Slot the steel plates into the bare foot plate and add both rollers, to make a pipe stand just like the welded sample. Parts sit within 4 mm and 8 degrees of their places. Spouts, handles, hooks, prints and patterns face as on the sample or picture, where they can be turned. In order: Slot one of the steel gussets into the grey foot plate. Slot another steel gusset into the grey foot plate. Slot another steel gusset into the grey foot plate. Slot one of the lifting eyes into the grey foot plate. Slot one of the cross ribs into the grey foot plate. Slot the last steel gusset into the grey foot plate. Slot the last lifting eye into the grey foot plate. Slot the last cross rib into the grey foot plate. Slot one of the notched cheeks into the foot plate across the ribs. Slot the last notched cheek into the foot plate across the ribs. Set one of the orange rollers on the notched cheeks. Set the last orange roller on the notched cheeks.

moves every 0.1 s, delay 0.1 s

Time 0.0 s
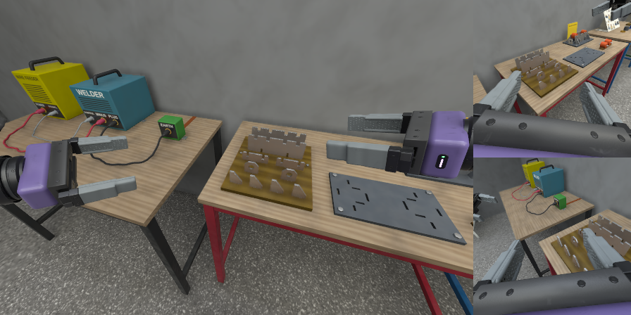C540 R544542314430531565567497574094e632566224 L451556314585520549545522414094e369581219

hold
R500497500 L500498500
R500492500e500492500 L500492500e500492500
R500483500e500483500 L500483500e500483500
R500475500e500475500 L500474500e500475501
R500468500e499470501 L500468500e499472502
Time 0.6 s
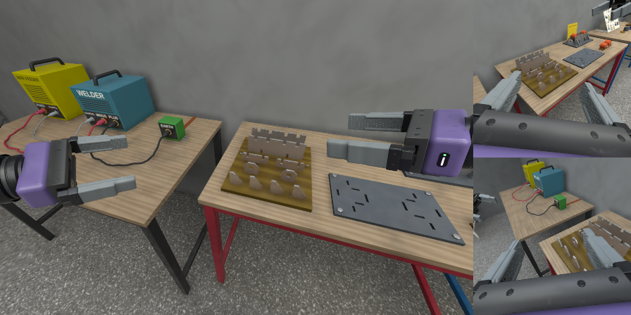C540 R544542314430531565567497574094e632565224 L451556314585520549545522414094e369581220

R500471500e499473501 L500471500e499474502
R500476500e500477500 L500476500e500478501
R500478500e500478500 L500478500e500478500
R500477500e500477500 L500477500e500478500
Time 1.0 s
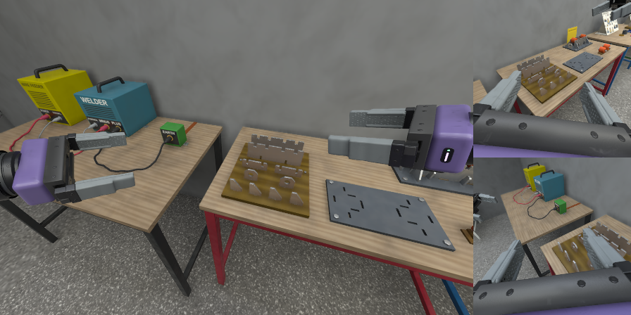C540 R544540314430531565567496574094e632564225 L451554314585520549545522414094e369580220

R500477500e500478500 L500478500e500477499
R500480500e500480500 L500480500e500480499
R500481500e500481500 L500481500e500480499
R500482500e501481499 L500482500e500481499
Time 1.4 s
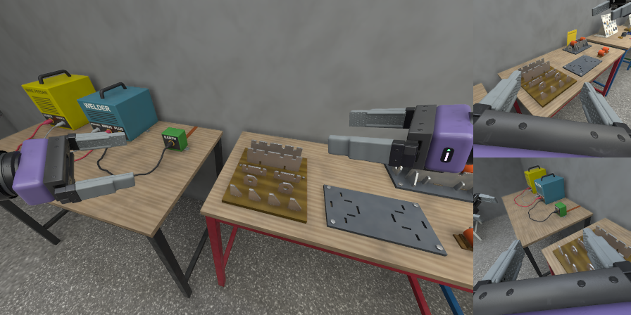C540 R544540314430531565567496574094e632564225 L451554314585520549545522414094e369580220

R500486500e501484499 L500486500e501482497
Re501490499
hold
hold
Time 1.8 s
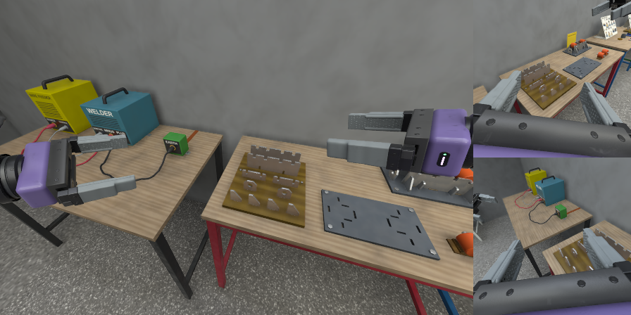C540 R544542314430531565567497574094e632565224 L451556314585520549545522414094e369581220

R500500500
hold
hold
B502500497
B507500486
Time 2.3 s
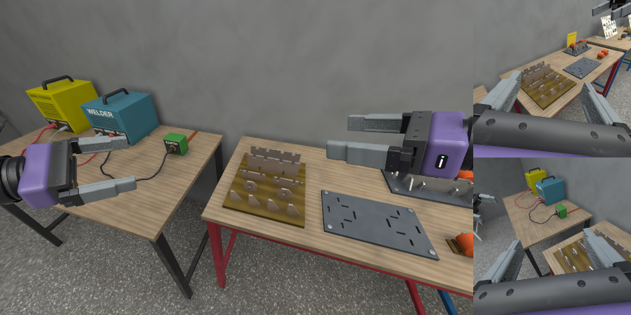C540 R544542314430531565567496574094e632565224 L451556314585520549545522414094e369581219

B516500470
R502500502 L502500502 B524499453
B532498439
R503501503 B536498430
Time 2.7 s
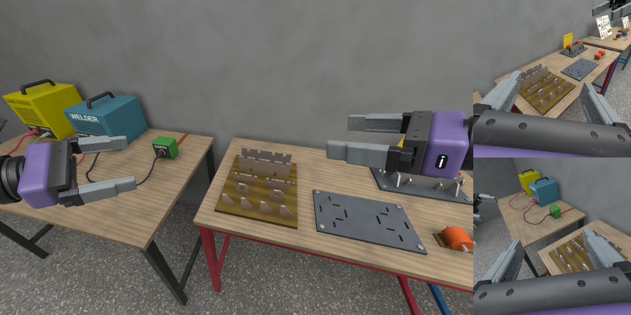C540 R544542314430531565567496574094e633566225 L451556314585520550545522414094e370581220

L502500501 B539497428
B538497428
B536498433
B530498444
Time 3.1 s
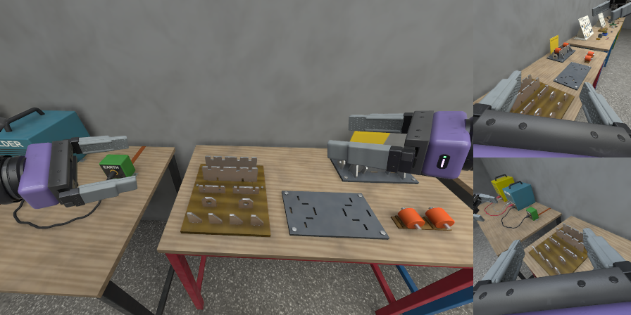C540 R544542314430531565567497574094e633566224 L451556314585520549545522414094e369580219

B523499456
B515499470
hold
R498499498 L498499497
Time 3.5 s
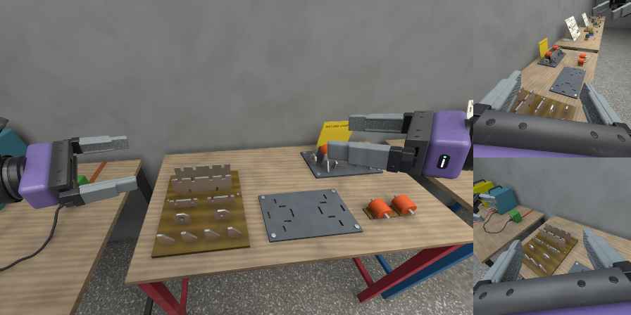C540 R544543314430531564567497574094e632566223 L451556314585520549545522413094e369580219

hold
R498499499
L500500501
hold
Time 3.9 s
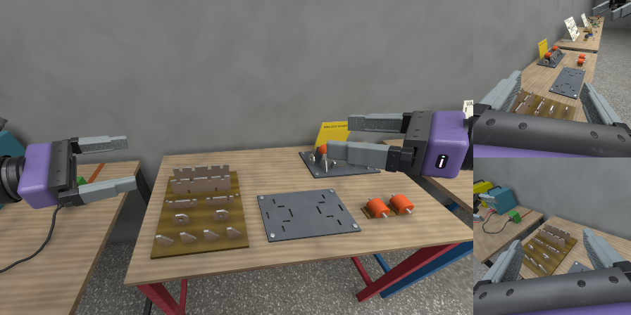C540 R544542314430531565567496574094e633566225 L451556314585520549545522414094e369581220

hold
hold
hold
hold
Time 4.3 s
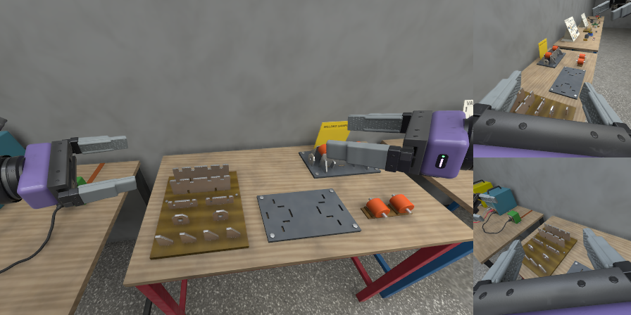C540 R544542314430531565567496574094e632565224 L451556314585520549545522414094e369581219

R499501501500500500460 L500500501500500500460
R494506501500500500460 L495500502500500500460
R486512501500499499460 L488501504500500500460
R474523502499496497469 L476508509500500500476
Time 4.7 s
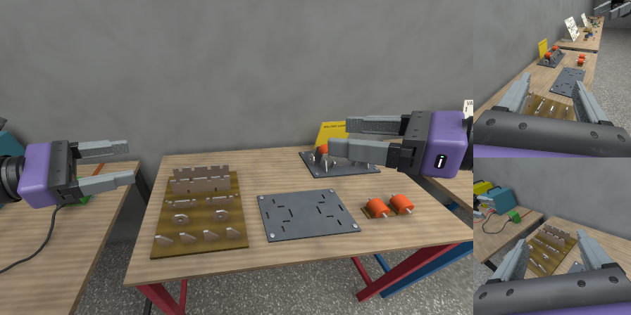C540 R543543314430531565567496574061e632565224 L450556314585520549545522414054e369581219

R463532503498492495500e496485518 L465517515
R455541503497488493500 L456525519
R451545503496486491500 L451530521
R449546503496486490500 L449532521
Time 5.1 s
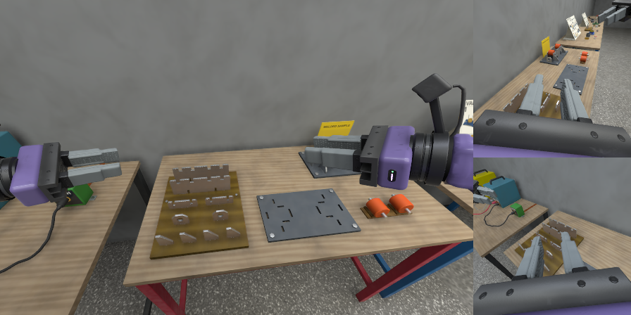C540 R532553315427536558561495579030e631561230 L440561319585520549545522414030e369582218

R449546503496486490500 L449533521
R449546502497486491500 L449533521
R450547503497485491500 L450533521
R451547503497485491500 L450533521
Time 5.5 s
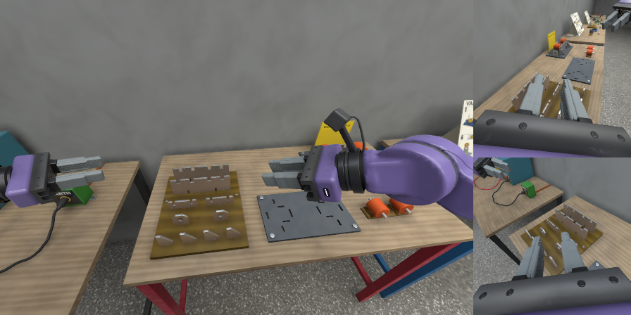C540 R515569317423547543545492589030e625550244 L422572326585519549545522413030e369584219

R451547503496486491500 L450533521
R452547503496486491500 L450533522
R453546502496486491500 L450532521
R454546502497486491500 L453530520
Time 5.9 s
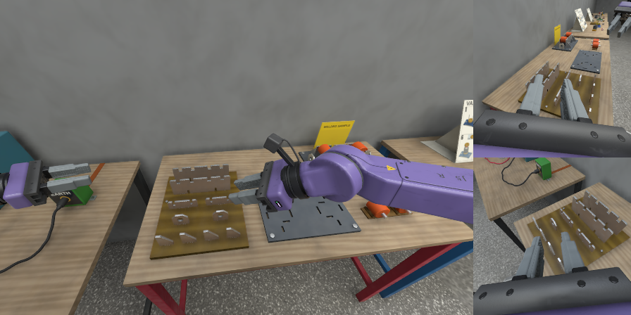C540 R497586318423557527528493596030e613546263 L405584334585519549545522413030e368584224

R456546502497487491500 L458527517
R458547502497487491500 L468521514
R460547502497487491500e451516537 L478514509
R462548501497487491500e451519533 L489508505
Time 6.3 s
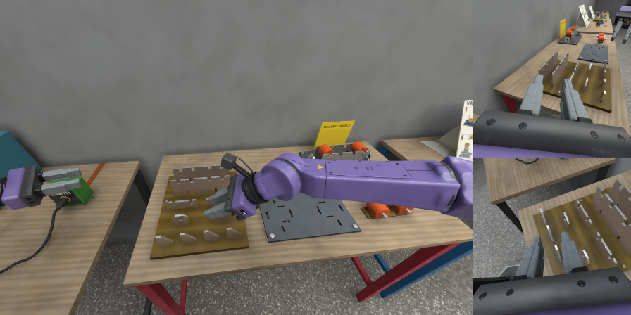C540 R481602318426567512511495599030e598549279 L389593340585519549545522413030e367583233

R465548501497487491500e452521528 L495503502
R469547500498489493500
R474545500498491494500
R481537500499494496500
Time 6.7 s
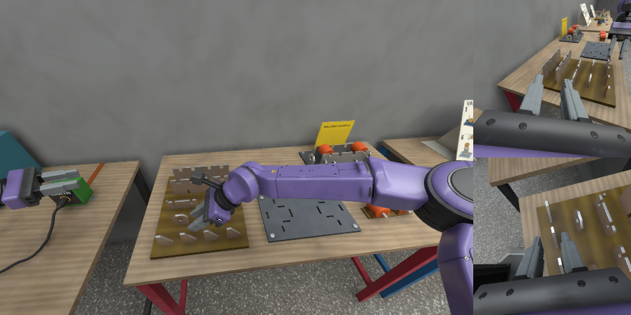C540 R468619319433574497495499600030e581556290 L386595342585520549545522414030e366583235

R489528501
R495515501
hold
hold
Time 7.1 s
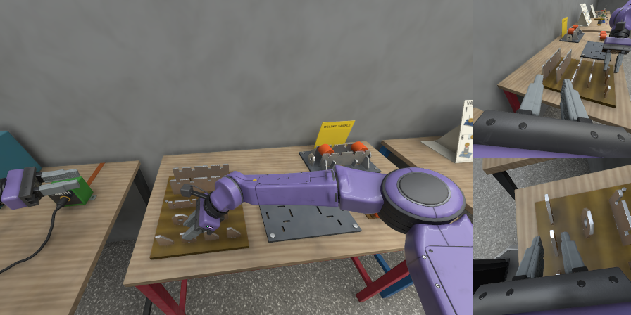C540 R463630319436576493489500599030e573563294 L386595342585520549545522414030e367583235

hold
R498506500
R496513500
R494519499
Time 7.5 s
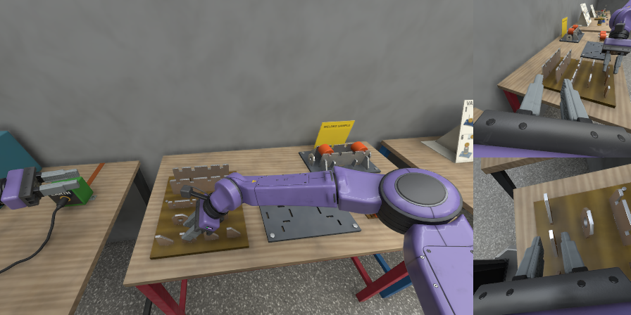C540 R462631319436576493489500599030e573563294 L386595342585520549545522414030e366583235

R493520499
R495517499
R497512499
R499506500
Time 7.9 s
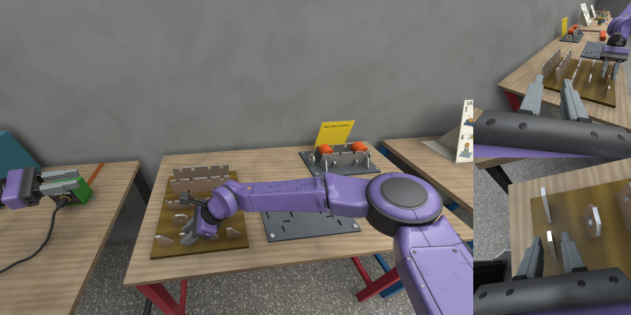C540 R460638318436576493489500599030e570567295 L386595342585520549545522414030e367583235

hold
R500500500
R500500500500500500470
hold
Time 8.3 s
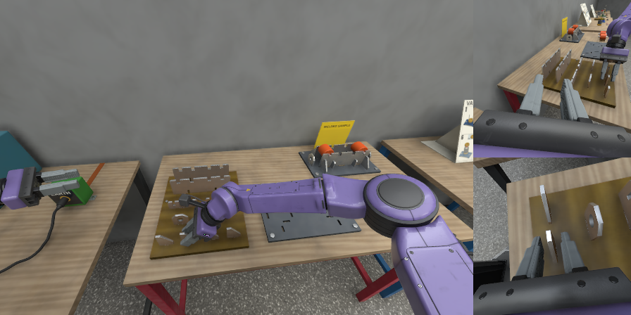C540 R460639318436576493489500599028e569568295 L386595342585520549545522414030e366583235

hold
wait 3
R500491500
R501481500
R504465501500502500500e507475494
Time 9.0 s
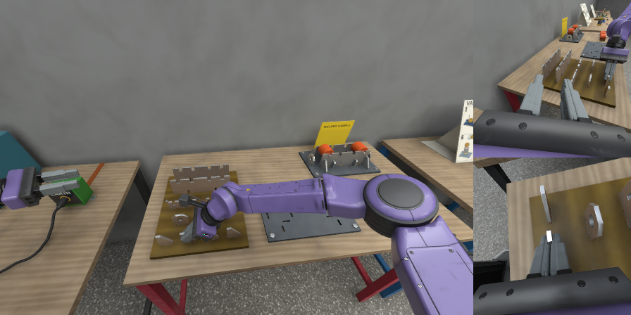C540 R460639318436577493489500599006e569567295 L386595342585520549545522414030e366583235

R511455501500505500500e514466490
R525450504500512500500e526459484
R540454507500518500500e538457477
R553465510500521500500e545459471
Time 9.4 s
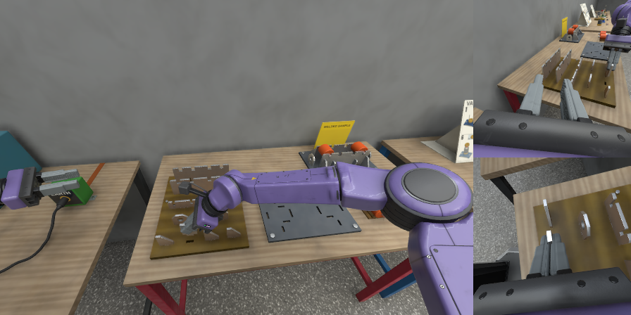C540 R464625319436577497495500600006e574557292 L386595342585520549545522414030e367583235

R561476510500523500500
R566486511500523500500
R568493511500523500500
R568497512499523500500
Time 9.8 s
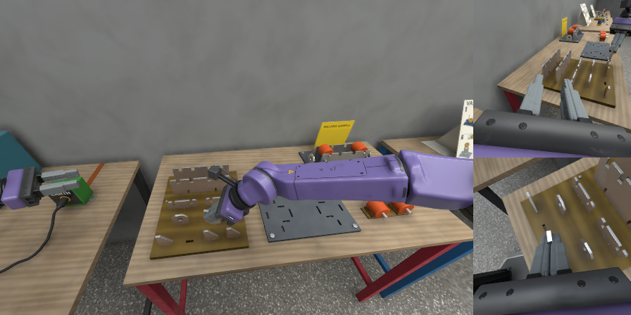C540 R483615322437576515522500597006e589544281 L386595342585520549545522414030e366583235

R569500512499524499500e532479460
R569500512500524499500e527479458
R570501511500524499500e523480457
R570501511500524500500e521484458
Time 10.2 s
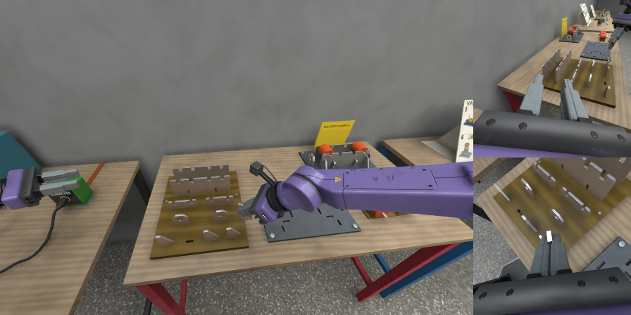C540 R507614326443576531549500587006e602537267 L386595342585520549545522413030e366583235

R571501511500524500500e518487459
R571501511500523499500e515489461
R571501511500523499500
R571500511499524499500
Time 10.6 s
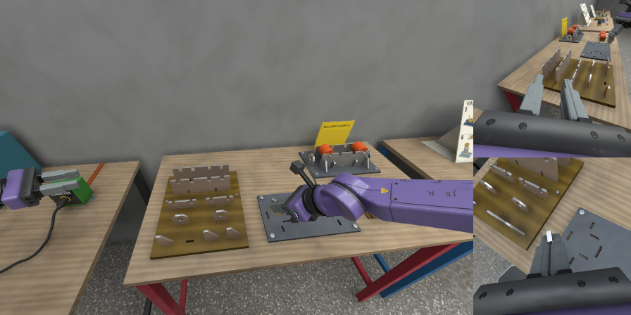C540 R531614330454576546571500570006e609532252 L386595342585520549545522414030e366583235

R571500510499524499500
R572501510500524499500e503492472
R572503510500524499500e499491476
R571505510500524499500e495490483
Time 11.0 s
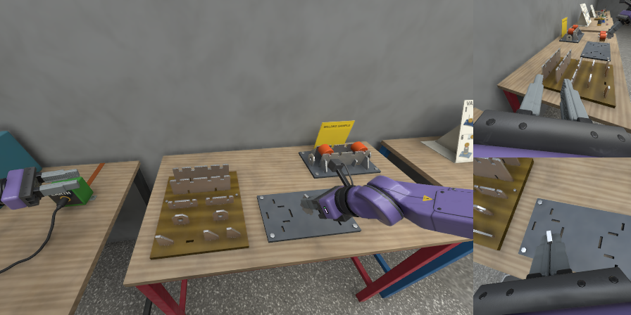C540 R556614333469576556588501548006e613531241 L386595342585520549545522414030e366583235

R569509510500523499500e494491490
R565516509500521499500e493492499
R559525507500519499500e497499507
R544535505500513499500
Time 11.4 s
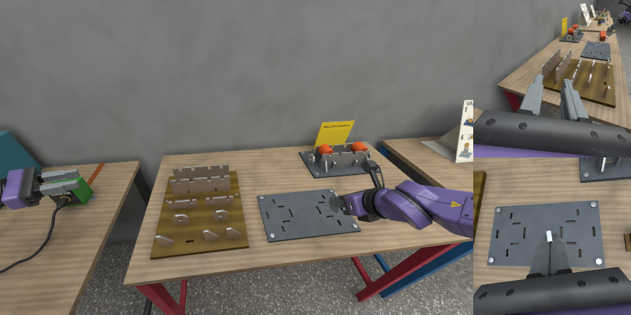C540 R579617336485576563597501523006e612528236 L386595342585520549545522414030e366583235

R527542503500508499500
R513539501
R506530500
R502517500
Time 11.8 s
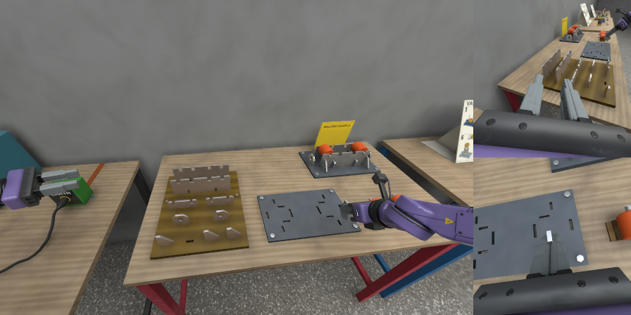C540 R591630337493576564599500511006e618536240 L386595342585520549545522414030e366583235

R501507500500500500500
hold
L500500500
hold
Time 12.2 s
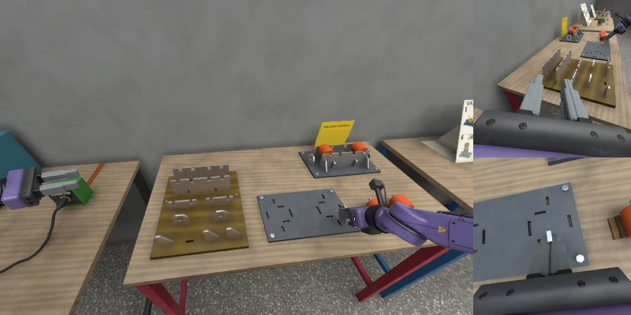C540 R591634337493576564599500510006e621541241 L386595342585520549545522414030e366583235

R500501499
R498505500
R497510500
R498512500
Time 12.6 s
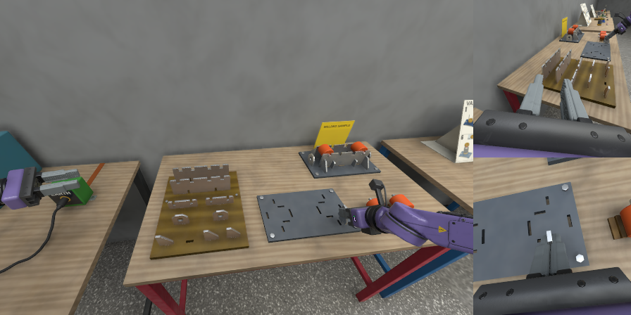C540 R591635337493576564599500510006e621541241 L386595342585520549545522414030e366583235

R500511500
R500509500
R499509499
hold
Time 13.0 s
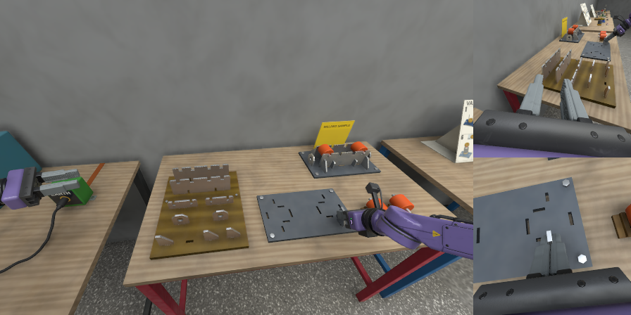C540 R591638337494576564599500510006e623545242 L386595342585520549545522414030e366583235

R499503500
hold
hold
R499501500500500501515
hold
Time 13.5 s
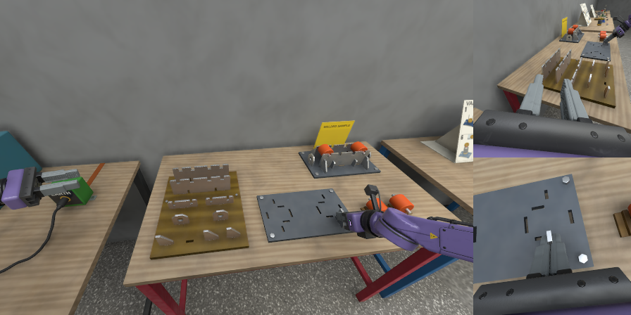C540 R591640337494576564599500510006e624547242 L386595342585520549545522414030e366583235

hold
hold
R500495498
R500488496
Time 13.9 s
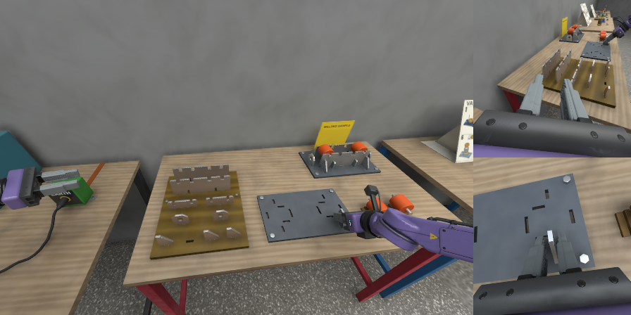C540 R591640337493576564599500510021e624547242 L386595342585520549545522414030e366583235

R499475492
R498461488499502500500
R498460488499503500500e482465479
R498473492e498490480
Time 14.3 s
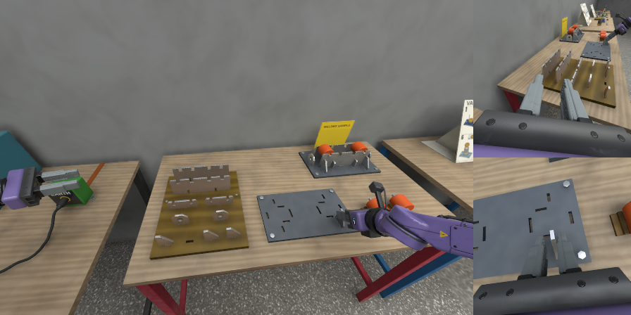C540 R590633335493576564600501510021e621540238 L386595342585520549545522414030e366583235

Re516519484
R501499500500500500500e525537486
Re526543486
Re524547486
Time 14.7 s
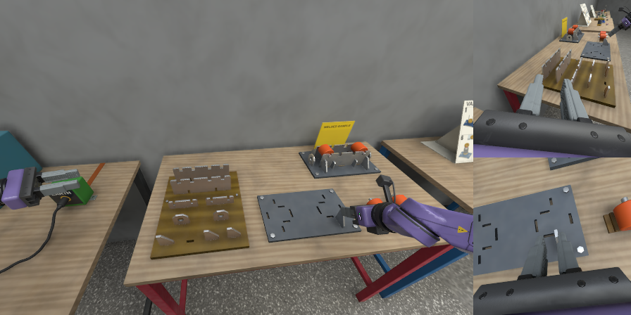C540 R590626333495577564600501508021e623542232 L386595342585520549545522414030e367583235

Re521549487
Re517548489
R499500500e513547492
Re509544495
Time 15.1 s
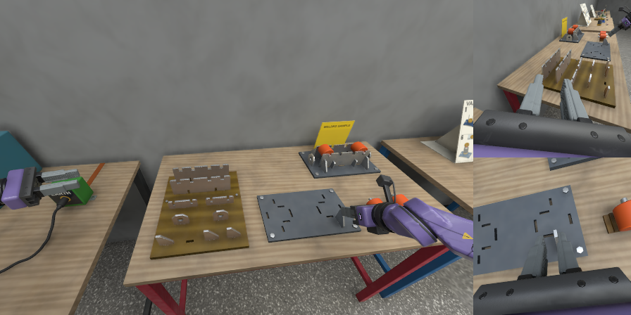C540 R590626333495577564600500508021e631559227 L386595342585520549545522414030e367583235

R500500500e506538496
Re504529496
hold
Re501513499
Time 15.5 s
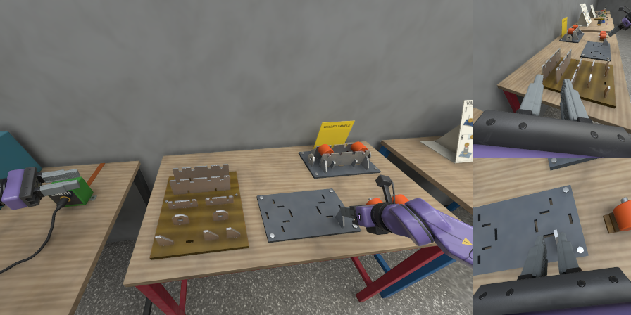C540 R590627333495577564600500508021e633572226 L386595342585520549545522414030e366583235

hold
Re501510499 Le501502500
hold
R496495498500503500510e501502502
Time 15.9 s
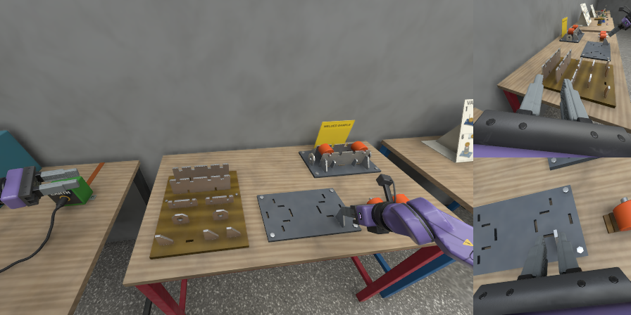C540 R590626333495577564600500508021e634575225 L386595342585520549545522414030e366583235

R485482494499510500500e500492511
R472473490498517501500e498480522
R460472489498522501500e493465538
R453479491498523501500e485457553
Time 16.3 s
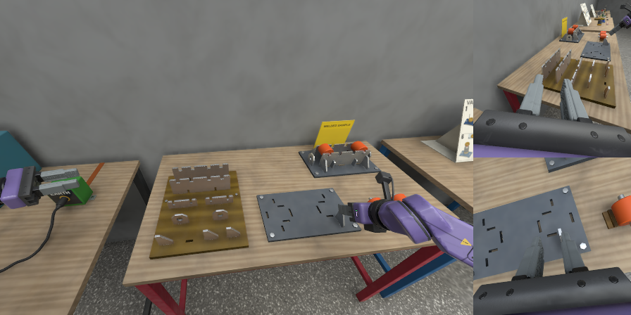C540 R585621331501577563600501498031e633574228 L386595342585520549545522414030e366583235

R449487493499524501500e476451562
R448493494498524502500
R448497495498524502500
R448498495498523502500
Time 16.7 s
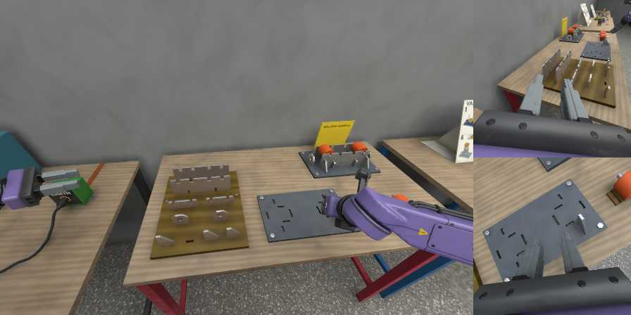C540 R568616329517579559595502470031e626558248 L386595342585520549545522414030e366583235

R447499495498523501500
R446500495498523501500
R446501495498523502500
R446501494498523502500
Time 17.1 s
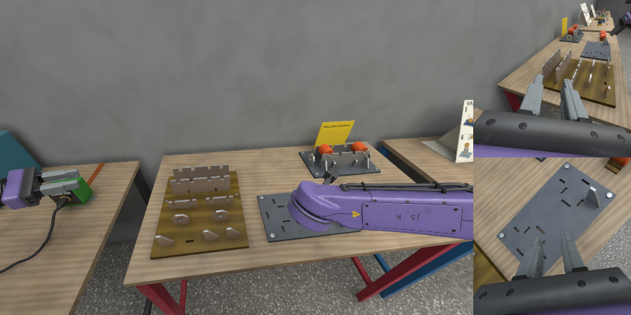C540 R550615327532580550583502444031e607547270 L386595342585520549545522414030e366583235

R446500494498523502500
R446500494498523502500
R446500494499523502500
R446501494499523502500
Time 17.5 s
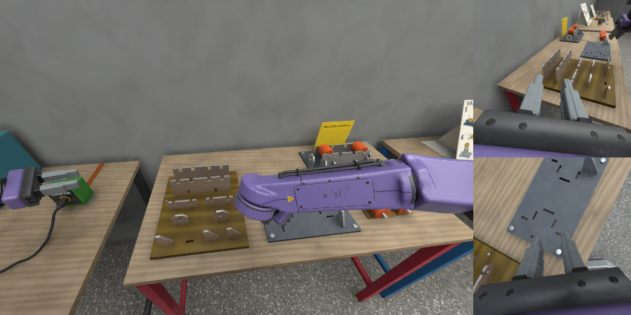C540 R531615326543582538563502423031e585545284 L386595342585520549545522414030e366583235

R446502494498523501500
R446504494498523502500
R446508494498523502500
R448513494499522502500
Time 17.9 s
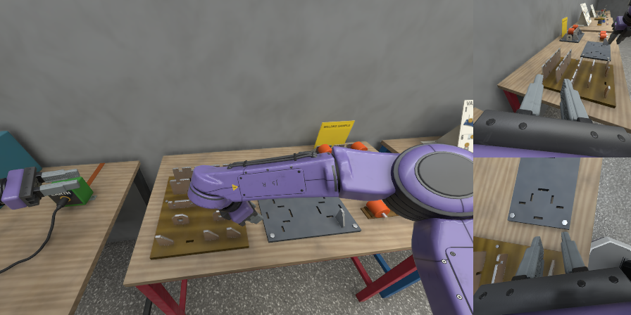C540 R512616324550583522539501408031e562548290 L386595342585520549545522414030e366583235

R454522495499520501500
R465527497499515501500
R481528499499509501500
R494522500500504501500
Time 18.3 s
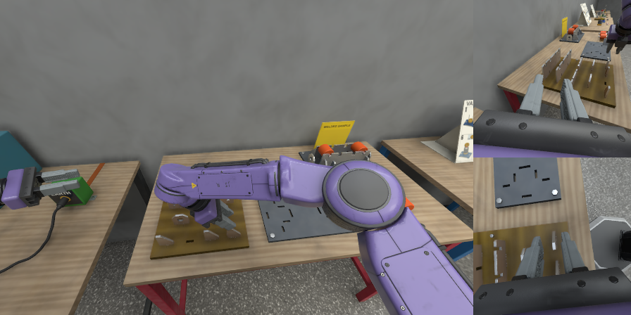C540 R495622322553584508514500401031e543556291 L386595342585520549545522414030e367583235

R501513501
hold
hold
hold
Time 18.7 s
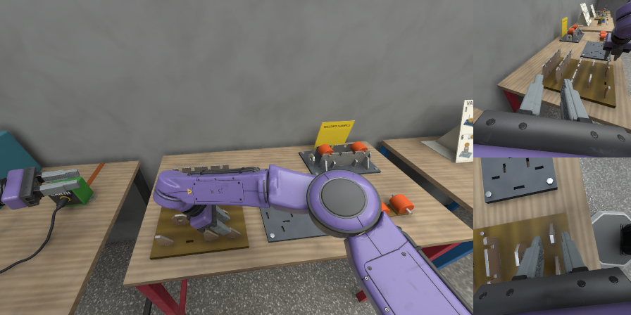C540 R493628322553585506511500401031e540560291 L386595342585520549545522414030e366583235

hold
R502506502
R504513503
R506520503
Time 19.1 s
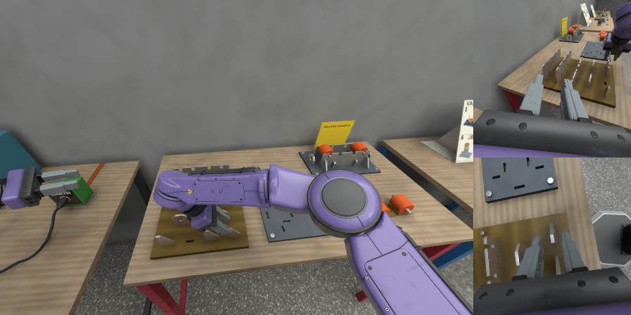C540 R493628322553585506511500401031e541561291 L386595342585520549545522414030e366583235

R507521502
R506518501
R504512500
R502506500
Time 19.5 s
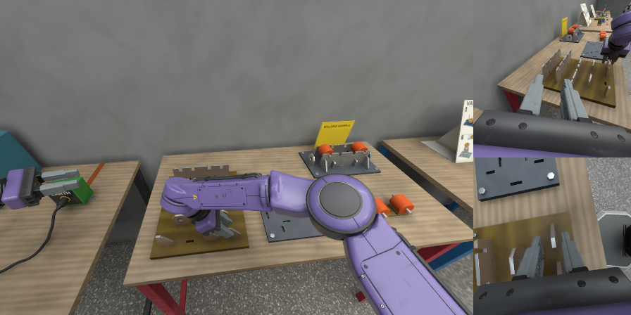C540 R495635323553585506511500401031e542565293 L386595342585520549545522414030e366583235

hold
hold
R500500500500500500470
hold
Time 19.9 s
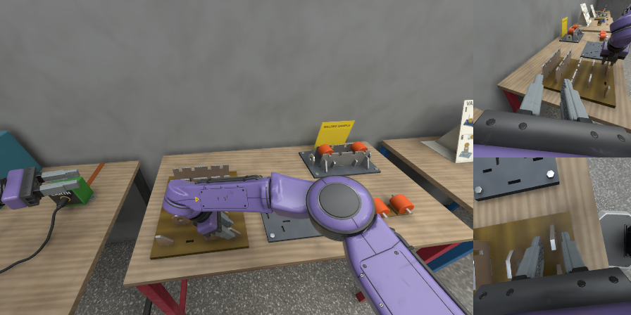C540 R496637323553585506511500401031e542566293 L386595342585520549545522414030e366583235

hold
hold
hold
hold
R500491501
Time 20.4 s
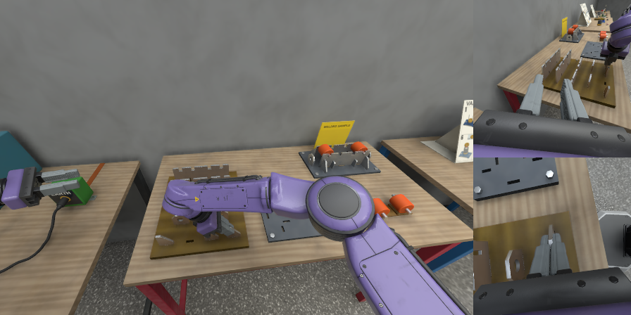C540 R496637323553585505511500401006e542566293 L386595342585520549545522414030e366583235

R501482501
R507467504501497501500
R515459507501493500500
R528460512500486500500
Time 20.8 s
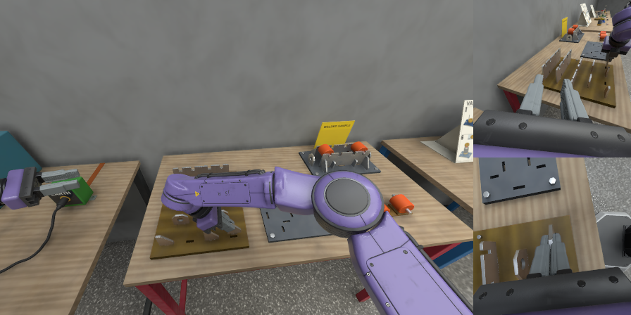C540 R497630323552585507513500401006e544562293 L386595342585520549545522414030e367583235

R537468516500481500500
R545479519500478500500
R548486521500477499500
R549492521500477499500
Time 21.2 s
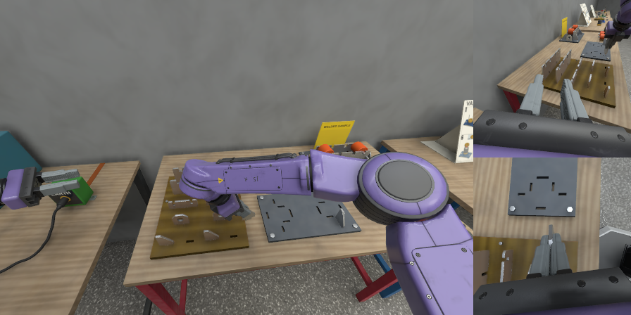C540 R510619329549585519535501406006e557552292 L386595342585520549545522414030e366583235

R548494522500477499500
R548497521500477500500
R548498521500477500500
R549500520500477500500
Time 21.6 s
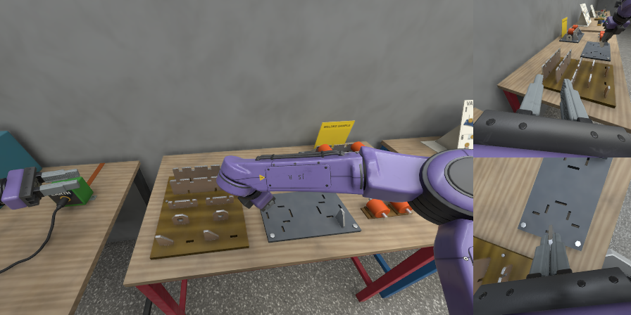C540 R527618337542585532560501420006e576549289 L386595342585520549545522414030e366583235

R549500521500477499500
R548500521500477499500
R548500521500477499500
R547499520500477500500
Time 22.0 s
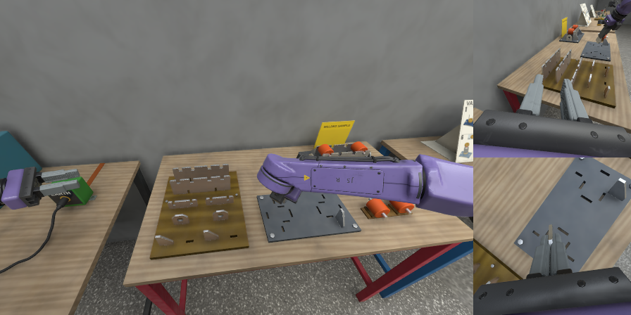C540 R544618344532585542580500440006e595550282 L386595342585520549545522414030e366583235

R548499519500477500500
R548499519501477500500
R547501519501477500500
R547503519500477500500
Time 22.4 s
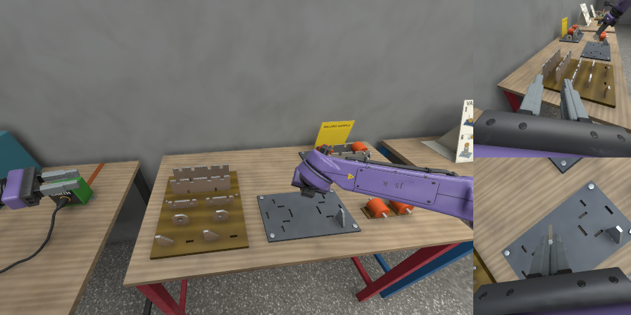C540 R560618351518585550594500465006e611555271 L386595342585520549545522414030e366583235

R547505520500477500500
R546508519500477500500
R545513518501478500500
R540522515501480500500
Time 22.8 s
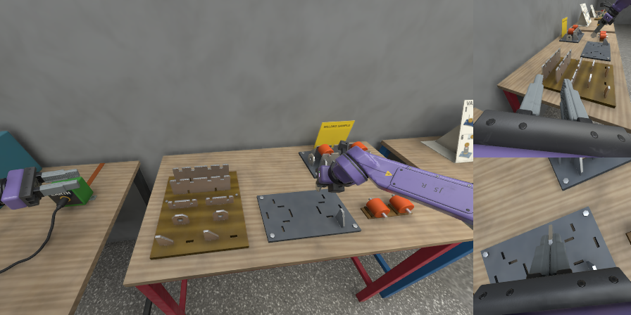C540 R577620357504585553600500492006e621561261 L386595342585520549545522414030e366583235

R533529513501484500500
R520530508500490500500
R510525504
R502515501
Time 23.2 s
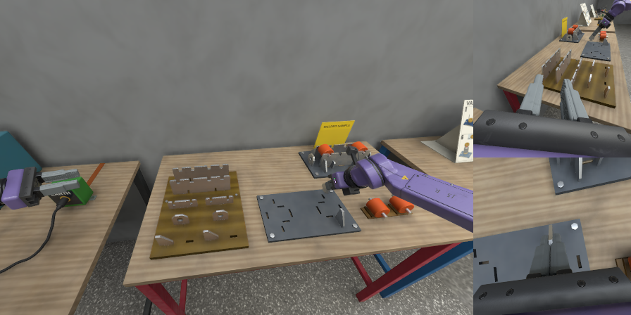C540 R587629361494585553599501510006e625567257 L386595342585520549545522414030e366583235

hold
hold
hold
R500505498
R500511497
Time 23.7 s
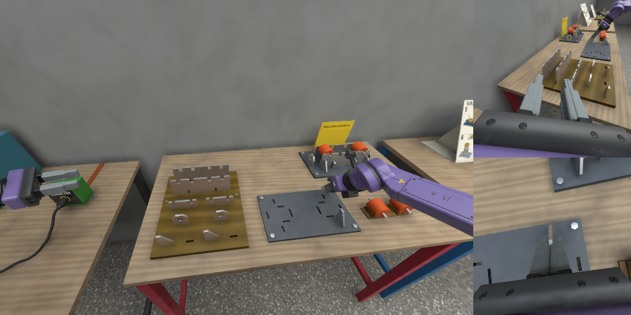C540 R588632362494585553599500511006e625569257 L386595342585520549545522414030e366583235

R500514497501500500500
R500512499
R501509500
R501511499
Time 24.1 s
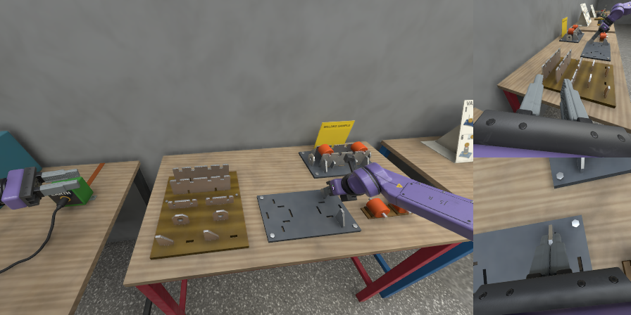C540 R588636361494584554599500511006e625570257 L386595342585520549545522414030e366583235

hold
R501511500
R501511500497500500500
hold
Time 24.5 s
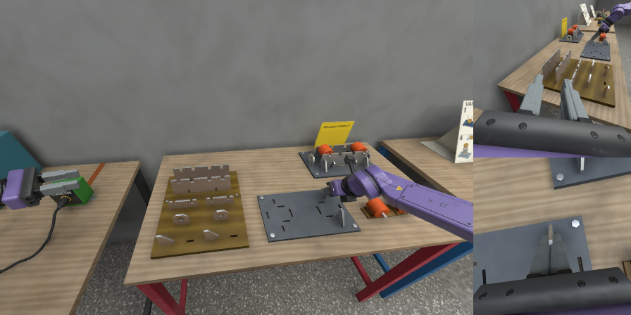C540 R588636362494583555599500511006e626570258 L386595342585520549545522414030e367583236

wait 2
R501509500
R501506500
R501504500
R501503500
R501502501
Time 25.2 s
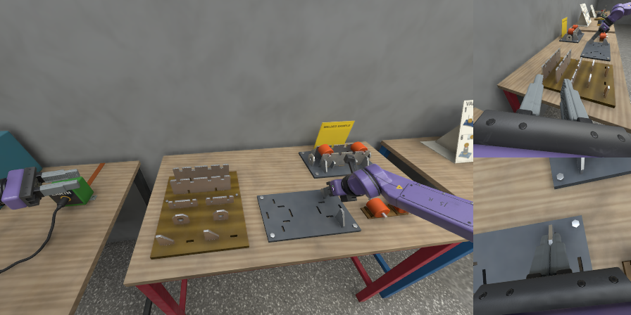C540 R588636361494584554599500511006e625570257 L386595342585520549545522414030e367583235

R501502502
R500502503
R500502503
R500502503
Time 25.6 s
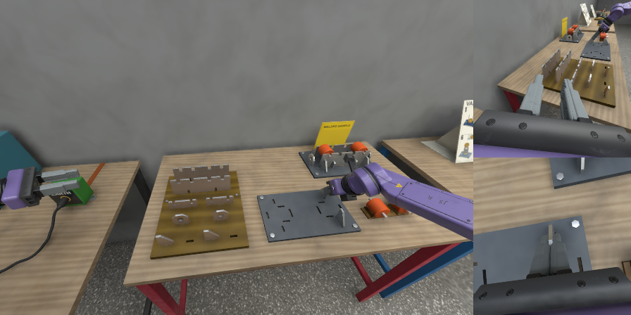C540 R588636361494584553599500511006e625570258 L386595342585520549545522414030e366583235

hold
hold
R500502499
R501502498
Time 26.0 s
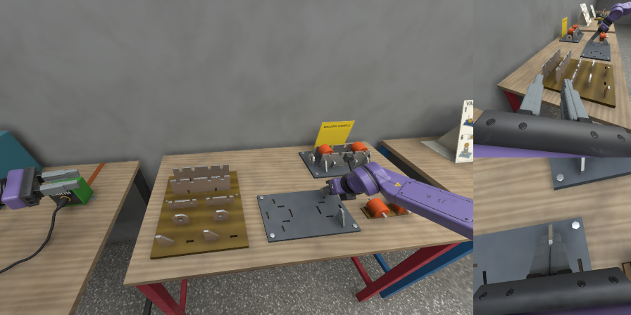C540 R588636362494584553599500511006e625570258 L386595342585520549545522414030e366583235

hold
R501502497
R500502497
R500502497
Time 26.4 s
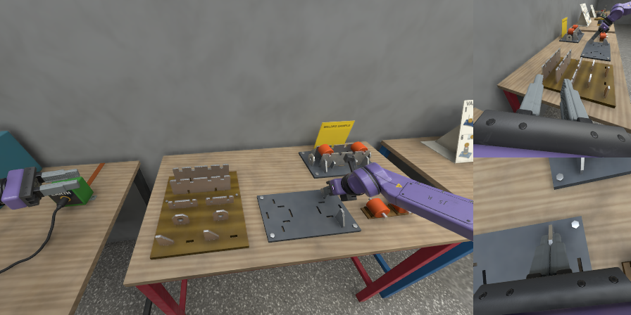C540 R588636361494584554599500511006e625570258 L386595342585520549545522414030e366583235

R501502497
R501502497
R501502497
R501502497
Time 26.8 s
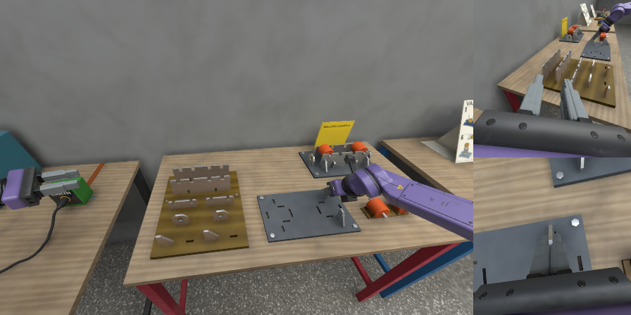C540 R588636360494584554599500511006e626570257 L386595342585520549545522414030e366583235

R501502497
hold
hold
hold
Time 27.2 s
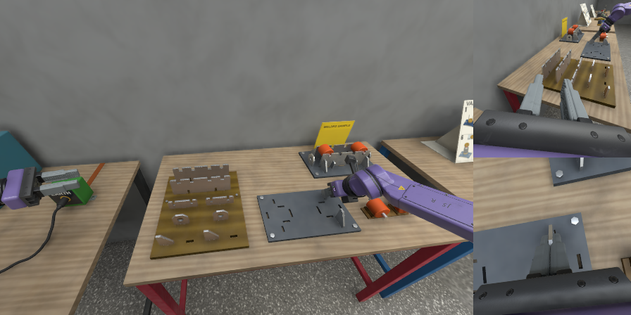C540 R588636360494584554599500511006e626570256 L386595342585520549545522414030e366583235

R500501502
R500501504
R500500505
hold
hold
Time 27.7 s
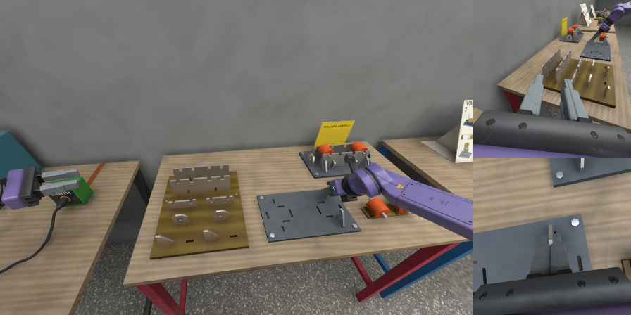C540 R588636361494585553599500511006e625570257 L386595342585520549545522414030e366583235

hold
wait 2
R501497500
R502498500
R502500500
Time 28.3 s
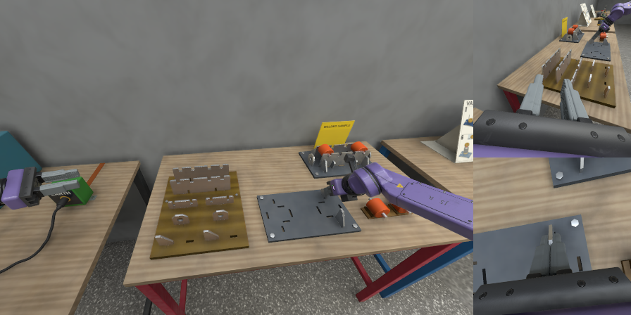C540 R588635361494585553599500511006e625570257 L386595342585520549545522414030e366583235

R501504499
R500506499
R500506500
R500507500
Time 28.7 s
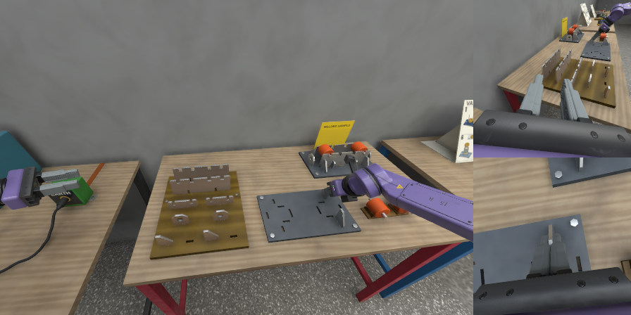C540 R588637361494584553599500511006e625570257 L386595342585520549545522414030e366583235

R500506500
R500506500
R500506499
hold
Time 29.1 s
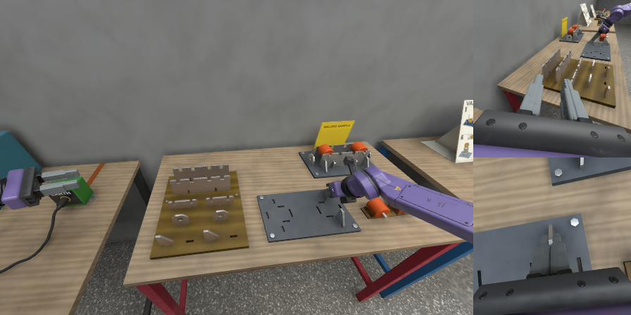C540 R589638361494584554599500511006e625570258 L386595342585520549545522414030e366583235

R500500501500500500500
R500501500
hold
hold
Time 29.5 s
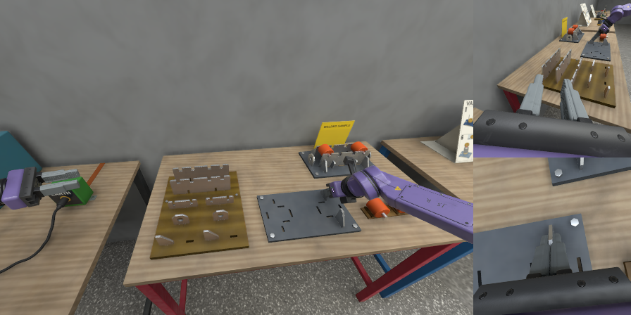C540 R588638361494584554599500511006e625570257 L386595342585520549545522414030e366583235

hold
hold
R500501500499500500516
hold
hold
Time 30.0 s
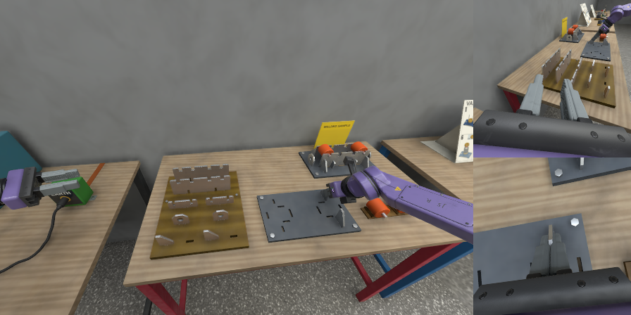C540 R588638361494584554599500510014e625570257 L386595342585520549545522414030e366583235

hold
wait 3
R500498499
R501492497
R500483495
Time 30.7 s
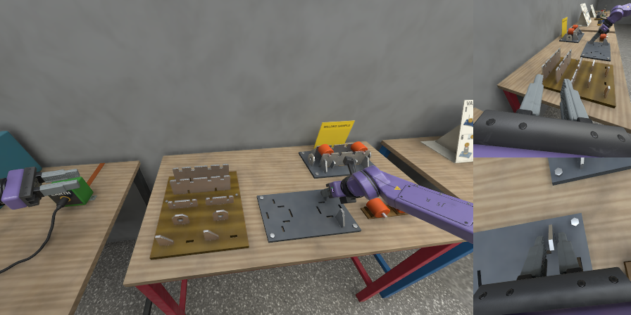C540 R588638361494585553599500511022e625570257 L386595342585520549545522414030e366583235

R493472490500499500500
R482466486500497500509
R464470482500492501500
R449479480501486501500
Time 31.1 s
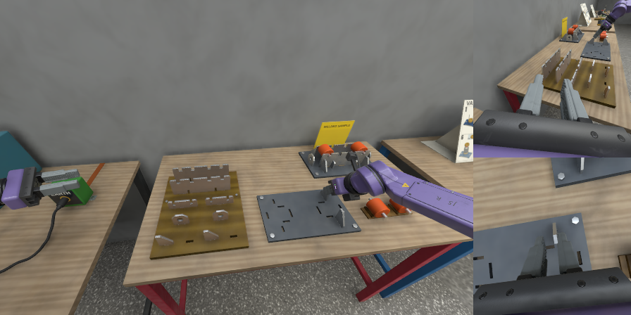C540 R586630358494584553599500512026e626568254 L386595342585520549545522414030e366583235

R438489480501481502500
R433494481501478502500
R432497481501478502500
R432499481501477502500
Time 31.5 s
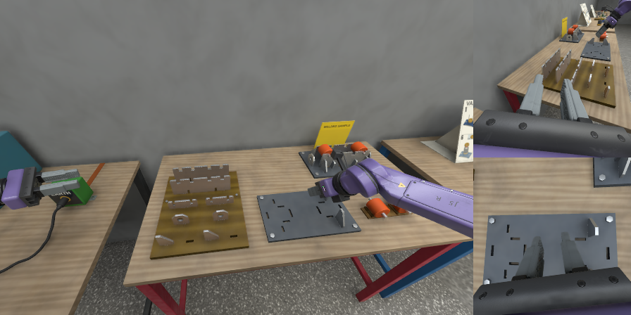C540 R567624351482584552595501531031e625565256 L386595342585520549545522414030e366583235

R432499481501477502500
R433500481501477502500
R432499481501478502500
R433500480501478502500
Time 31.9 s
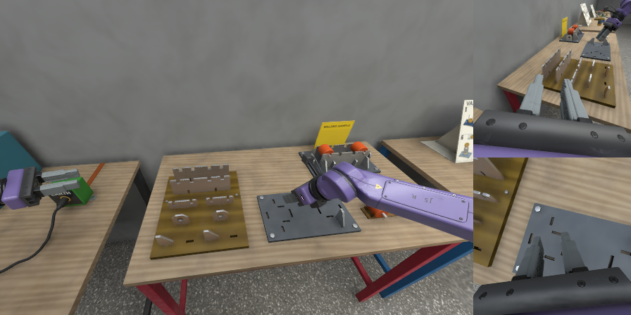C540 R543624345467583546583502556031e621564263 L386595342585520549545522414030e366583235

R433499480501478503500
R433499480501477503500
R433500480501477503500
R433499481502477502500
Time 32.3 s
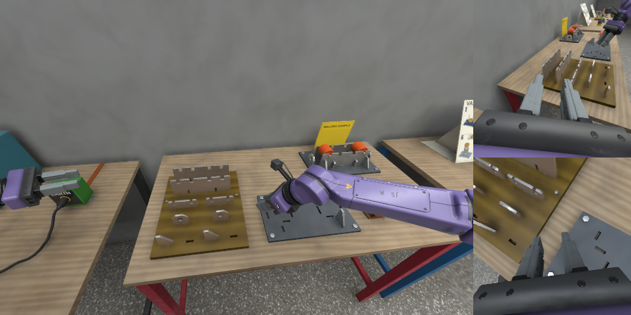C540 R519624338454581536565503576031e613563273 L386595342585520549545522414030e366583235

R434500480502477502500
R434499480501478502500
R434499479501478502500
R434499480501478503500
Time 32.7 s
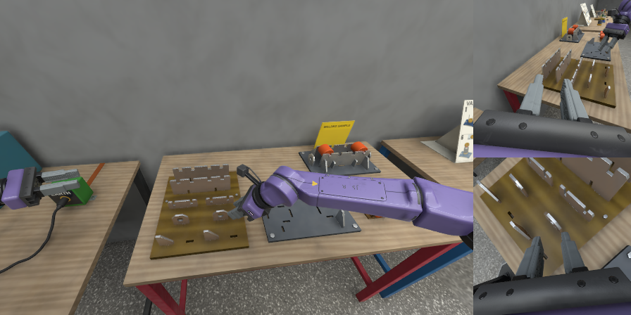C540 R495624331444580523542503591031e601564283 L386595342585520549545522414030e366583235

R435500480501478503500
R436501480501478503500
R437502481502478502500
R439505481502479502500
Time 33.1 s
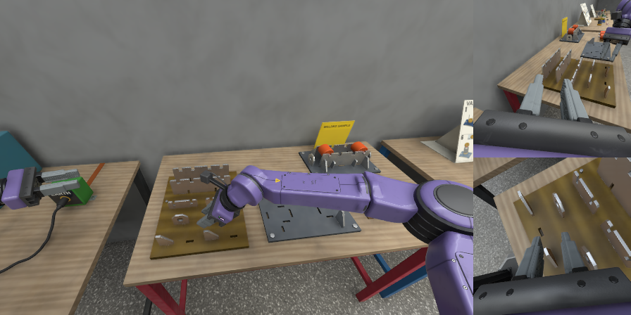C540 R472624324438578508516503599031e584568292 L386595342585520549545522414030e366583235

R443509483501482502500
R450513485501486502500
R463515490501492501500
R477515494501496501500
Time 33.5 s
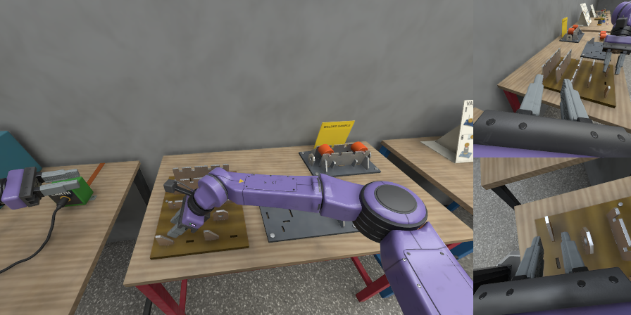C540 R452626318436577494493502600031e566574296 L386595342585520549545522414030e367583235

R489510498
R497505500
hold
hold
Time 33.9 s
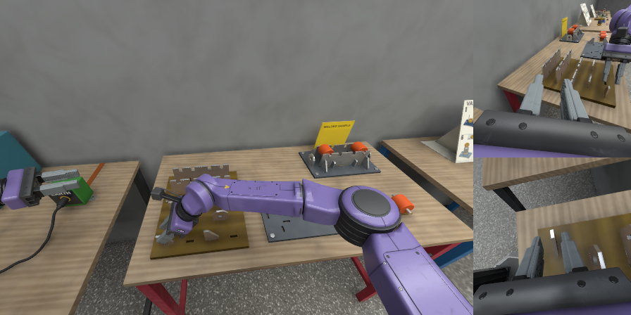C540 R445630317436576492489501599031e560577297 L386595342585520549545522414030e366583235

hold
R497506500
R494513500
R492519500
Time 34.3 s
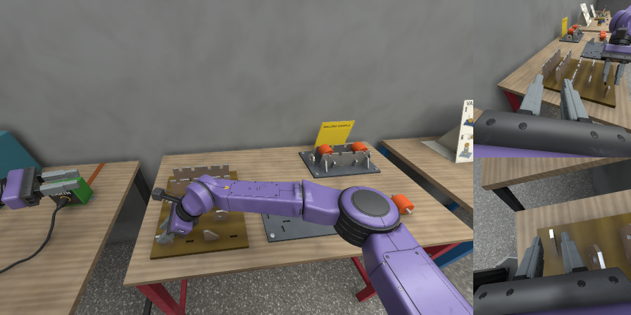C540 R445631317436576492489501599031e560577297 L386595342585520549545522414030e366583235

R493521500
R495517500
R497513499
hold
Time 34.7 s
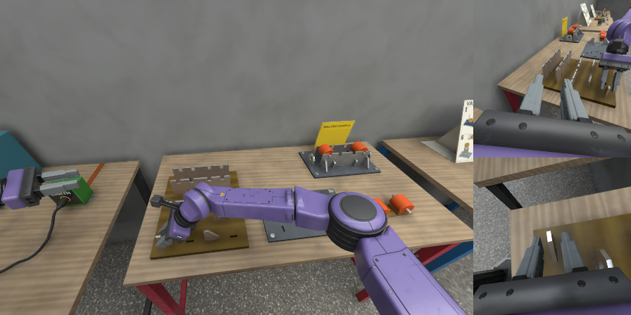C540 R442638317436576492489501599031e557581297 L386595342585520549545522414030e367583235

hold
hold
R500500500500500500470
hold
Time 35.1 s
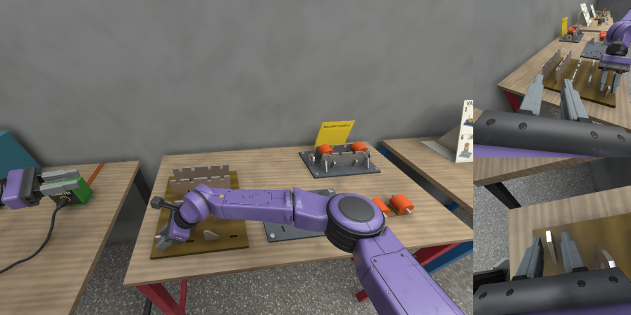C540 R442639317436576492489501599030e557582297 L386595342585520549545522414030e366583235

hold
hold
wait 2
R500492500
R501482500500501500500
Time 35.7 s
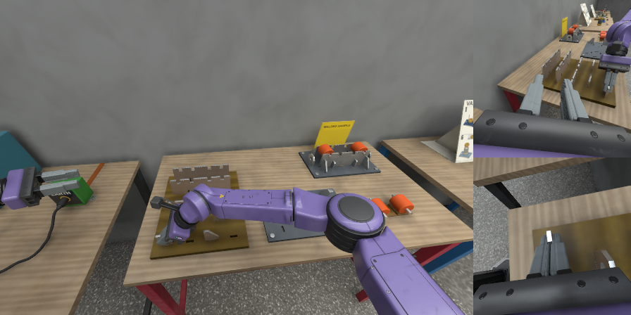C540 R442639317436576492489501599006e557582297 L386595342585520549545522414030e366583235

R507467501500504500500
R515459503500508500500
R527461505500514500500
R536469507500519500500
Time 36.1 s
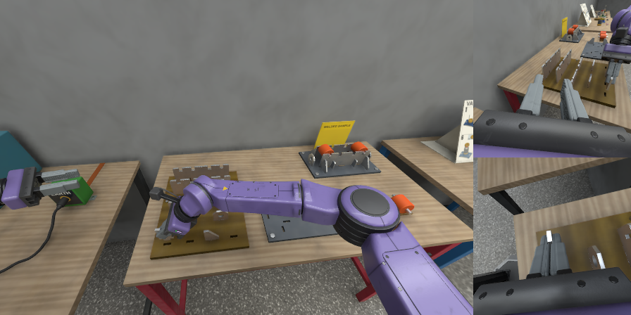C540 R445628317436576497495501600006e560577297 L386595342585520549545522414030e367583235

R544479508500522500500
R547485509500523500500
R549491509500523500500
R549495509500523499500
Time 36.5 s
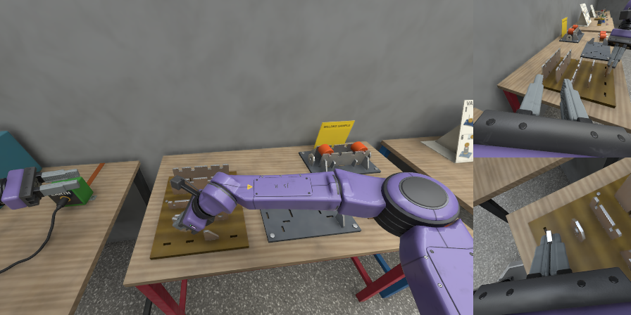C540 R460621320437576514522500598006e574566294 L386595342585520549545522414030e366583235

R550498510500523499500
R551499510500523499500
R552500510499523500500
R552500509500523500500
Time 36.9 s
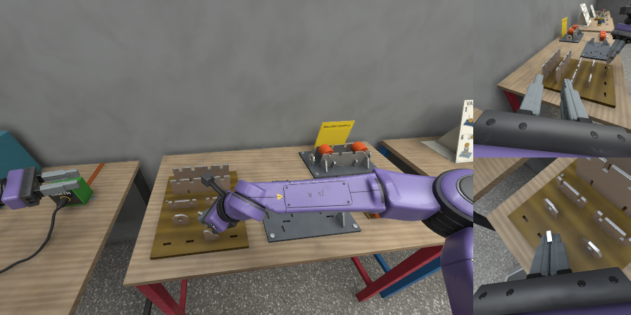C540 R478620323443576531548500588006e587559289 L386595342585520549545522414030e366583235

R552500509500523500500
R552501509500524499500
R552501509500524499500
R552501509500524499500
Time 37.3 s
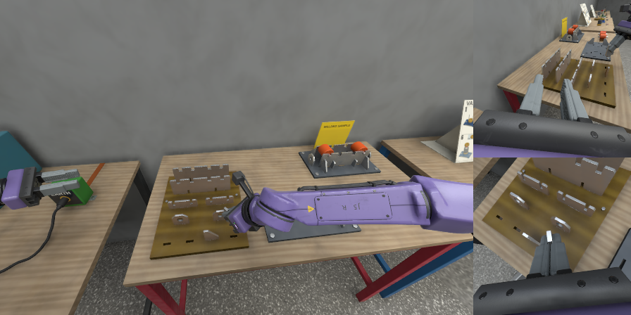C540 R496620326454576545570501571006e599556282 L386595342585520549545522414030e366583235

R553501509500523499500
R553502509499523499500
R553504508500523499500
R553507508500524499500
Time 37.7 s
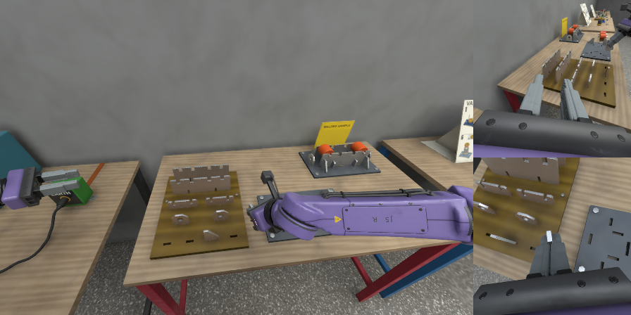C540 R514620329468576556587501549006e608555275 L386595342585520549545522414030e366583235

R552510508500524499500
R551515507500523500500
R546523506500521500500
R539530505500517499500
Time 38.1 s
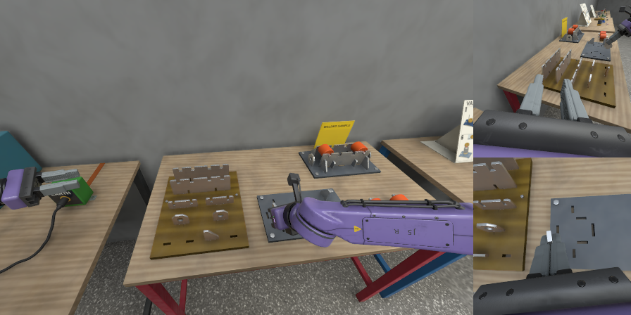C540 R532623331484576563597501523006e614556268 L386595342585520549545522414030e366583235

R525531503499511499500
R513526502
R504516500
hold
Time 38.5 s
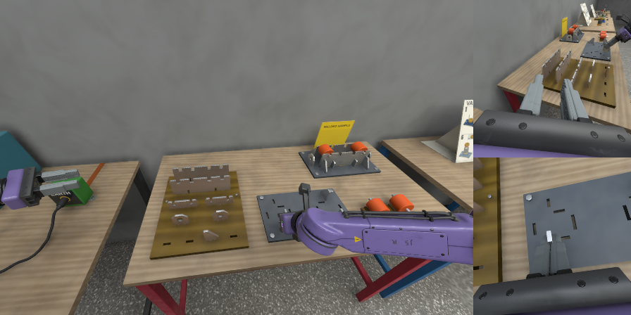C540 R540633332493577564599500511006e617561267 L386595342585520549545522414030e366583235

hold
hold
hold
R499506500
R499511499501500500500
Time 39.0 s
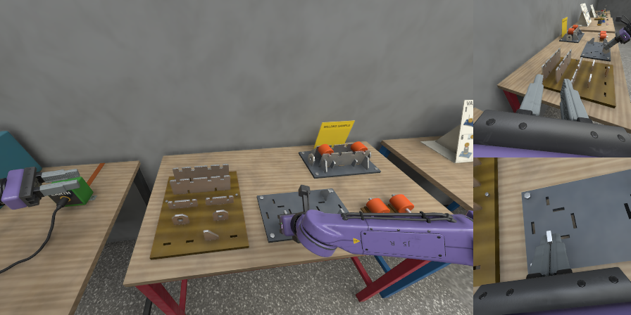C540 R540634332493577564599500511006e617562268 L386595342585520549545522414030e366583235

R499514499
R499511499
R500510500
R500508500
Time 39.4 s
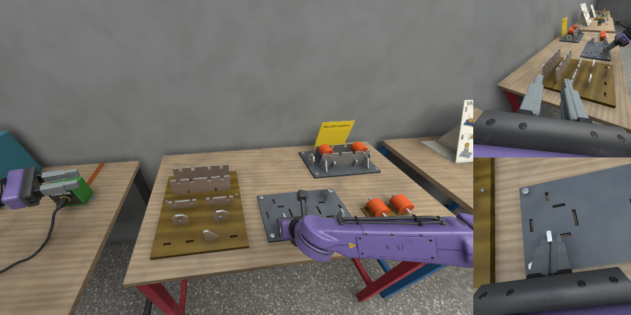C540 R540639332493576564599500511006e616563269 L386595342585520549545522414030e366583235

R500506500
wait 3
R500500500
hold
hold
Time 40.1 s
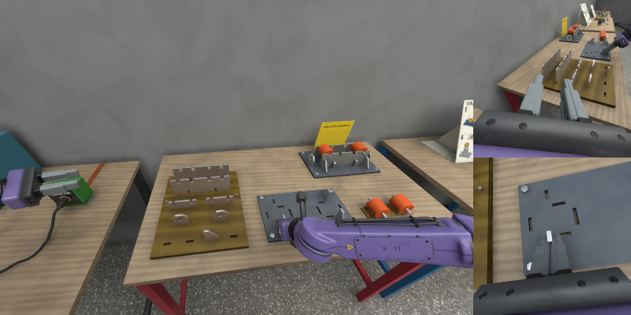C540 R540640332493576564599500511006e616564270 L386595342585520549545522414030e366583235

hold
R500500500500500500515
hold
hold
hold
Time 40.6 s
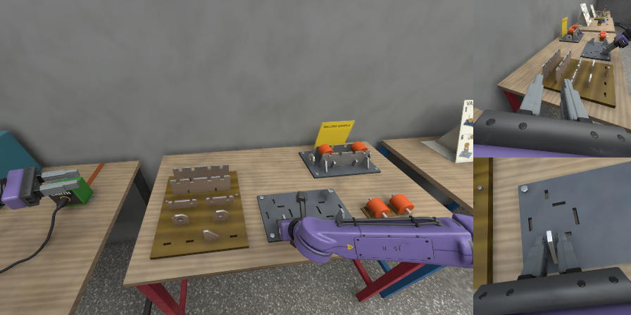C540 R540640332493576564599500511021e616564270 L386595342585520549545522414030e366583235

R500498499
R501491497
R501481494500499500500
R499468490500497500500
R496462489500492500510
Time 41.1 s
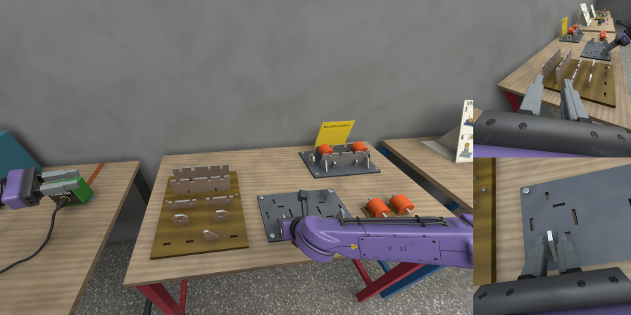C540 R540636331493576564599500511021e616563268 L386595342585520549545522414030e366583235

R492463492500486500500
R487470496500481500500
R481476499500478500500
R477481502500477500500
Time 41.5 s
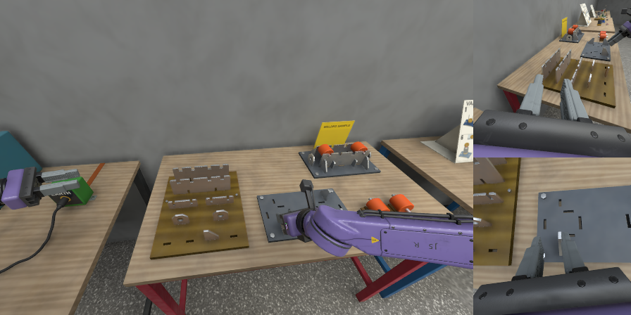C540 R537624328482576562596500528031e620559262 L386595342585520549545522414030e366583235

R474485504499477500500
R473488506500477500500
R472491507500477500500
R471494508500477500500
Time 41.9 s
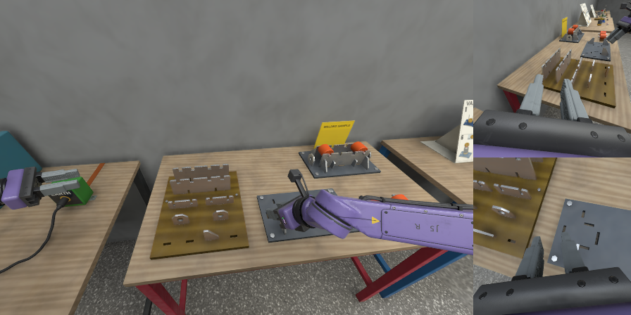C540 R528619330466577554584500554031e619557262 L386595342585520549545522414030e366583235

R471496508500477501500
R471498508500477501500
R472499508500477501500
R472500508500478500500
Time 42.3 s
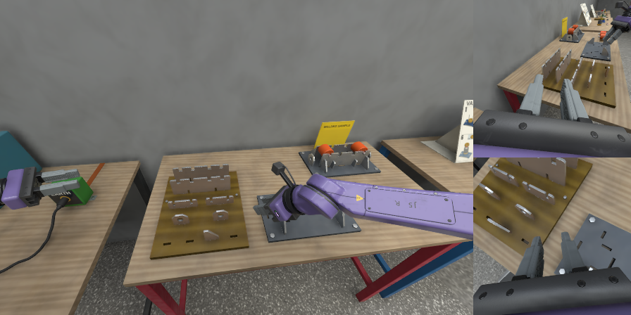C540 R517618333452577543566500575031e615557267 L386595342585520549545522414030e366583235

R472501508500478500500
R472502508500477500500
R473503508500477500500
R473505507500477500500
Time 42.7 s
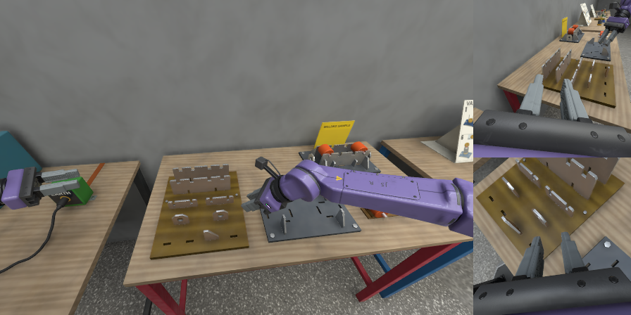C540 R508618336443577528544500590031e609559275 L386595342585520549545522414030e366583235

R474507506500477501500
R474509505500477501500
R476512504500477501500
R477514503501478500500
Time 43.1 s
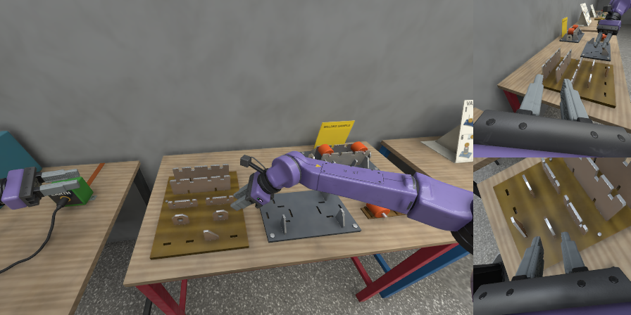C540 R498621338437577510517501598031e602565283 L386595342585520549545522414030e366583235

R480516502501479500500
R483518501501482500500
R487519500500488501500
R492517500500494501500
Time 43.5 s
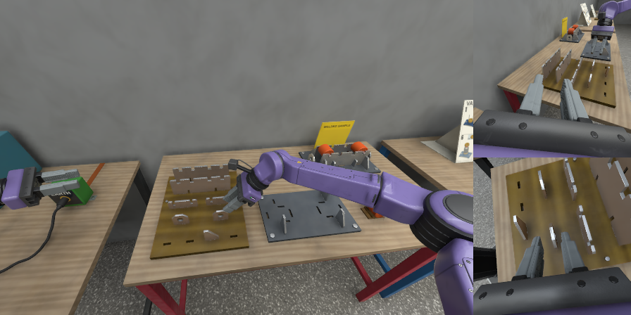C540 R491627339436577495493500600031e593572289 L386595342585520549545522414030e366583235

R496510500500498500500
R499504500
hold
hold
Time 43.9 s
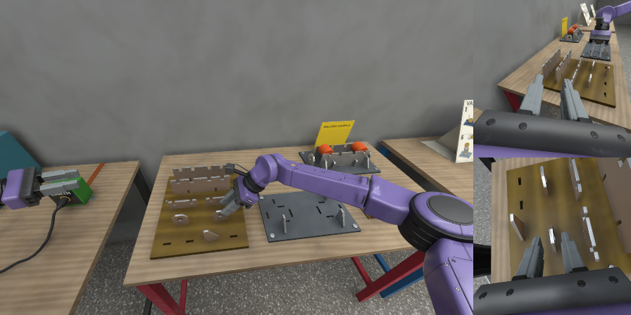C540 R490630339436577493489500599031e590575291 L386595342585520549545522414030e366583235

R498506499
R497513499
R495520499
R494521500
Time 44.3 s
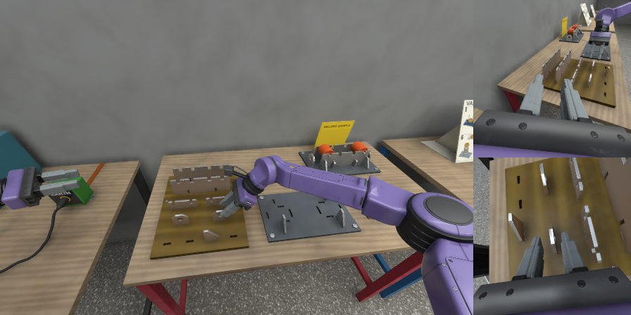C540 R489633339436577493489500599031e589576291 L386595342585520549545522414030e366583235

R495517500
R497511499
R499506499
hold
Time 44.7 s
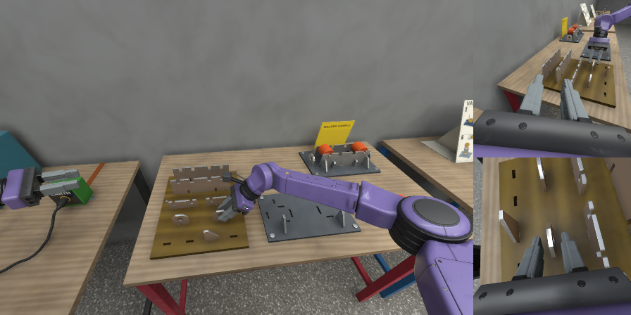C540 R487638338436577493490501599031e588579292 L386595342585520549545522414030e366583235

hold
R500500500500500500470
hold
hold
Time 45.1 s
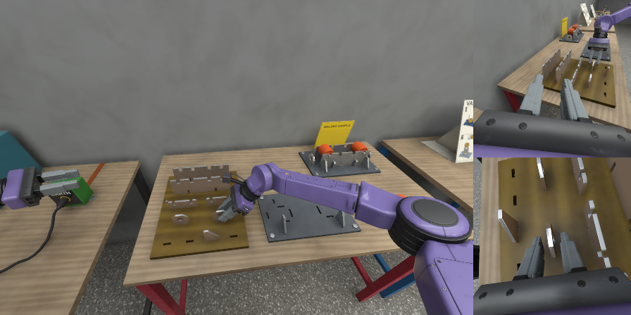C540 R487639338436577493490500599013e587579292 L386595342585520549545522414030e366583235

hold
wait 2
R500491500
R501481500
R508466501500503500500
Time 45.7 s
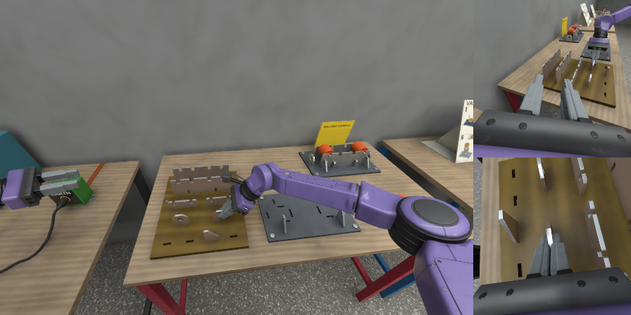C540 R487638338436577493490501599006e587579292 L386595342585520549545522414030e366583235

R517458502500507500500
R531459504500514500500
R543468505500519500500
R552480506500522500500
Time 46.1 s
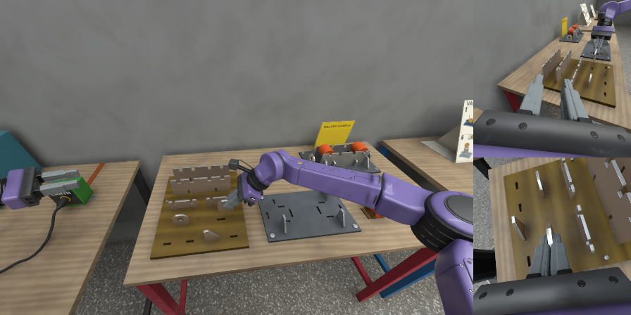C540 R494624339436577500500500600006e593572289 L386595342585520549545522414030e367583235

R555487507500523501500
R556492507500523500500e539488467
R557496507500523500500e535488466
R557498507500523500500e533492465
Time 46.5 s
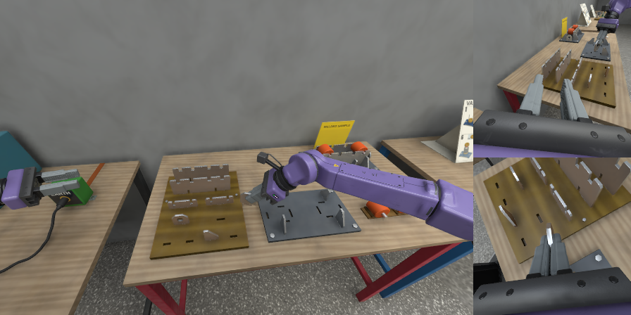C540 R513620342438577518528500596006e608567278 L386595342585520549545522414030e366583235

R558499507500523500500
R558499507500523500500
R559500507500523500500
R558500506499523500500
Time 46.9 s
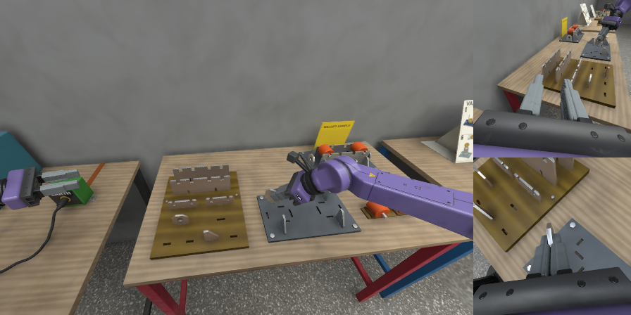C540 R534620344446576535554500584006e619565265 L386596342585520549545522414030e366583235

R558500507499523499500
R559499507500523499500
R559500506500523499500
R560500506500524500500
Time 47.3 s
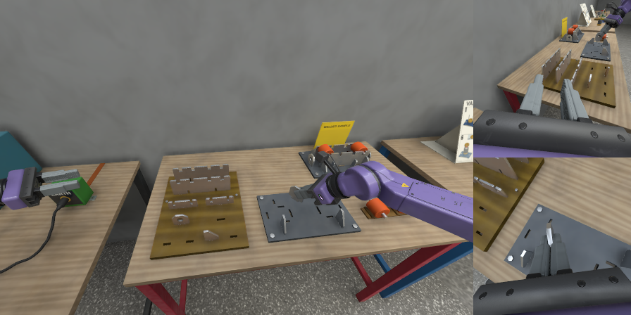C540 R554620346458577548575500566006e626566254 L386596342585520549545522414030e366583235

R560501505500524500500
R560503505500524500500
R559504505500523499500
R559508505500523499500
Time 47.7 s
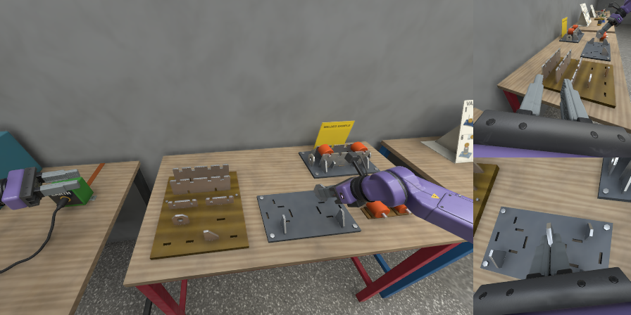C540 R575620348473577558591501542006e630569243 L386596342585520549545522414030e366583235

R557513505500523499500
R551523504500520500500
R542530504500516500500
R526531502500510500500
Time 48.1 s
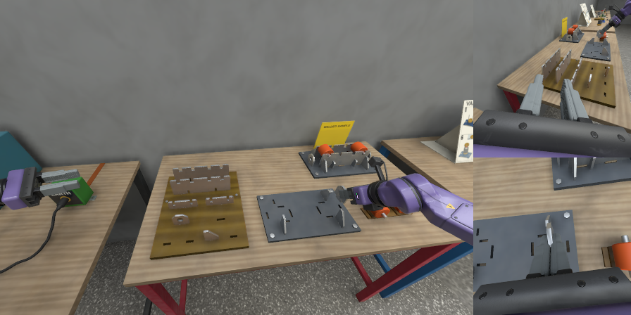C540 R595626349489577563599500517006e632572238 L386596342585520549545522414030e366583235

R513525501
R503515500
hold
hold
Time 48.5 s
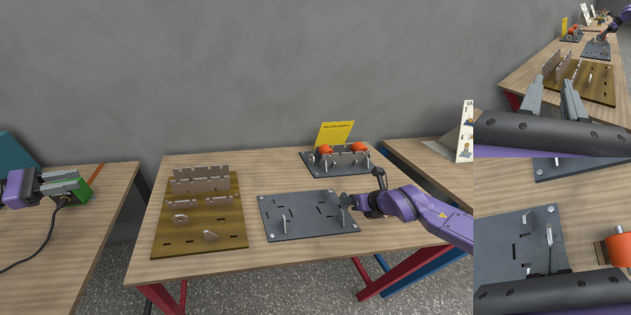C540 R600634349493577564599500510006e632574237 L386596342585520549545522414030e366583235

hold
R500505499
R500510499
R500513499
R500511500
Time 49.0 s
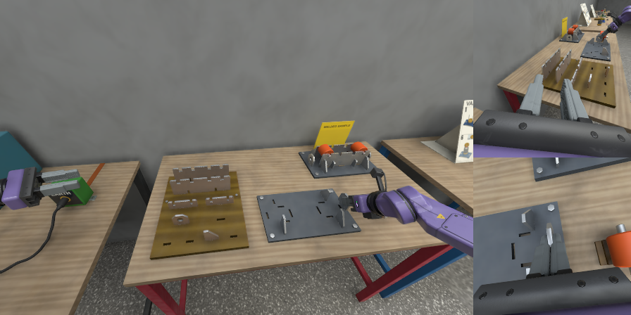C540 R600636349493577564599500511006e632574238 L386596342585520549545522414030e366583235

R500509500
R500508500
hold
R500503500
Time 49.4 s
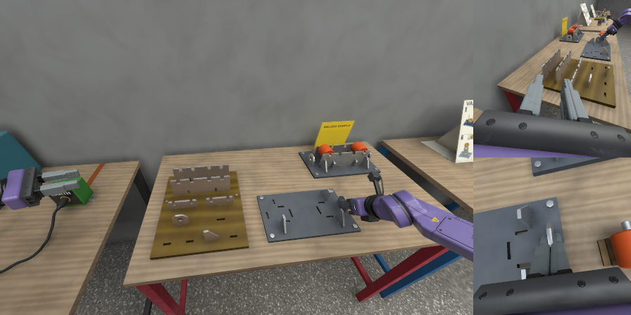C540 R600640349493577564599500511006e632574239 L386596342585520549545522414030e366583235

hold
hold
hold
R500500500
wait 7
R500500500500500500515
hold
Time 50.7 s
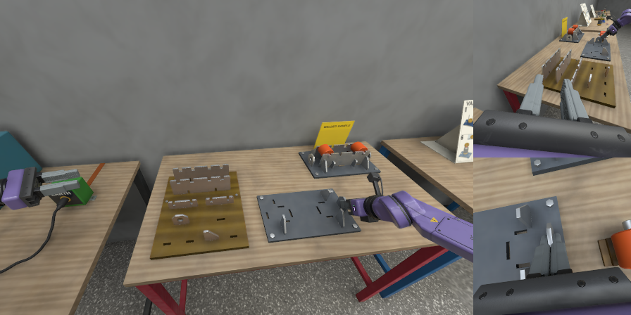C540 R600640349493577564599500511006e632574239 L386596342585520549545522414030e366583235

hold
hold
R500498499
R500492497
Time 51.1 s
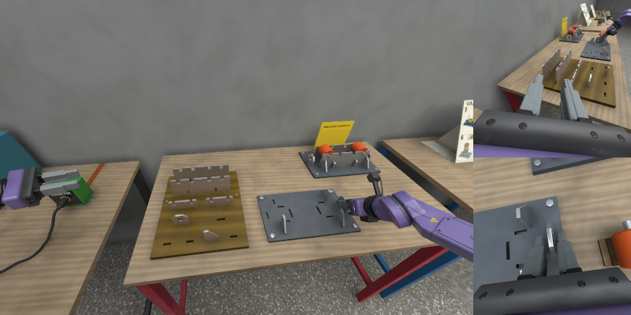C540 R600640349493577564599500510021e632574239 L386596342585520549545522414030e366583235

R500482494
R498467490500498500500
R491455488500495500509
R476453490500489500500
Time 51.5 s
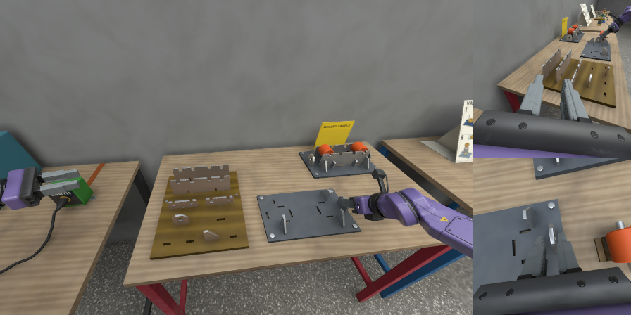C540 R599633347493577564599500512022e633574236 L386596342585520549545522414030e366583235

R460459494500483501500
R448471499500478501500
R442481503501476501500
R439490505501476501500
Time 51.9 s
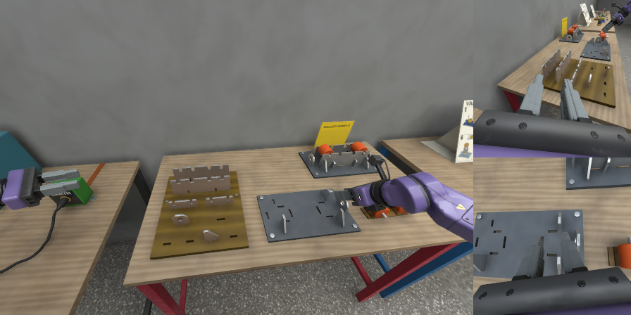C540 R586619345479576561595500531030e633572235 L386596342585520549545522414030e366583235

R438494506501476501500
R438497506501476502500
R438498507501476502500
R438500507501476502500
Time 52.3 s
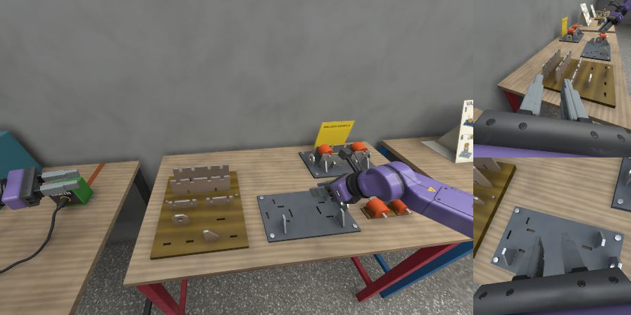C540 R564617348462576553582501557030e629566246 L386596342585520549545522414030e366583235

R439500507501477501500
R439500506501477501500
R439500506501476501500
R440500506501476502500
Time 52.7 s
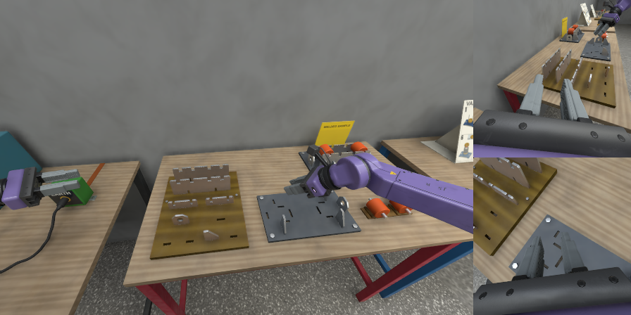C540 R542617350448575541562501578030e623564260 L386596342585520549545522414030e366583235

R440500506501476502500
R440500506501477502500
R440501506501477501500
R441502505501477501500
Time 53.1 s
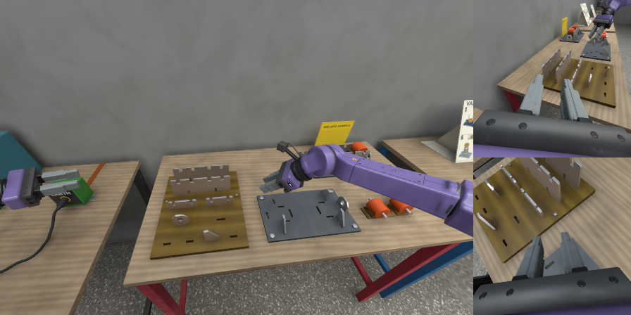C540 R521617352437574524537501593030e612566274 L386596342585520549545522414030e366583235

R441505504501476501500
R442508504500476502500
R444513504501477502500
R449520503501480501500
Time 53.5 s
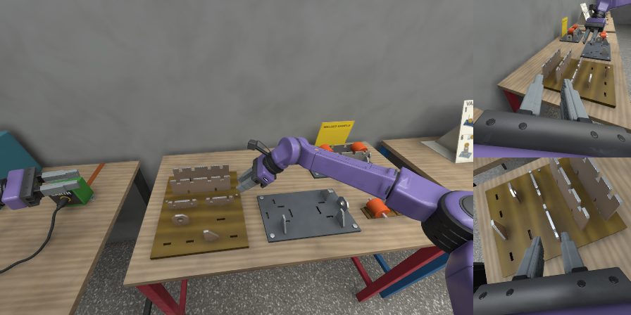C540 R501619354432573505509501600030e596570287 L386596342585520549545522414030e366583235

R456525502501483501500
R469525501
R482521500501495501500
R493513500501499500500
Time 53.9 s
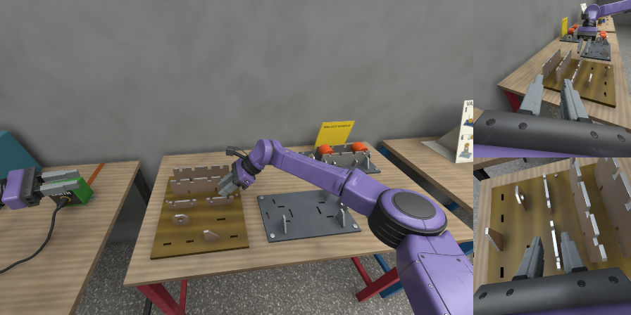C540 R486627355431572492490501599030e578577295 L386596342585520549545522414030e367583235

hold
hold
hold
R500501500
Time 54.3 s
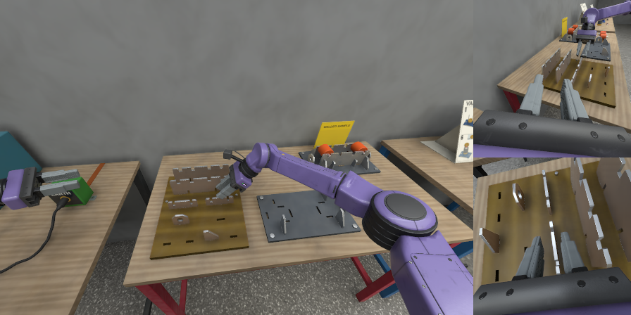C540 R485629355431572493489500599030e576579295 L386596342585520549545522414030e366583235

R498506500
R497513500
R495519499
R494521499
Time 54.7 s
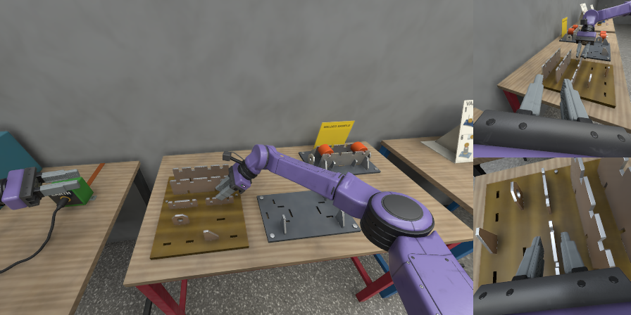C540 R484632355431572493489500599030e575580295 L386596342585520549545522414030e366583235

R495517499
R496511499
R498505500
R499502500
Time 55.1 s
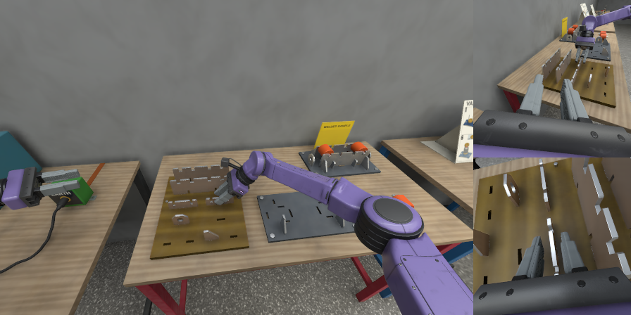C540 R482638355431572493489500599030e574583296 L386596342585520549545522414030e366583235

hold
R501500500500500500470
hold
hold
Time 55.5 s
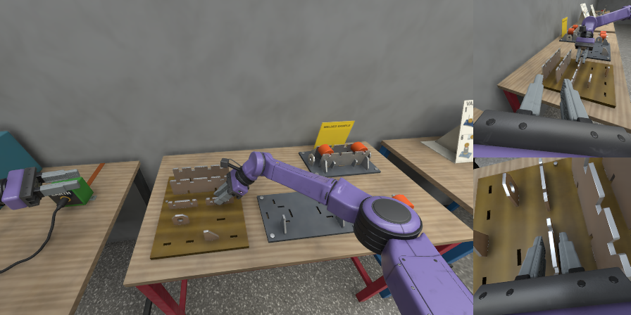C540 R482638355431572493489500599009e573584296 L386596342585520549545522414030e366583235

hold
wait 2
R500491500
R501482500
R506468500500504500500
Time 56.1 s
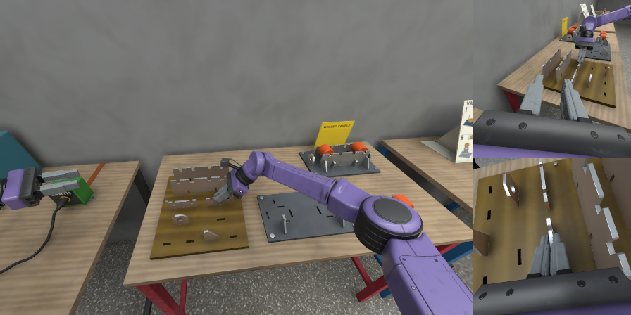C540 R482637355431572493489500599005e573583296 L386596342585520549545522414030e366583235

R514460499500508500500
R526461499500514500500
R536469499500519500500
R543479499500522501500
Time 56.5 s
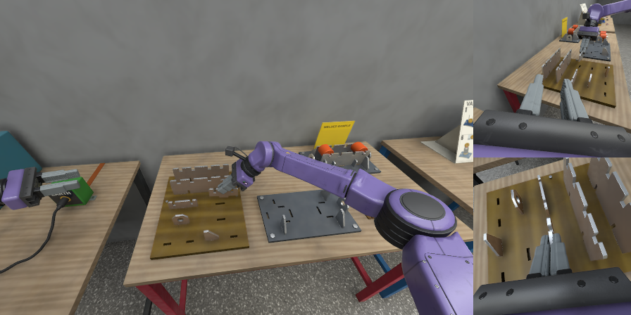C540 R488624355431572501501500600005e581576294 L386596342585520549545522414030e367583235

R545485499500523501500e547478477
R547490499500522500500e543480475
R548494498499522500500e539480473
R549497498499523500500e536484472
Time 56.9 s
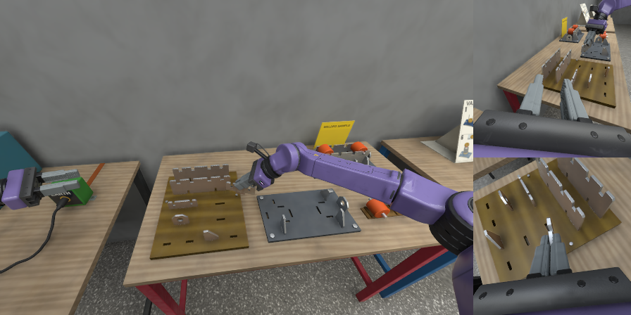C540 R504619355433572520528500596005e598569286 L386596342585520549545522414030e366583235

R549499498499523500500
R549499498500523500500
R549499498500523500500
R550499498500523500500
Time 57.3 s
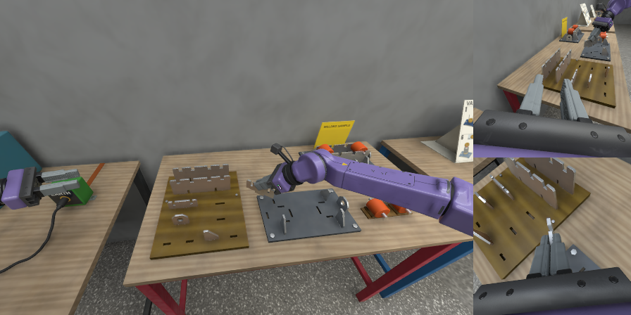C540 R521619354441572538554500584005e610563276 L386595342585520549545522413030e366583235

R550500498499523500500
R550500498499523499500
R550500498499523499500
R551500498500523499500
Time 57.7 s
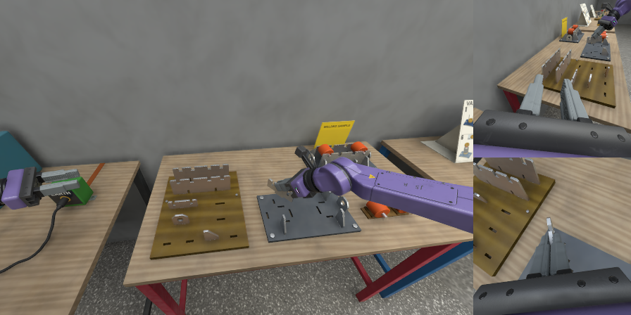C540 R539618353454572552575500566005e618559265 L386595342585520549545522414030e366583235

R551502497500523500500
R551504497500524500500
R551506497500524500500
R551509497500524499500
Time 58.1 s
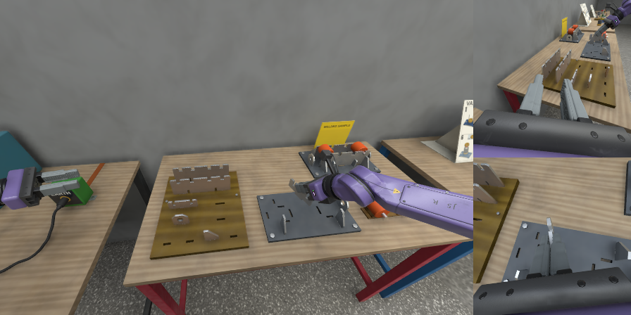C540 R556619352470572563590500543005e624559255 L386595342585520549545522414030e366583235

R549513497500523499500
R544522497499520499500
R537529498499517500500
R524530498499511500500
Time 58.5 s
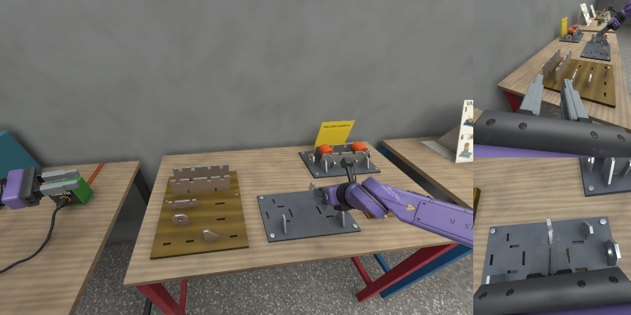C540 R573625350488572568598500518005e628562248 L386595342585520549545522414030e366583235

R512525499
R504515500
hold
hold
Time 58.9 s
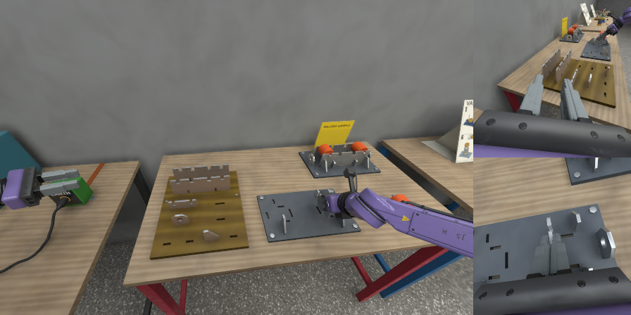C540 R577633350492572569599500511005e628565248 L386595342585520549545522414030e366583235

hold
R500505499
R500511499
R500513500
R500511500
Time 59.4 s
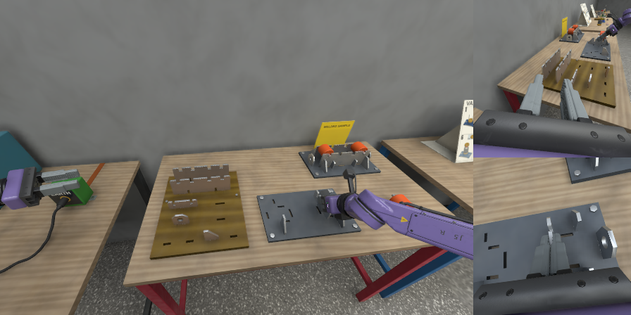C540 R577635350492572568599500511005e628566249 L386595342585520549545522414030e366583235

R500509500
R500508499
R500505499
hold
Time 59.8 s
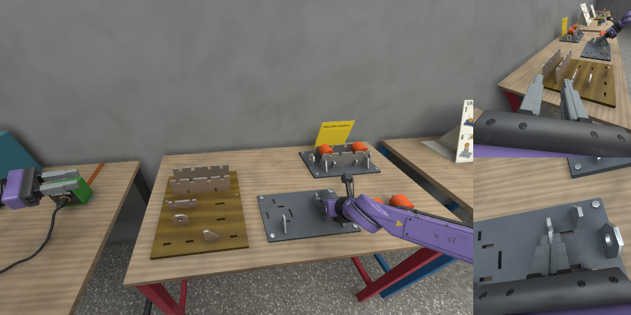C540 R577638350492572569599500511005e628567250 L386595342585520549545522414030e366583235

hold
R500501500500500500515
hold
hold
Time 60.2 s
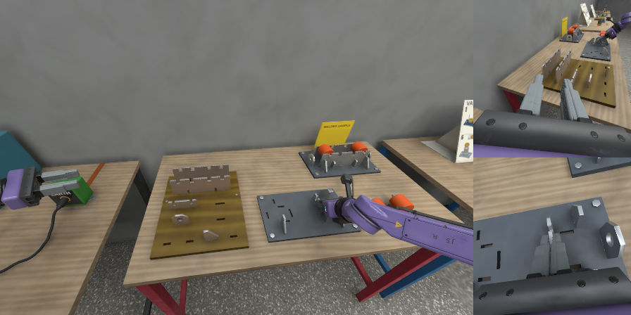C540 R577639350492572569599500511010e628567250 L386595342585520549545522414030e366583235

R500500500
R500498499
R500492497
R501483495
R503470491
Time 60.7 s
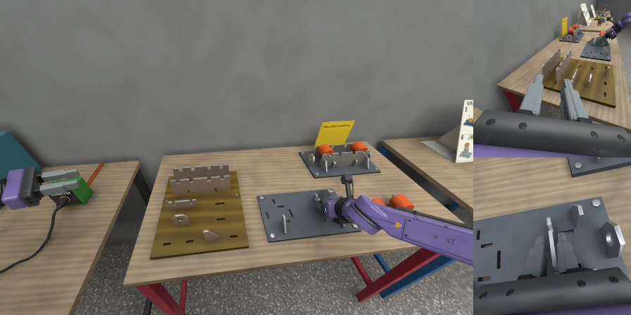C540 R577638350492572569599500511020e628567249 L386595342585520549545522414030e366583235

R507458489500501500540
R518451488499501500540
R531451490498501500540
R544457494498501500516
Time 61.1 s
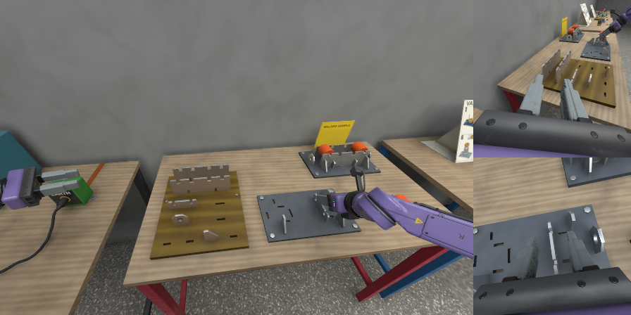C540 R580626346493572569599500510060e630566242 L386595342585520549545522414030e366583235

R553465498498501500500
R559472502497501500500
R561476504497502499500
R562479505
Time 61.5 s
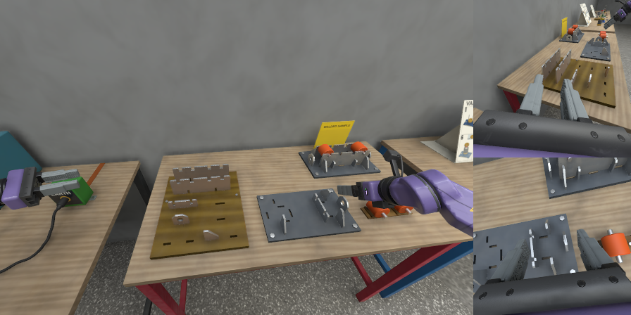C540 R597612345494574567600500509076e633570231 L386595342585520549545522414030e366583235

R562482505498502499500
R559484505498502500500
R553485505
R541488504499501500500
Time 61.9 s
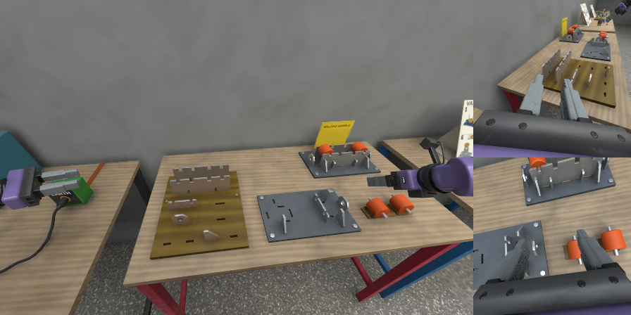C540 R618605346495576565600500507076e633571228 L386595342585520549545522414030e366583235

R529491503
R515495501
hold
R502500500
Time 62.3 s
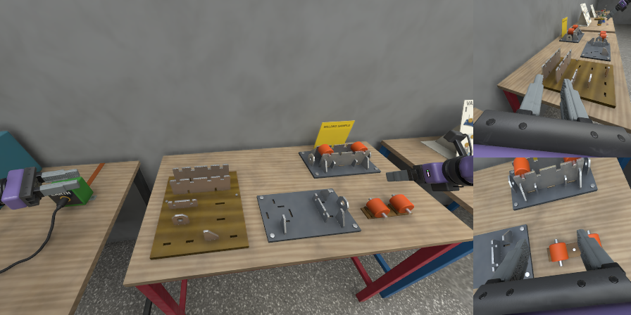C540 R630602347495576564600501506076e633570228 L386595342585520549545522414030e366583235

hold
hold
hold
L501497501501500499500
L505491505504499497500
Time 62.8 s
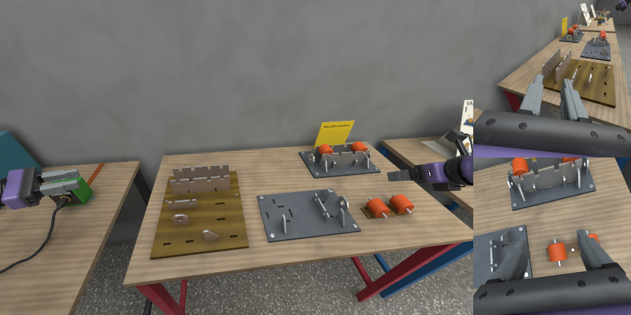C540 R631602347496576564600500506076e633570228 L386595342585520549545522414030e366583235

L510481511508499494500
L515470517512497490500
R500500500 L518458522516496487500e499497508
L520449527518493483500e499495509
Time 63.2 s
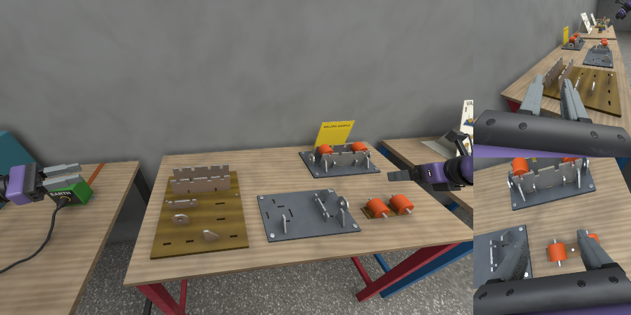C540 R631602347496576564600500506076e633570229 L389590345585511552548526416030e366583236

L519443530519490480500
L517440533518487477500
L514441535515484476500
L511448538510481475500e499496514
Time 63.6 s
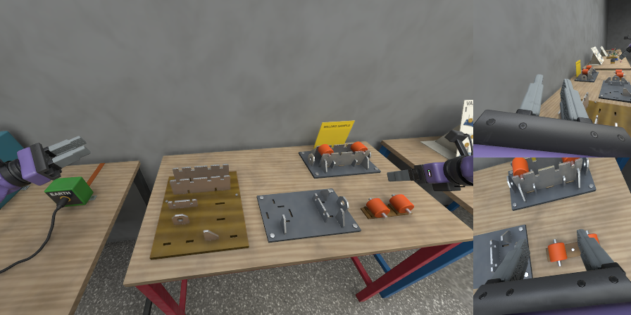C540 R631602347496576564600500506076e633570228 L396571355578480559562530428030e366583240

L510460540503479476500
L513477542494479478500
L520496541485482482500
L533517538476487487500
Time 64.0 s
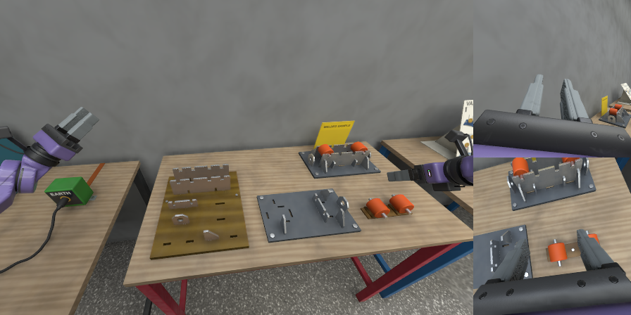C540 R631602347496576564600500506076e633570228 L400556369553456573584514447030e366582245

L549533529471493497500
L566543516469500508500
L577547500470507518500
L582549484472513524500
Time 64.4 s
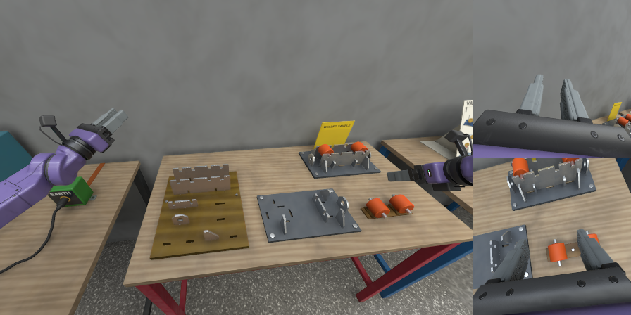C540 R631602347496576564600500506076e633570228 L415564380542478588589493456030e367580251

L583550469474519527500
L581550455476525528500
L575546444479529527500
L567542435481531526500
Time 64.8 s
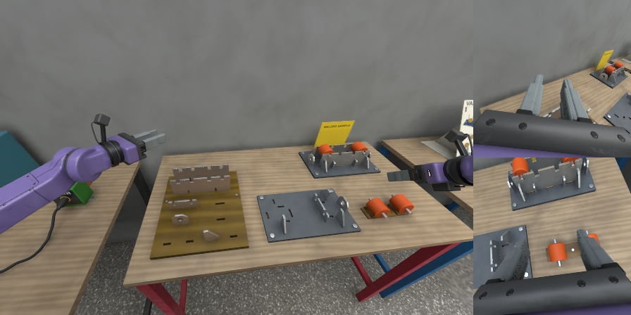C540 R631602347496576564600500506076e633570228 L443581371558521579580503440030e368578256

L557537430483532524500
L547532428485532521500
L537526430487531518500
L528521435489529515500
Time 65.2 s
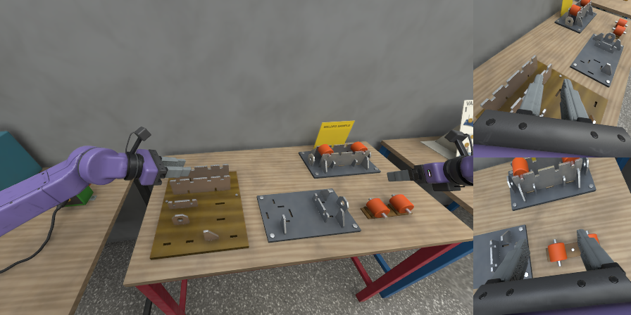C540 R630602347496576564600500506076e633570228 L464595347570554546551508414030e369576261

L519515443491525512500
L513511453493521509500
L508507464494516506500
L504505477496511504500
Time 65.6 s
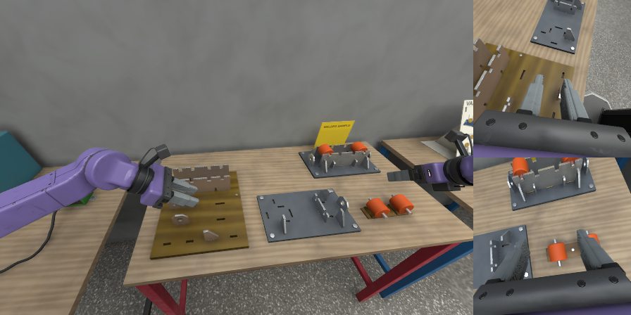C540 R630602347496576564600500506076e633570228 L473601326571569517520503402030e370574263

L502502488
hold
hold
hold
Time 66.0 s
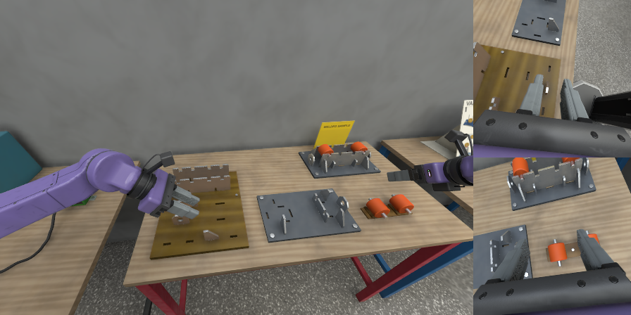C540 R631602347496576564600500506076e633570228 L474603320569572507510500401030e370573264

L500508501
L501517501
L502532501
L503543501
L504550501
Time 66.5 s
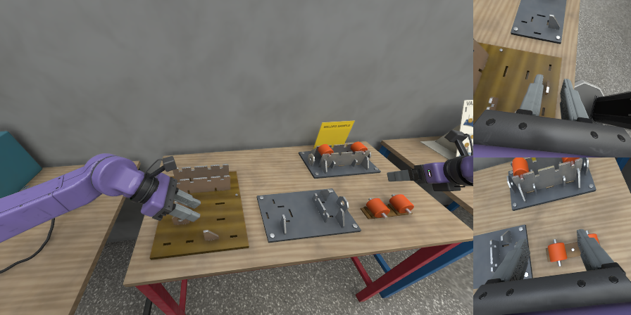C540 R631602347496576564600500506076e633570229 L474608320569572507511500401030e370574264

L504550501
L503541500
L502529500
L501515500
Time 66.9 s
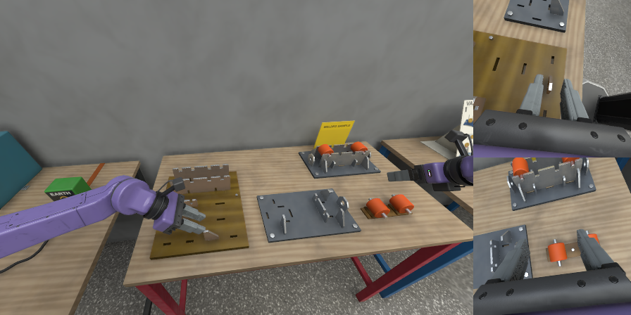C540 R631602347496576564600500506076e633570228 L476625320569572507510500401030e371576266

hold
L500501500
hold
hold
L502506500
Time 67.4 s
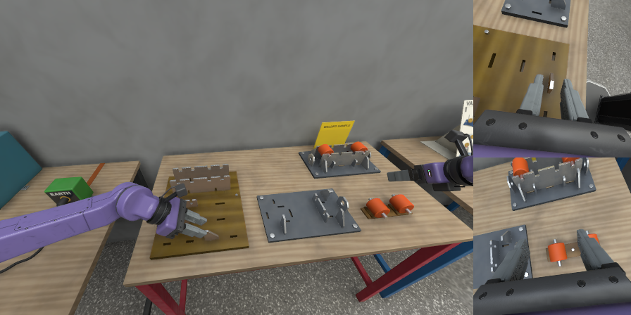C540 R631602347496576564600500506076e633570228 L476629320569572507511500401030e371577267

L504513500
L506520500
L506521500
L505517500
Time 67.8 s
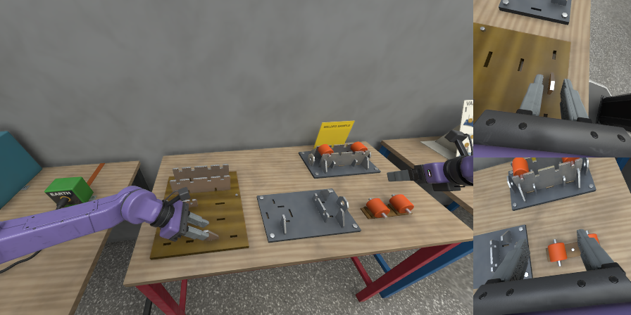C540 R631602347496576564600500506076e633570228 L477633320569572507511500401030e372577268

L503511500
L502506500
hold
hold
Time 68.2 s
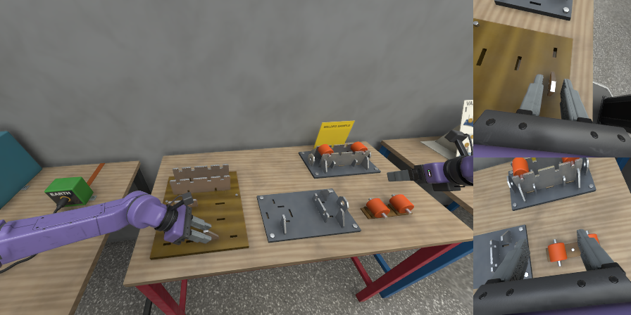C540 R631602347496576564600500506076e633570228 L479637320569572507511500401030e373577271

L500500500500500501470
hold
hold
hold
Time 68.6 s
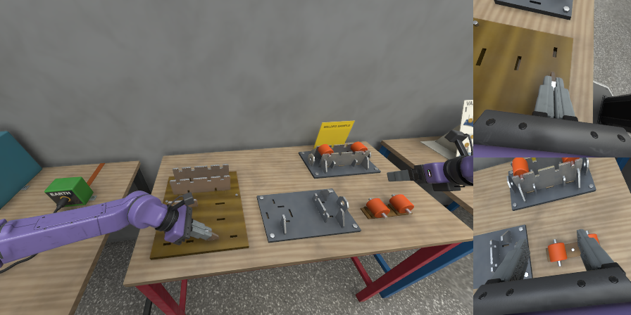C540 R631602347496576564600500506076e633570228 L479637320569572507511500401005e373577271

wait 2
L500491500
L500482501499499500500
L504469504500496500500
L509463506500491500500
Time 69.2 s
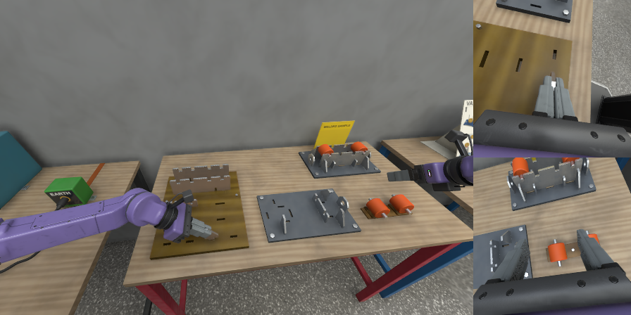C540 R631602347496576564600500506076e633570228 L479634321569572508511500401005e373577271

L517465511500485500500
L523472515500481499500
R500500500 L528480518500478499500
L530485519500477499500
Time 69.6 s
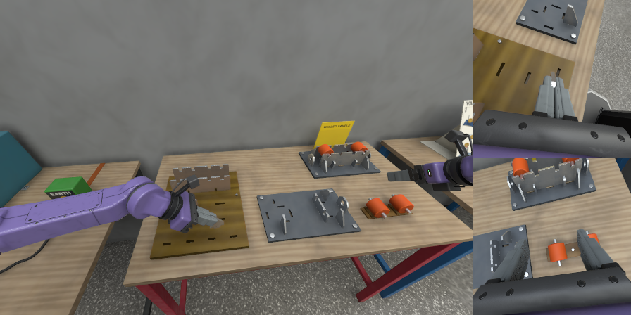C540 R631602347496576564600500506076e633570229 L485622325566573520529500404005e374573273

L531489520500477500500
L531492520500477500500
L531494520501477500500
L531496520501477500500
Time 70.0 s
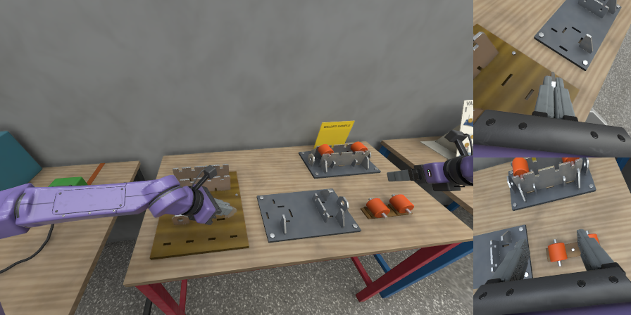C540 R630602347496576564600500506076e633570228 L496619331558573537554499416005e383566285

L532497520501477500500
L532498520500477500500
L531499520500476500500
L531500519500476500500
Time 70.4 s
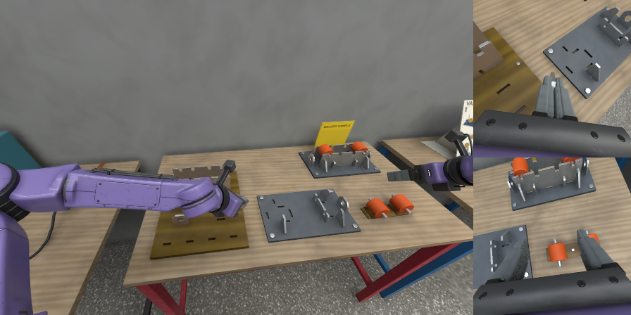C540 R630602347496576564600500506076e633570228 L507618338546573551575500434005e398561297

L530501519501477500500
L530502518501477500500
L530502518501477500500
L530503518500477500500
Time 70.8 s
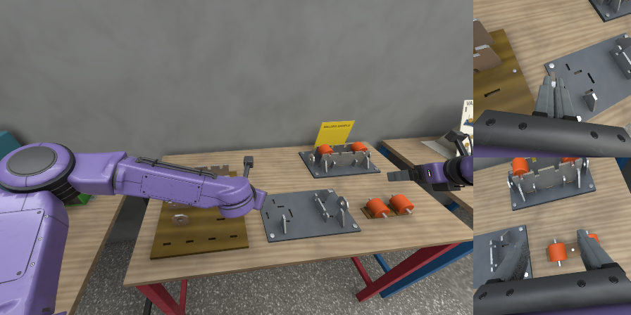C540 R630602347496576564600500506076e633570228 L518618345529573562590500457005e418557306

L530505518500477500500
L529507517500477500500
L528510516500477500500
L526514515500478500500
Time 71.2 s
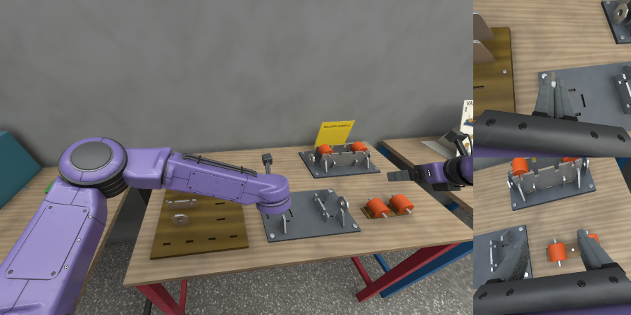C540 R630602347496576564600500506076e633570228 L528620351511573568599500484005e439556309

L523521513500480500500
L519527511501483500500
L512528507501488500500
L505524504
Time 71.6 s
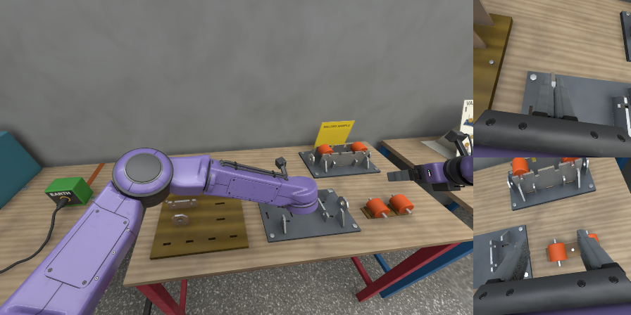C540 R630602347496576564600500506076e633570228 L536628356494573569600500508005e458561308

L500515501
hold
hold
L500500500
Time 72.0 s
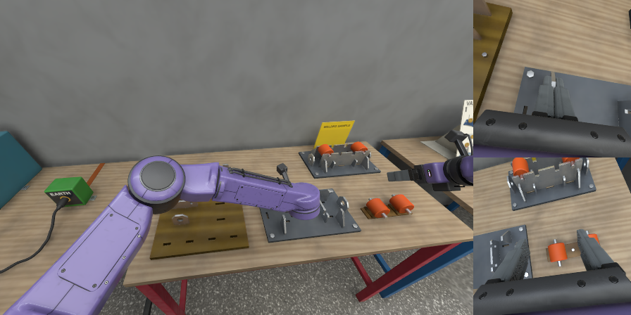C540 R630602347496576564600500506076e633570228 L537633356492572569599500511005e463566307

hold
hold
L500505500
L500510499
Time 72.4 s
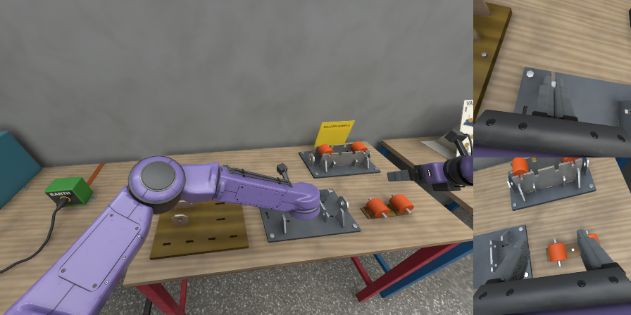C540 R630602347496576564600500506076e633570228 L537633356492572569599500511005e463566307

L500513499
L500512499
L500510500
L500508500
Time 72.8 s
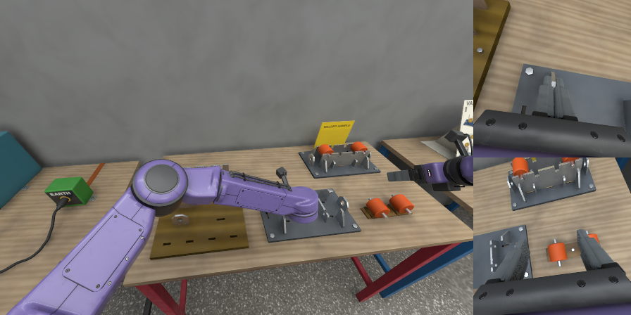C540 R630602347496576564600500506076e633570228 L537637356492572569599500511005e463568307

L500505500
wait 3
L500500500500500500500
hold
hold
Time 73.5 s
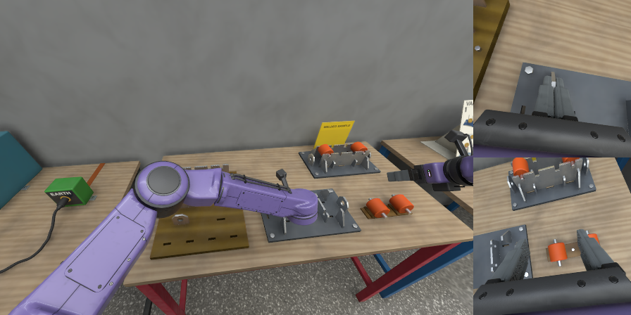C540 R630602347496576564600500506076e633570229 L537638356492572569599500511005e464569307

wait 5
L500500500500500500515
hold
hold
hold
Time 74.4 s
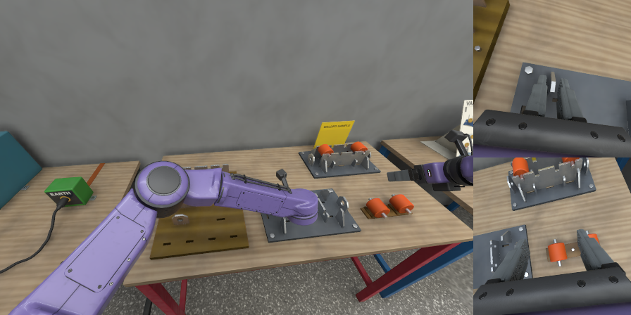C540 R630602347496576564600500506076e633570228 L537638356492572569599500511020e464569307

L500498499
L500492497499500500500
L499483494499501500500
L497469490499502500500
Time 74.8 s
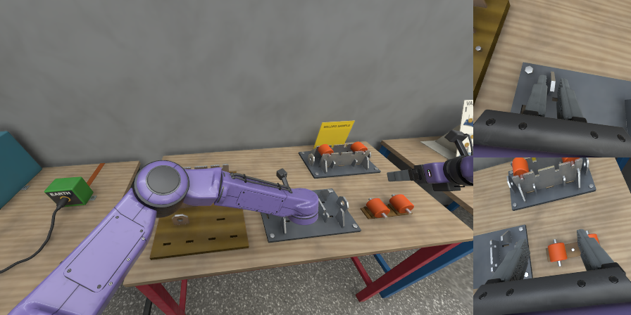C540 R630602347496576564600500506076e633570228 L538637356492572569599500511020e464568307

L492459487500505500510
L482458485500512500500
L470465486499518500500
L461476488499522501500
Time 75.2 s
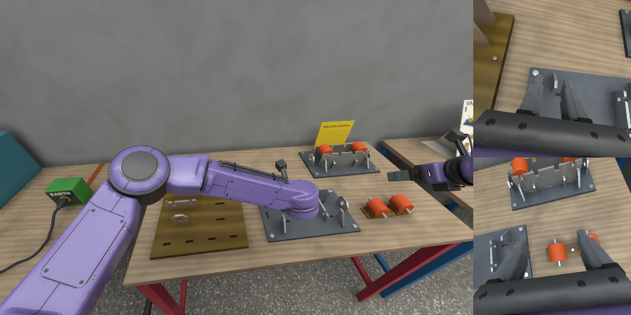C540 R630602347496576564600500506076e633570229 L534624351498572569600500502030e457560308

L456484490499523501500
L455491490499523501500
L454494491499523501500
L454497491498523501500
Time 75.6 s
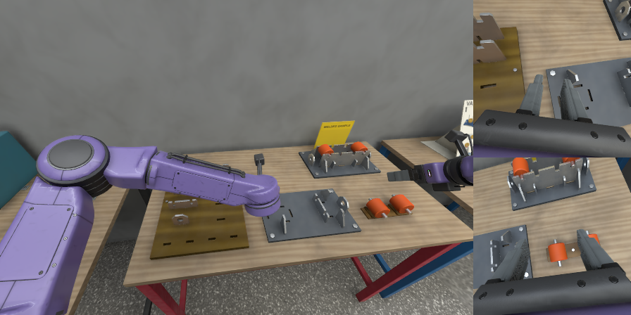C540 R630602347496576564600500506076e633570228 L519618348517573566597501474030e433555308

L453499491498523501500
L452500491498523501500
L452501491499524501500
L453501492499524500500
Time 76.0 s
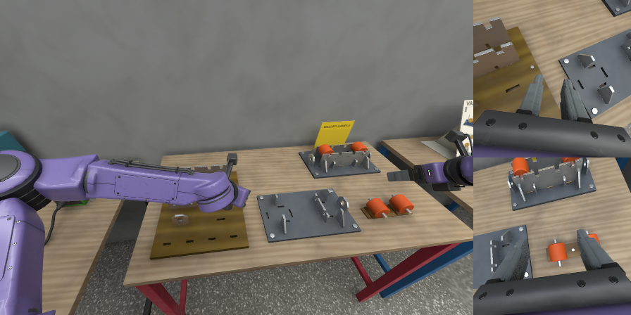C540 R630602347496576564600500506076e633570228 L503617345533575558586502449030e406558301

L453501491499523500500
L453500491499523500500
L452500491499523501500
L452500491499523501500
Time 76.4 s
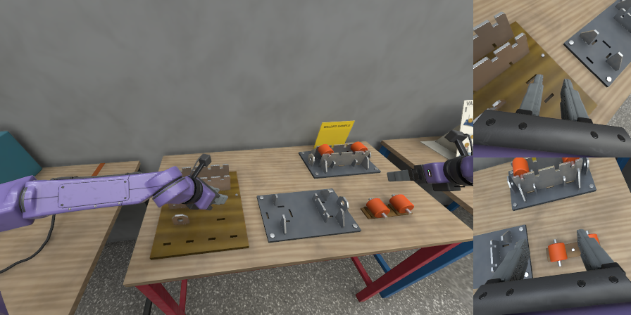C540 R630602347496576564600500506076e633570228 L486618342548575545568501426030e385564286

L452501491499523501500
L452503491498524501500
L452504491498524501500
L452507490498524501500
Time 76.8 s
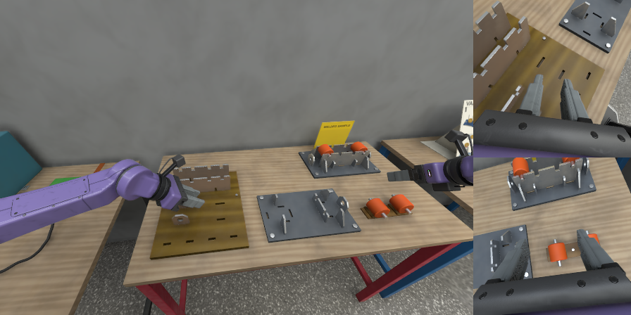C540 R630602347496576564600500506076e633570229 L469618339558576530544501410030e373571270

L454512490499523501500
L458520490499522501500
L465527492498518501500
L478528495498512501500
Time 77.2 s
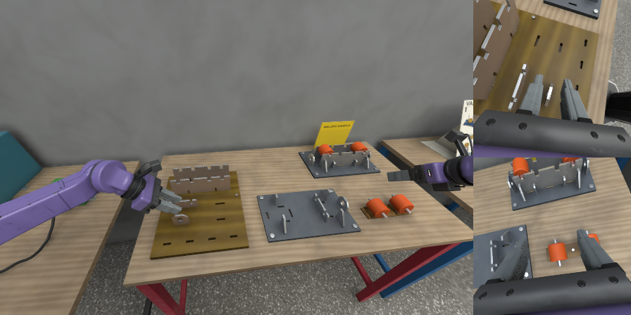C540 R630602347496576564600500506076e633570229 L453622335563576513519501402030e369577261

L491524498
L499515499500503501500
L501506500500501500500
hold
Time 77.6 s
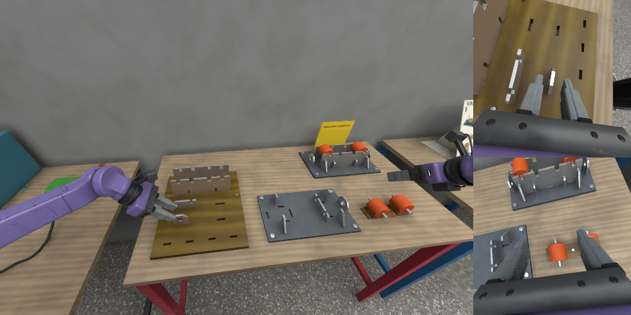C540 R630602347496576564600500506076e633570228 L450630334564577507510500401030e369578261

hold
L500501500
L502506500
L504513500
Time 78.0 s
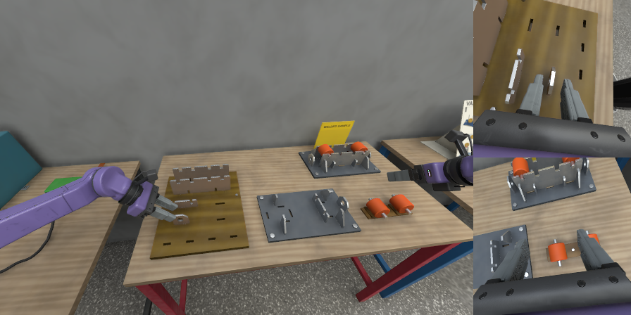C540 R630602347496576564600500506076e633570228 L450630335564577507511500401030e369578261

L505519500
L505521501
L505517501
L504512500
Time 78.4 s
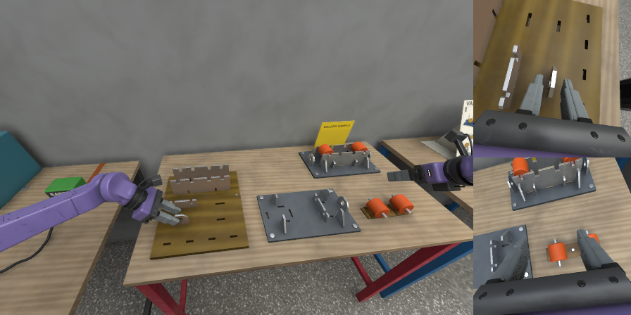C540 R630602347496576564600500506076e633570228 L451637335564577506510500401030e370578263

hold
hold
L500500500
L500500500500500500470
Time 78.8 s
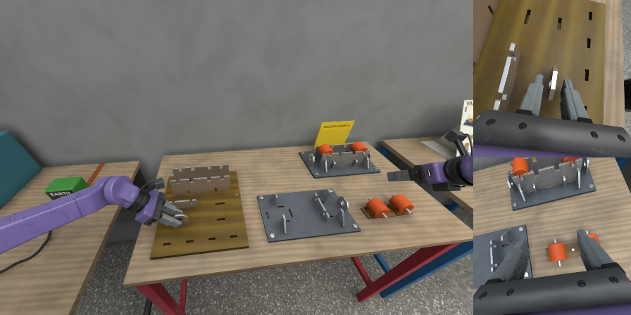C540 R630602347496576564600500506076e633570229 L452639335564577506511500401030e370578264

hold
L500500500
hold
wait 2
L500492500
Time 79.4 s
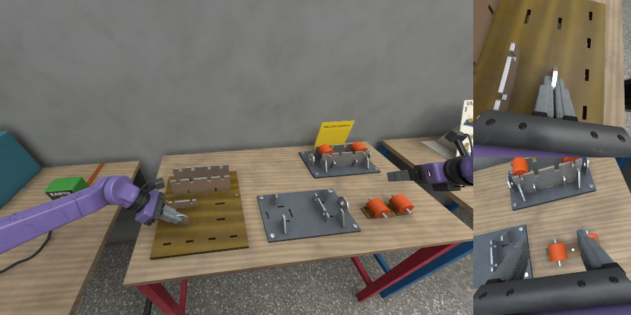C540 R630602347496576564600500506076e633570228 L452639335564577506511499401006e370578264

L501482500500499500500
L506468501500496500500
L512461502500492500500
L522463503500486500500
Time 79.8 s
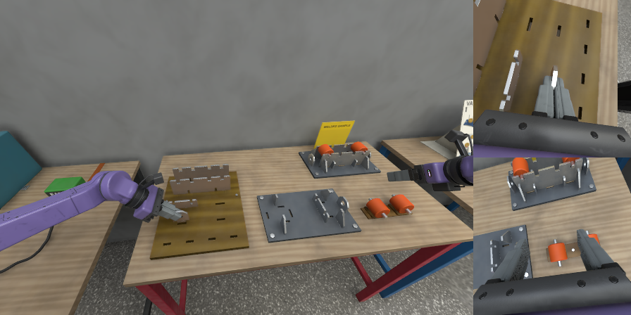C540 R630602347496576564600500506076e633570228 L453632335564577508513499401006e370577263

L530470505500481500500
L537479505500478500500
L539485506501477500500
L540490505501477500500
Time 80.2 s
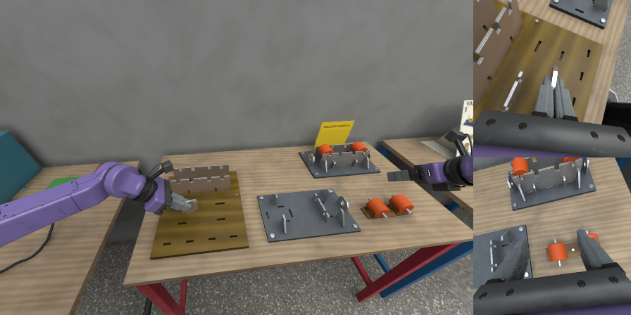C540 R630602347496576564600500506076e633570228 L464622337560577522535500406006e371575265

L541493505501477499500e516485530
L541495505500477499500e519483534
L541497505500477499500e526482539
L540499505500477500500
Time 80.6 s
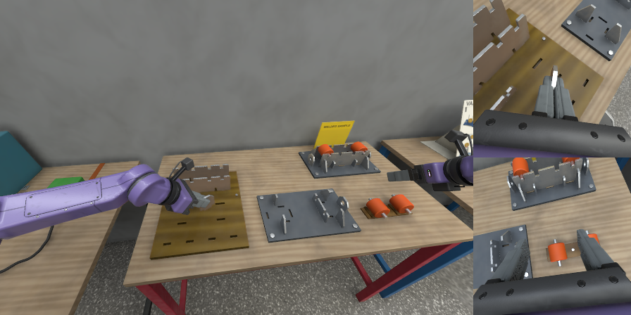C540 R630602347496576564600500506076e633570228 L478620338551577538559500420006e376569275

L541500504500477500500
L541499504500476500500
L541499504501476499500
L540499504501476499500
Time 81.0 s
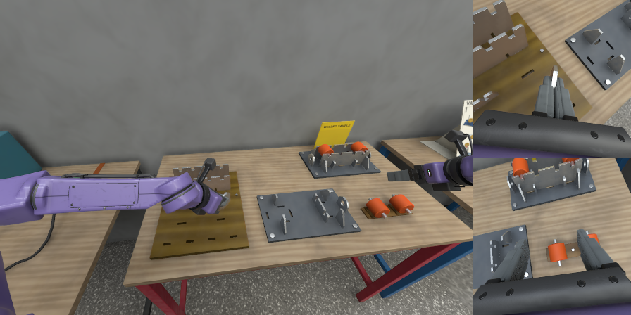C540 R630602347496576564600500506076e633570228 L492620340538577550579500439006e389561290

L540500503500477500500
L539501503500477500500
L539502503500477500500
L539504502501477500500
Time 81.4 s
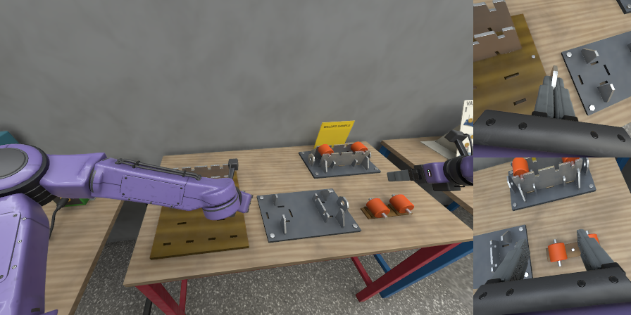C540 R630602347496576564600500506076e633570228 L506620341523577559593500464006e410555302

L539506502500477500500
L538509501500478500500
L536513501500478500500
L532521501501480500500
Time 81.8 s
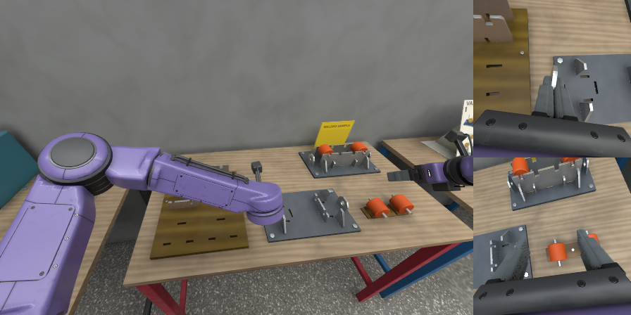C540 R630602347496576564600500506076e633570228 L520622342505577563600501491006e434553308

L527527500501483500500
L517528500501490499500
L508524500500495499500
L501514500
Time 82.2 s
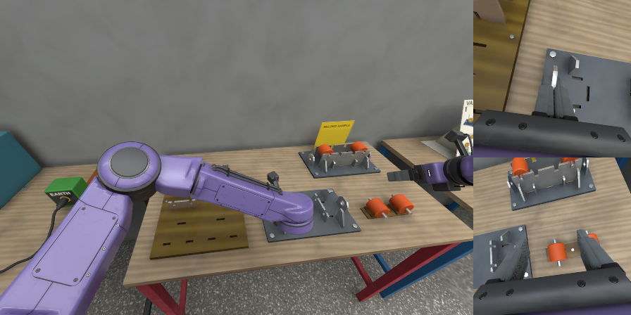C540 R630602347496576564600500506076e633570228 L528631342493577564599501510006e453558308

hold
hold
L500500500
L500500500
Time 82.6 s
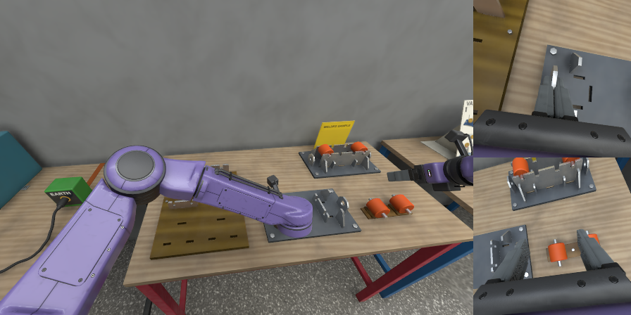C540 R630602347496576564600500506076e633570228 L529634342493577563599500511006e455560308

L500501500
L499505500
L500510500
L500513500
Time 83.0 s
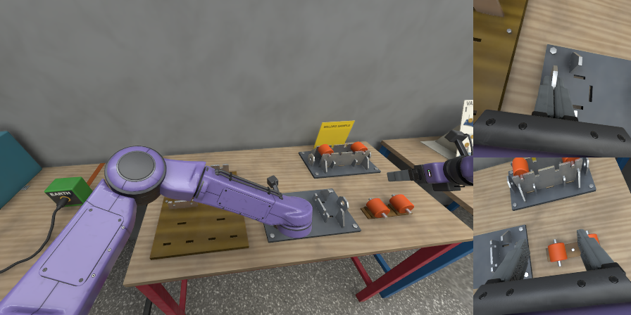C540 R630602347496576564600500506076e633570228 L529635342493577563599500511006e455561308

L500512500501500500500
L499509500
L499508500
L500505499
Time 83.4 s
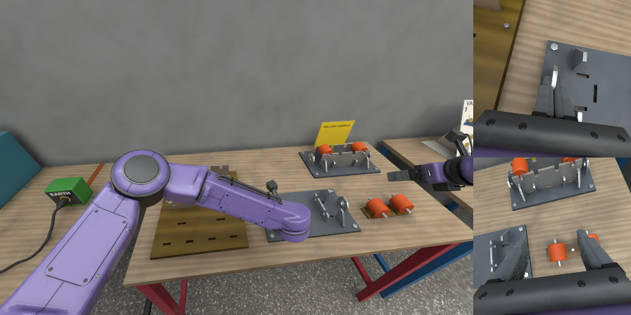C540 R630602347496576564600500506076e633570228 L529639342493577564599500511006e456563309

hold
hold
L500502500
hold
L500500500
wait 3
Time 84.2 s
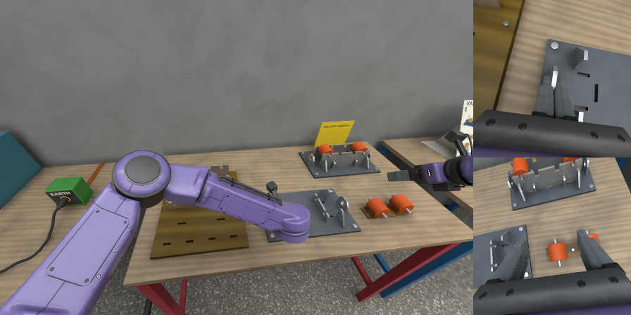C540 R630602347496576564600500506076e633570228 L529640342493576564599500511006e456564309

hold
hold
hold
hold
L500500500500500500515
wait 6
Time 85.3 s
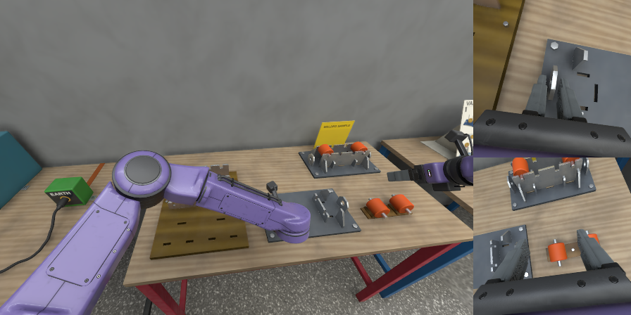C540 R630602347496576564600500506076e633570228 L529640342493576564599500511021e456564309

L500495498
L500489496
L499475493500502500500
L496462490500503500509
L489455490500509500500
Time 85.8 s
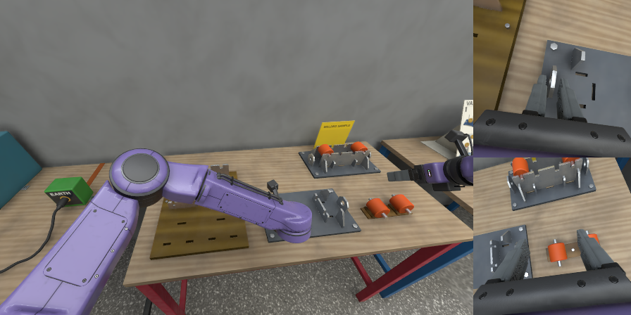C540 R630602347496576564600500506076e633570228 L529636341493577564599500510021e455562308

L480458493500515500500
L470468498500520500500
L463477503501522499500
L460485506501523499500
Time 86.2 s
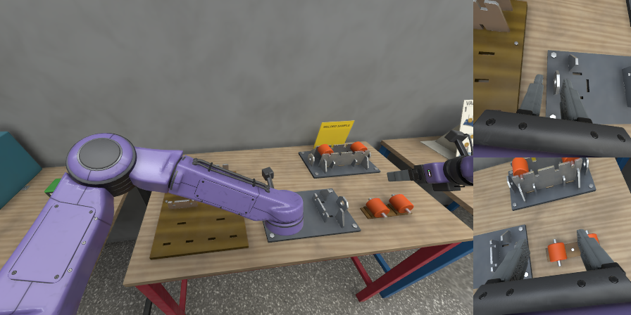C540 R630602347496576564600500506076e633570229 L523622338503576564600500495030e442553308

L459490507501523499500
L458494507501523500500
L458496507501523500500
L458498508501523499500
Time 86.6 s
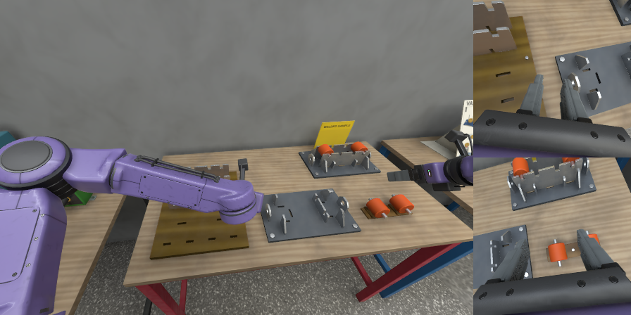C540 R630602347496576564600500506076e633570228 L509618340522575562594499467030e416554304

L458499508500523499500
L457500508500523499500
L457500508500523500500
L457500508501523499500
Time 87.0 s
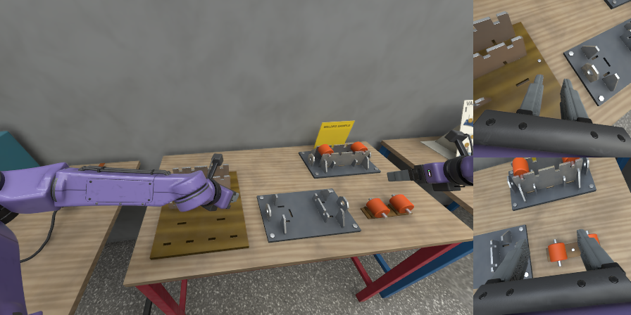C540 R630602347496576564600500506076e633570228 L494617343539575553581499442030e393560293

L457500508501523499500
L457500508501523499500
L457500507501523500500
L457502507501523500500
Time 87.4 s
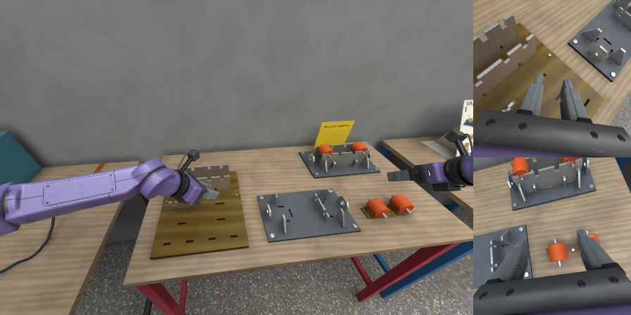C540 R630602347496576564600500506076e633570229 L479617346554574541562498422030e379567279

L457503507501524500500
L458506507501524499500
L458508507501524499500
L461515506501523499500
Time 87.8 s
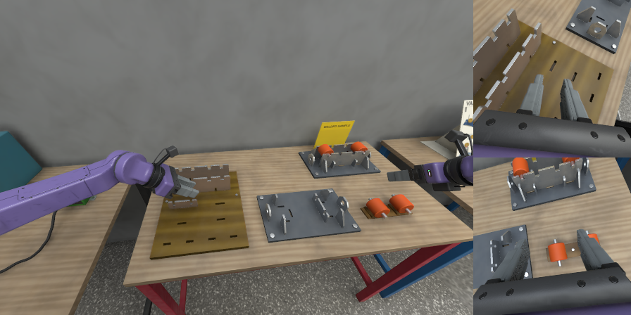C540 R630602347496576564600500506076e633570229 L464618349563573526538499408030e374572272

L466521506501521499500
L477526505501516500500
L488525504
L497519502500504500500
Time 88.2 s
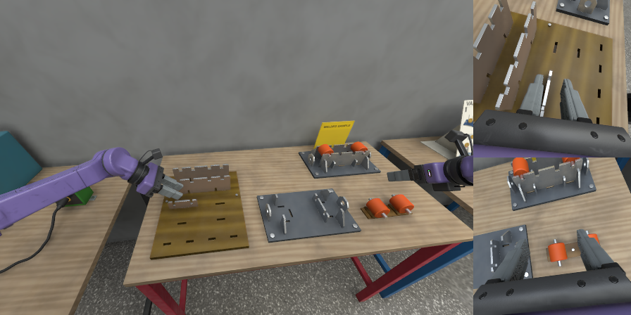C540 R630602347496576564600500506076e633570228 L452624351569572510514499401030e374574273

hold
hold
hold
L500501500
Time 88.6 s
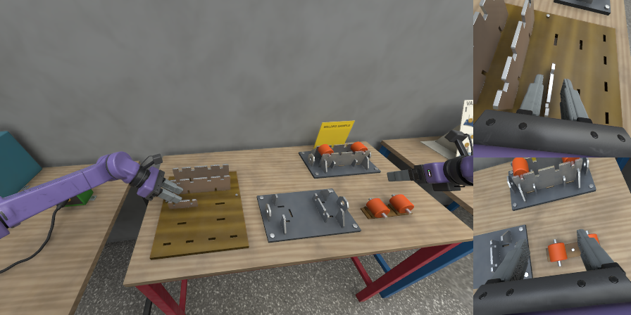C540 R630602347496576564600500506076e633570228 L451629352569572507511499401030e375575274

L502506500
L504513500
L506518500
L506520501
L505517501
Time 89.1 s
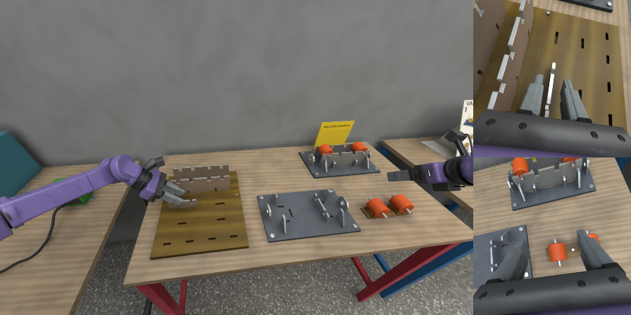C540 R630602347496576564600500506076e633570229 L452633352569572507511499401030e376575276

L504512500
hold
hold
L500500500
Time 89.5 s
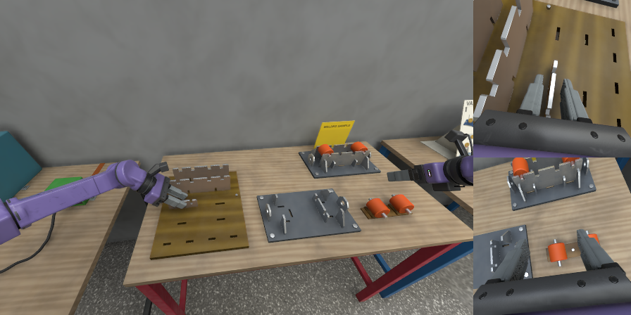C540 R630602347496576564600500506076e633570228 L453638352569572507511499401030e376576277

L500500500501500501470
hold
L500500500
hold
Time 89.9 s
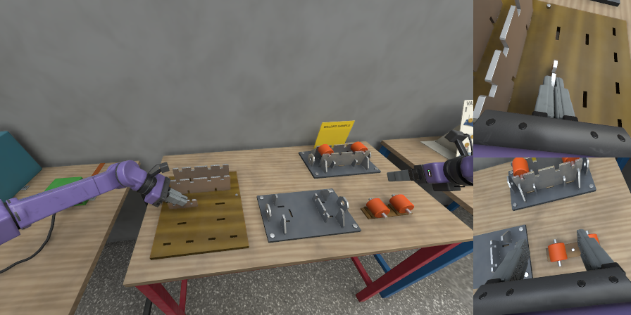C540 R630602347496576564600500506076e633570228 L454638352569572508511500401005e376576277

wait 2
L500492500
L501482500
L507467500500497500500
L516458500500493500500
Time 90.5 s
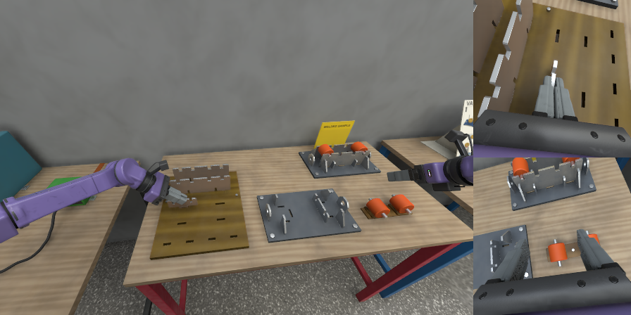C540 R630602347496576564600500506076e633570228 L454634352569572508511500401005e376575276

L529459500500486500500
L539467500500481500500
L547479499500478499500
L550486499500477499500
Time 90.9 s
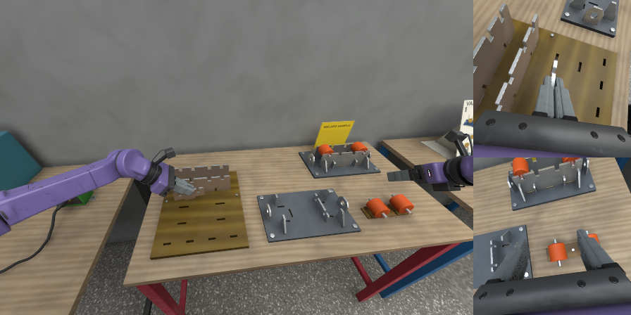C540 R630602347496576564600500506076e633570229 L464622352566573519528500404005e376572276

L551491499500476499500e515485520
L552494499500476499500
L552497499500476499500
L552499499500477500500
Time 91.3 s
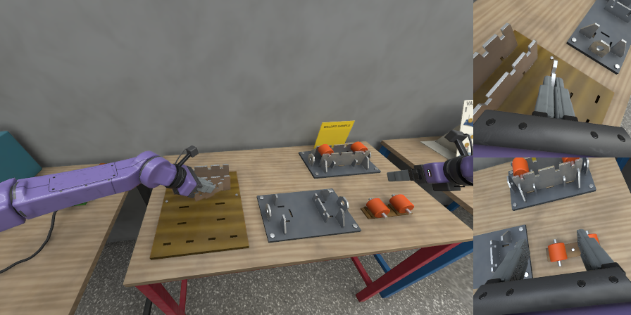C540 R630602347496576564600500506076e633570228 L482618352558572537554500416005e381566282

L551500499500477500500
L551500498500476500500
L551500498501476500500
L551500498501476500500
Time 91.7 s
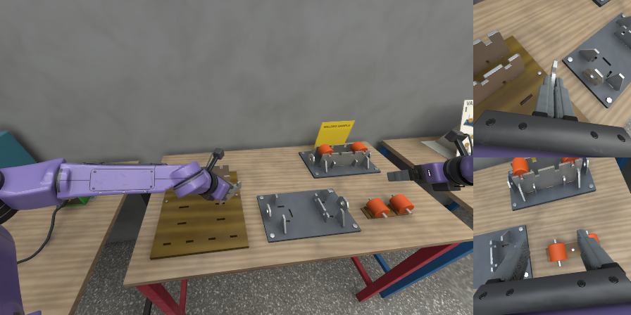C540 R630602347496576564600500506076e633570228 L500619351545573551575500434005e395558294

L550499498501476500500
L550499498500476499500
L550500497500476499500
L550501496500477500500
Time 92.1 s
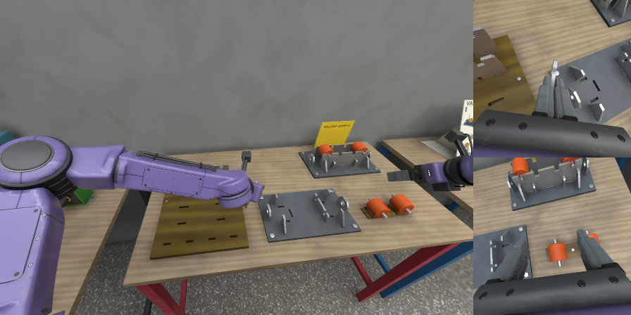C540 R630602347496576564600500506076e633570228 L517619350529572563591500458005e419553305

L550503496500477500500
L549504496500477500500
L548508496500477500500
L546513495501477500500
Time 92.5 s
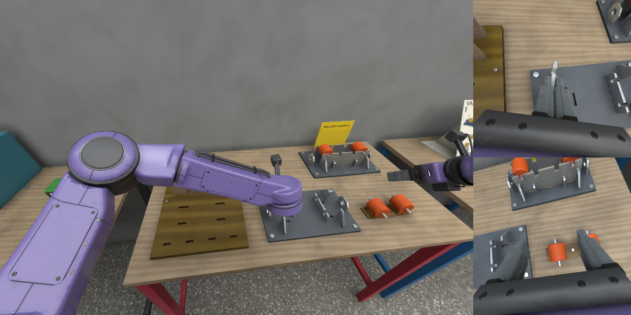C540 R630602347496576564600500506076e633570228 L535620349510573568599500485005e447552307

L541522495501480500500
L534529496501484500500
L521530498500491500500
L509526499500496500500
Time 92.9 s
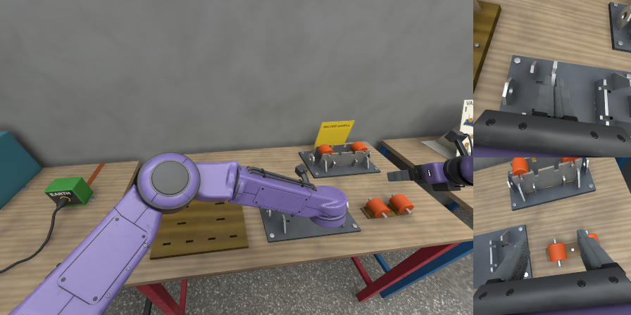C540 R630602347496576564600500506076e633570229 L549628347493572569600501509005e471559302

L501515501
L499507500
hold
hold
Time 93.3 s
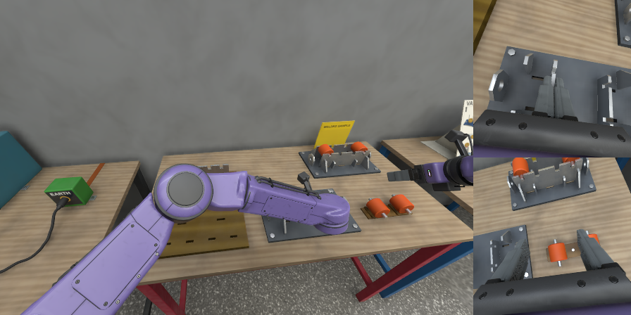C540 R630602347496576564600500506076e633570228 L551633347492572569599500511005e477564300

hold
L499505501
L499511501
L499513500
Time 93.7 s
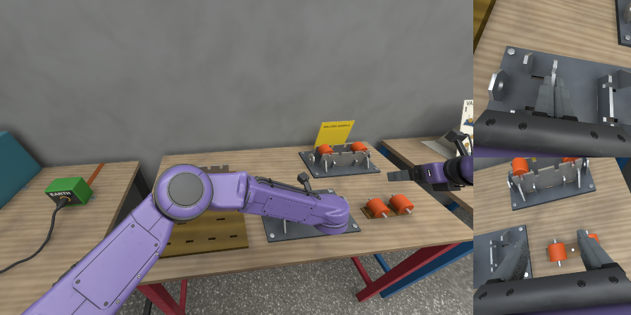C540 R630602347496576564600500506076e633570228 L550634347492572569599501511005e476564300

L500512500
L500509500
L500508500
L500505499
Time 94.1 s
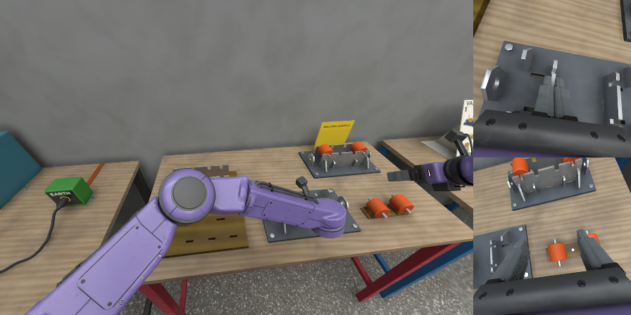C540 R630602347496576564600500506076e633570228 L550638347492572569599501511005e477567300

hold
hold
L500502500
hold
L500500500
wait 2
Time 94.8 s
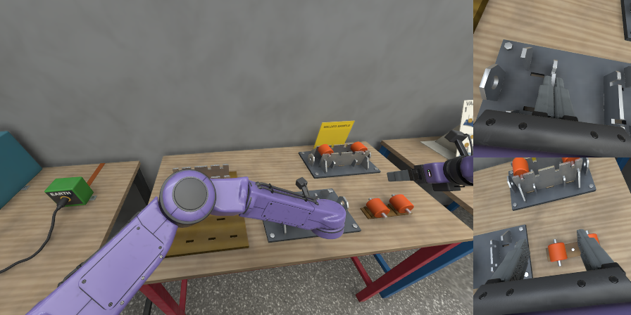C540 R630602347496576564600500506076e633570229 L550639347492572569599500511005e477568301

hold
hold
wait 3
L500499500500500500515
L500500500
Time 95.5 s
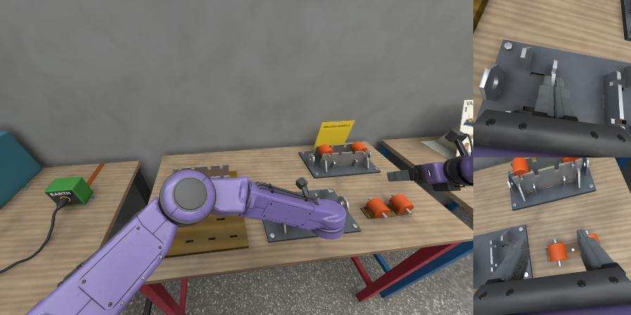C540 R630602347496576564600500506076e633570228 L550639347492572569599501511005e477568300

hold
hold
hold
L500495498
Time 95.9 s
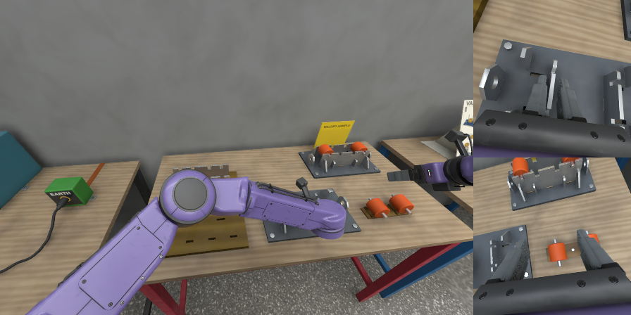C540 R630602347496576564600500506076e633570228 L550639347492572569599501511020e477568300

L500489496
L499475493
L499460489500502500510
L495448489500507500500
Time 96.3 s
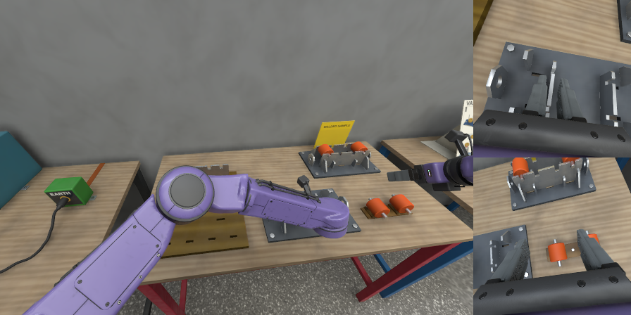C540 R630602347496576564600500506076e633570228 L550634346492572569599501510020e477565300

L488444492500514500500
L476449500500520500500
L466457509500523500500
L457469517500524500500
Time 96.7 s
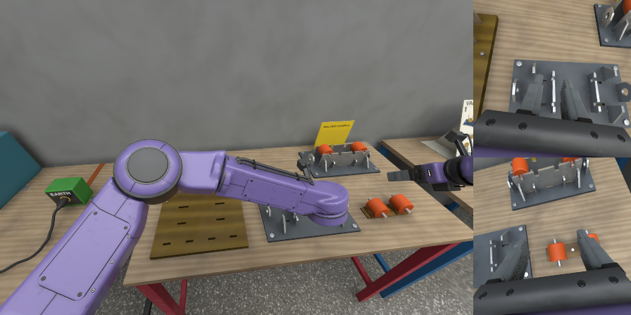C540 R630602347496576564600500506076e633570229 L545615344505572569600500493030e465553302

L453478522499524500500
L451488524499523500500
L451493525500523500500
L450498526500523500500
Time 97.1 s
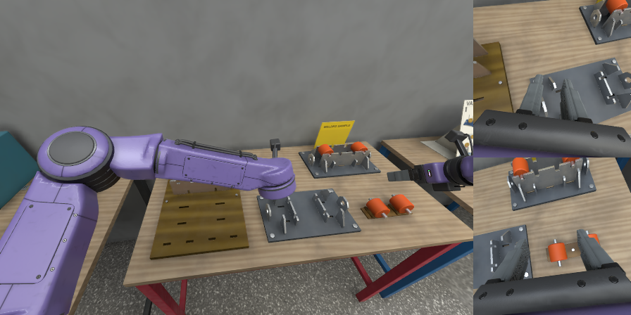C540 R630602347496576564600500506076e633570228 L530608351524572565594500465030e438549306

L450499526500524500500
L450499527500524500500
L450499526500524500500
L450499526500523500500
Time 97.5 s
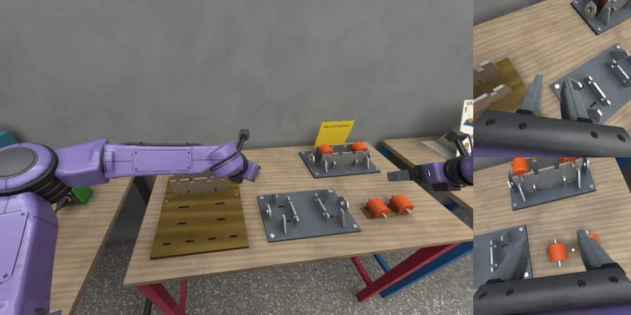C540 R630602347496576564600500506076e633570228 L513607360542572555579500439030e413556304

L450499526500523500500
L450500525500524500500
L450499526500524500500
L449500525500524500500
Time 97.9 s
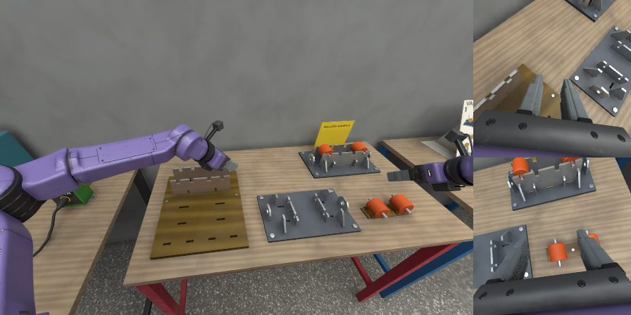C540 R630602347496576564600500506076e633570229 L495607370555572541559500420030e398563298

L450501525500524500500
L450504524500524499500
L451507525500525500500
L455515524501523500500
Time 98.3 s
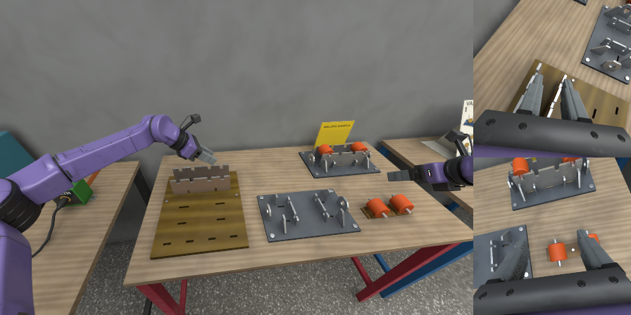C540 R630602347496576564600500506076e633570228 L477608379565572523534499406030e394569296

L461523523501520500500
L473528518501514500500
L486526511500508500500
L496519505
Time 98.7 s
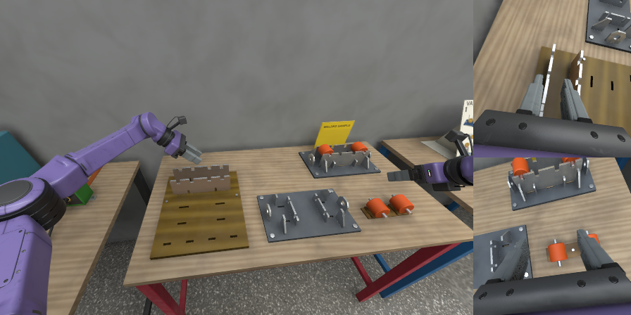C540 R630602347496576564600500506076e633570228 L464615386569572508513499401030e400574301

hold
hold
L500500500501500500500
hold
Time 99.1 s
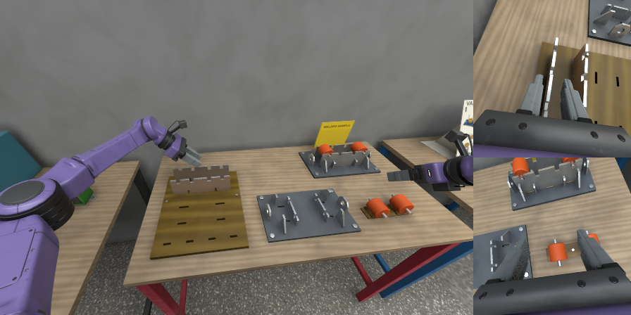C540 R630602347496576564600500506076e633570229 L464619387569572507511499401030e402576303

hold
L502504500
L504510501
L506517501
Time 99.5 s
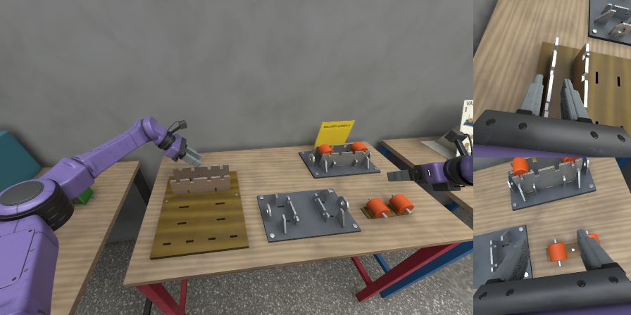C540 R630602347496576564600500506076e633570228 L464620387569572508511500401030e402576303

L506521501
L505519501
L503514500
L502507500
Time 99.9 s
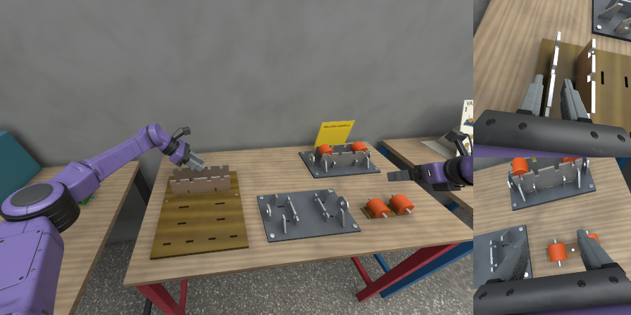C540 R630602347496576564600500506076e633570228 L466626388569572507511500401030e404579303

L501503500
hold
L500500500500500500470
hold
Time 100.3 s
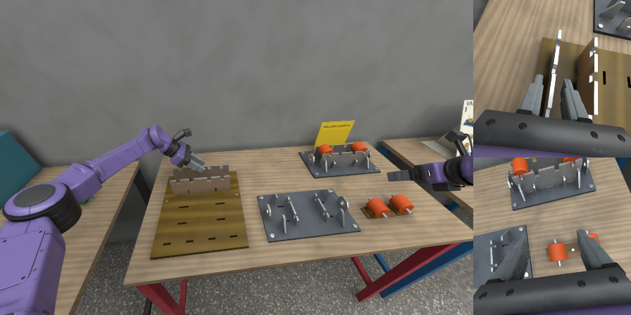C540 R630602347496576564600500506076e633570228 L467628388569572508511500401025e404580304

hold
hold
L500500500
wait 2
L500492500
L500482500
L503465499
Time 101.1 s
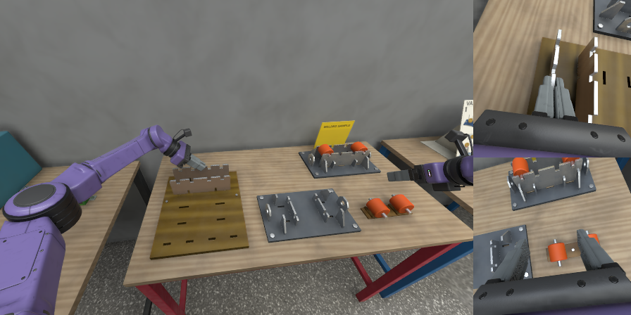C540 R630602347496576564600500506076e633570228 L467627387569572507511500401006e404579303

L507451497
L518442493
L529443489
L543453485
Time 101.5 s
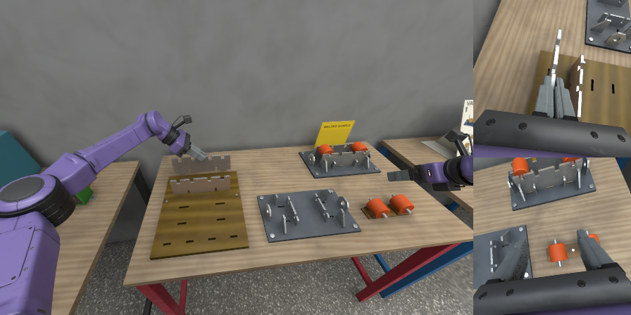C540 R631602347496576564600500506076e633570228 L470612386569572507511500401006e404574303

L552465483
L558477481
L560484479
L562492478500501500500
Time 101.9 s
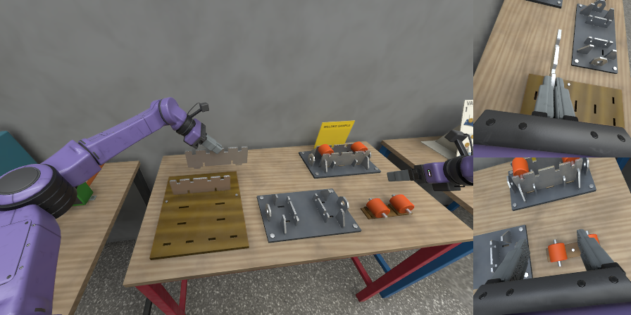C540 R630602347496576564600500506076e633570228 L488600381569572508511500401006e407568304

L562495478
L562497479
L562497479
L562497479
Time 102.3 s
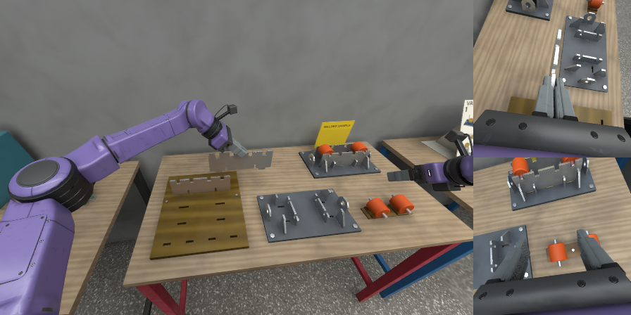C540 R630602347496576564600500506076e633570228 L510599373569572507511500401006e415566307

L562497479
L562498478
L562498479
L561500479
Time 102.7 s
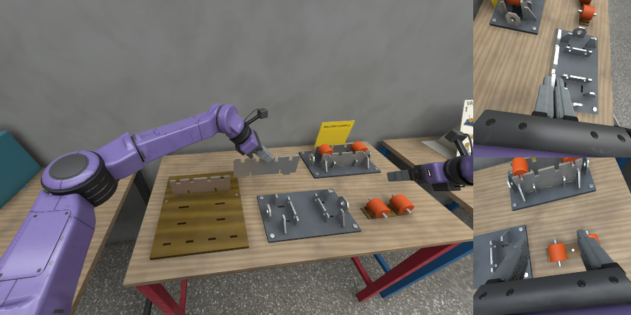C540 R630602347496576564600500506076e633570228 L532599365569572507510500401006e426564310

L559502480
L557507480
L554513481
L546522485
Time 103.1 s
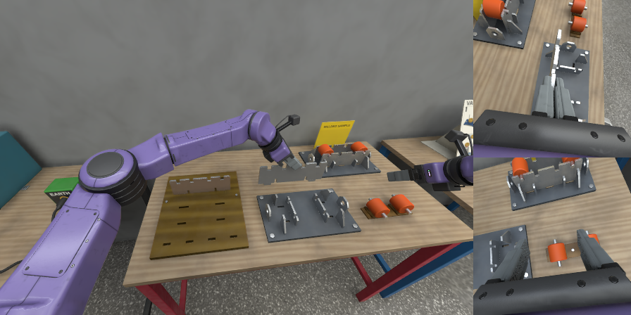C540 R630602347496576564600500506076e633570228 L553601358569572507510500401006e442564311

L536528488
L521529493
L508523497
L500514500
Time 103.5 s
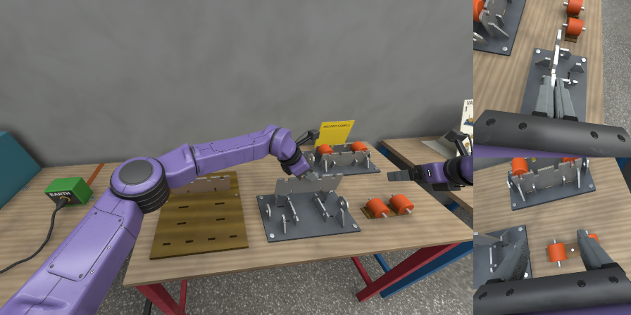C540 R630602347496576564600500506076e633570228 L566611354569572507510500401006e453569310

hold
hold
hold
hold
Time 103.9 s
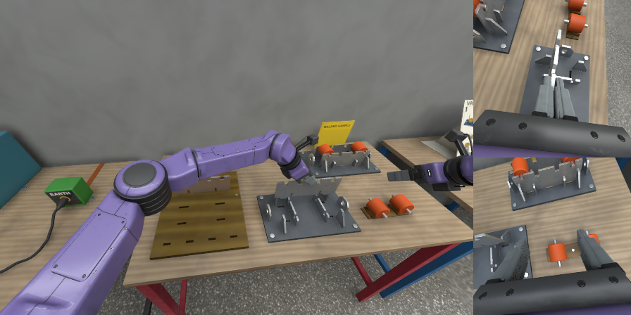C540 R630602347496576564600500506076e633570228 L566614354569572507510500401006e454571310

hold
L498497499
hold
hold
L499497499
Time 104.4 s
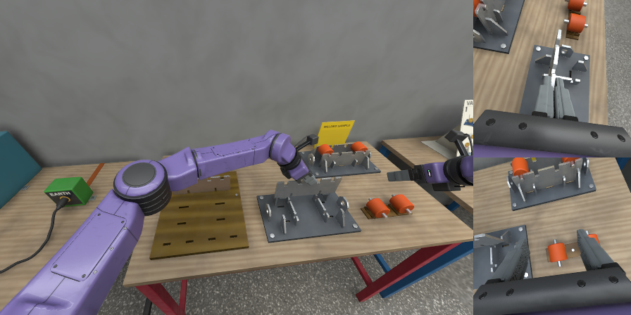C540 R630602347496576564600500506076e633570228 L565614354569572507510500401006e454571310

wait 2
L499498499
L499501499
L499503498
L499505498
L499504498
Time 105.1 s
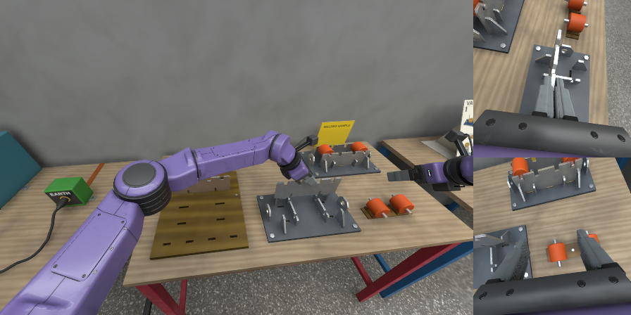C540 R630602347496576564600500506076e633570228 L565615354569572507510500401006e454571310

L499504499
L499504499
L499505500
L499505500
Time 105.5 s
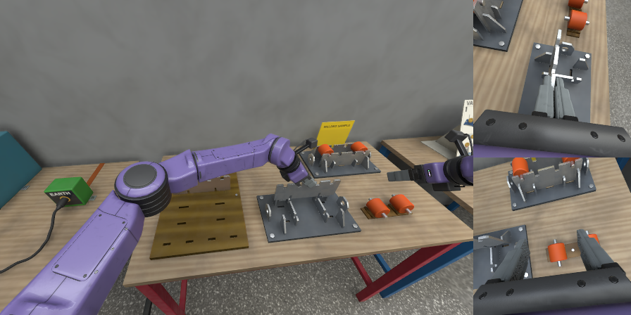C540 R630602347496576564600500506076e633570228 L565617354569572507510500401006e454572310

L499505500
L499504499
L499504499
L499504499
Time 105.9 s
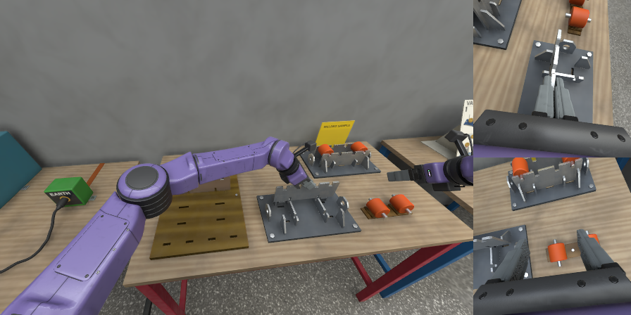C540 R630602347496576564600500506076e633570228 L565620354569572507510500401006e454574310

L499505499
L499505499
L499505499
L499505499
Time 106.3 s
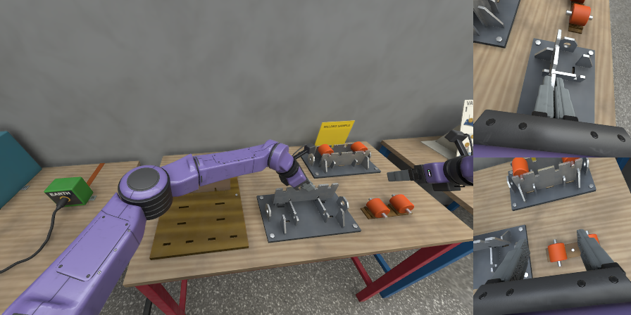C540 R630602347496576564600500506076e633570228 L566622354569572507510500401006e454575310

L498505499
L498505499
L499504500
L499504500
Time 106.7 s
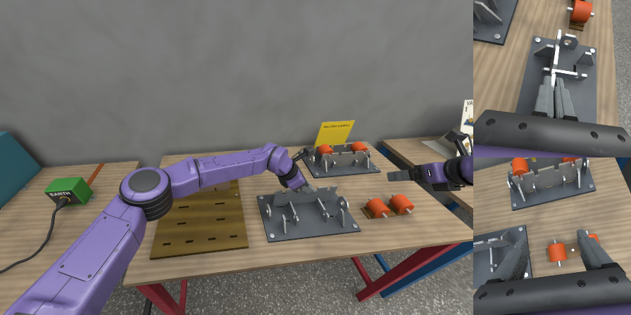C540 R630602347496576564600500506076e633570228 L565625354569572507510500401006e454576311

L499504499
L499505499
L498505499
L498504499
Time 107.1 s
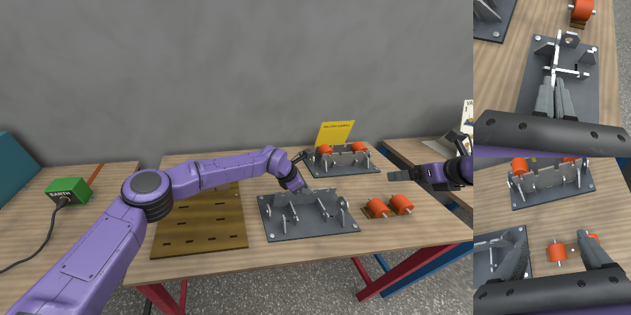C540 R630602347496576564600500506076e633570228 L565627354569572507510500401006e454578311

hold
hold
L499498499500500500500
hold
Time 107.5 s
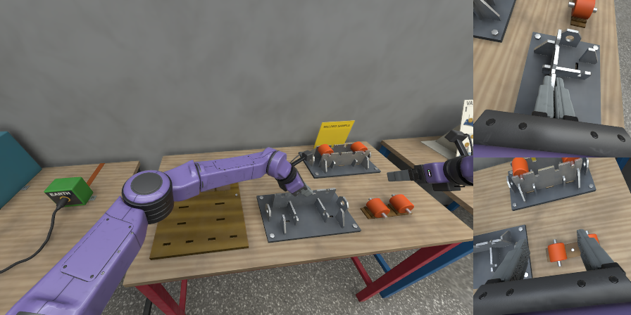C540 R630602347496576564600500506076e633570228 L566629354569572507510500401006e454579311

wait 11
L499499499500500500515
hold
hold
L500501500
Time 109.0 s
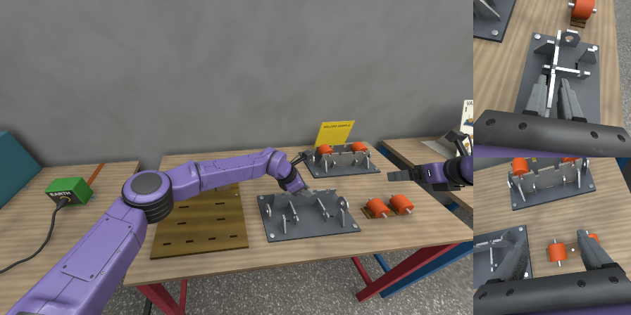C540 R630602347496576564600500506076e633570229 L566628354569572507510500401021e454578311

L499499500
L497492500
L491481500
L482469500
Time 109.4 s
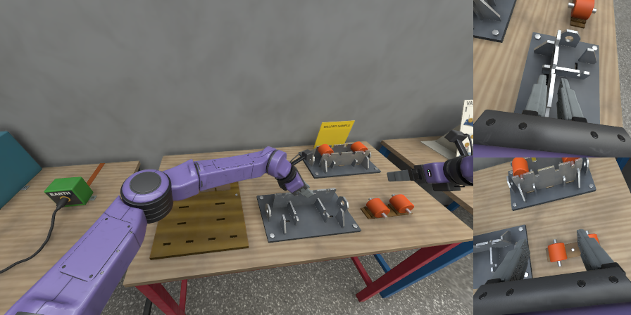C540 R630602347496576564600500506076e633570228 L565627354569572507510500401021e453578311

L471464501500500500509
L455467504
L443476507
L435486509
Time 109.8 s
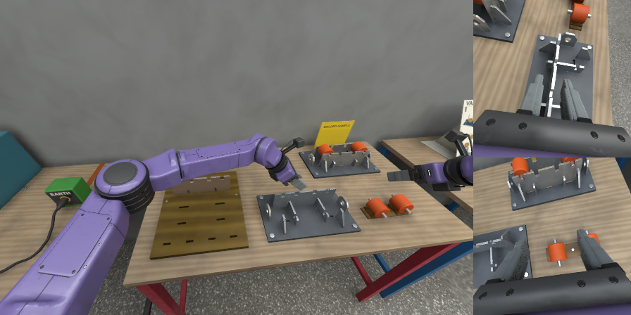C540 R630602347496576564600500506076e633570229 L554616355569572508511500401030e444572312

L433492510
L432497510
L432499511
L432500510
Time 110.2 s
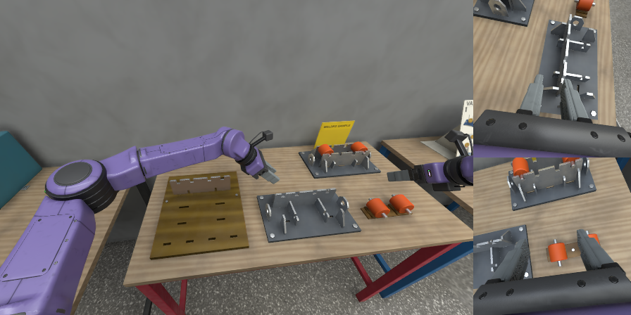C540 R630602347496576564600500506076e633570228 L531612359569572508511500401030e424570310

L432500510
L432500510
L431501511
L432501511
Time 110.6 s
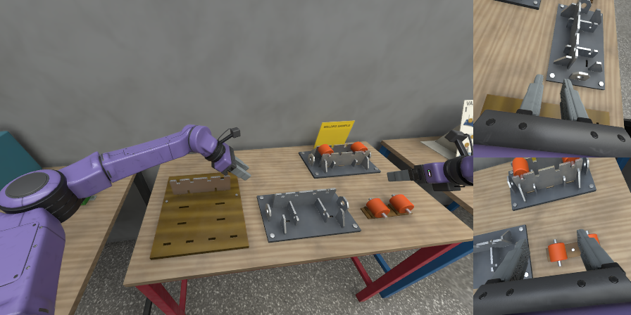C540 R630602347496576564600500506076e633570228 L507612363569572508511500401030e407572305

L432502511
L434503510
L435505510
L440508510
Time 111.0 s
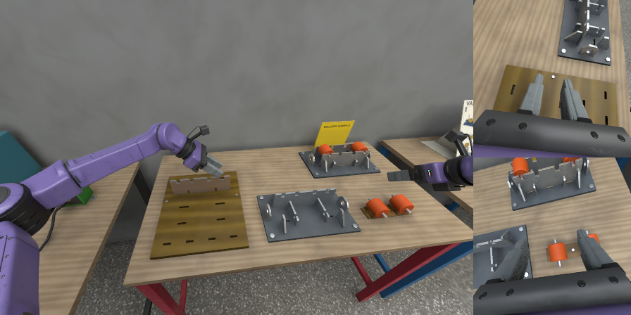C540 R630602347496576564600500506076e633570228 L484613367569572508511500401030e395574297

L448512509
L464515507
L479515504
L492510502
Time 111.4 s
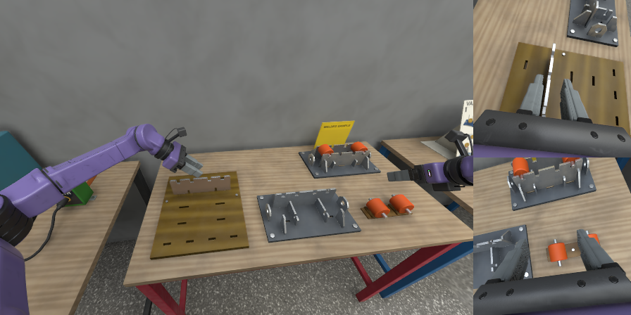C540 R631602347496576564600500506076e633570228 L467617370569572507510500401030e389575292

hold
L500501500
hold
hold
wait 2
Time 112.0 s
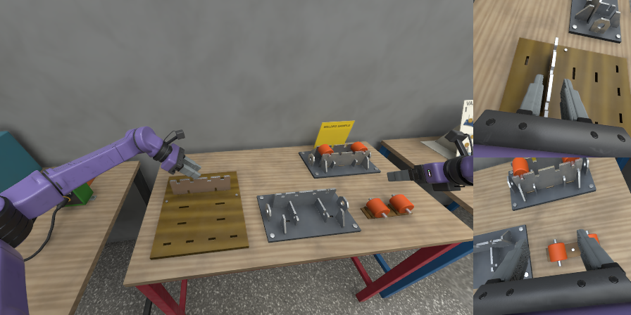C540 R630602347496576564600500506076e633570228 L466619370569572507510500401030e388576292

L501500500
hold
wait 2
L502506501
L504513501
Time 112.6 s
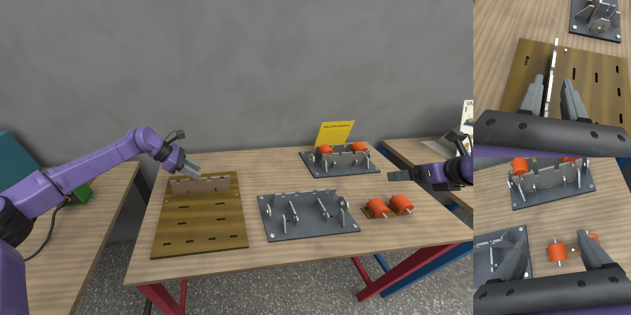C540 R630602347496576564600500506076e633570228 L466619370569572507510500401030e388576292

L506520501
L506521501
L505517501
L503512500
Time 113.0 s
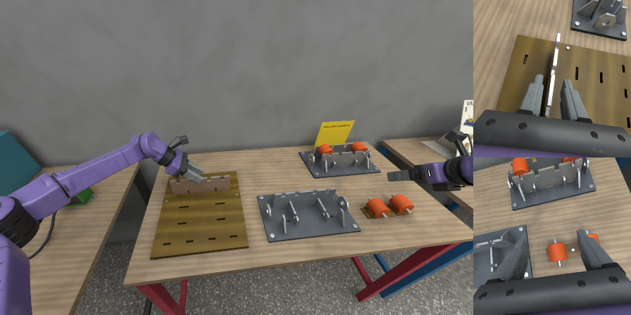C540 R630602347496576564600500506076e633570228 L468625371569572507510500401030e390578293

hold
hold
L500500500
L500500500500500500470
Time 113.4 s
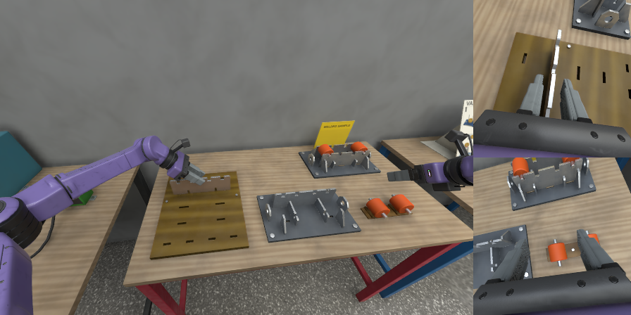C540 R630602347496576564600500506076e633570228 L469627371569572507510500401030e390579294

hold
hold
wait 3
L500492500
L500483500
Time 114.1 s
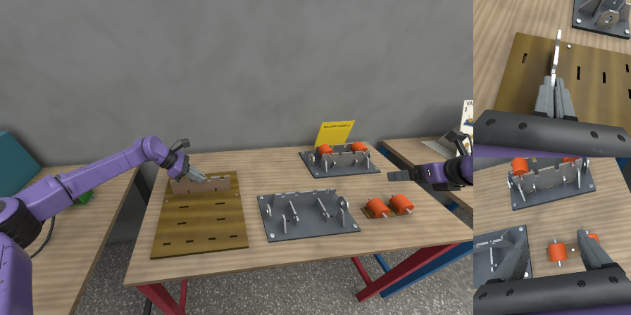C540 R630602347496576564600500506076e633570228 L469627371569572507510500401006e390579294

L503465499
L508451497
L518442493
L529444490
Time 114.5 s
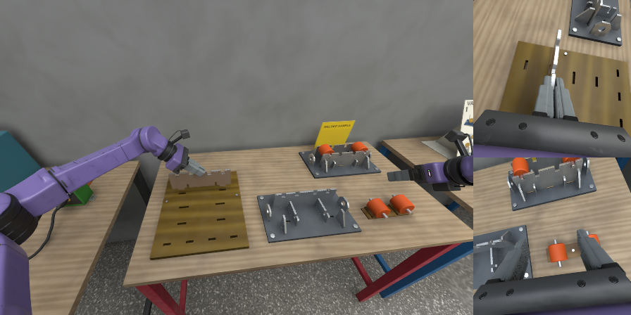C540 R631602347496576564600500506076e633570228 L470616370569572507511500401006e390576293

L542453486
L551465484
L558476481
L560484480
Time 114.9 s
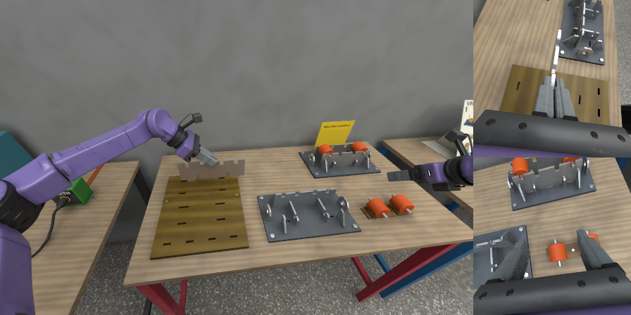C540 R630602347496576564600500506076e633570228 L485601366569572507511500401006e394570296

L562491479
L562495479
L562497479
L562498479500500500500
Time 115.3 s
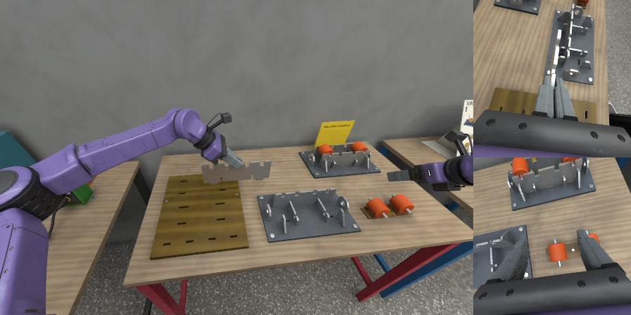C540 R630602347496576564600500506076e633570228 L506599358569572507511500401006e402566301

L562498479
L562498480
L562498480
L562498480
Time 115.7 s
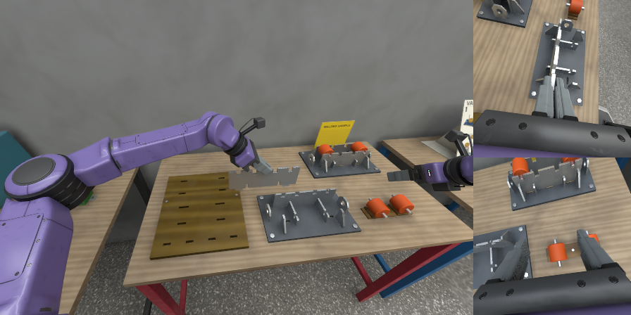C540 R630602347496576564600500506076e633570228 L528599351569572507511500401006e415564307

L561500480
L560502481
L557507482e549497504
L554513483e547502502
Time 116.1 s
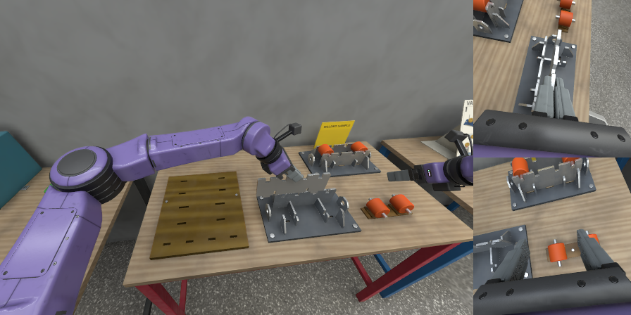C540 R630602347496576564600500506076e633570228 L550600344569572507511500401006e432562310

L546522485e542507501
L536528488e532511500
L520528493
L508523497
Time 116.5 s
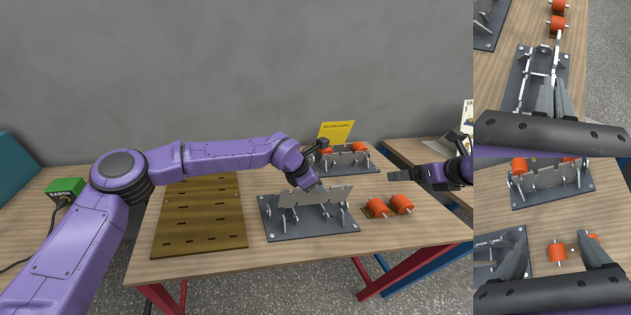C540 R630602347496576564600500506076e633570228 L566608339569572507511500401006e447564310

L500513500
hold
hold
hold
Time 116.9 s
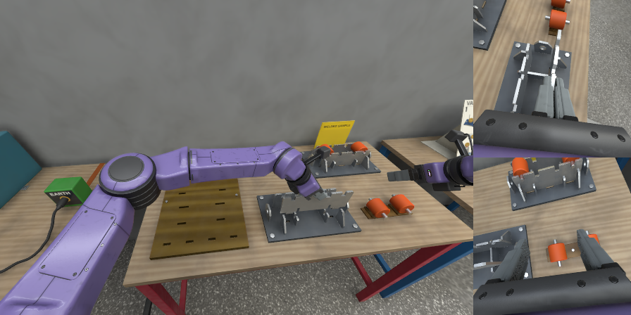C540 R630602347496576564600500506076e633570228 L567614339569572507511500401006e449567310

hold
hold
hold
L498497499
L498497499
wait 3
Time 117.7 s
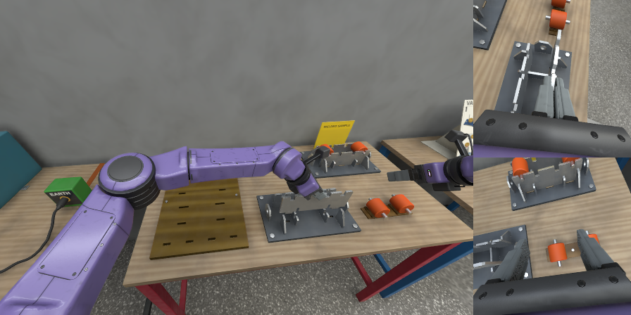C540 R630602347496576564600500506076e633570228 L567613339569572507511500401006e449566310

L499500499
L499502499
L499505499
L499505500
L499505499
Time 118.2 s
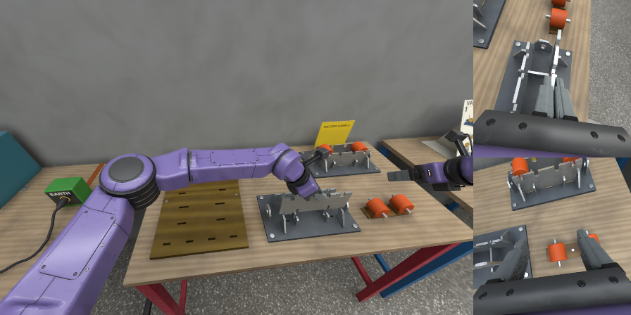C540 R630602347496576564600500506076e633570228 L567615339569572507511500401006e449567311

L499504499
L499504498
L499504498
L499505499
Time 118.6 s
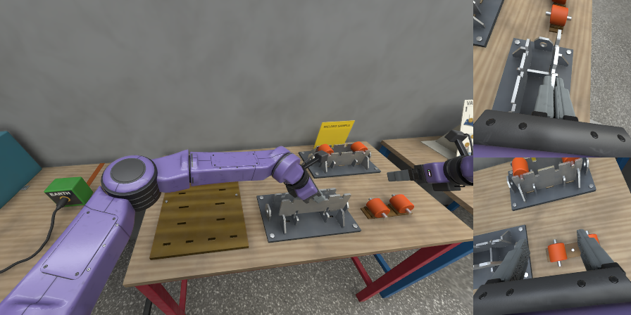C540 R630602347496576564600500506076e633570228 L567618339569572507511500401006e449568311

L499505499
L499505499
L499504499
L499505499
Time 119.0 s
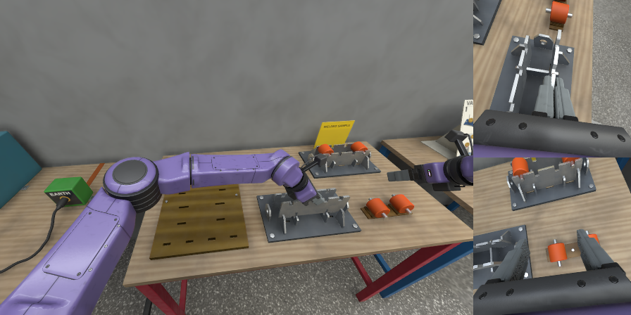C540 R630602347496576564600500506076e633570228 L567620338569572507511500401006e449569311

L499505499
L499505500
L499504500
L499504499
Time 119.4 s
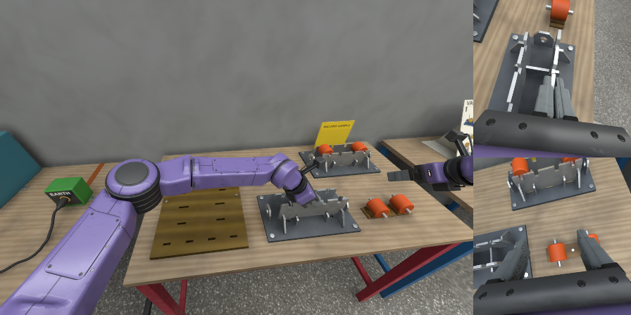C540 R630602347496576564600500506076e633570228 L567623338569572507511500401006e449571311

L499504499
L499505499
L498505499
L499505499
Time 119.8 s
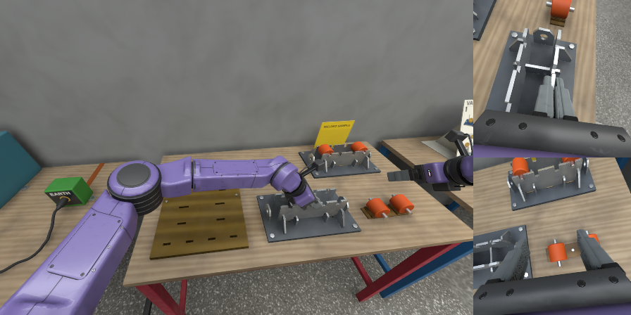C540 R630602347496576564600500506076e633570228 L567625338569572507511500401006e449572311

L499504499
L499505499
L498505499
hold
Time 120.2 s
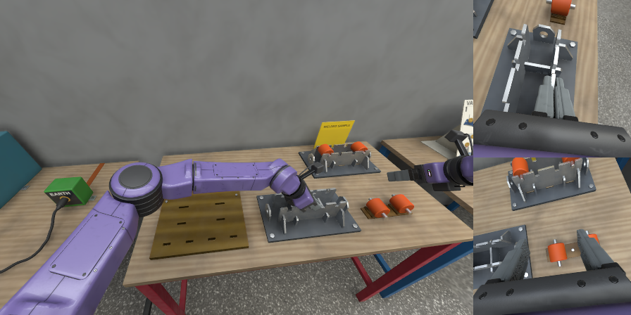C540 R630602347496576564600500506076e633570228 L567628338569572507511500401006e450573311

L498500500
hold
hold
L499498499
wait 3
R499507499 L499499500500500500515
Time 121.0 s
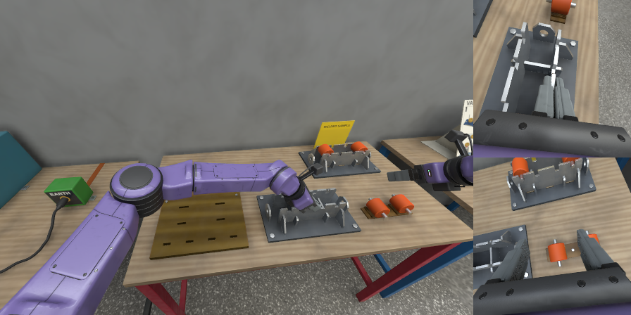C540 R630602347496576564600500506076e633570228 L567628338569572507511500401006e450574311

R499518500 L499498500
R499534500 L496492500
R499545500 L493483499
R499552499 L486466499
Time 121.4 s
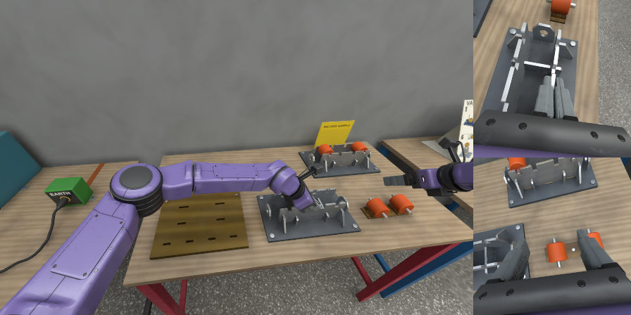C540 R630610347496576564600500506076e633571228 L567628338569572507511500401006e449574311

R498551498 L477454497500500500540
R499542498 L465453496500500500539
R500531500 L454459495
R500517500 L444468494
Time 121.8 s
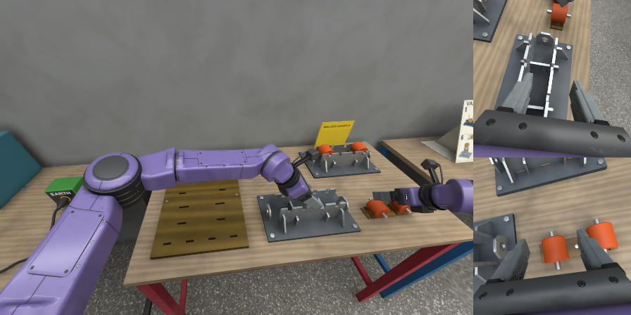C540 R630627347496576564600500506076e633574229 L558613338569572508511500401060e442567312

L437476494
L433485493
L432490493
L432494493
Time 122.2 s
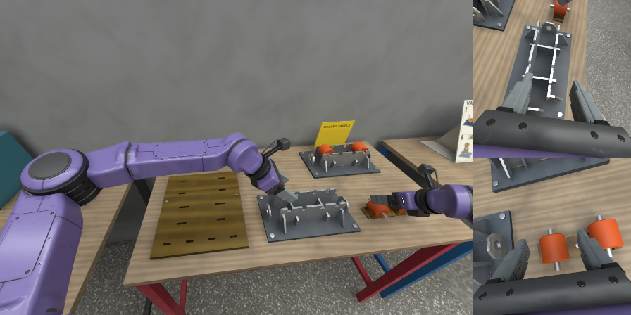C540 R630629347496576564600500506076e633574229 L537605336570571508511500401060e421562308

L432496494
L431497494
L431497493
L431497493
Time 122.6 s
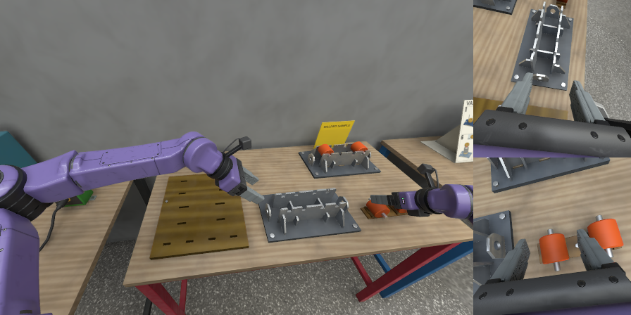C540 R630629347496576564600500506076e633574229 L513603334570571508511500401060e400564299

L431497493
L431497494
L431497494
L431497493
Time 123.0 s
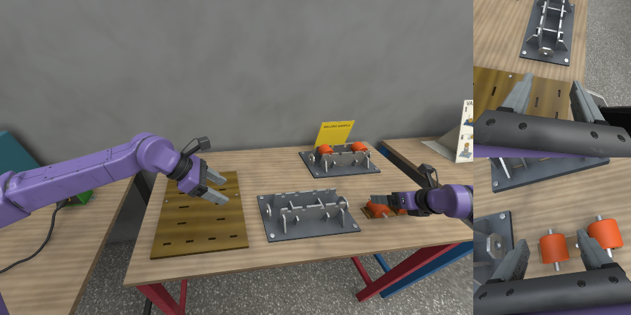C540 R630629347496576564600500506076e633574229 L489601333570571508511501401060e382568284

L432497493
L435497494
L441497495
L453498496
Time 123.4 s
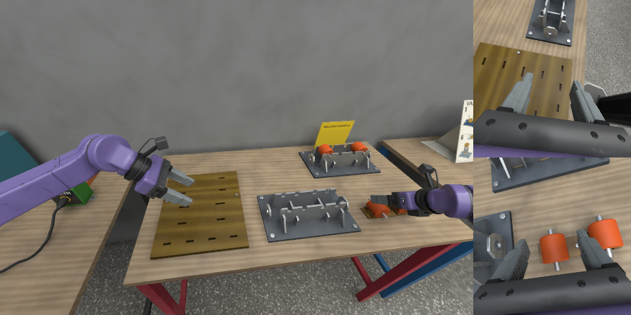C540 R630629347496576564600500506076e634574229 L466600331570571508511501401060e372573267

L467499497
L482500498
hold
hold
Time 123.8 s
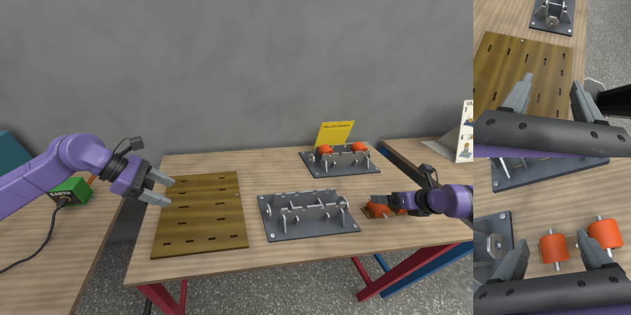C540 R630629347496576564600500506076e634574229 L455599330569571508511500401060e369576259

hold
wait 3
L501501500
hold
hold
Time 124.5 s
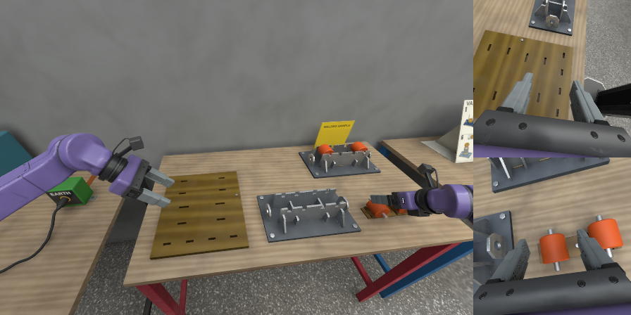C540 R630629347496576564600500506076e633574229 L455599330569572507511500401060e369576259

hold
R500505500499499500500
R499511501499498500500
R498520501500497500500
R497524501500496500500
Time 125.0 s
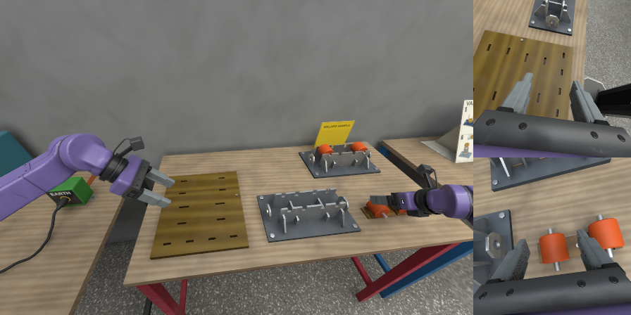C540 R630631347495577564600500507076e633574230 L455599330569572507511500401060e369576259

R498525500
R499520500
R500515500
R500510500
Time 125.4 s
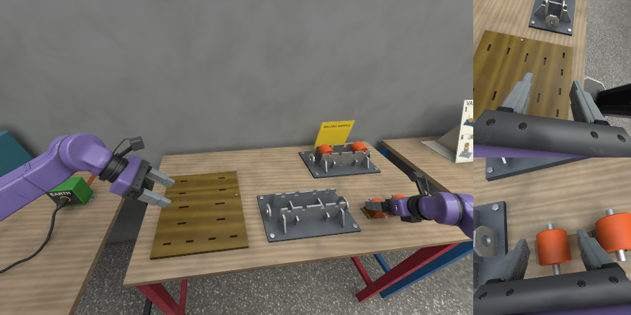C540 R629639348493577564599500511076e633574232 L455599330569572507511500401060e369576259

hold
hold
hold
R500500499500500500460
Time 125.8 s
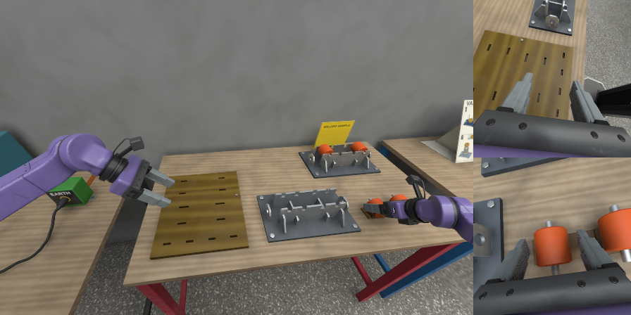C540 R629642348493577564599500511076e633574233 L455599330569572507511500401060e369576259

R500500499500500500460
R500500500500500500460
R500500500500500500490
R500500500500500500490
R500500500500500500490
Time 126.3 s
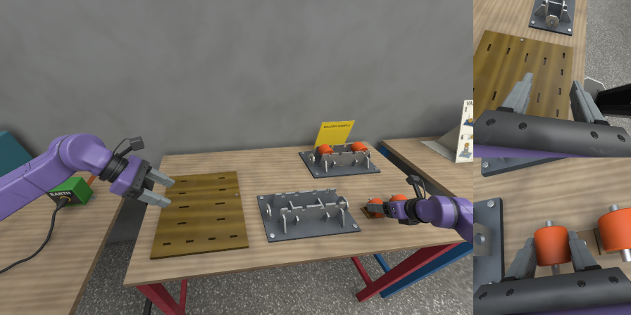C540 R630642348493577564599500511051e633574233 L455599330569572507511500401060e369576259

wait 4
R500492500
R499482500
R496467500
R490456499
R477451499 L499500500
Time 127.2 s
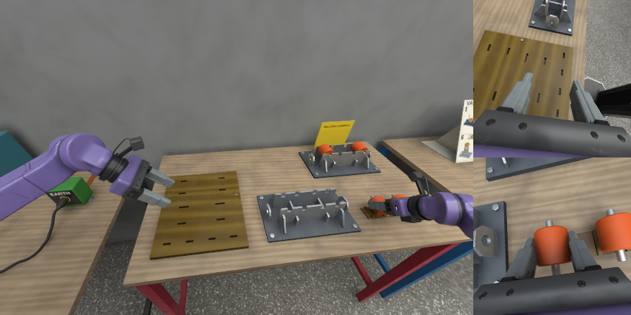C540 R629637348493577564599500511051e633574231 L455599330569572507511500401060e368576259

R463454499
R450462499
R443471499
R438481498
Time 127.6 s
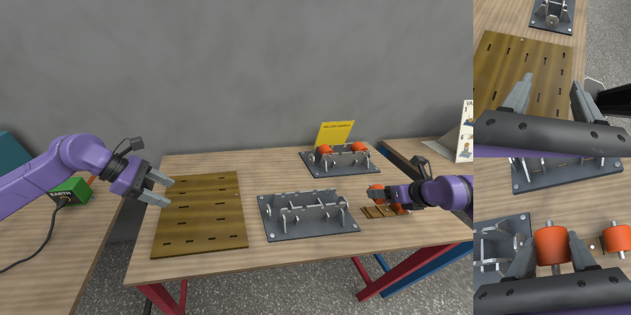C540 R618621347493577564599500511051e633572229 L455599330569572507511500401060e369576259

R437487498
R435491497
R435493498
R435494498
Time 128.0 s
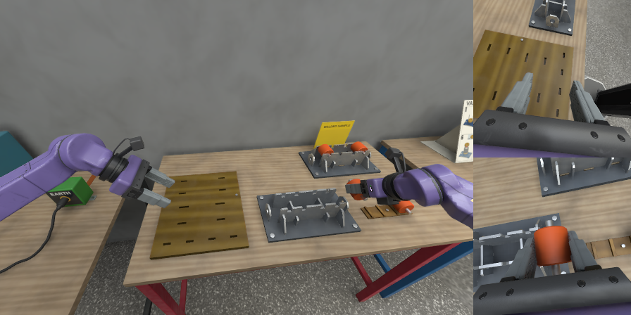C540 R596615347493577564599500510051e632566235 L455599330569572507511500401060e369576259

R435495498
R435495498
R436496497500500500500
R437497497
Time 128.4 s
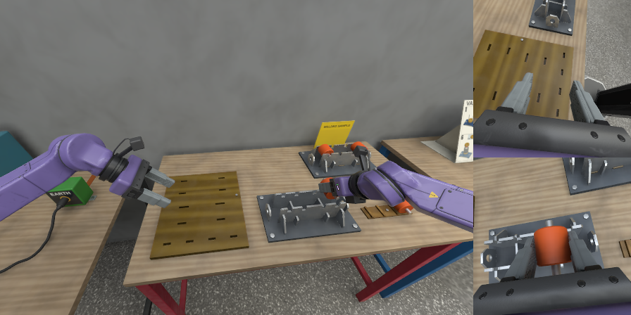C540 R574613347493577564599500510051e627556245 L455599330569572507511500401060e369576259

R439500497
R443505498
R451510498
R467515499
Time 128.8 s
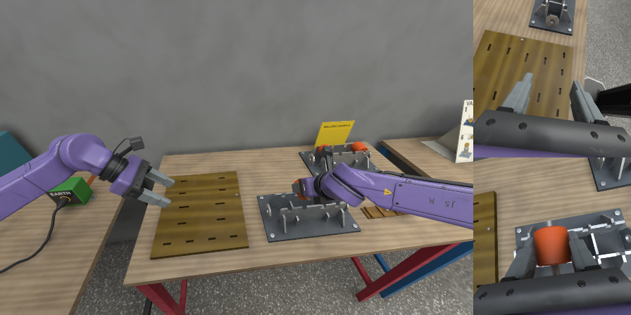C540 R552613346494577563599500510051e617548259 L455599330569572507511500401060e369576259

R483516499
R495512500
hold
hold
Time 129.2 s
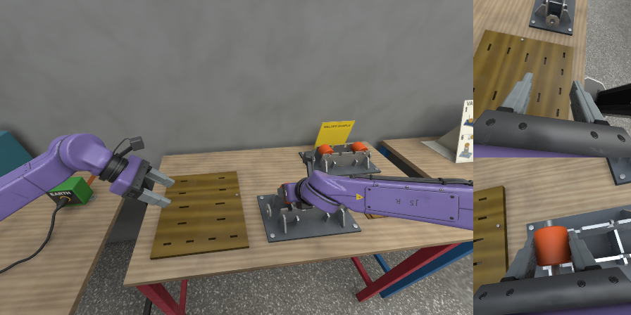C540 R543618346494577564599500510051e612548266 L455599330569572507511500401060e369576259

hold
R500505499
R500512499
R500518499
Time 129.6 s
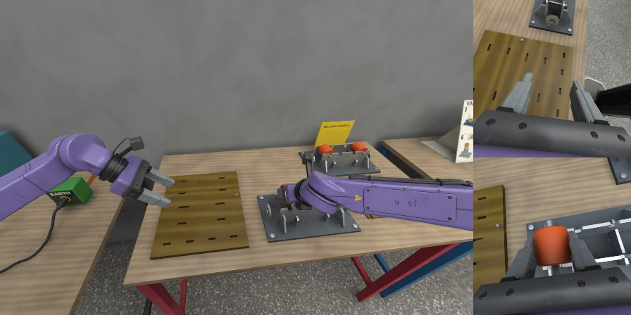C540 R543619346493577564599500510051e612548266 L455599330569572507511500401060e369576259

R500519500
R500519499
R500517499
R500515499
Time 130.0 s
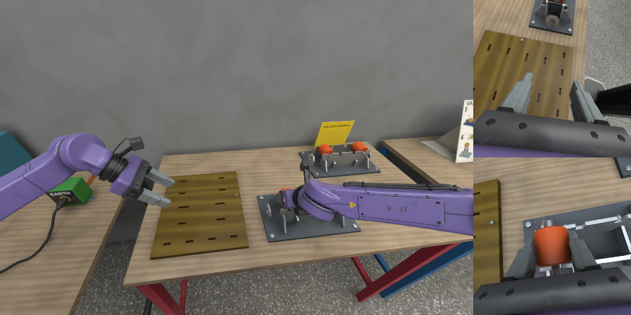C540 R543625346493577564599500511051e611550268 L455599330569572507511500401060e369576259

R500511500
hold
R500502500
hold
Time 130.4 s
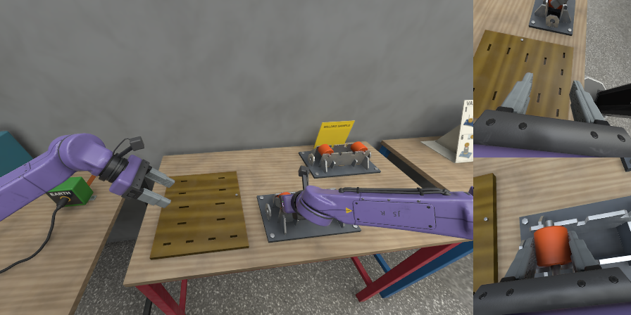C540 R543630346493577564599500510051e611552270 L455599330569572507511500401060e369576259

hold
R500500500500500500512
hold
hold
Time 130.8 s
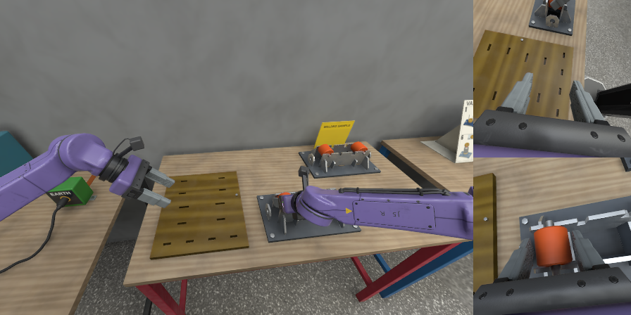C540 R543630346493577564599500511063e611552270 L455599330569572507511500401060e369576259

hold
R500496500
R500488500
R503475500
R508463500
R521461501501500500514
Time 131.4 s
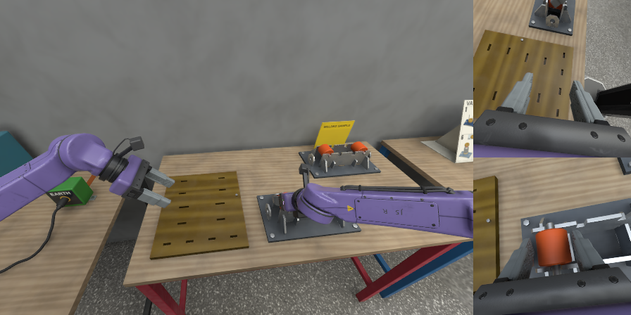C540 R543627346493577564599500511063e611551268 L455599330569572507511500401060e369576259

R540469502
R556481503
R565490504501501500500
R566495505
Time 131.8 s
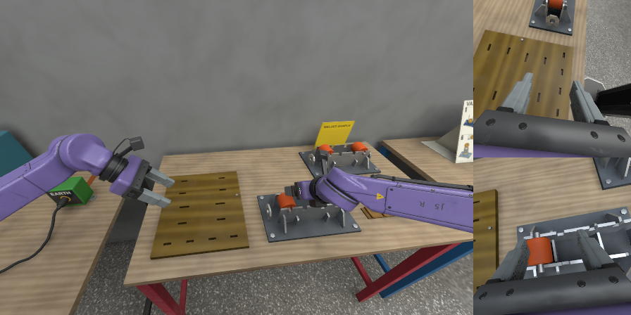C540 R555615346493576564599500511077e619550257 L455599330569572507511500401060e369576259

R566498505501501500500
R566499504501501500500
R566500504501501500500
R567500504501501500500
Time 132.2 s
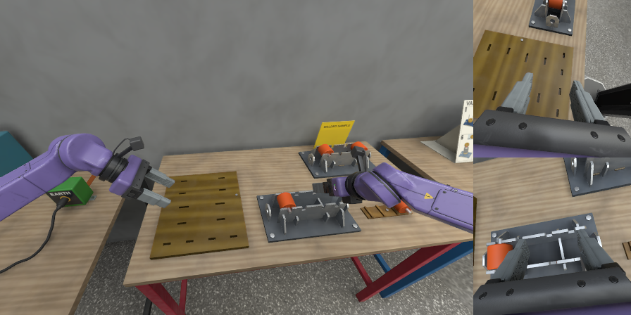C540 R578614348493575565600500510077e628558243 L455599330569572507511500401060e369576259

R566500505501501500500
R566499505502501500500
R566500504
R566500504501501499500
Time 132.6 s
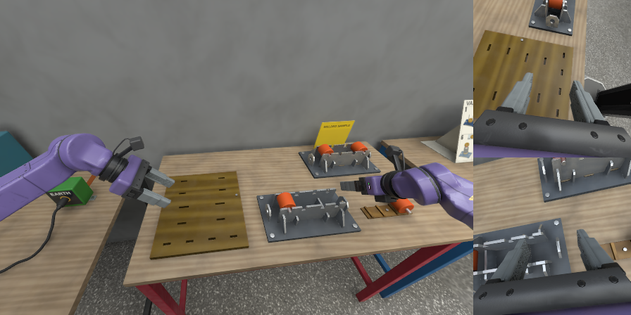C540 R601614349494574566600500509077e632567233 L455599330569572507511500401060e369576259

R566500504501501499500
R566501504
R565503504502501500500
R563508504
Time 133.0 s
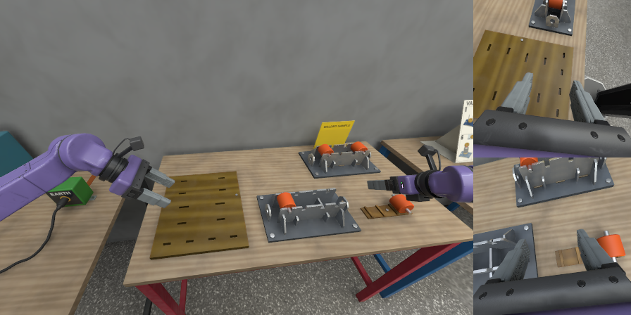C540 R624614350494574567600500508077e633571229 L455599330569572507511500401060e369576259

R560514504
R553522504501501499500
R544530503
R531533502
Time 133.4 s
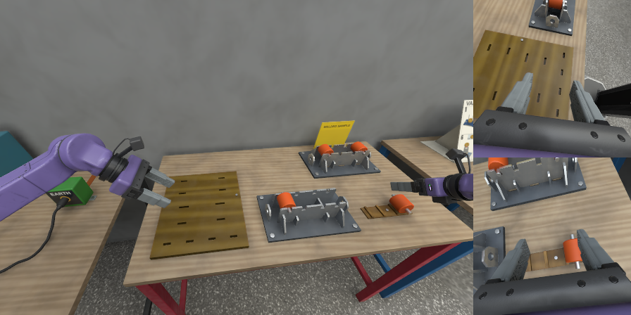C540 R646618351494573569600500508077e633571231 L455599330569572507511500401060e369576259

R518529501501501500500
R507520500
R502510500
R500503500
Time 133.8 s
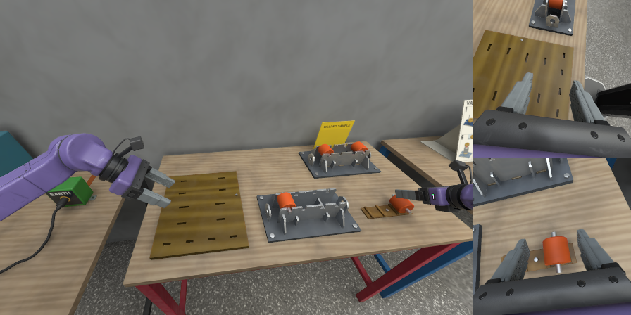C540 R654628352495572569600500507077e632572235 L455599330569572507511500401060e369576259

hold
hold
R500506500
R500511500
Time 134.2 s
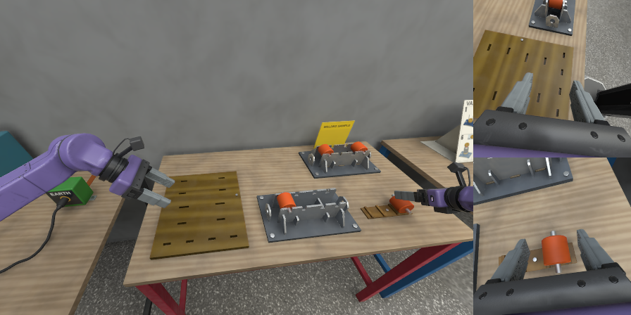C540 R654629352495572570600500507077e633572235 L455599330569572507511500401060e369576259

R500520500
R500523500500501500500
R500524500
R500520500
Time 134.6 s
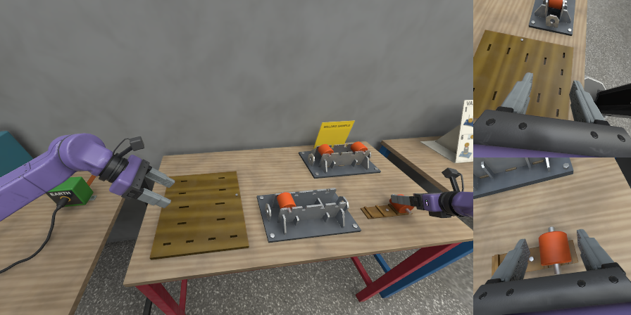C540 R654636352496572569600500506077e632573236 L455599330569572507511500401060e369576259

R500515500
R500510500
hold
hold
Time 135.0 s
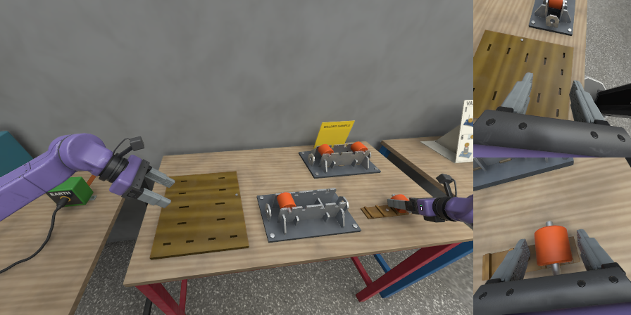C540 R654641352496572569600500506077e632574238 L455599330569572507511500401060e369576259

hold
R500500499500500500460
R500500499500500500460
R500500499500500500460
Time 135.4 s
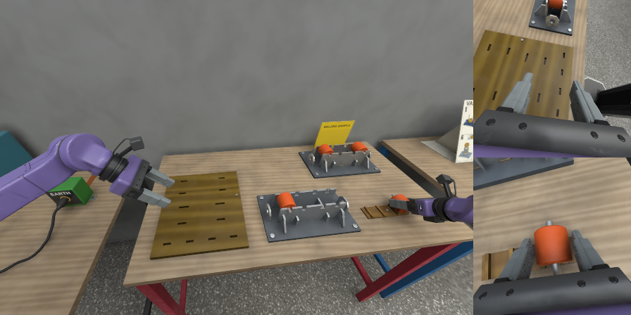C540 R654641352496572569600500506051e632574238 L455599330569572507511500401060e369576259

R500500500500500500490
R500500500500500500490
R500500500500500500490
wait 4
R500491500
R499481500
R494464500
R487453499500499500500
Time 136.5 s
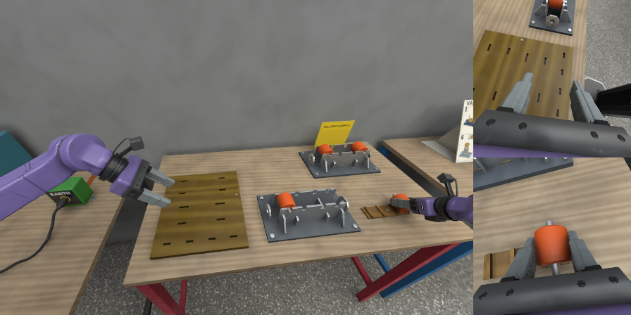C540 R654639352496572569600500506051e632574237 L455599330569572507511500401060e368576259

R472448499
R458453499
R445462499500499500500
R438472498500498500500
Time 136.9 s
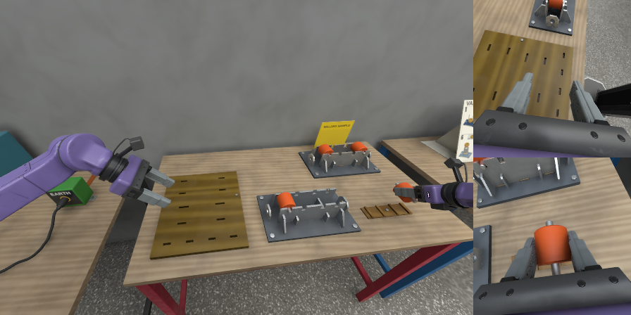C540 R646623352496572569600500506051e633572232 L455599330569572507511500401060e369576259

R434481498
R432486497
R432490498500498500500
R431492497
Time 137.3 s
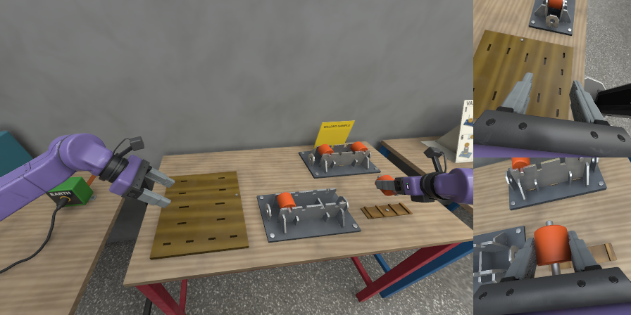C540 R624615351495572569600499508051e633571229 L455599330569572507511500401060e369576259

R432495498
R434498497500499501500
R438503498
R445508498500498501500
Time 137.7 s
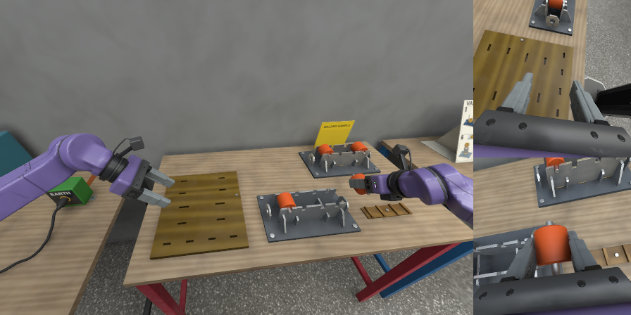C540 R600613351494572569600499509051e632566234 L455599330569572507511500401060e369576259

R462514498
R480517498
R494513499
hold
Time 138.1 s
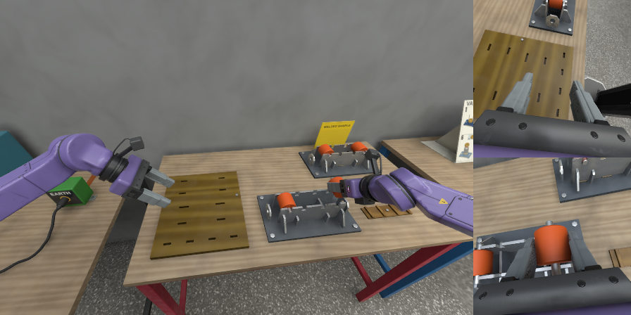C540 R585617350493572569599500511051e630561240 L455600330569572507511500401060e369576259

hold
hold
R499505500
R500512500
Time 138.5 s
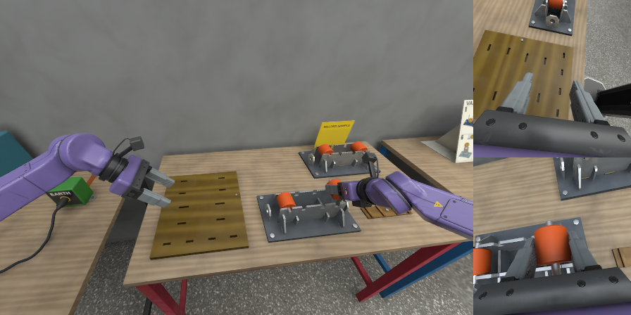C540 R585618350492572569599500511051e630561241 L455599330569572507511500401060e369576259

R500518500
R501520500
R500519500501500500500
R500518500
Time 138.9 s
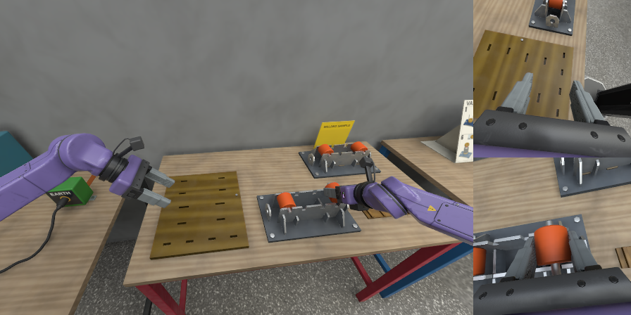C540 R585624350492572569599500511051e629562242 L455599330569572507511500401060e369576259

R500514500
R500511500
hold
R500503500
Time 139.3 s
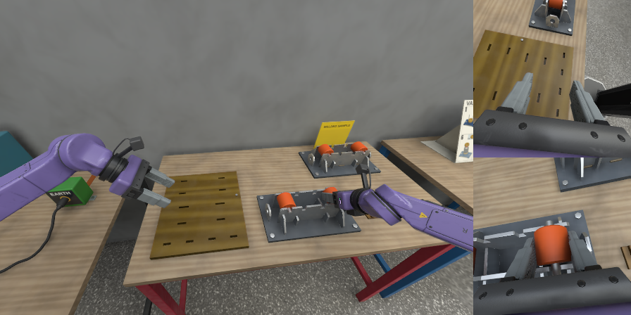C540 R585629350492571569599500511051e629564243 L455599330569572507511500401060e369576259

hold
R500501500
hold
R500500500
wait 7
R500500500500500500512
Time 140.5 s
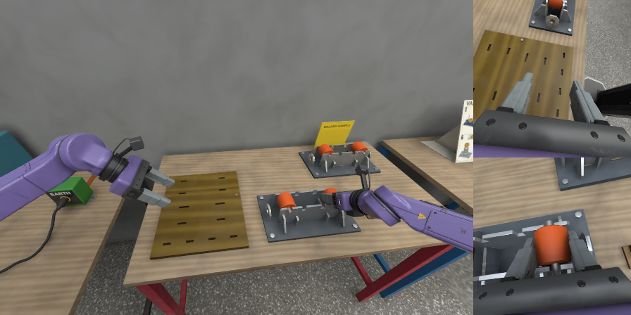C540 R585630350492572569599500511051e629564243 L455599330569572507511500401060e369576259

hold
hold
R500495500
R500487500
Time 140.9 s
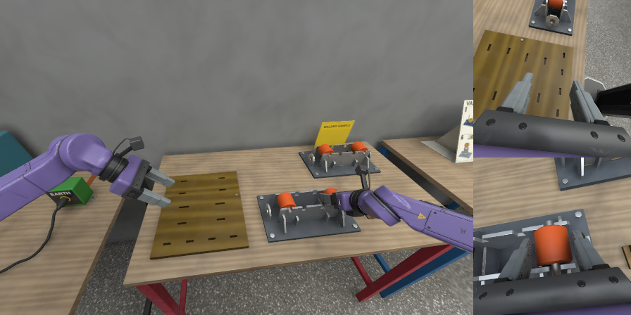C540 R585630350492572569599500511063e629564243 L455599330569572507511500401060e369576259

R500473499
R501458498500501500497
R506447492
R512443484
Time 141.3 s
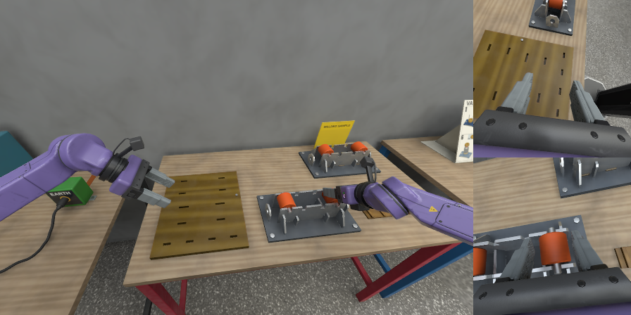C540 R585620350493571570599500510060e630562241 L455599330569572507511500401060e369576259

R519448475
R524455470
R523468471
R519479477
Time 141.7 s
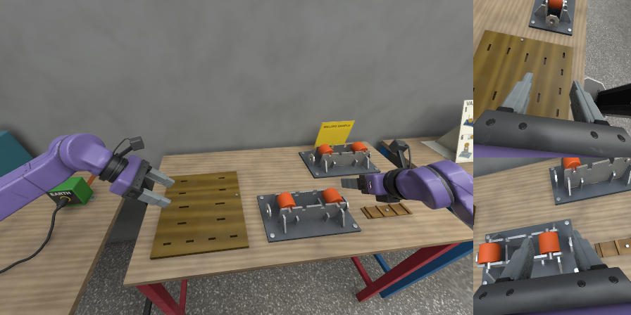C540 R592602342493571570599500510060e632566230 L455599330569572507511500401060e369576259

R512489485
hold
hold
hold
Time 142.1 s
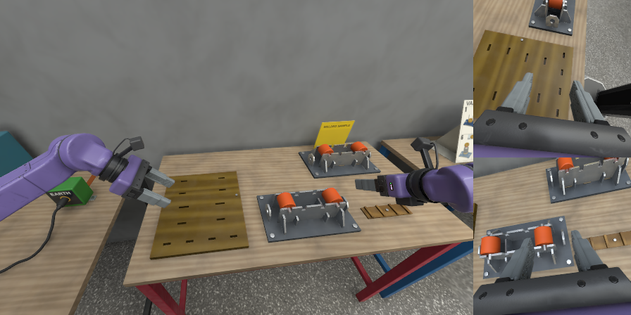C540 R595598336493571570599500510060e634575223 L455599330569572507511500401060e369576259

hold
hold
hold
hold
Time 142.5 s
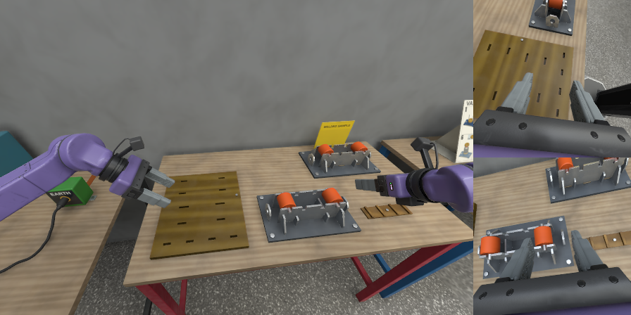C540 R595598336493572570599500510060e634575223 L455599330569572507511500401060e369576259

hold
hold
hold
hold
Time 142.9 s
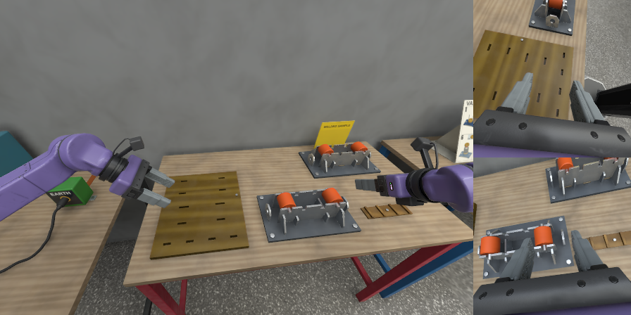C540 R595598336493572570599500510060e634575223 L455599330569572507511500401060e369576259

done
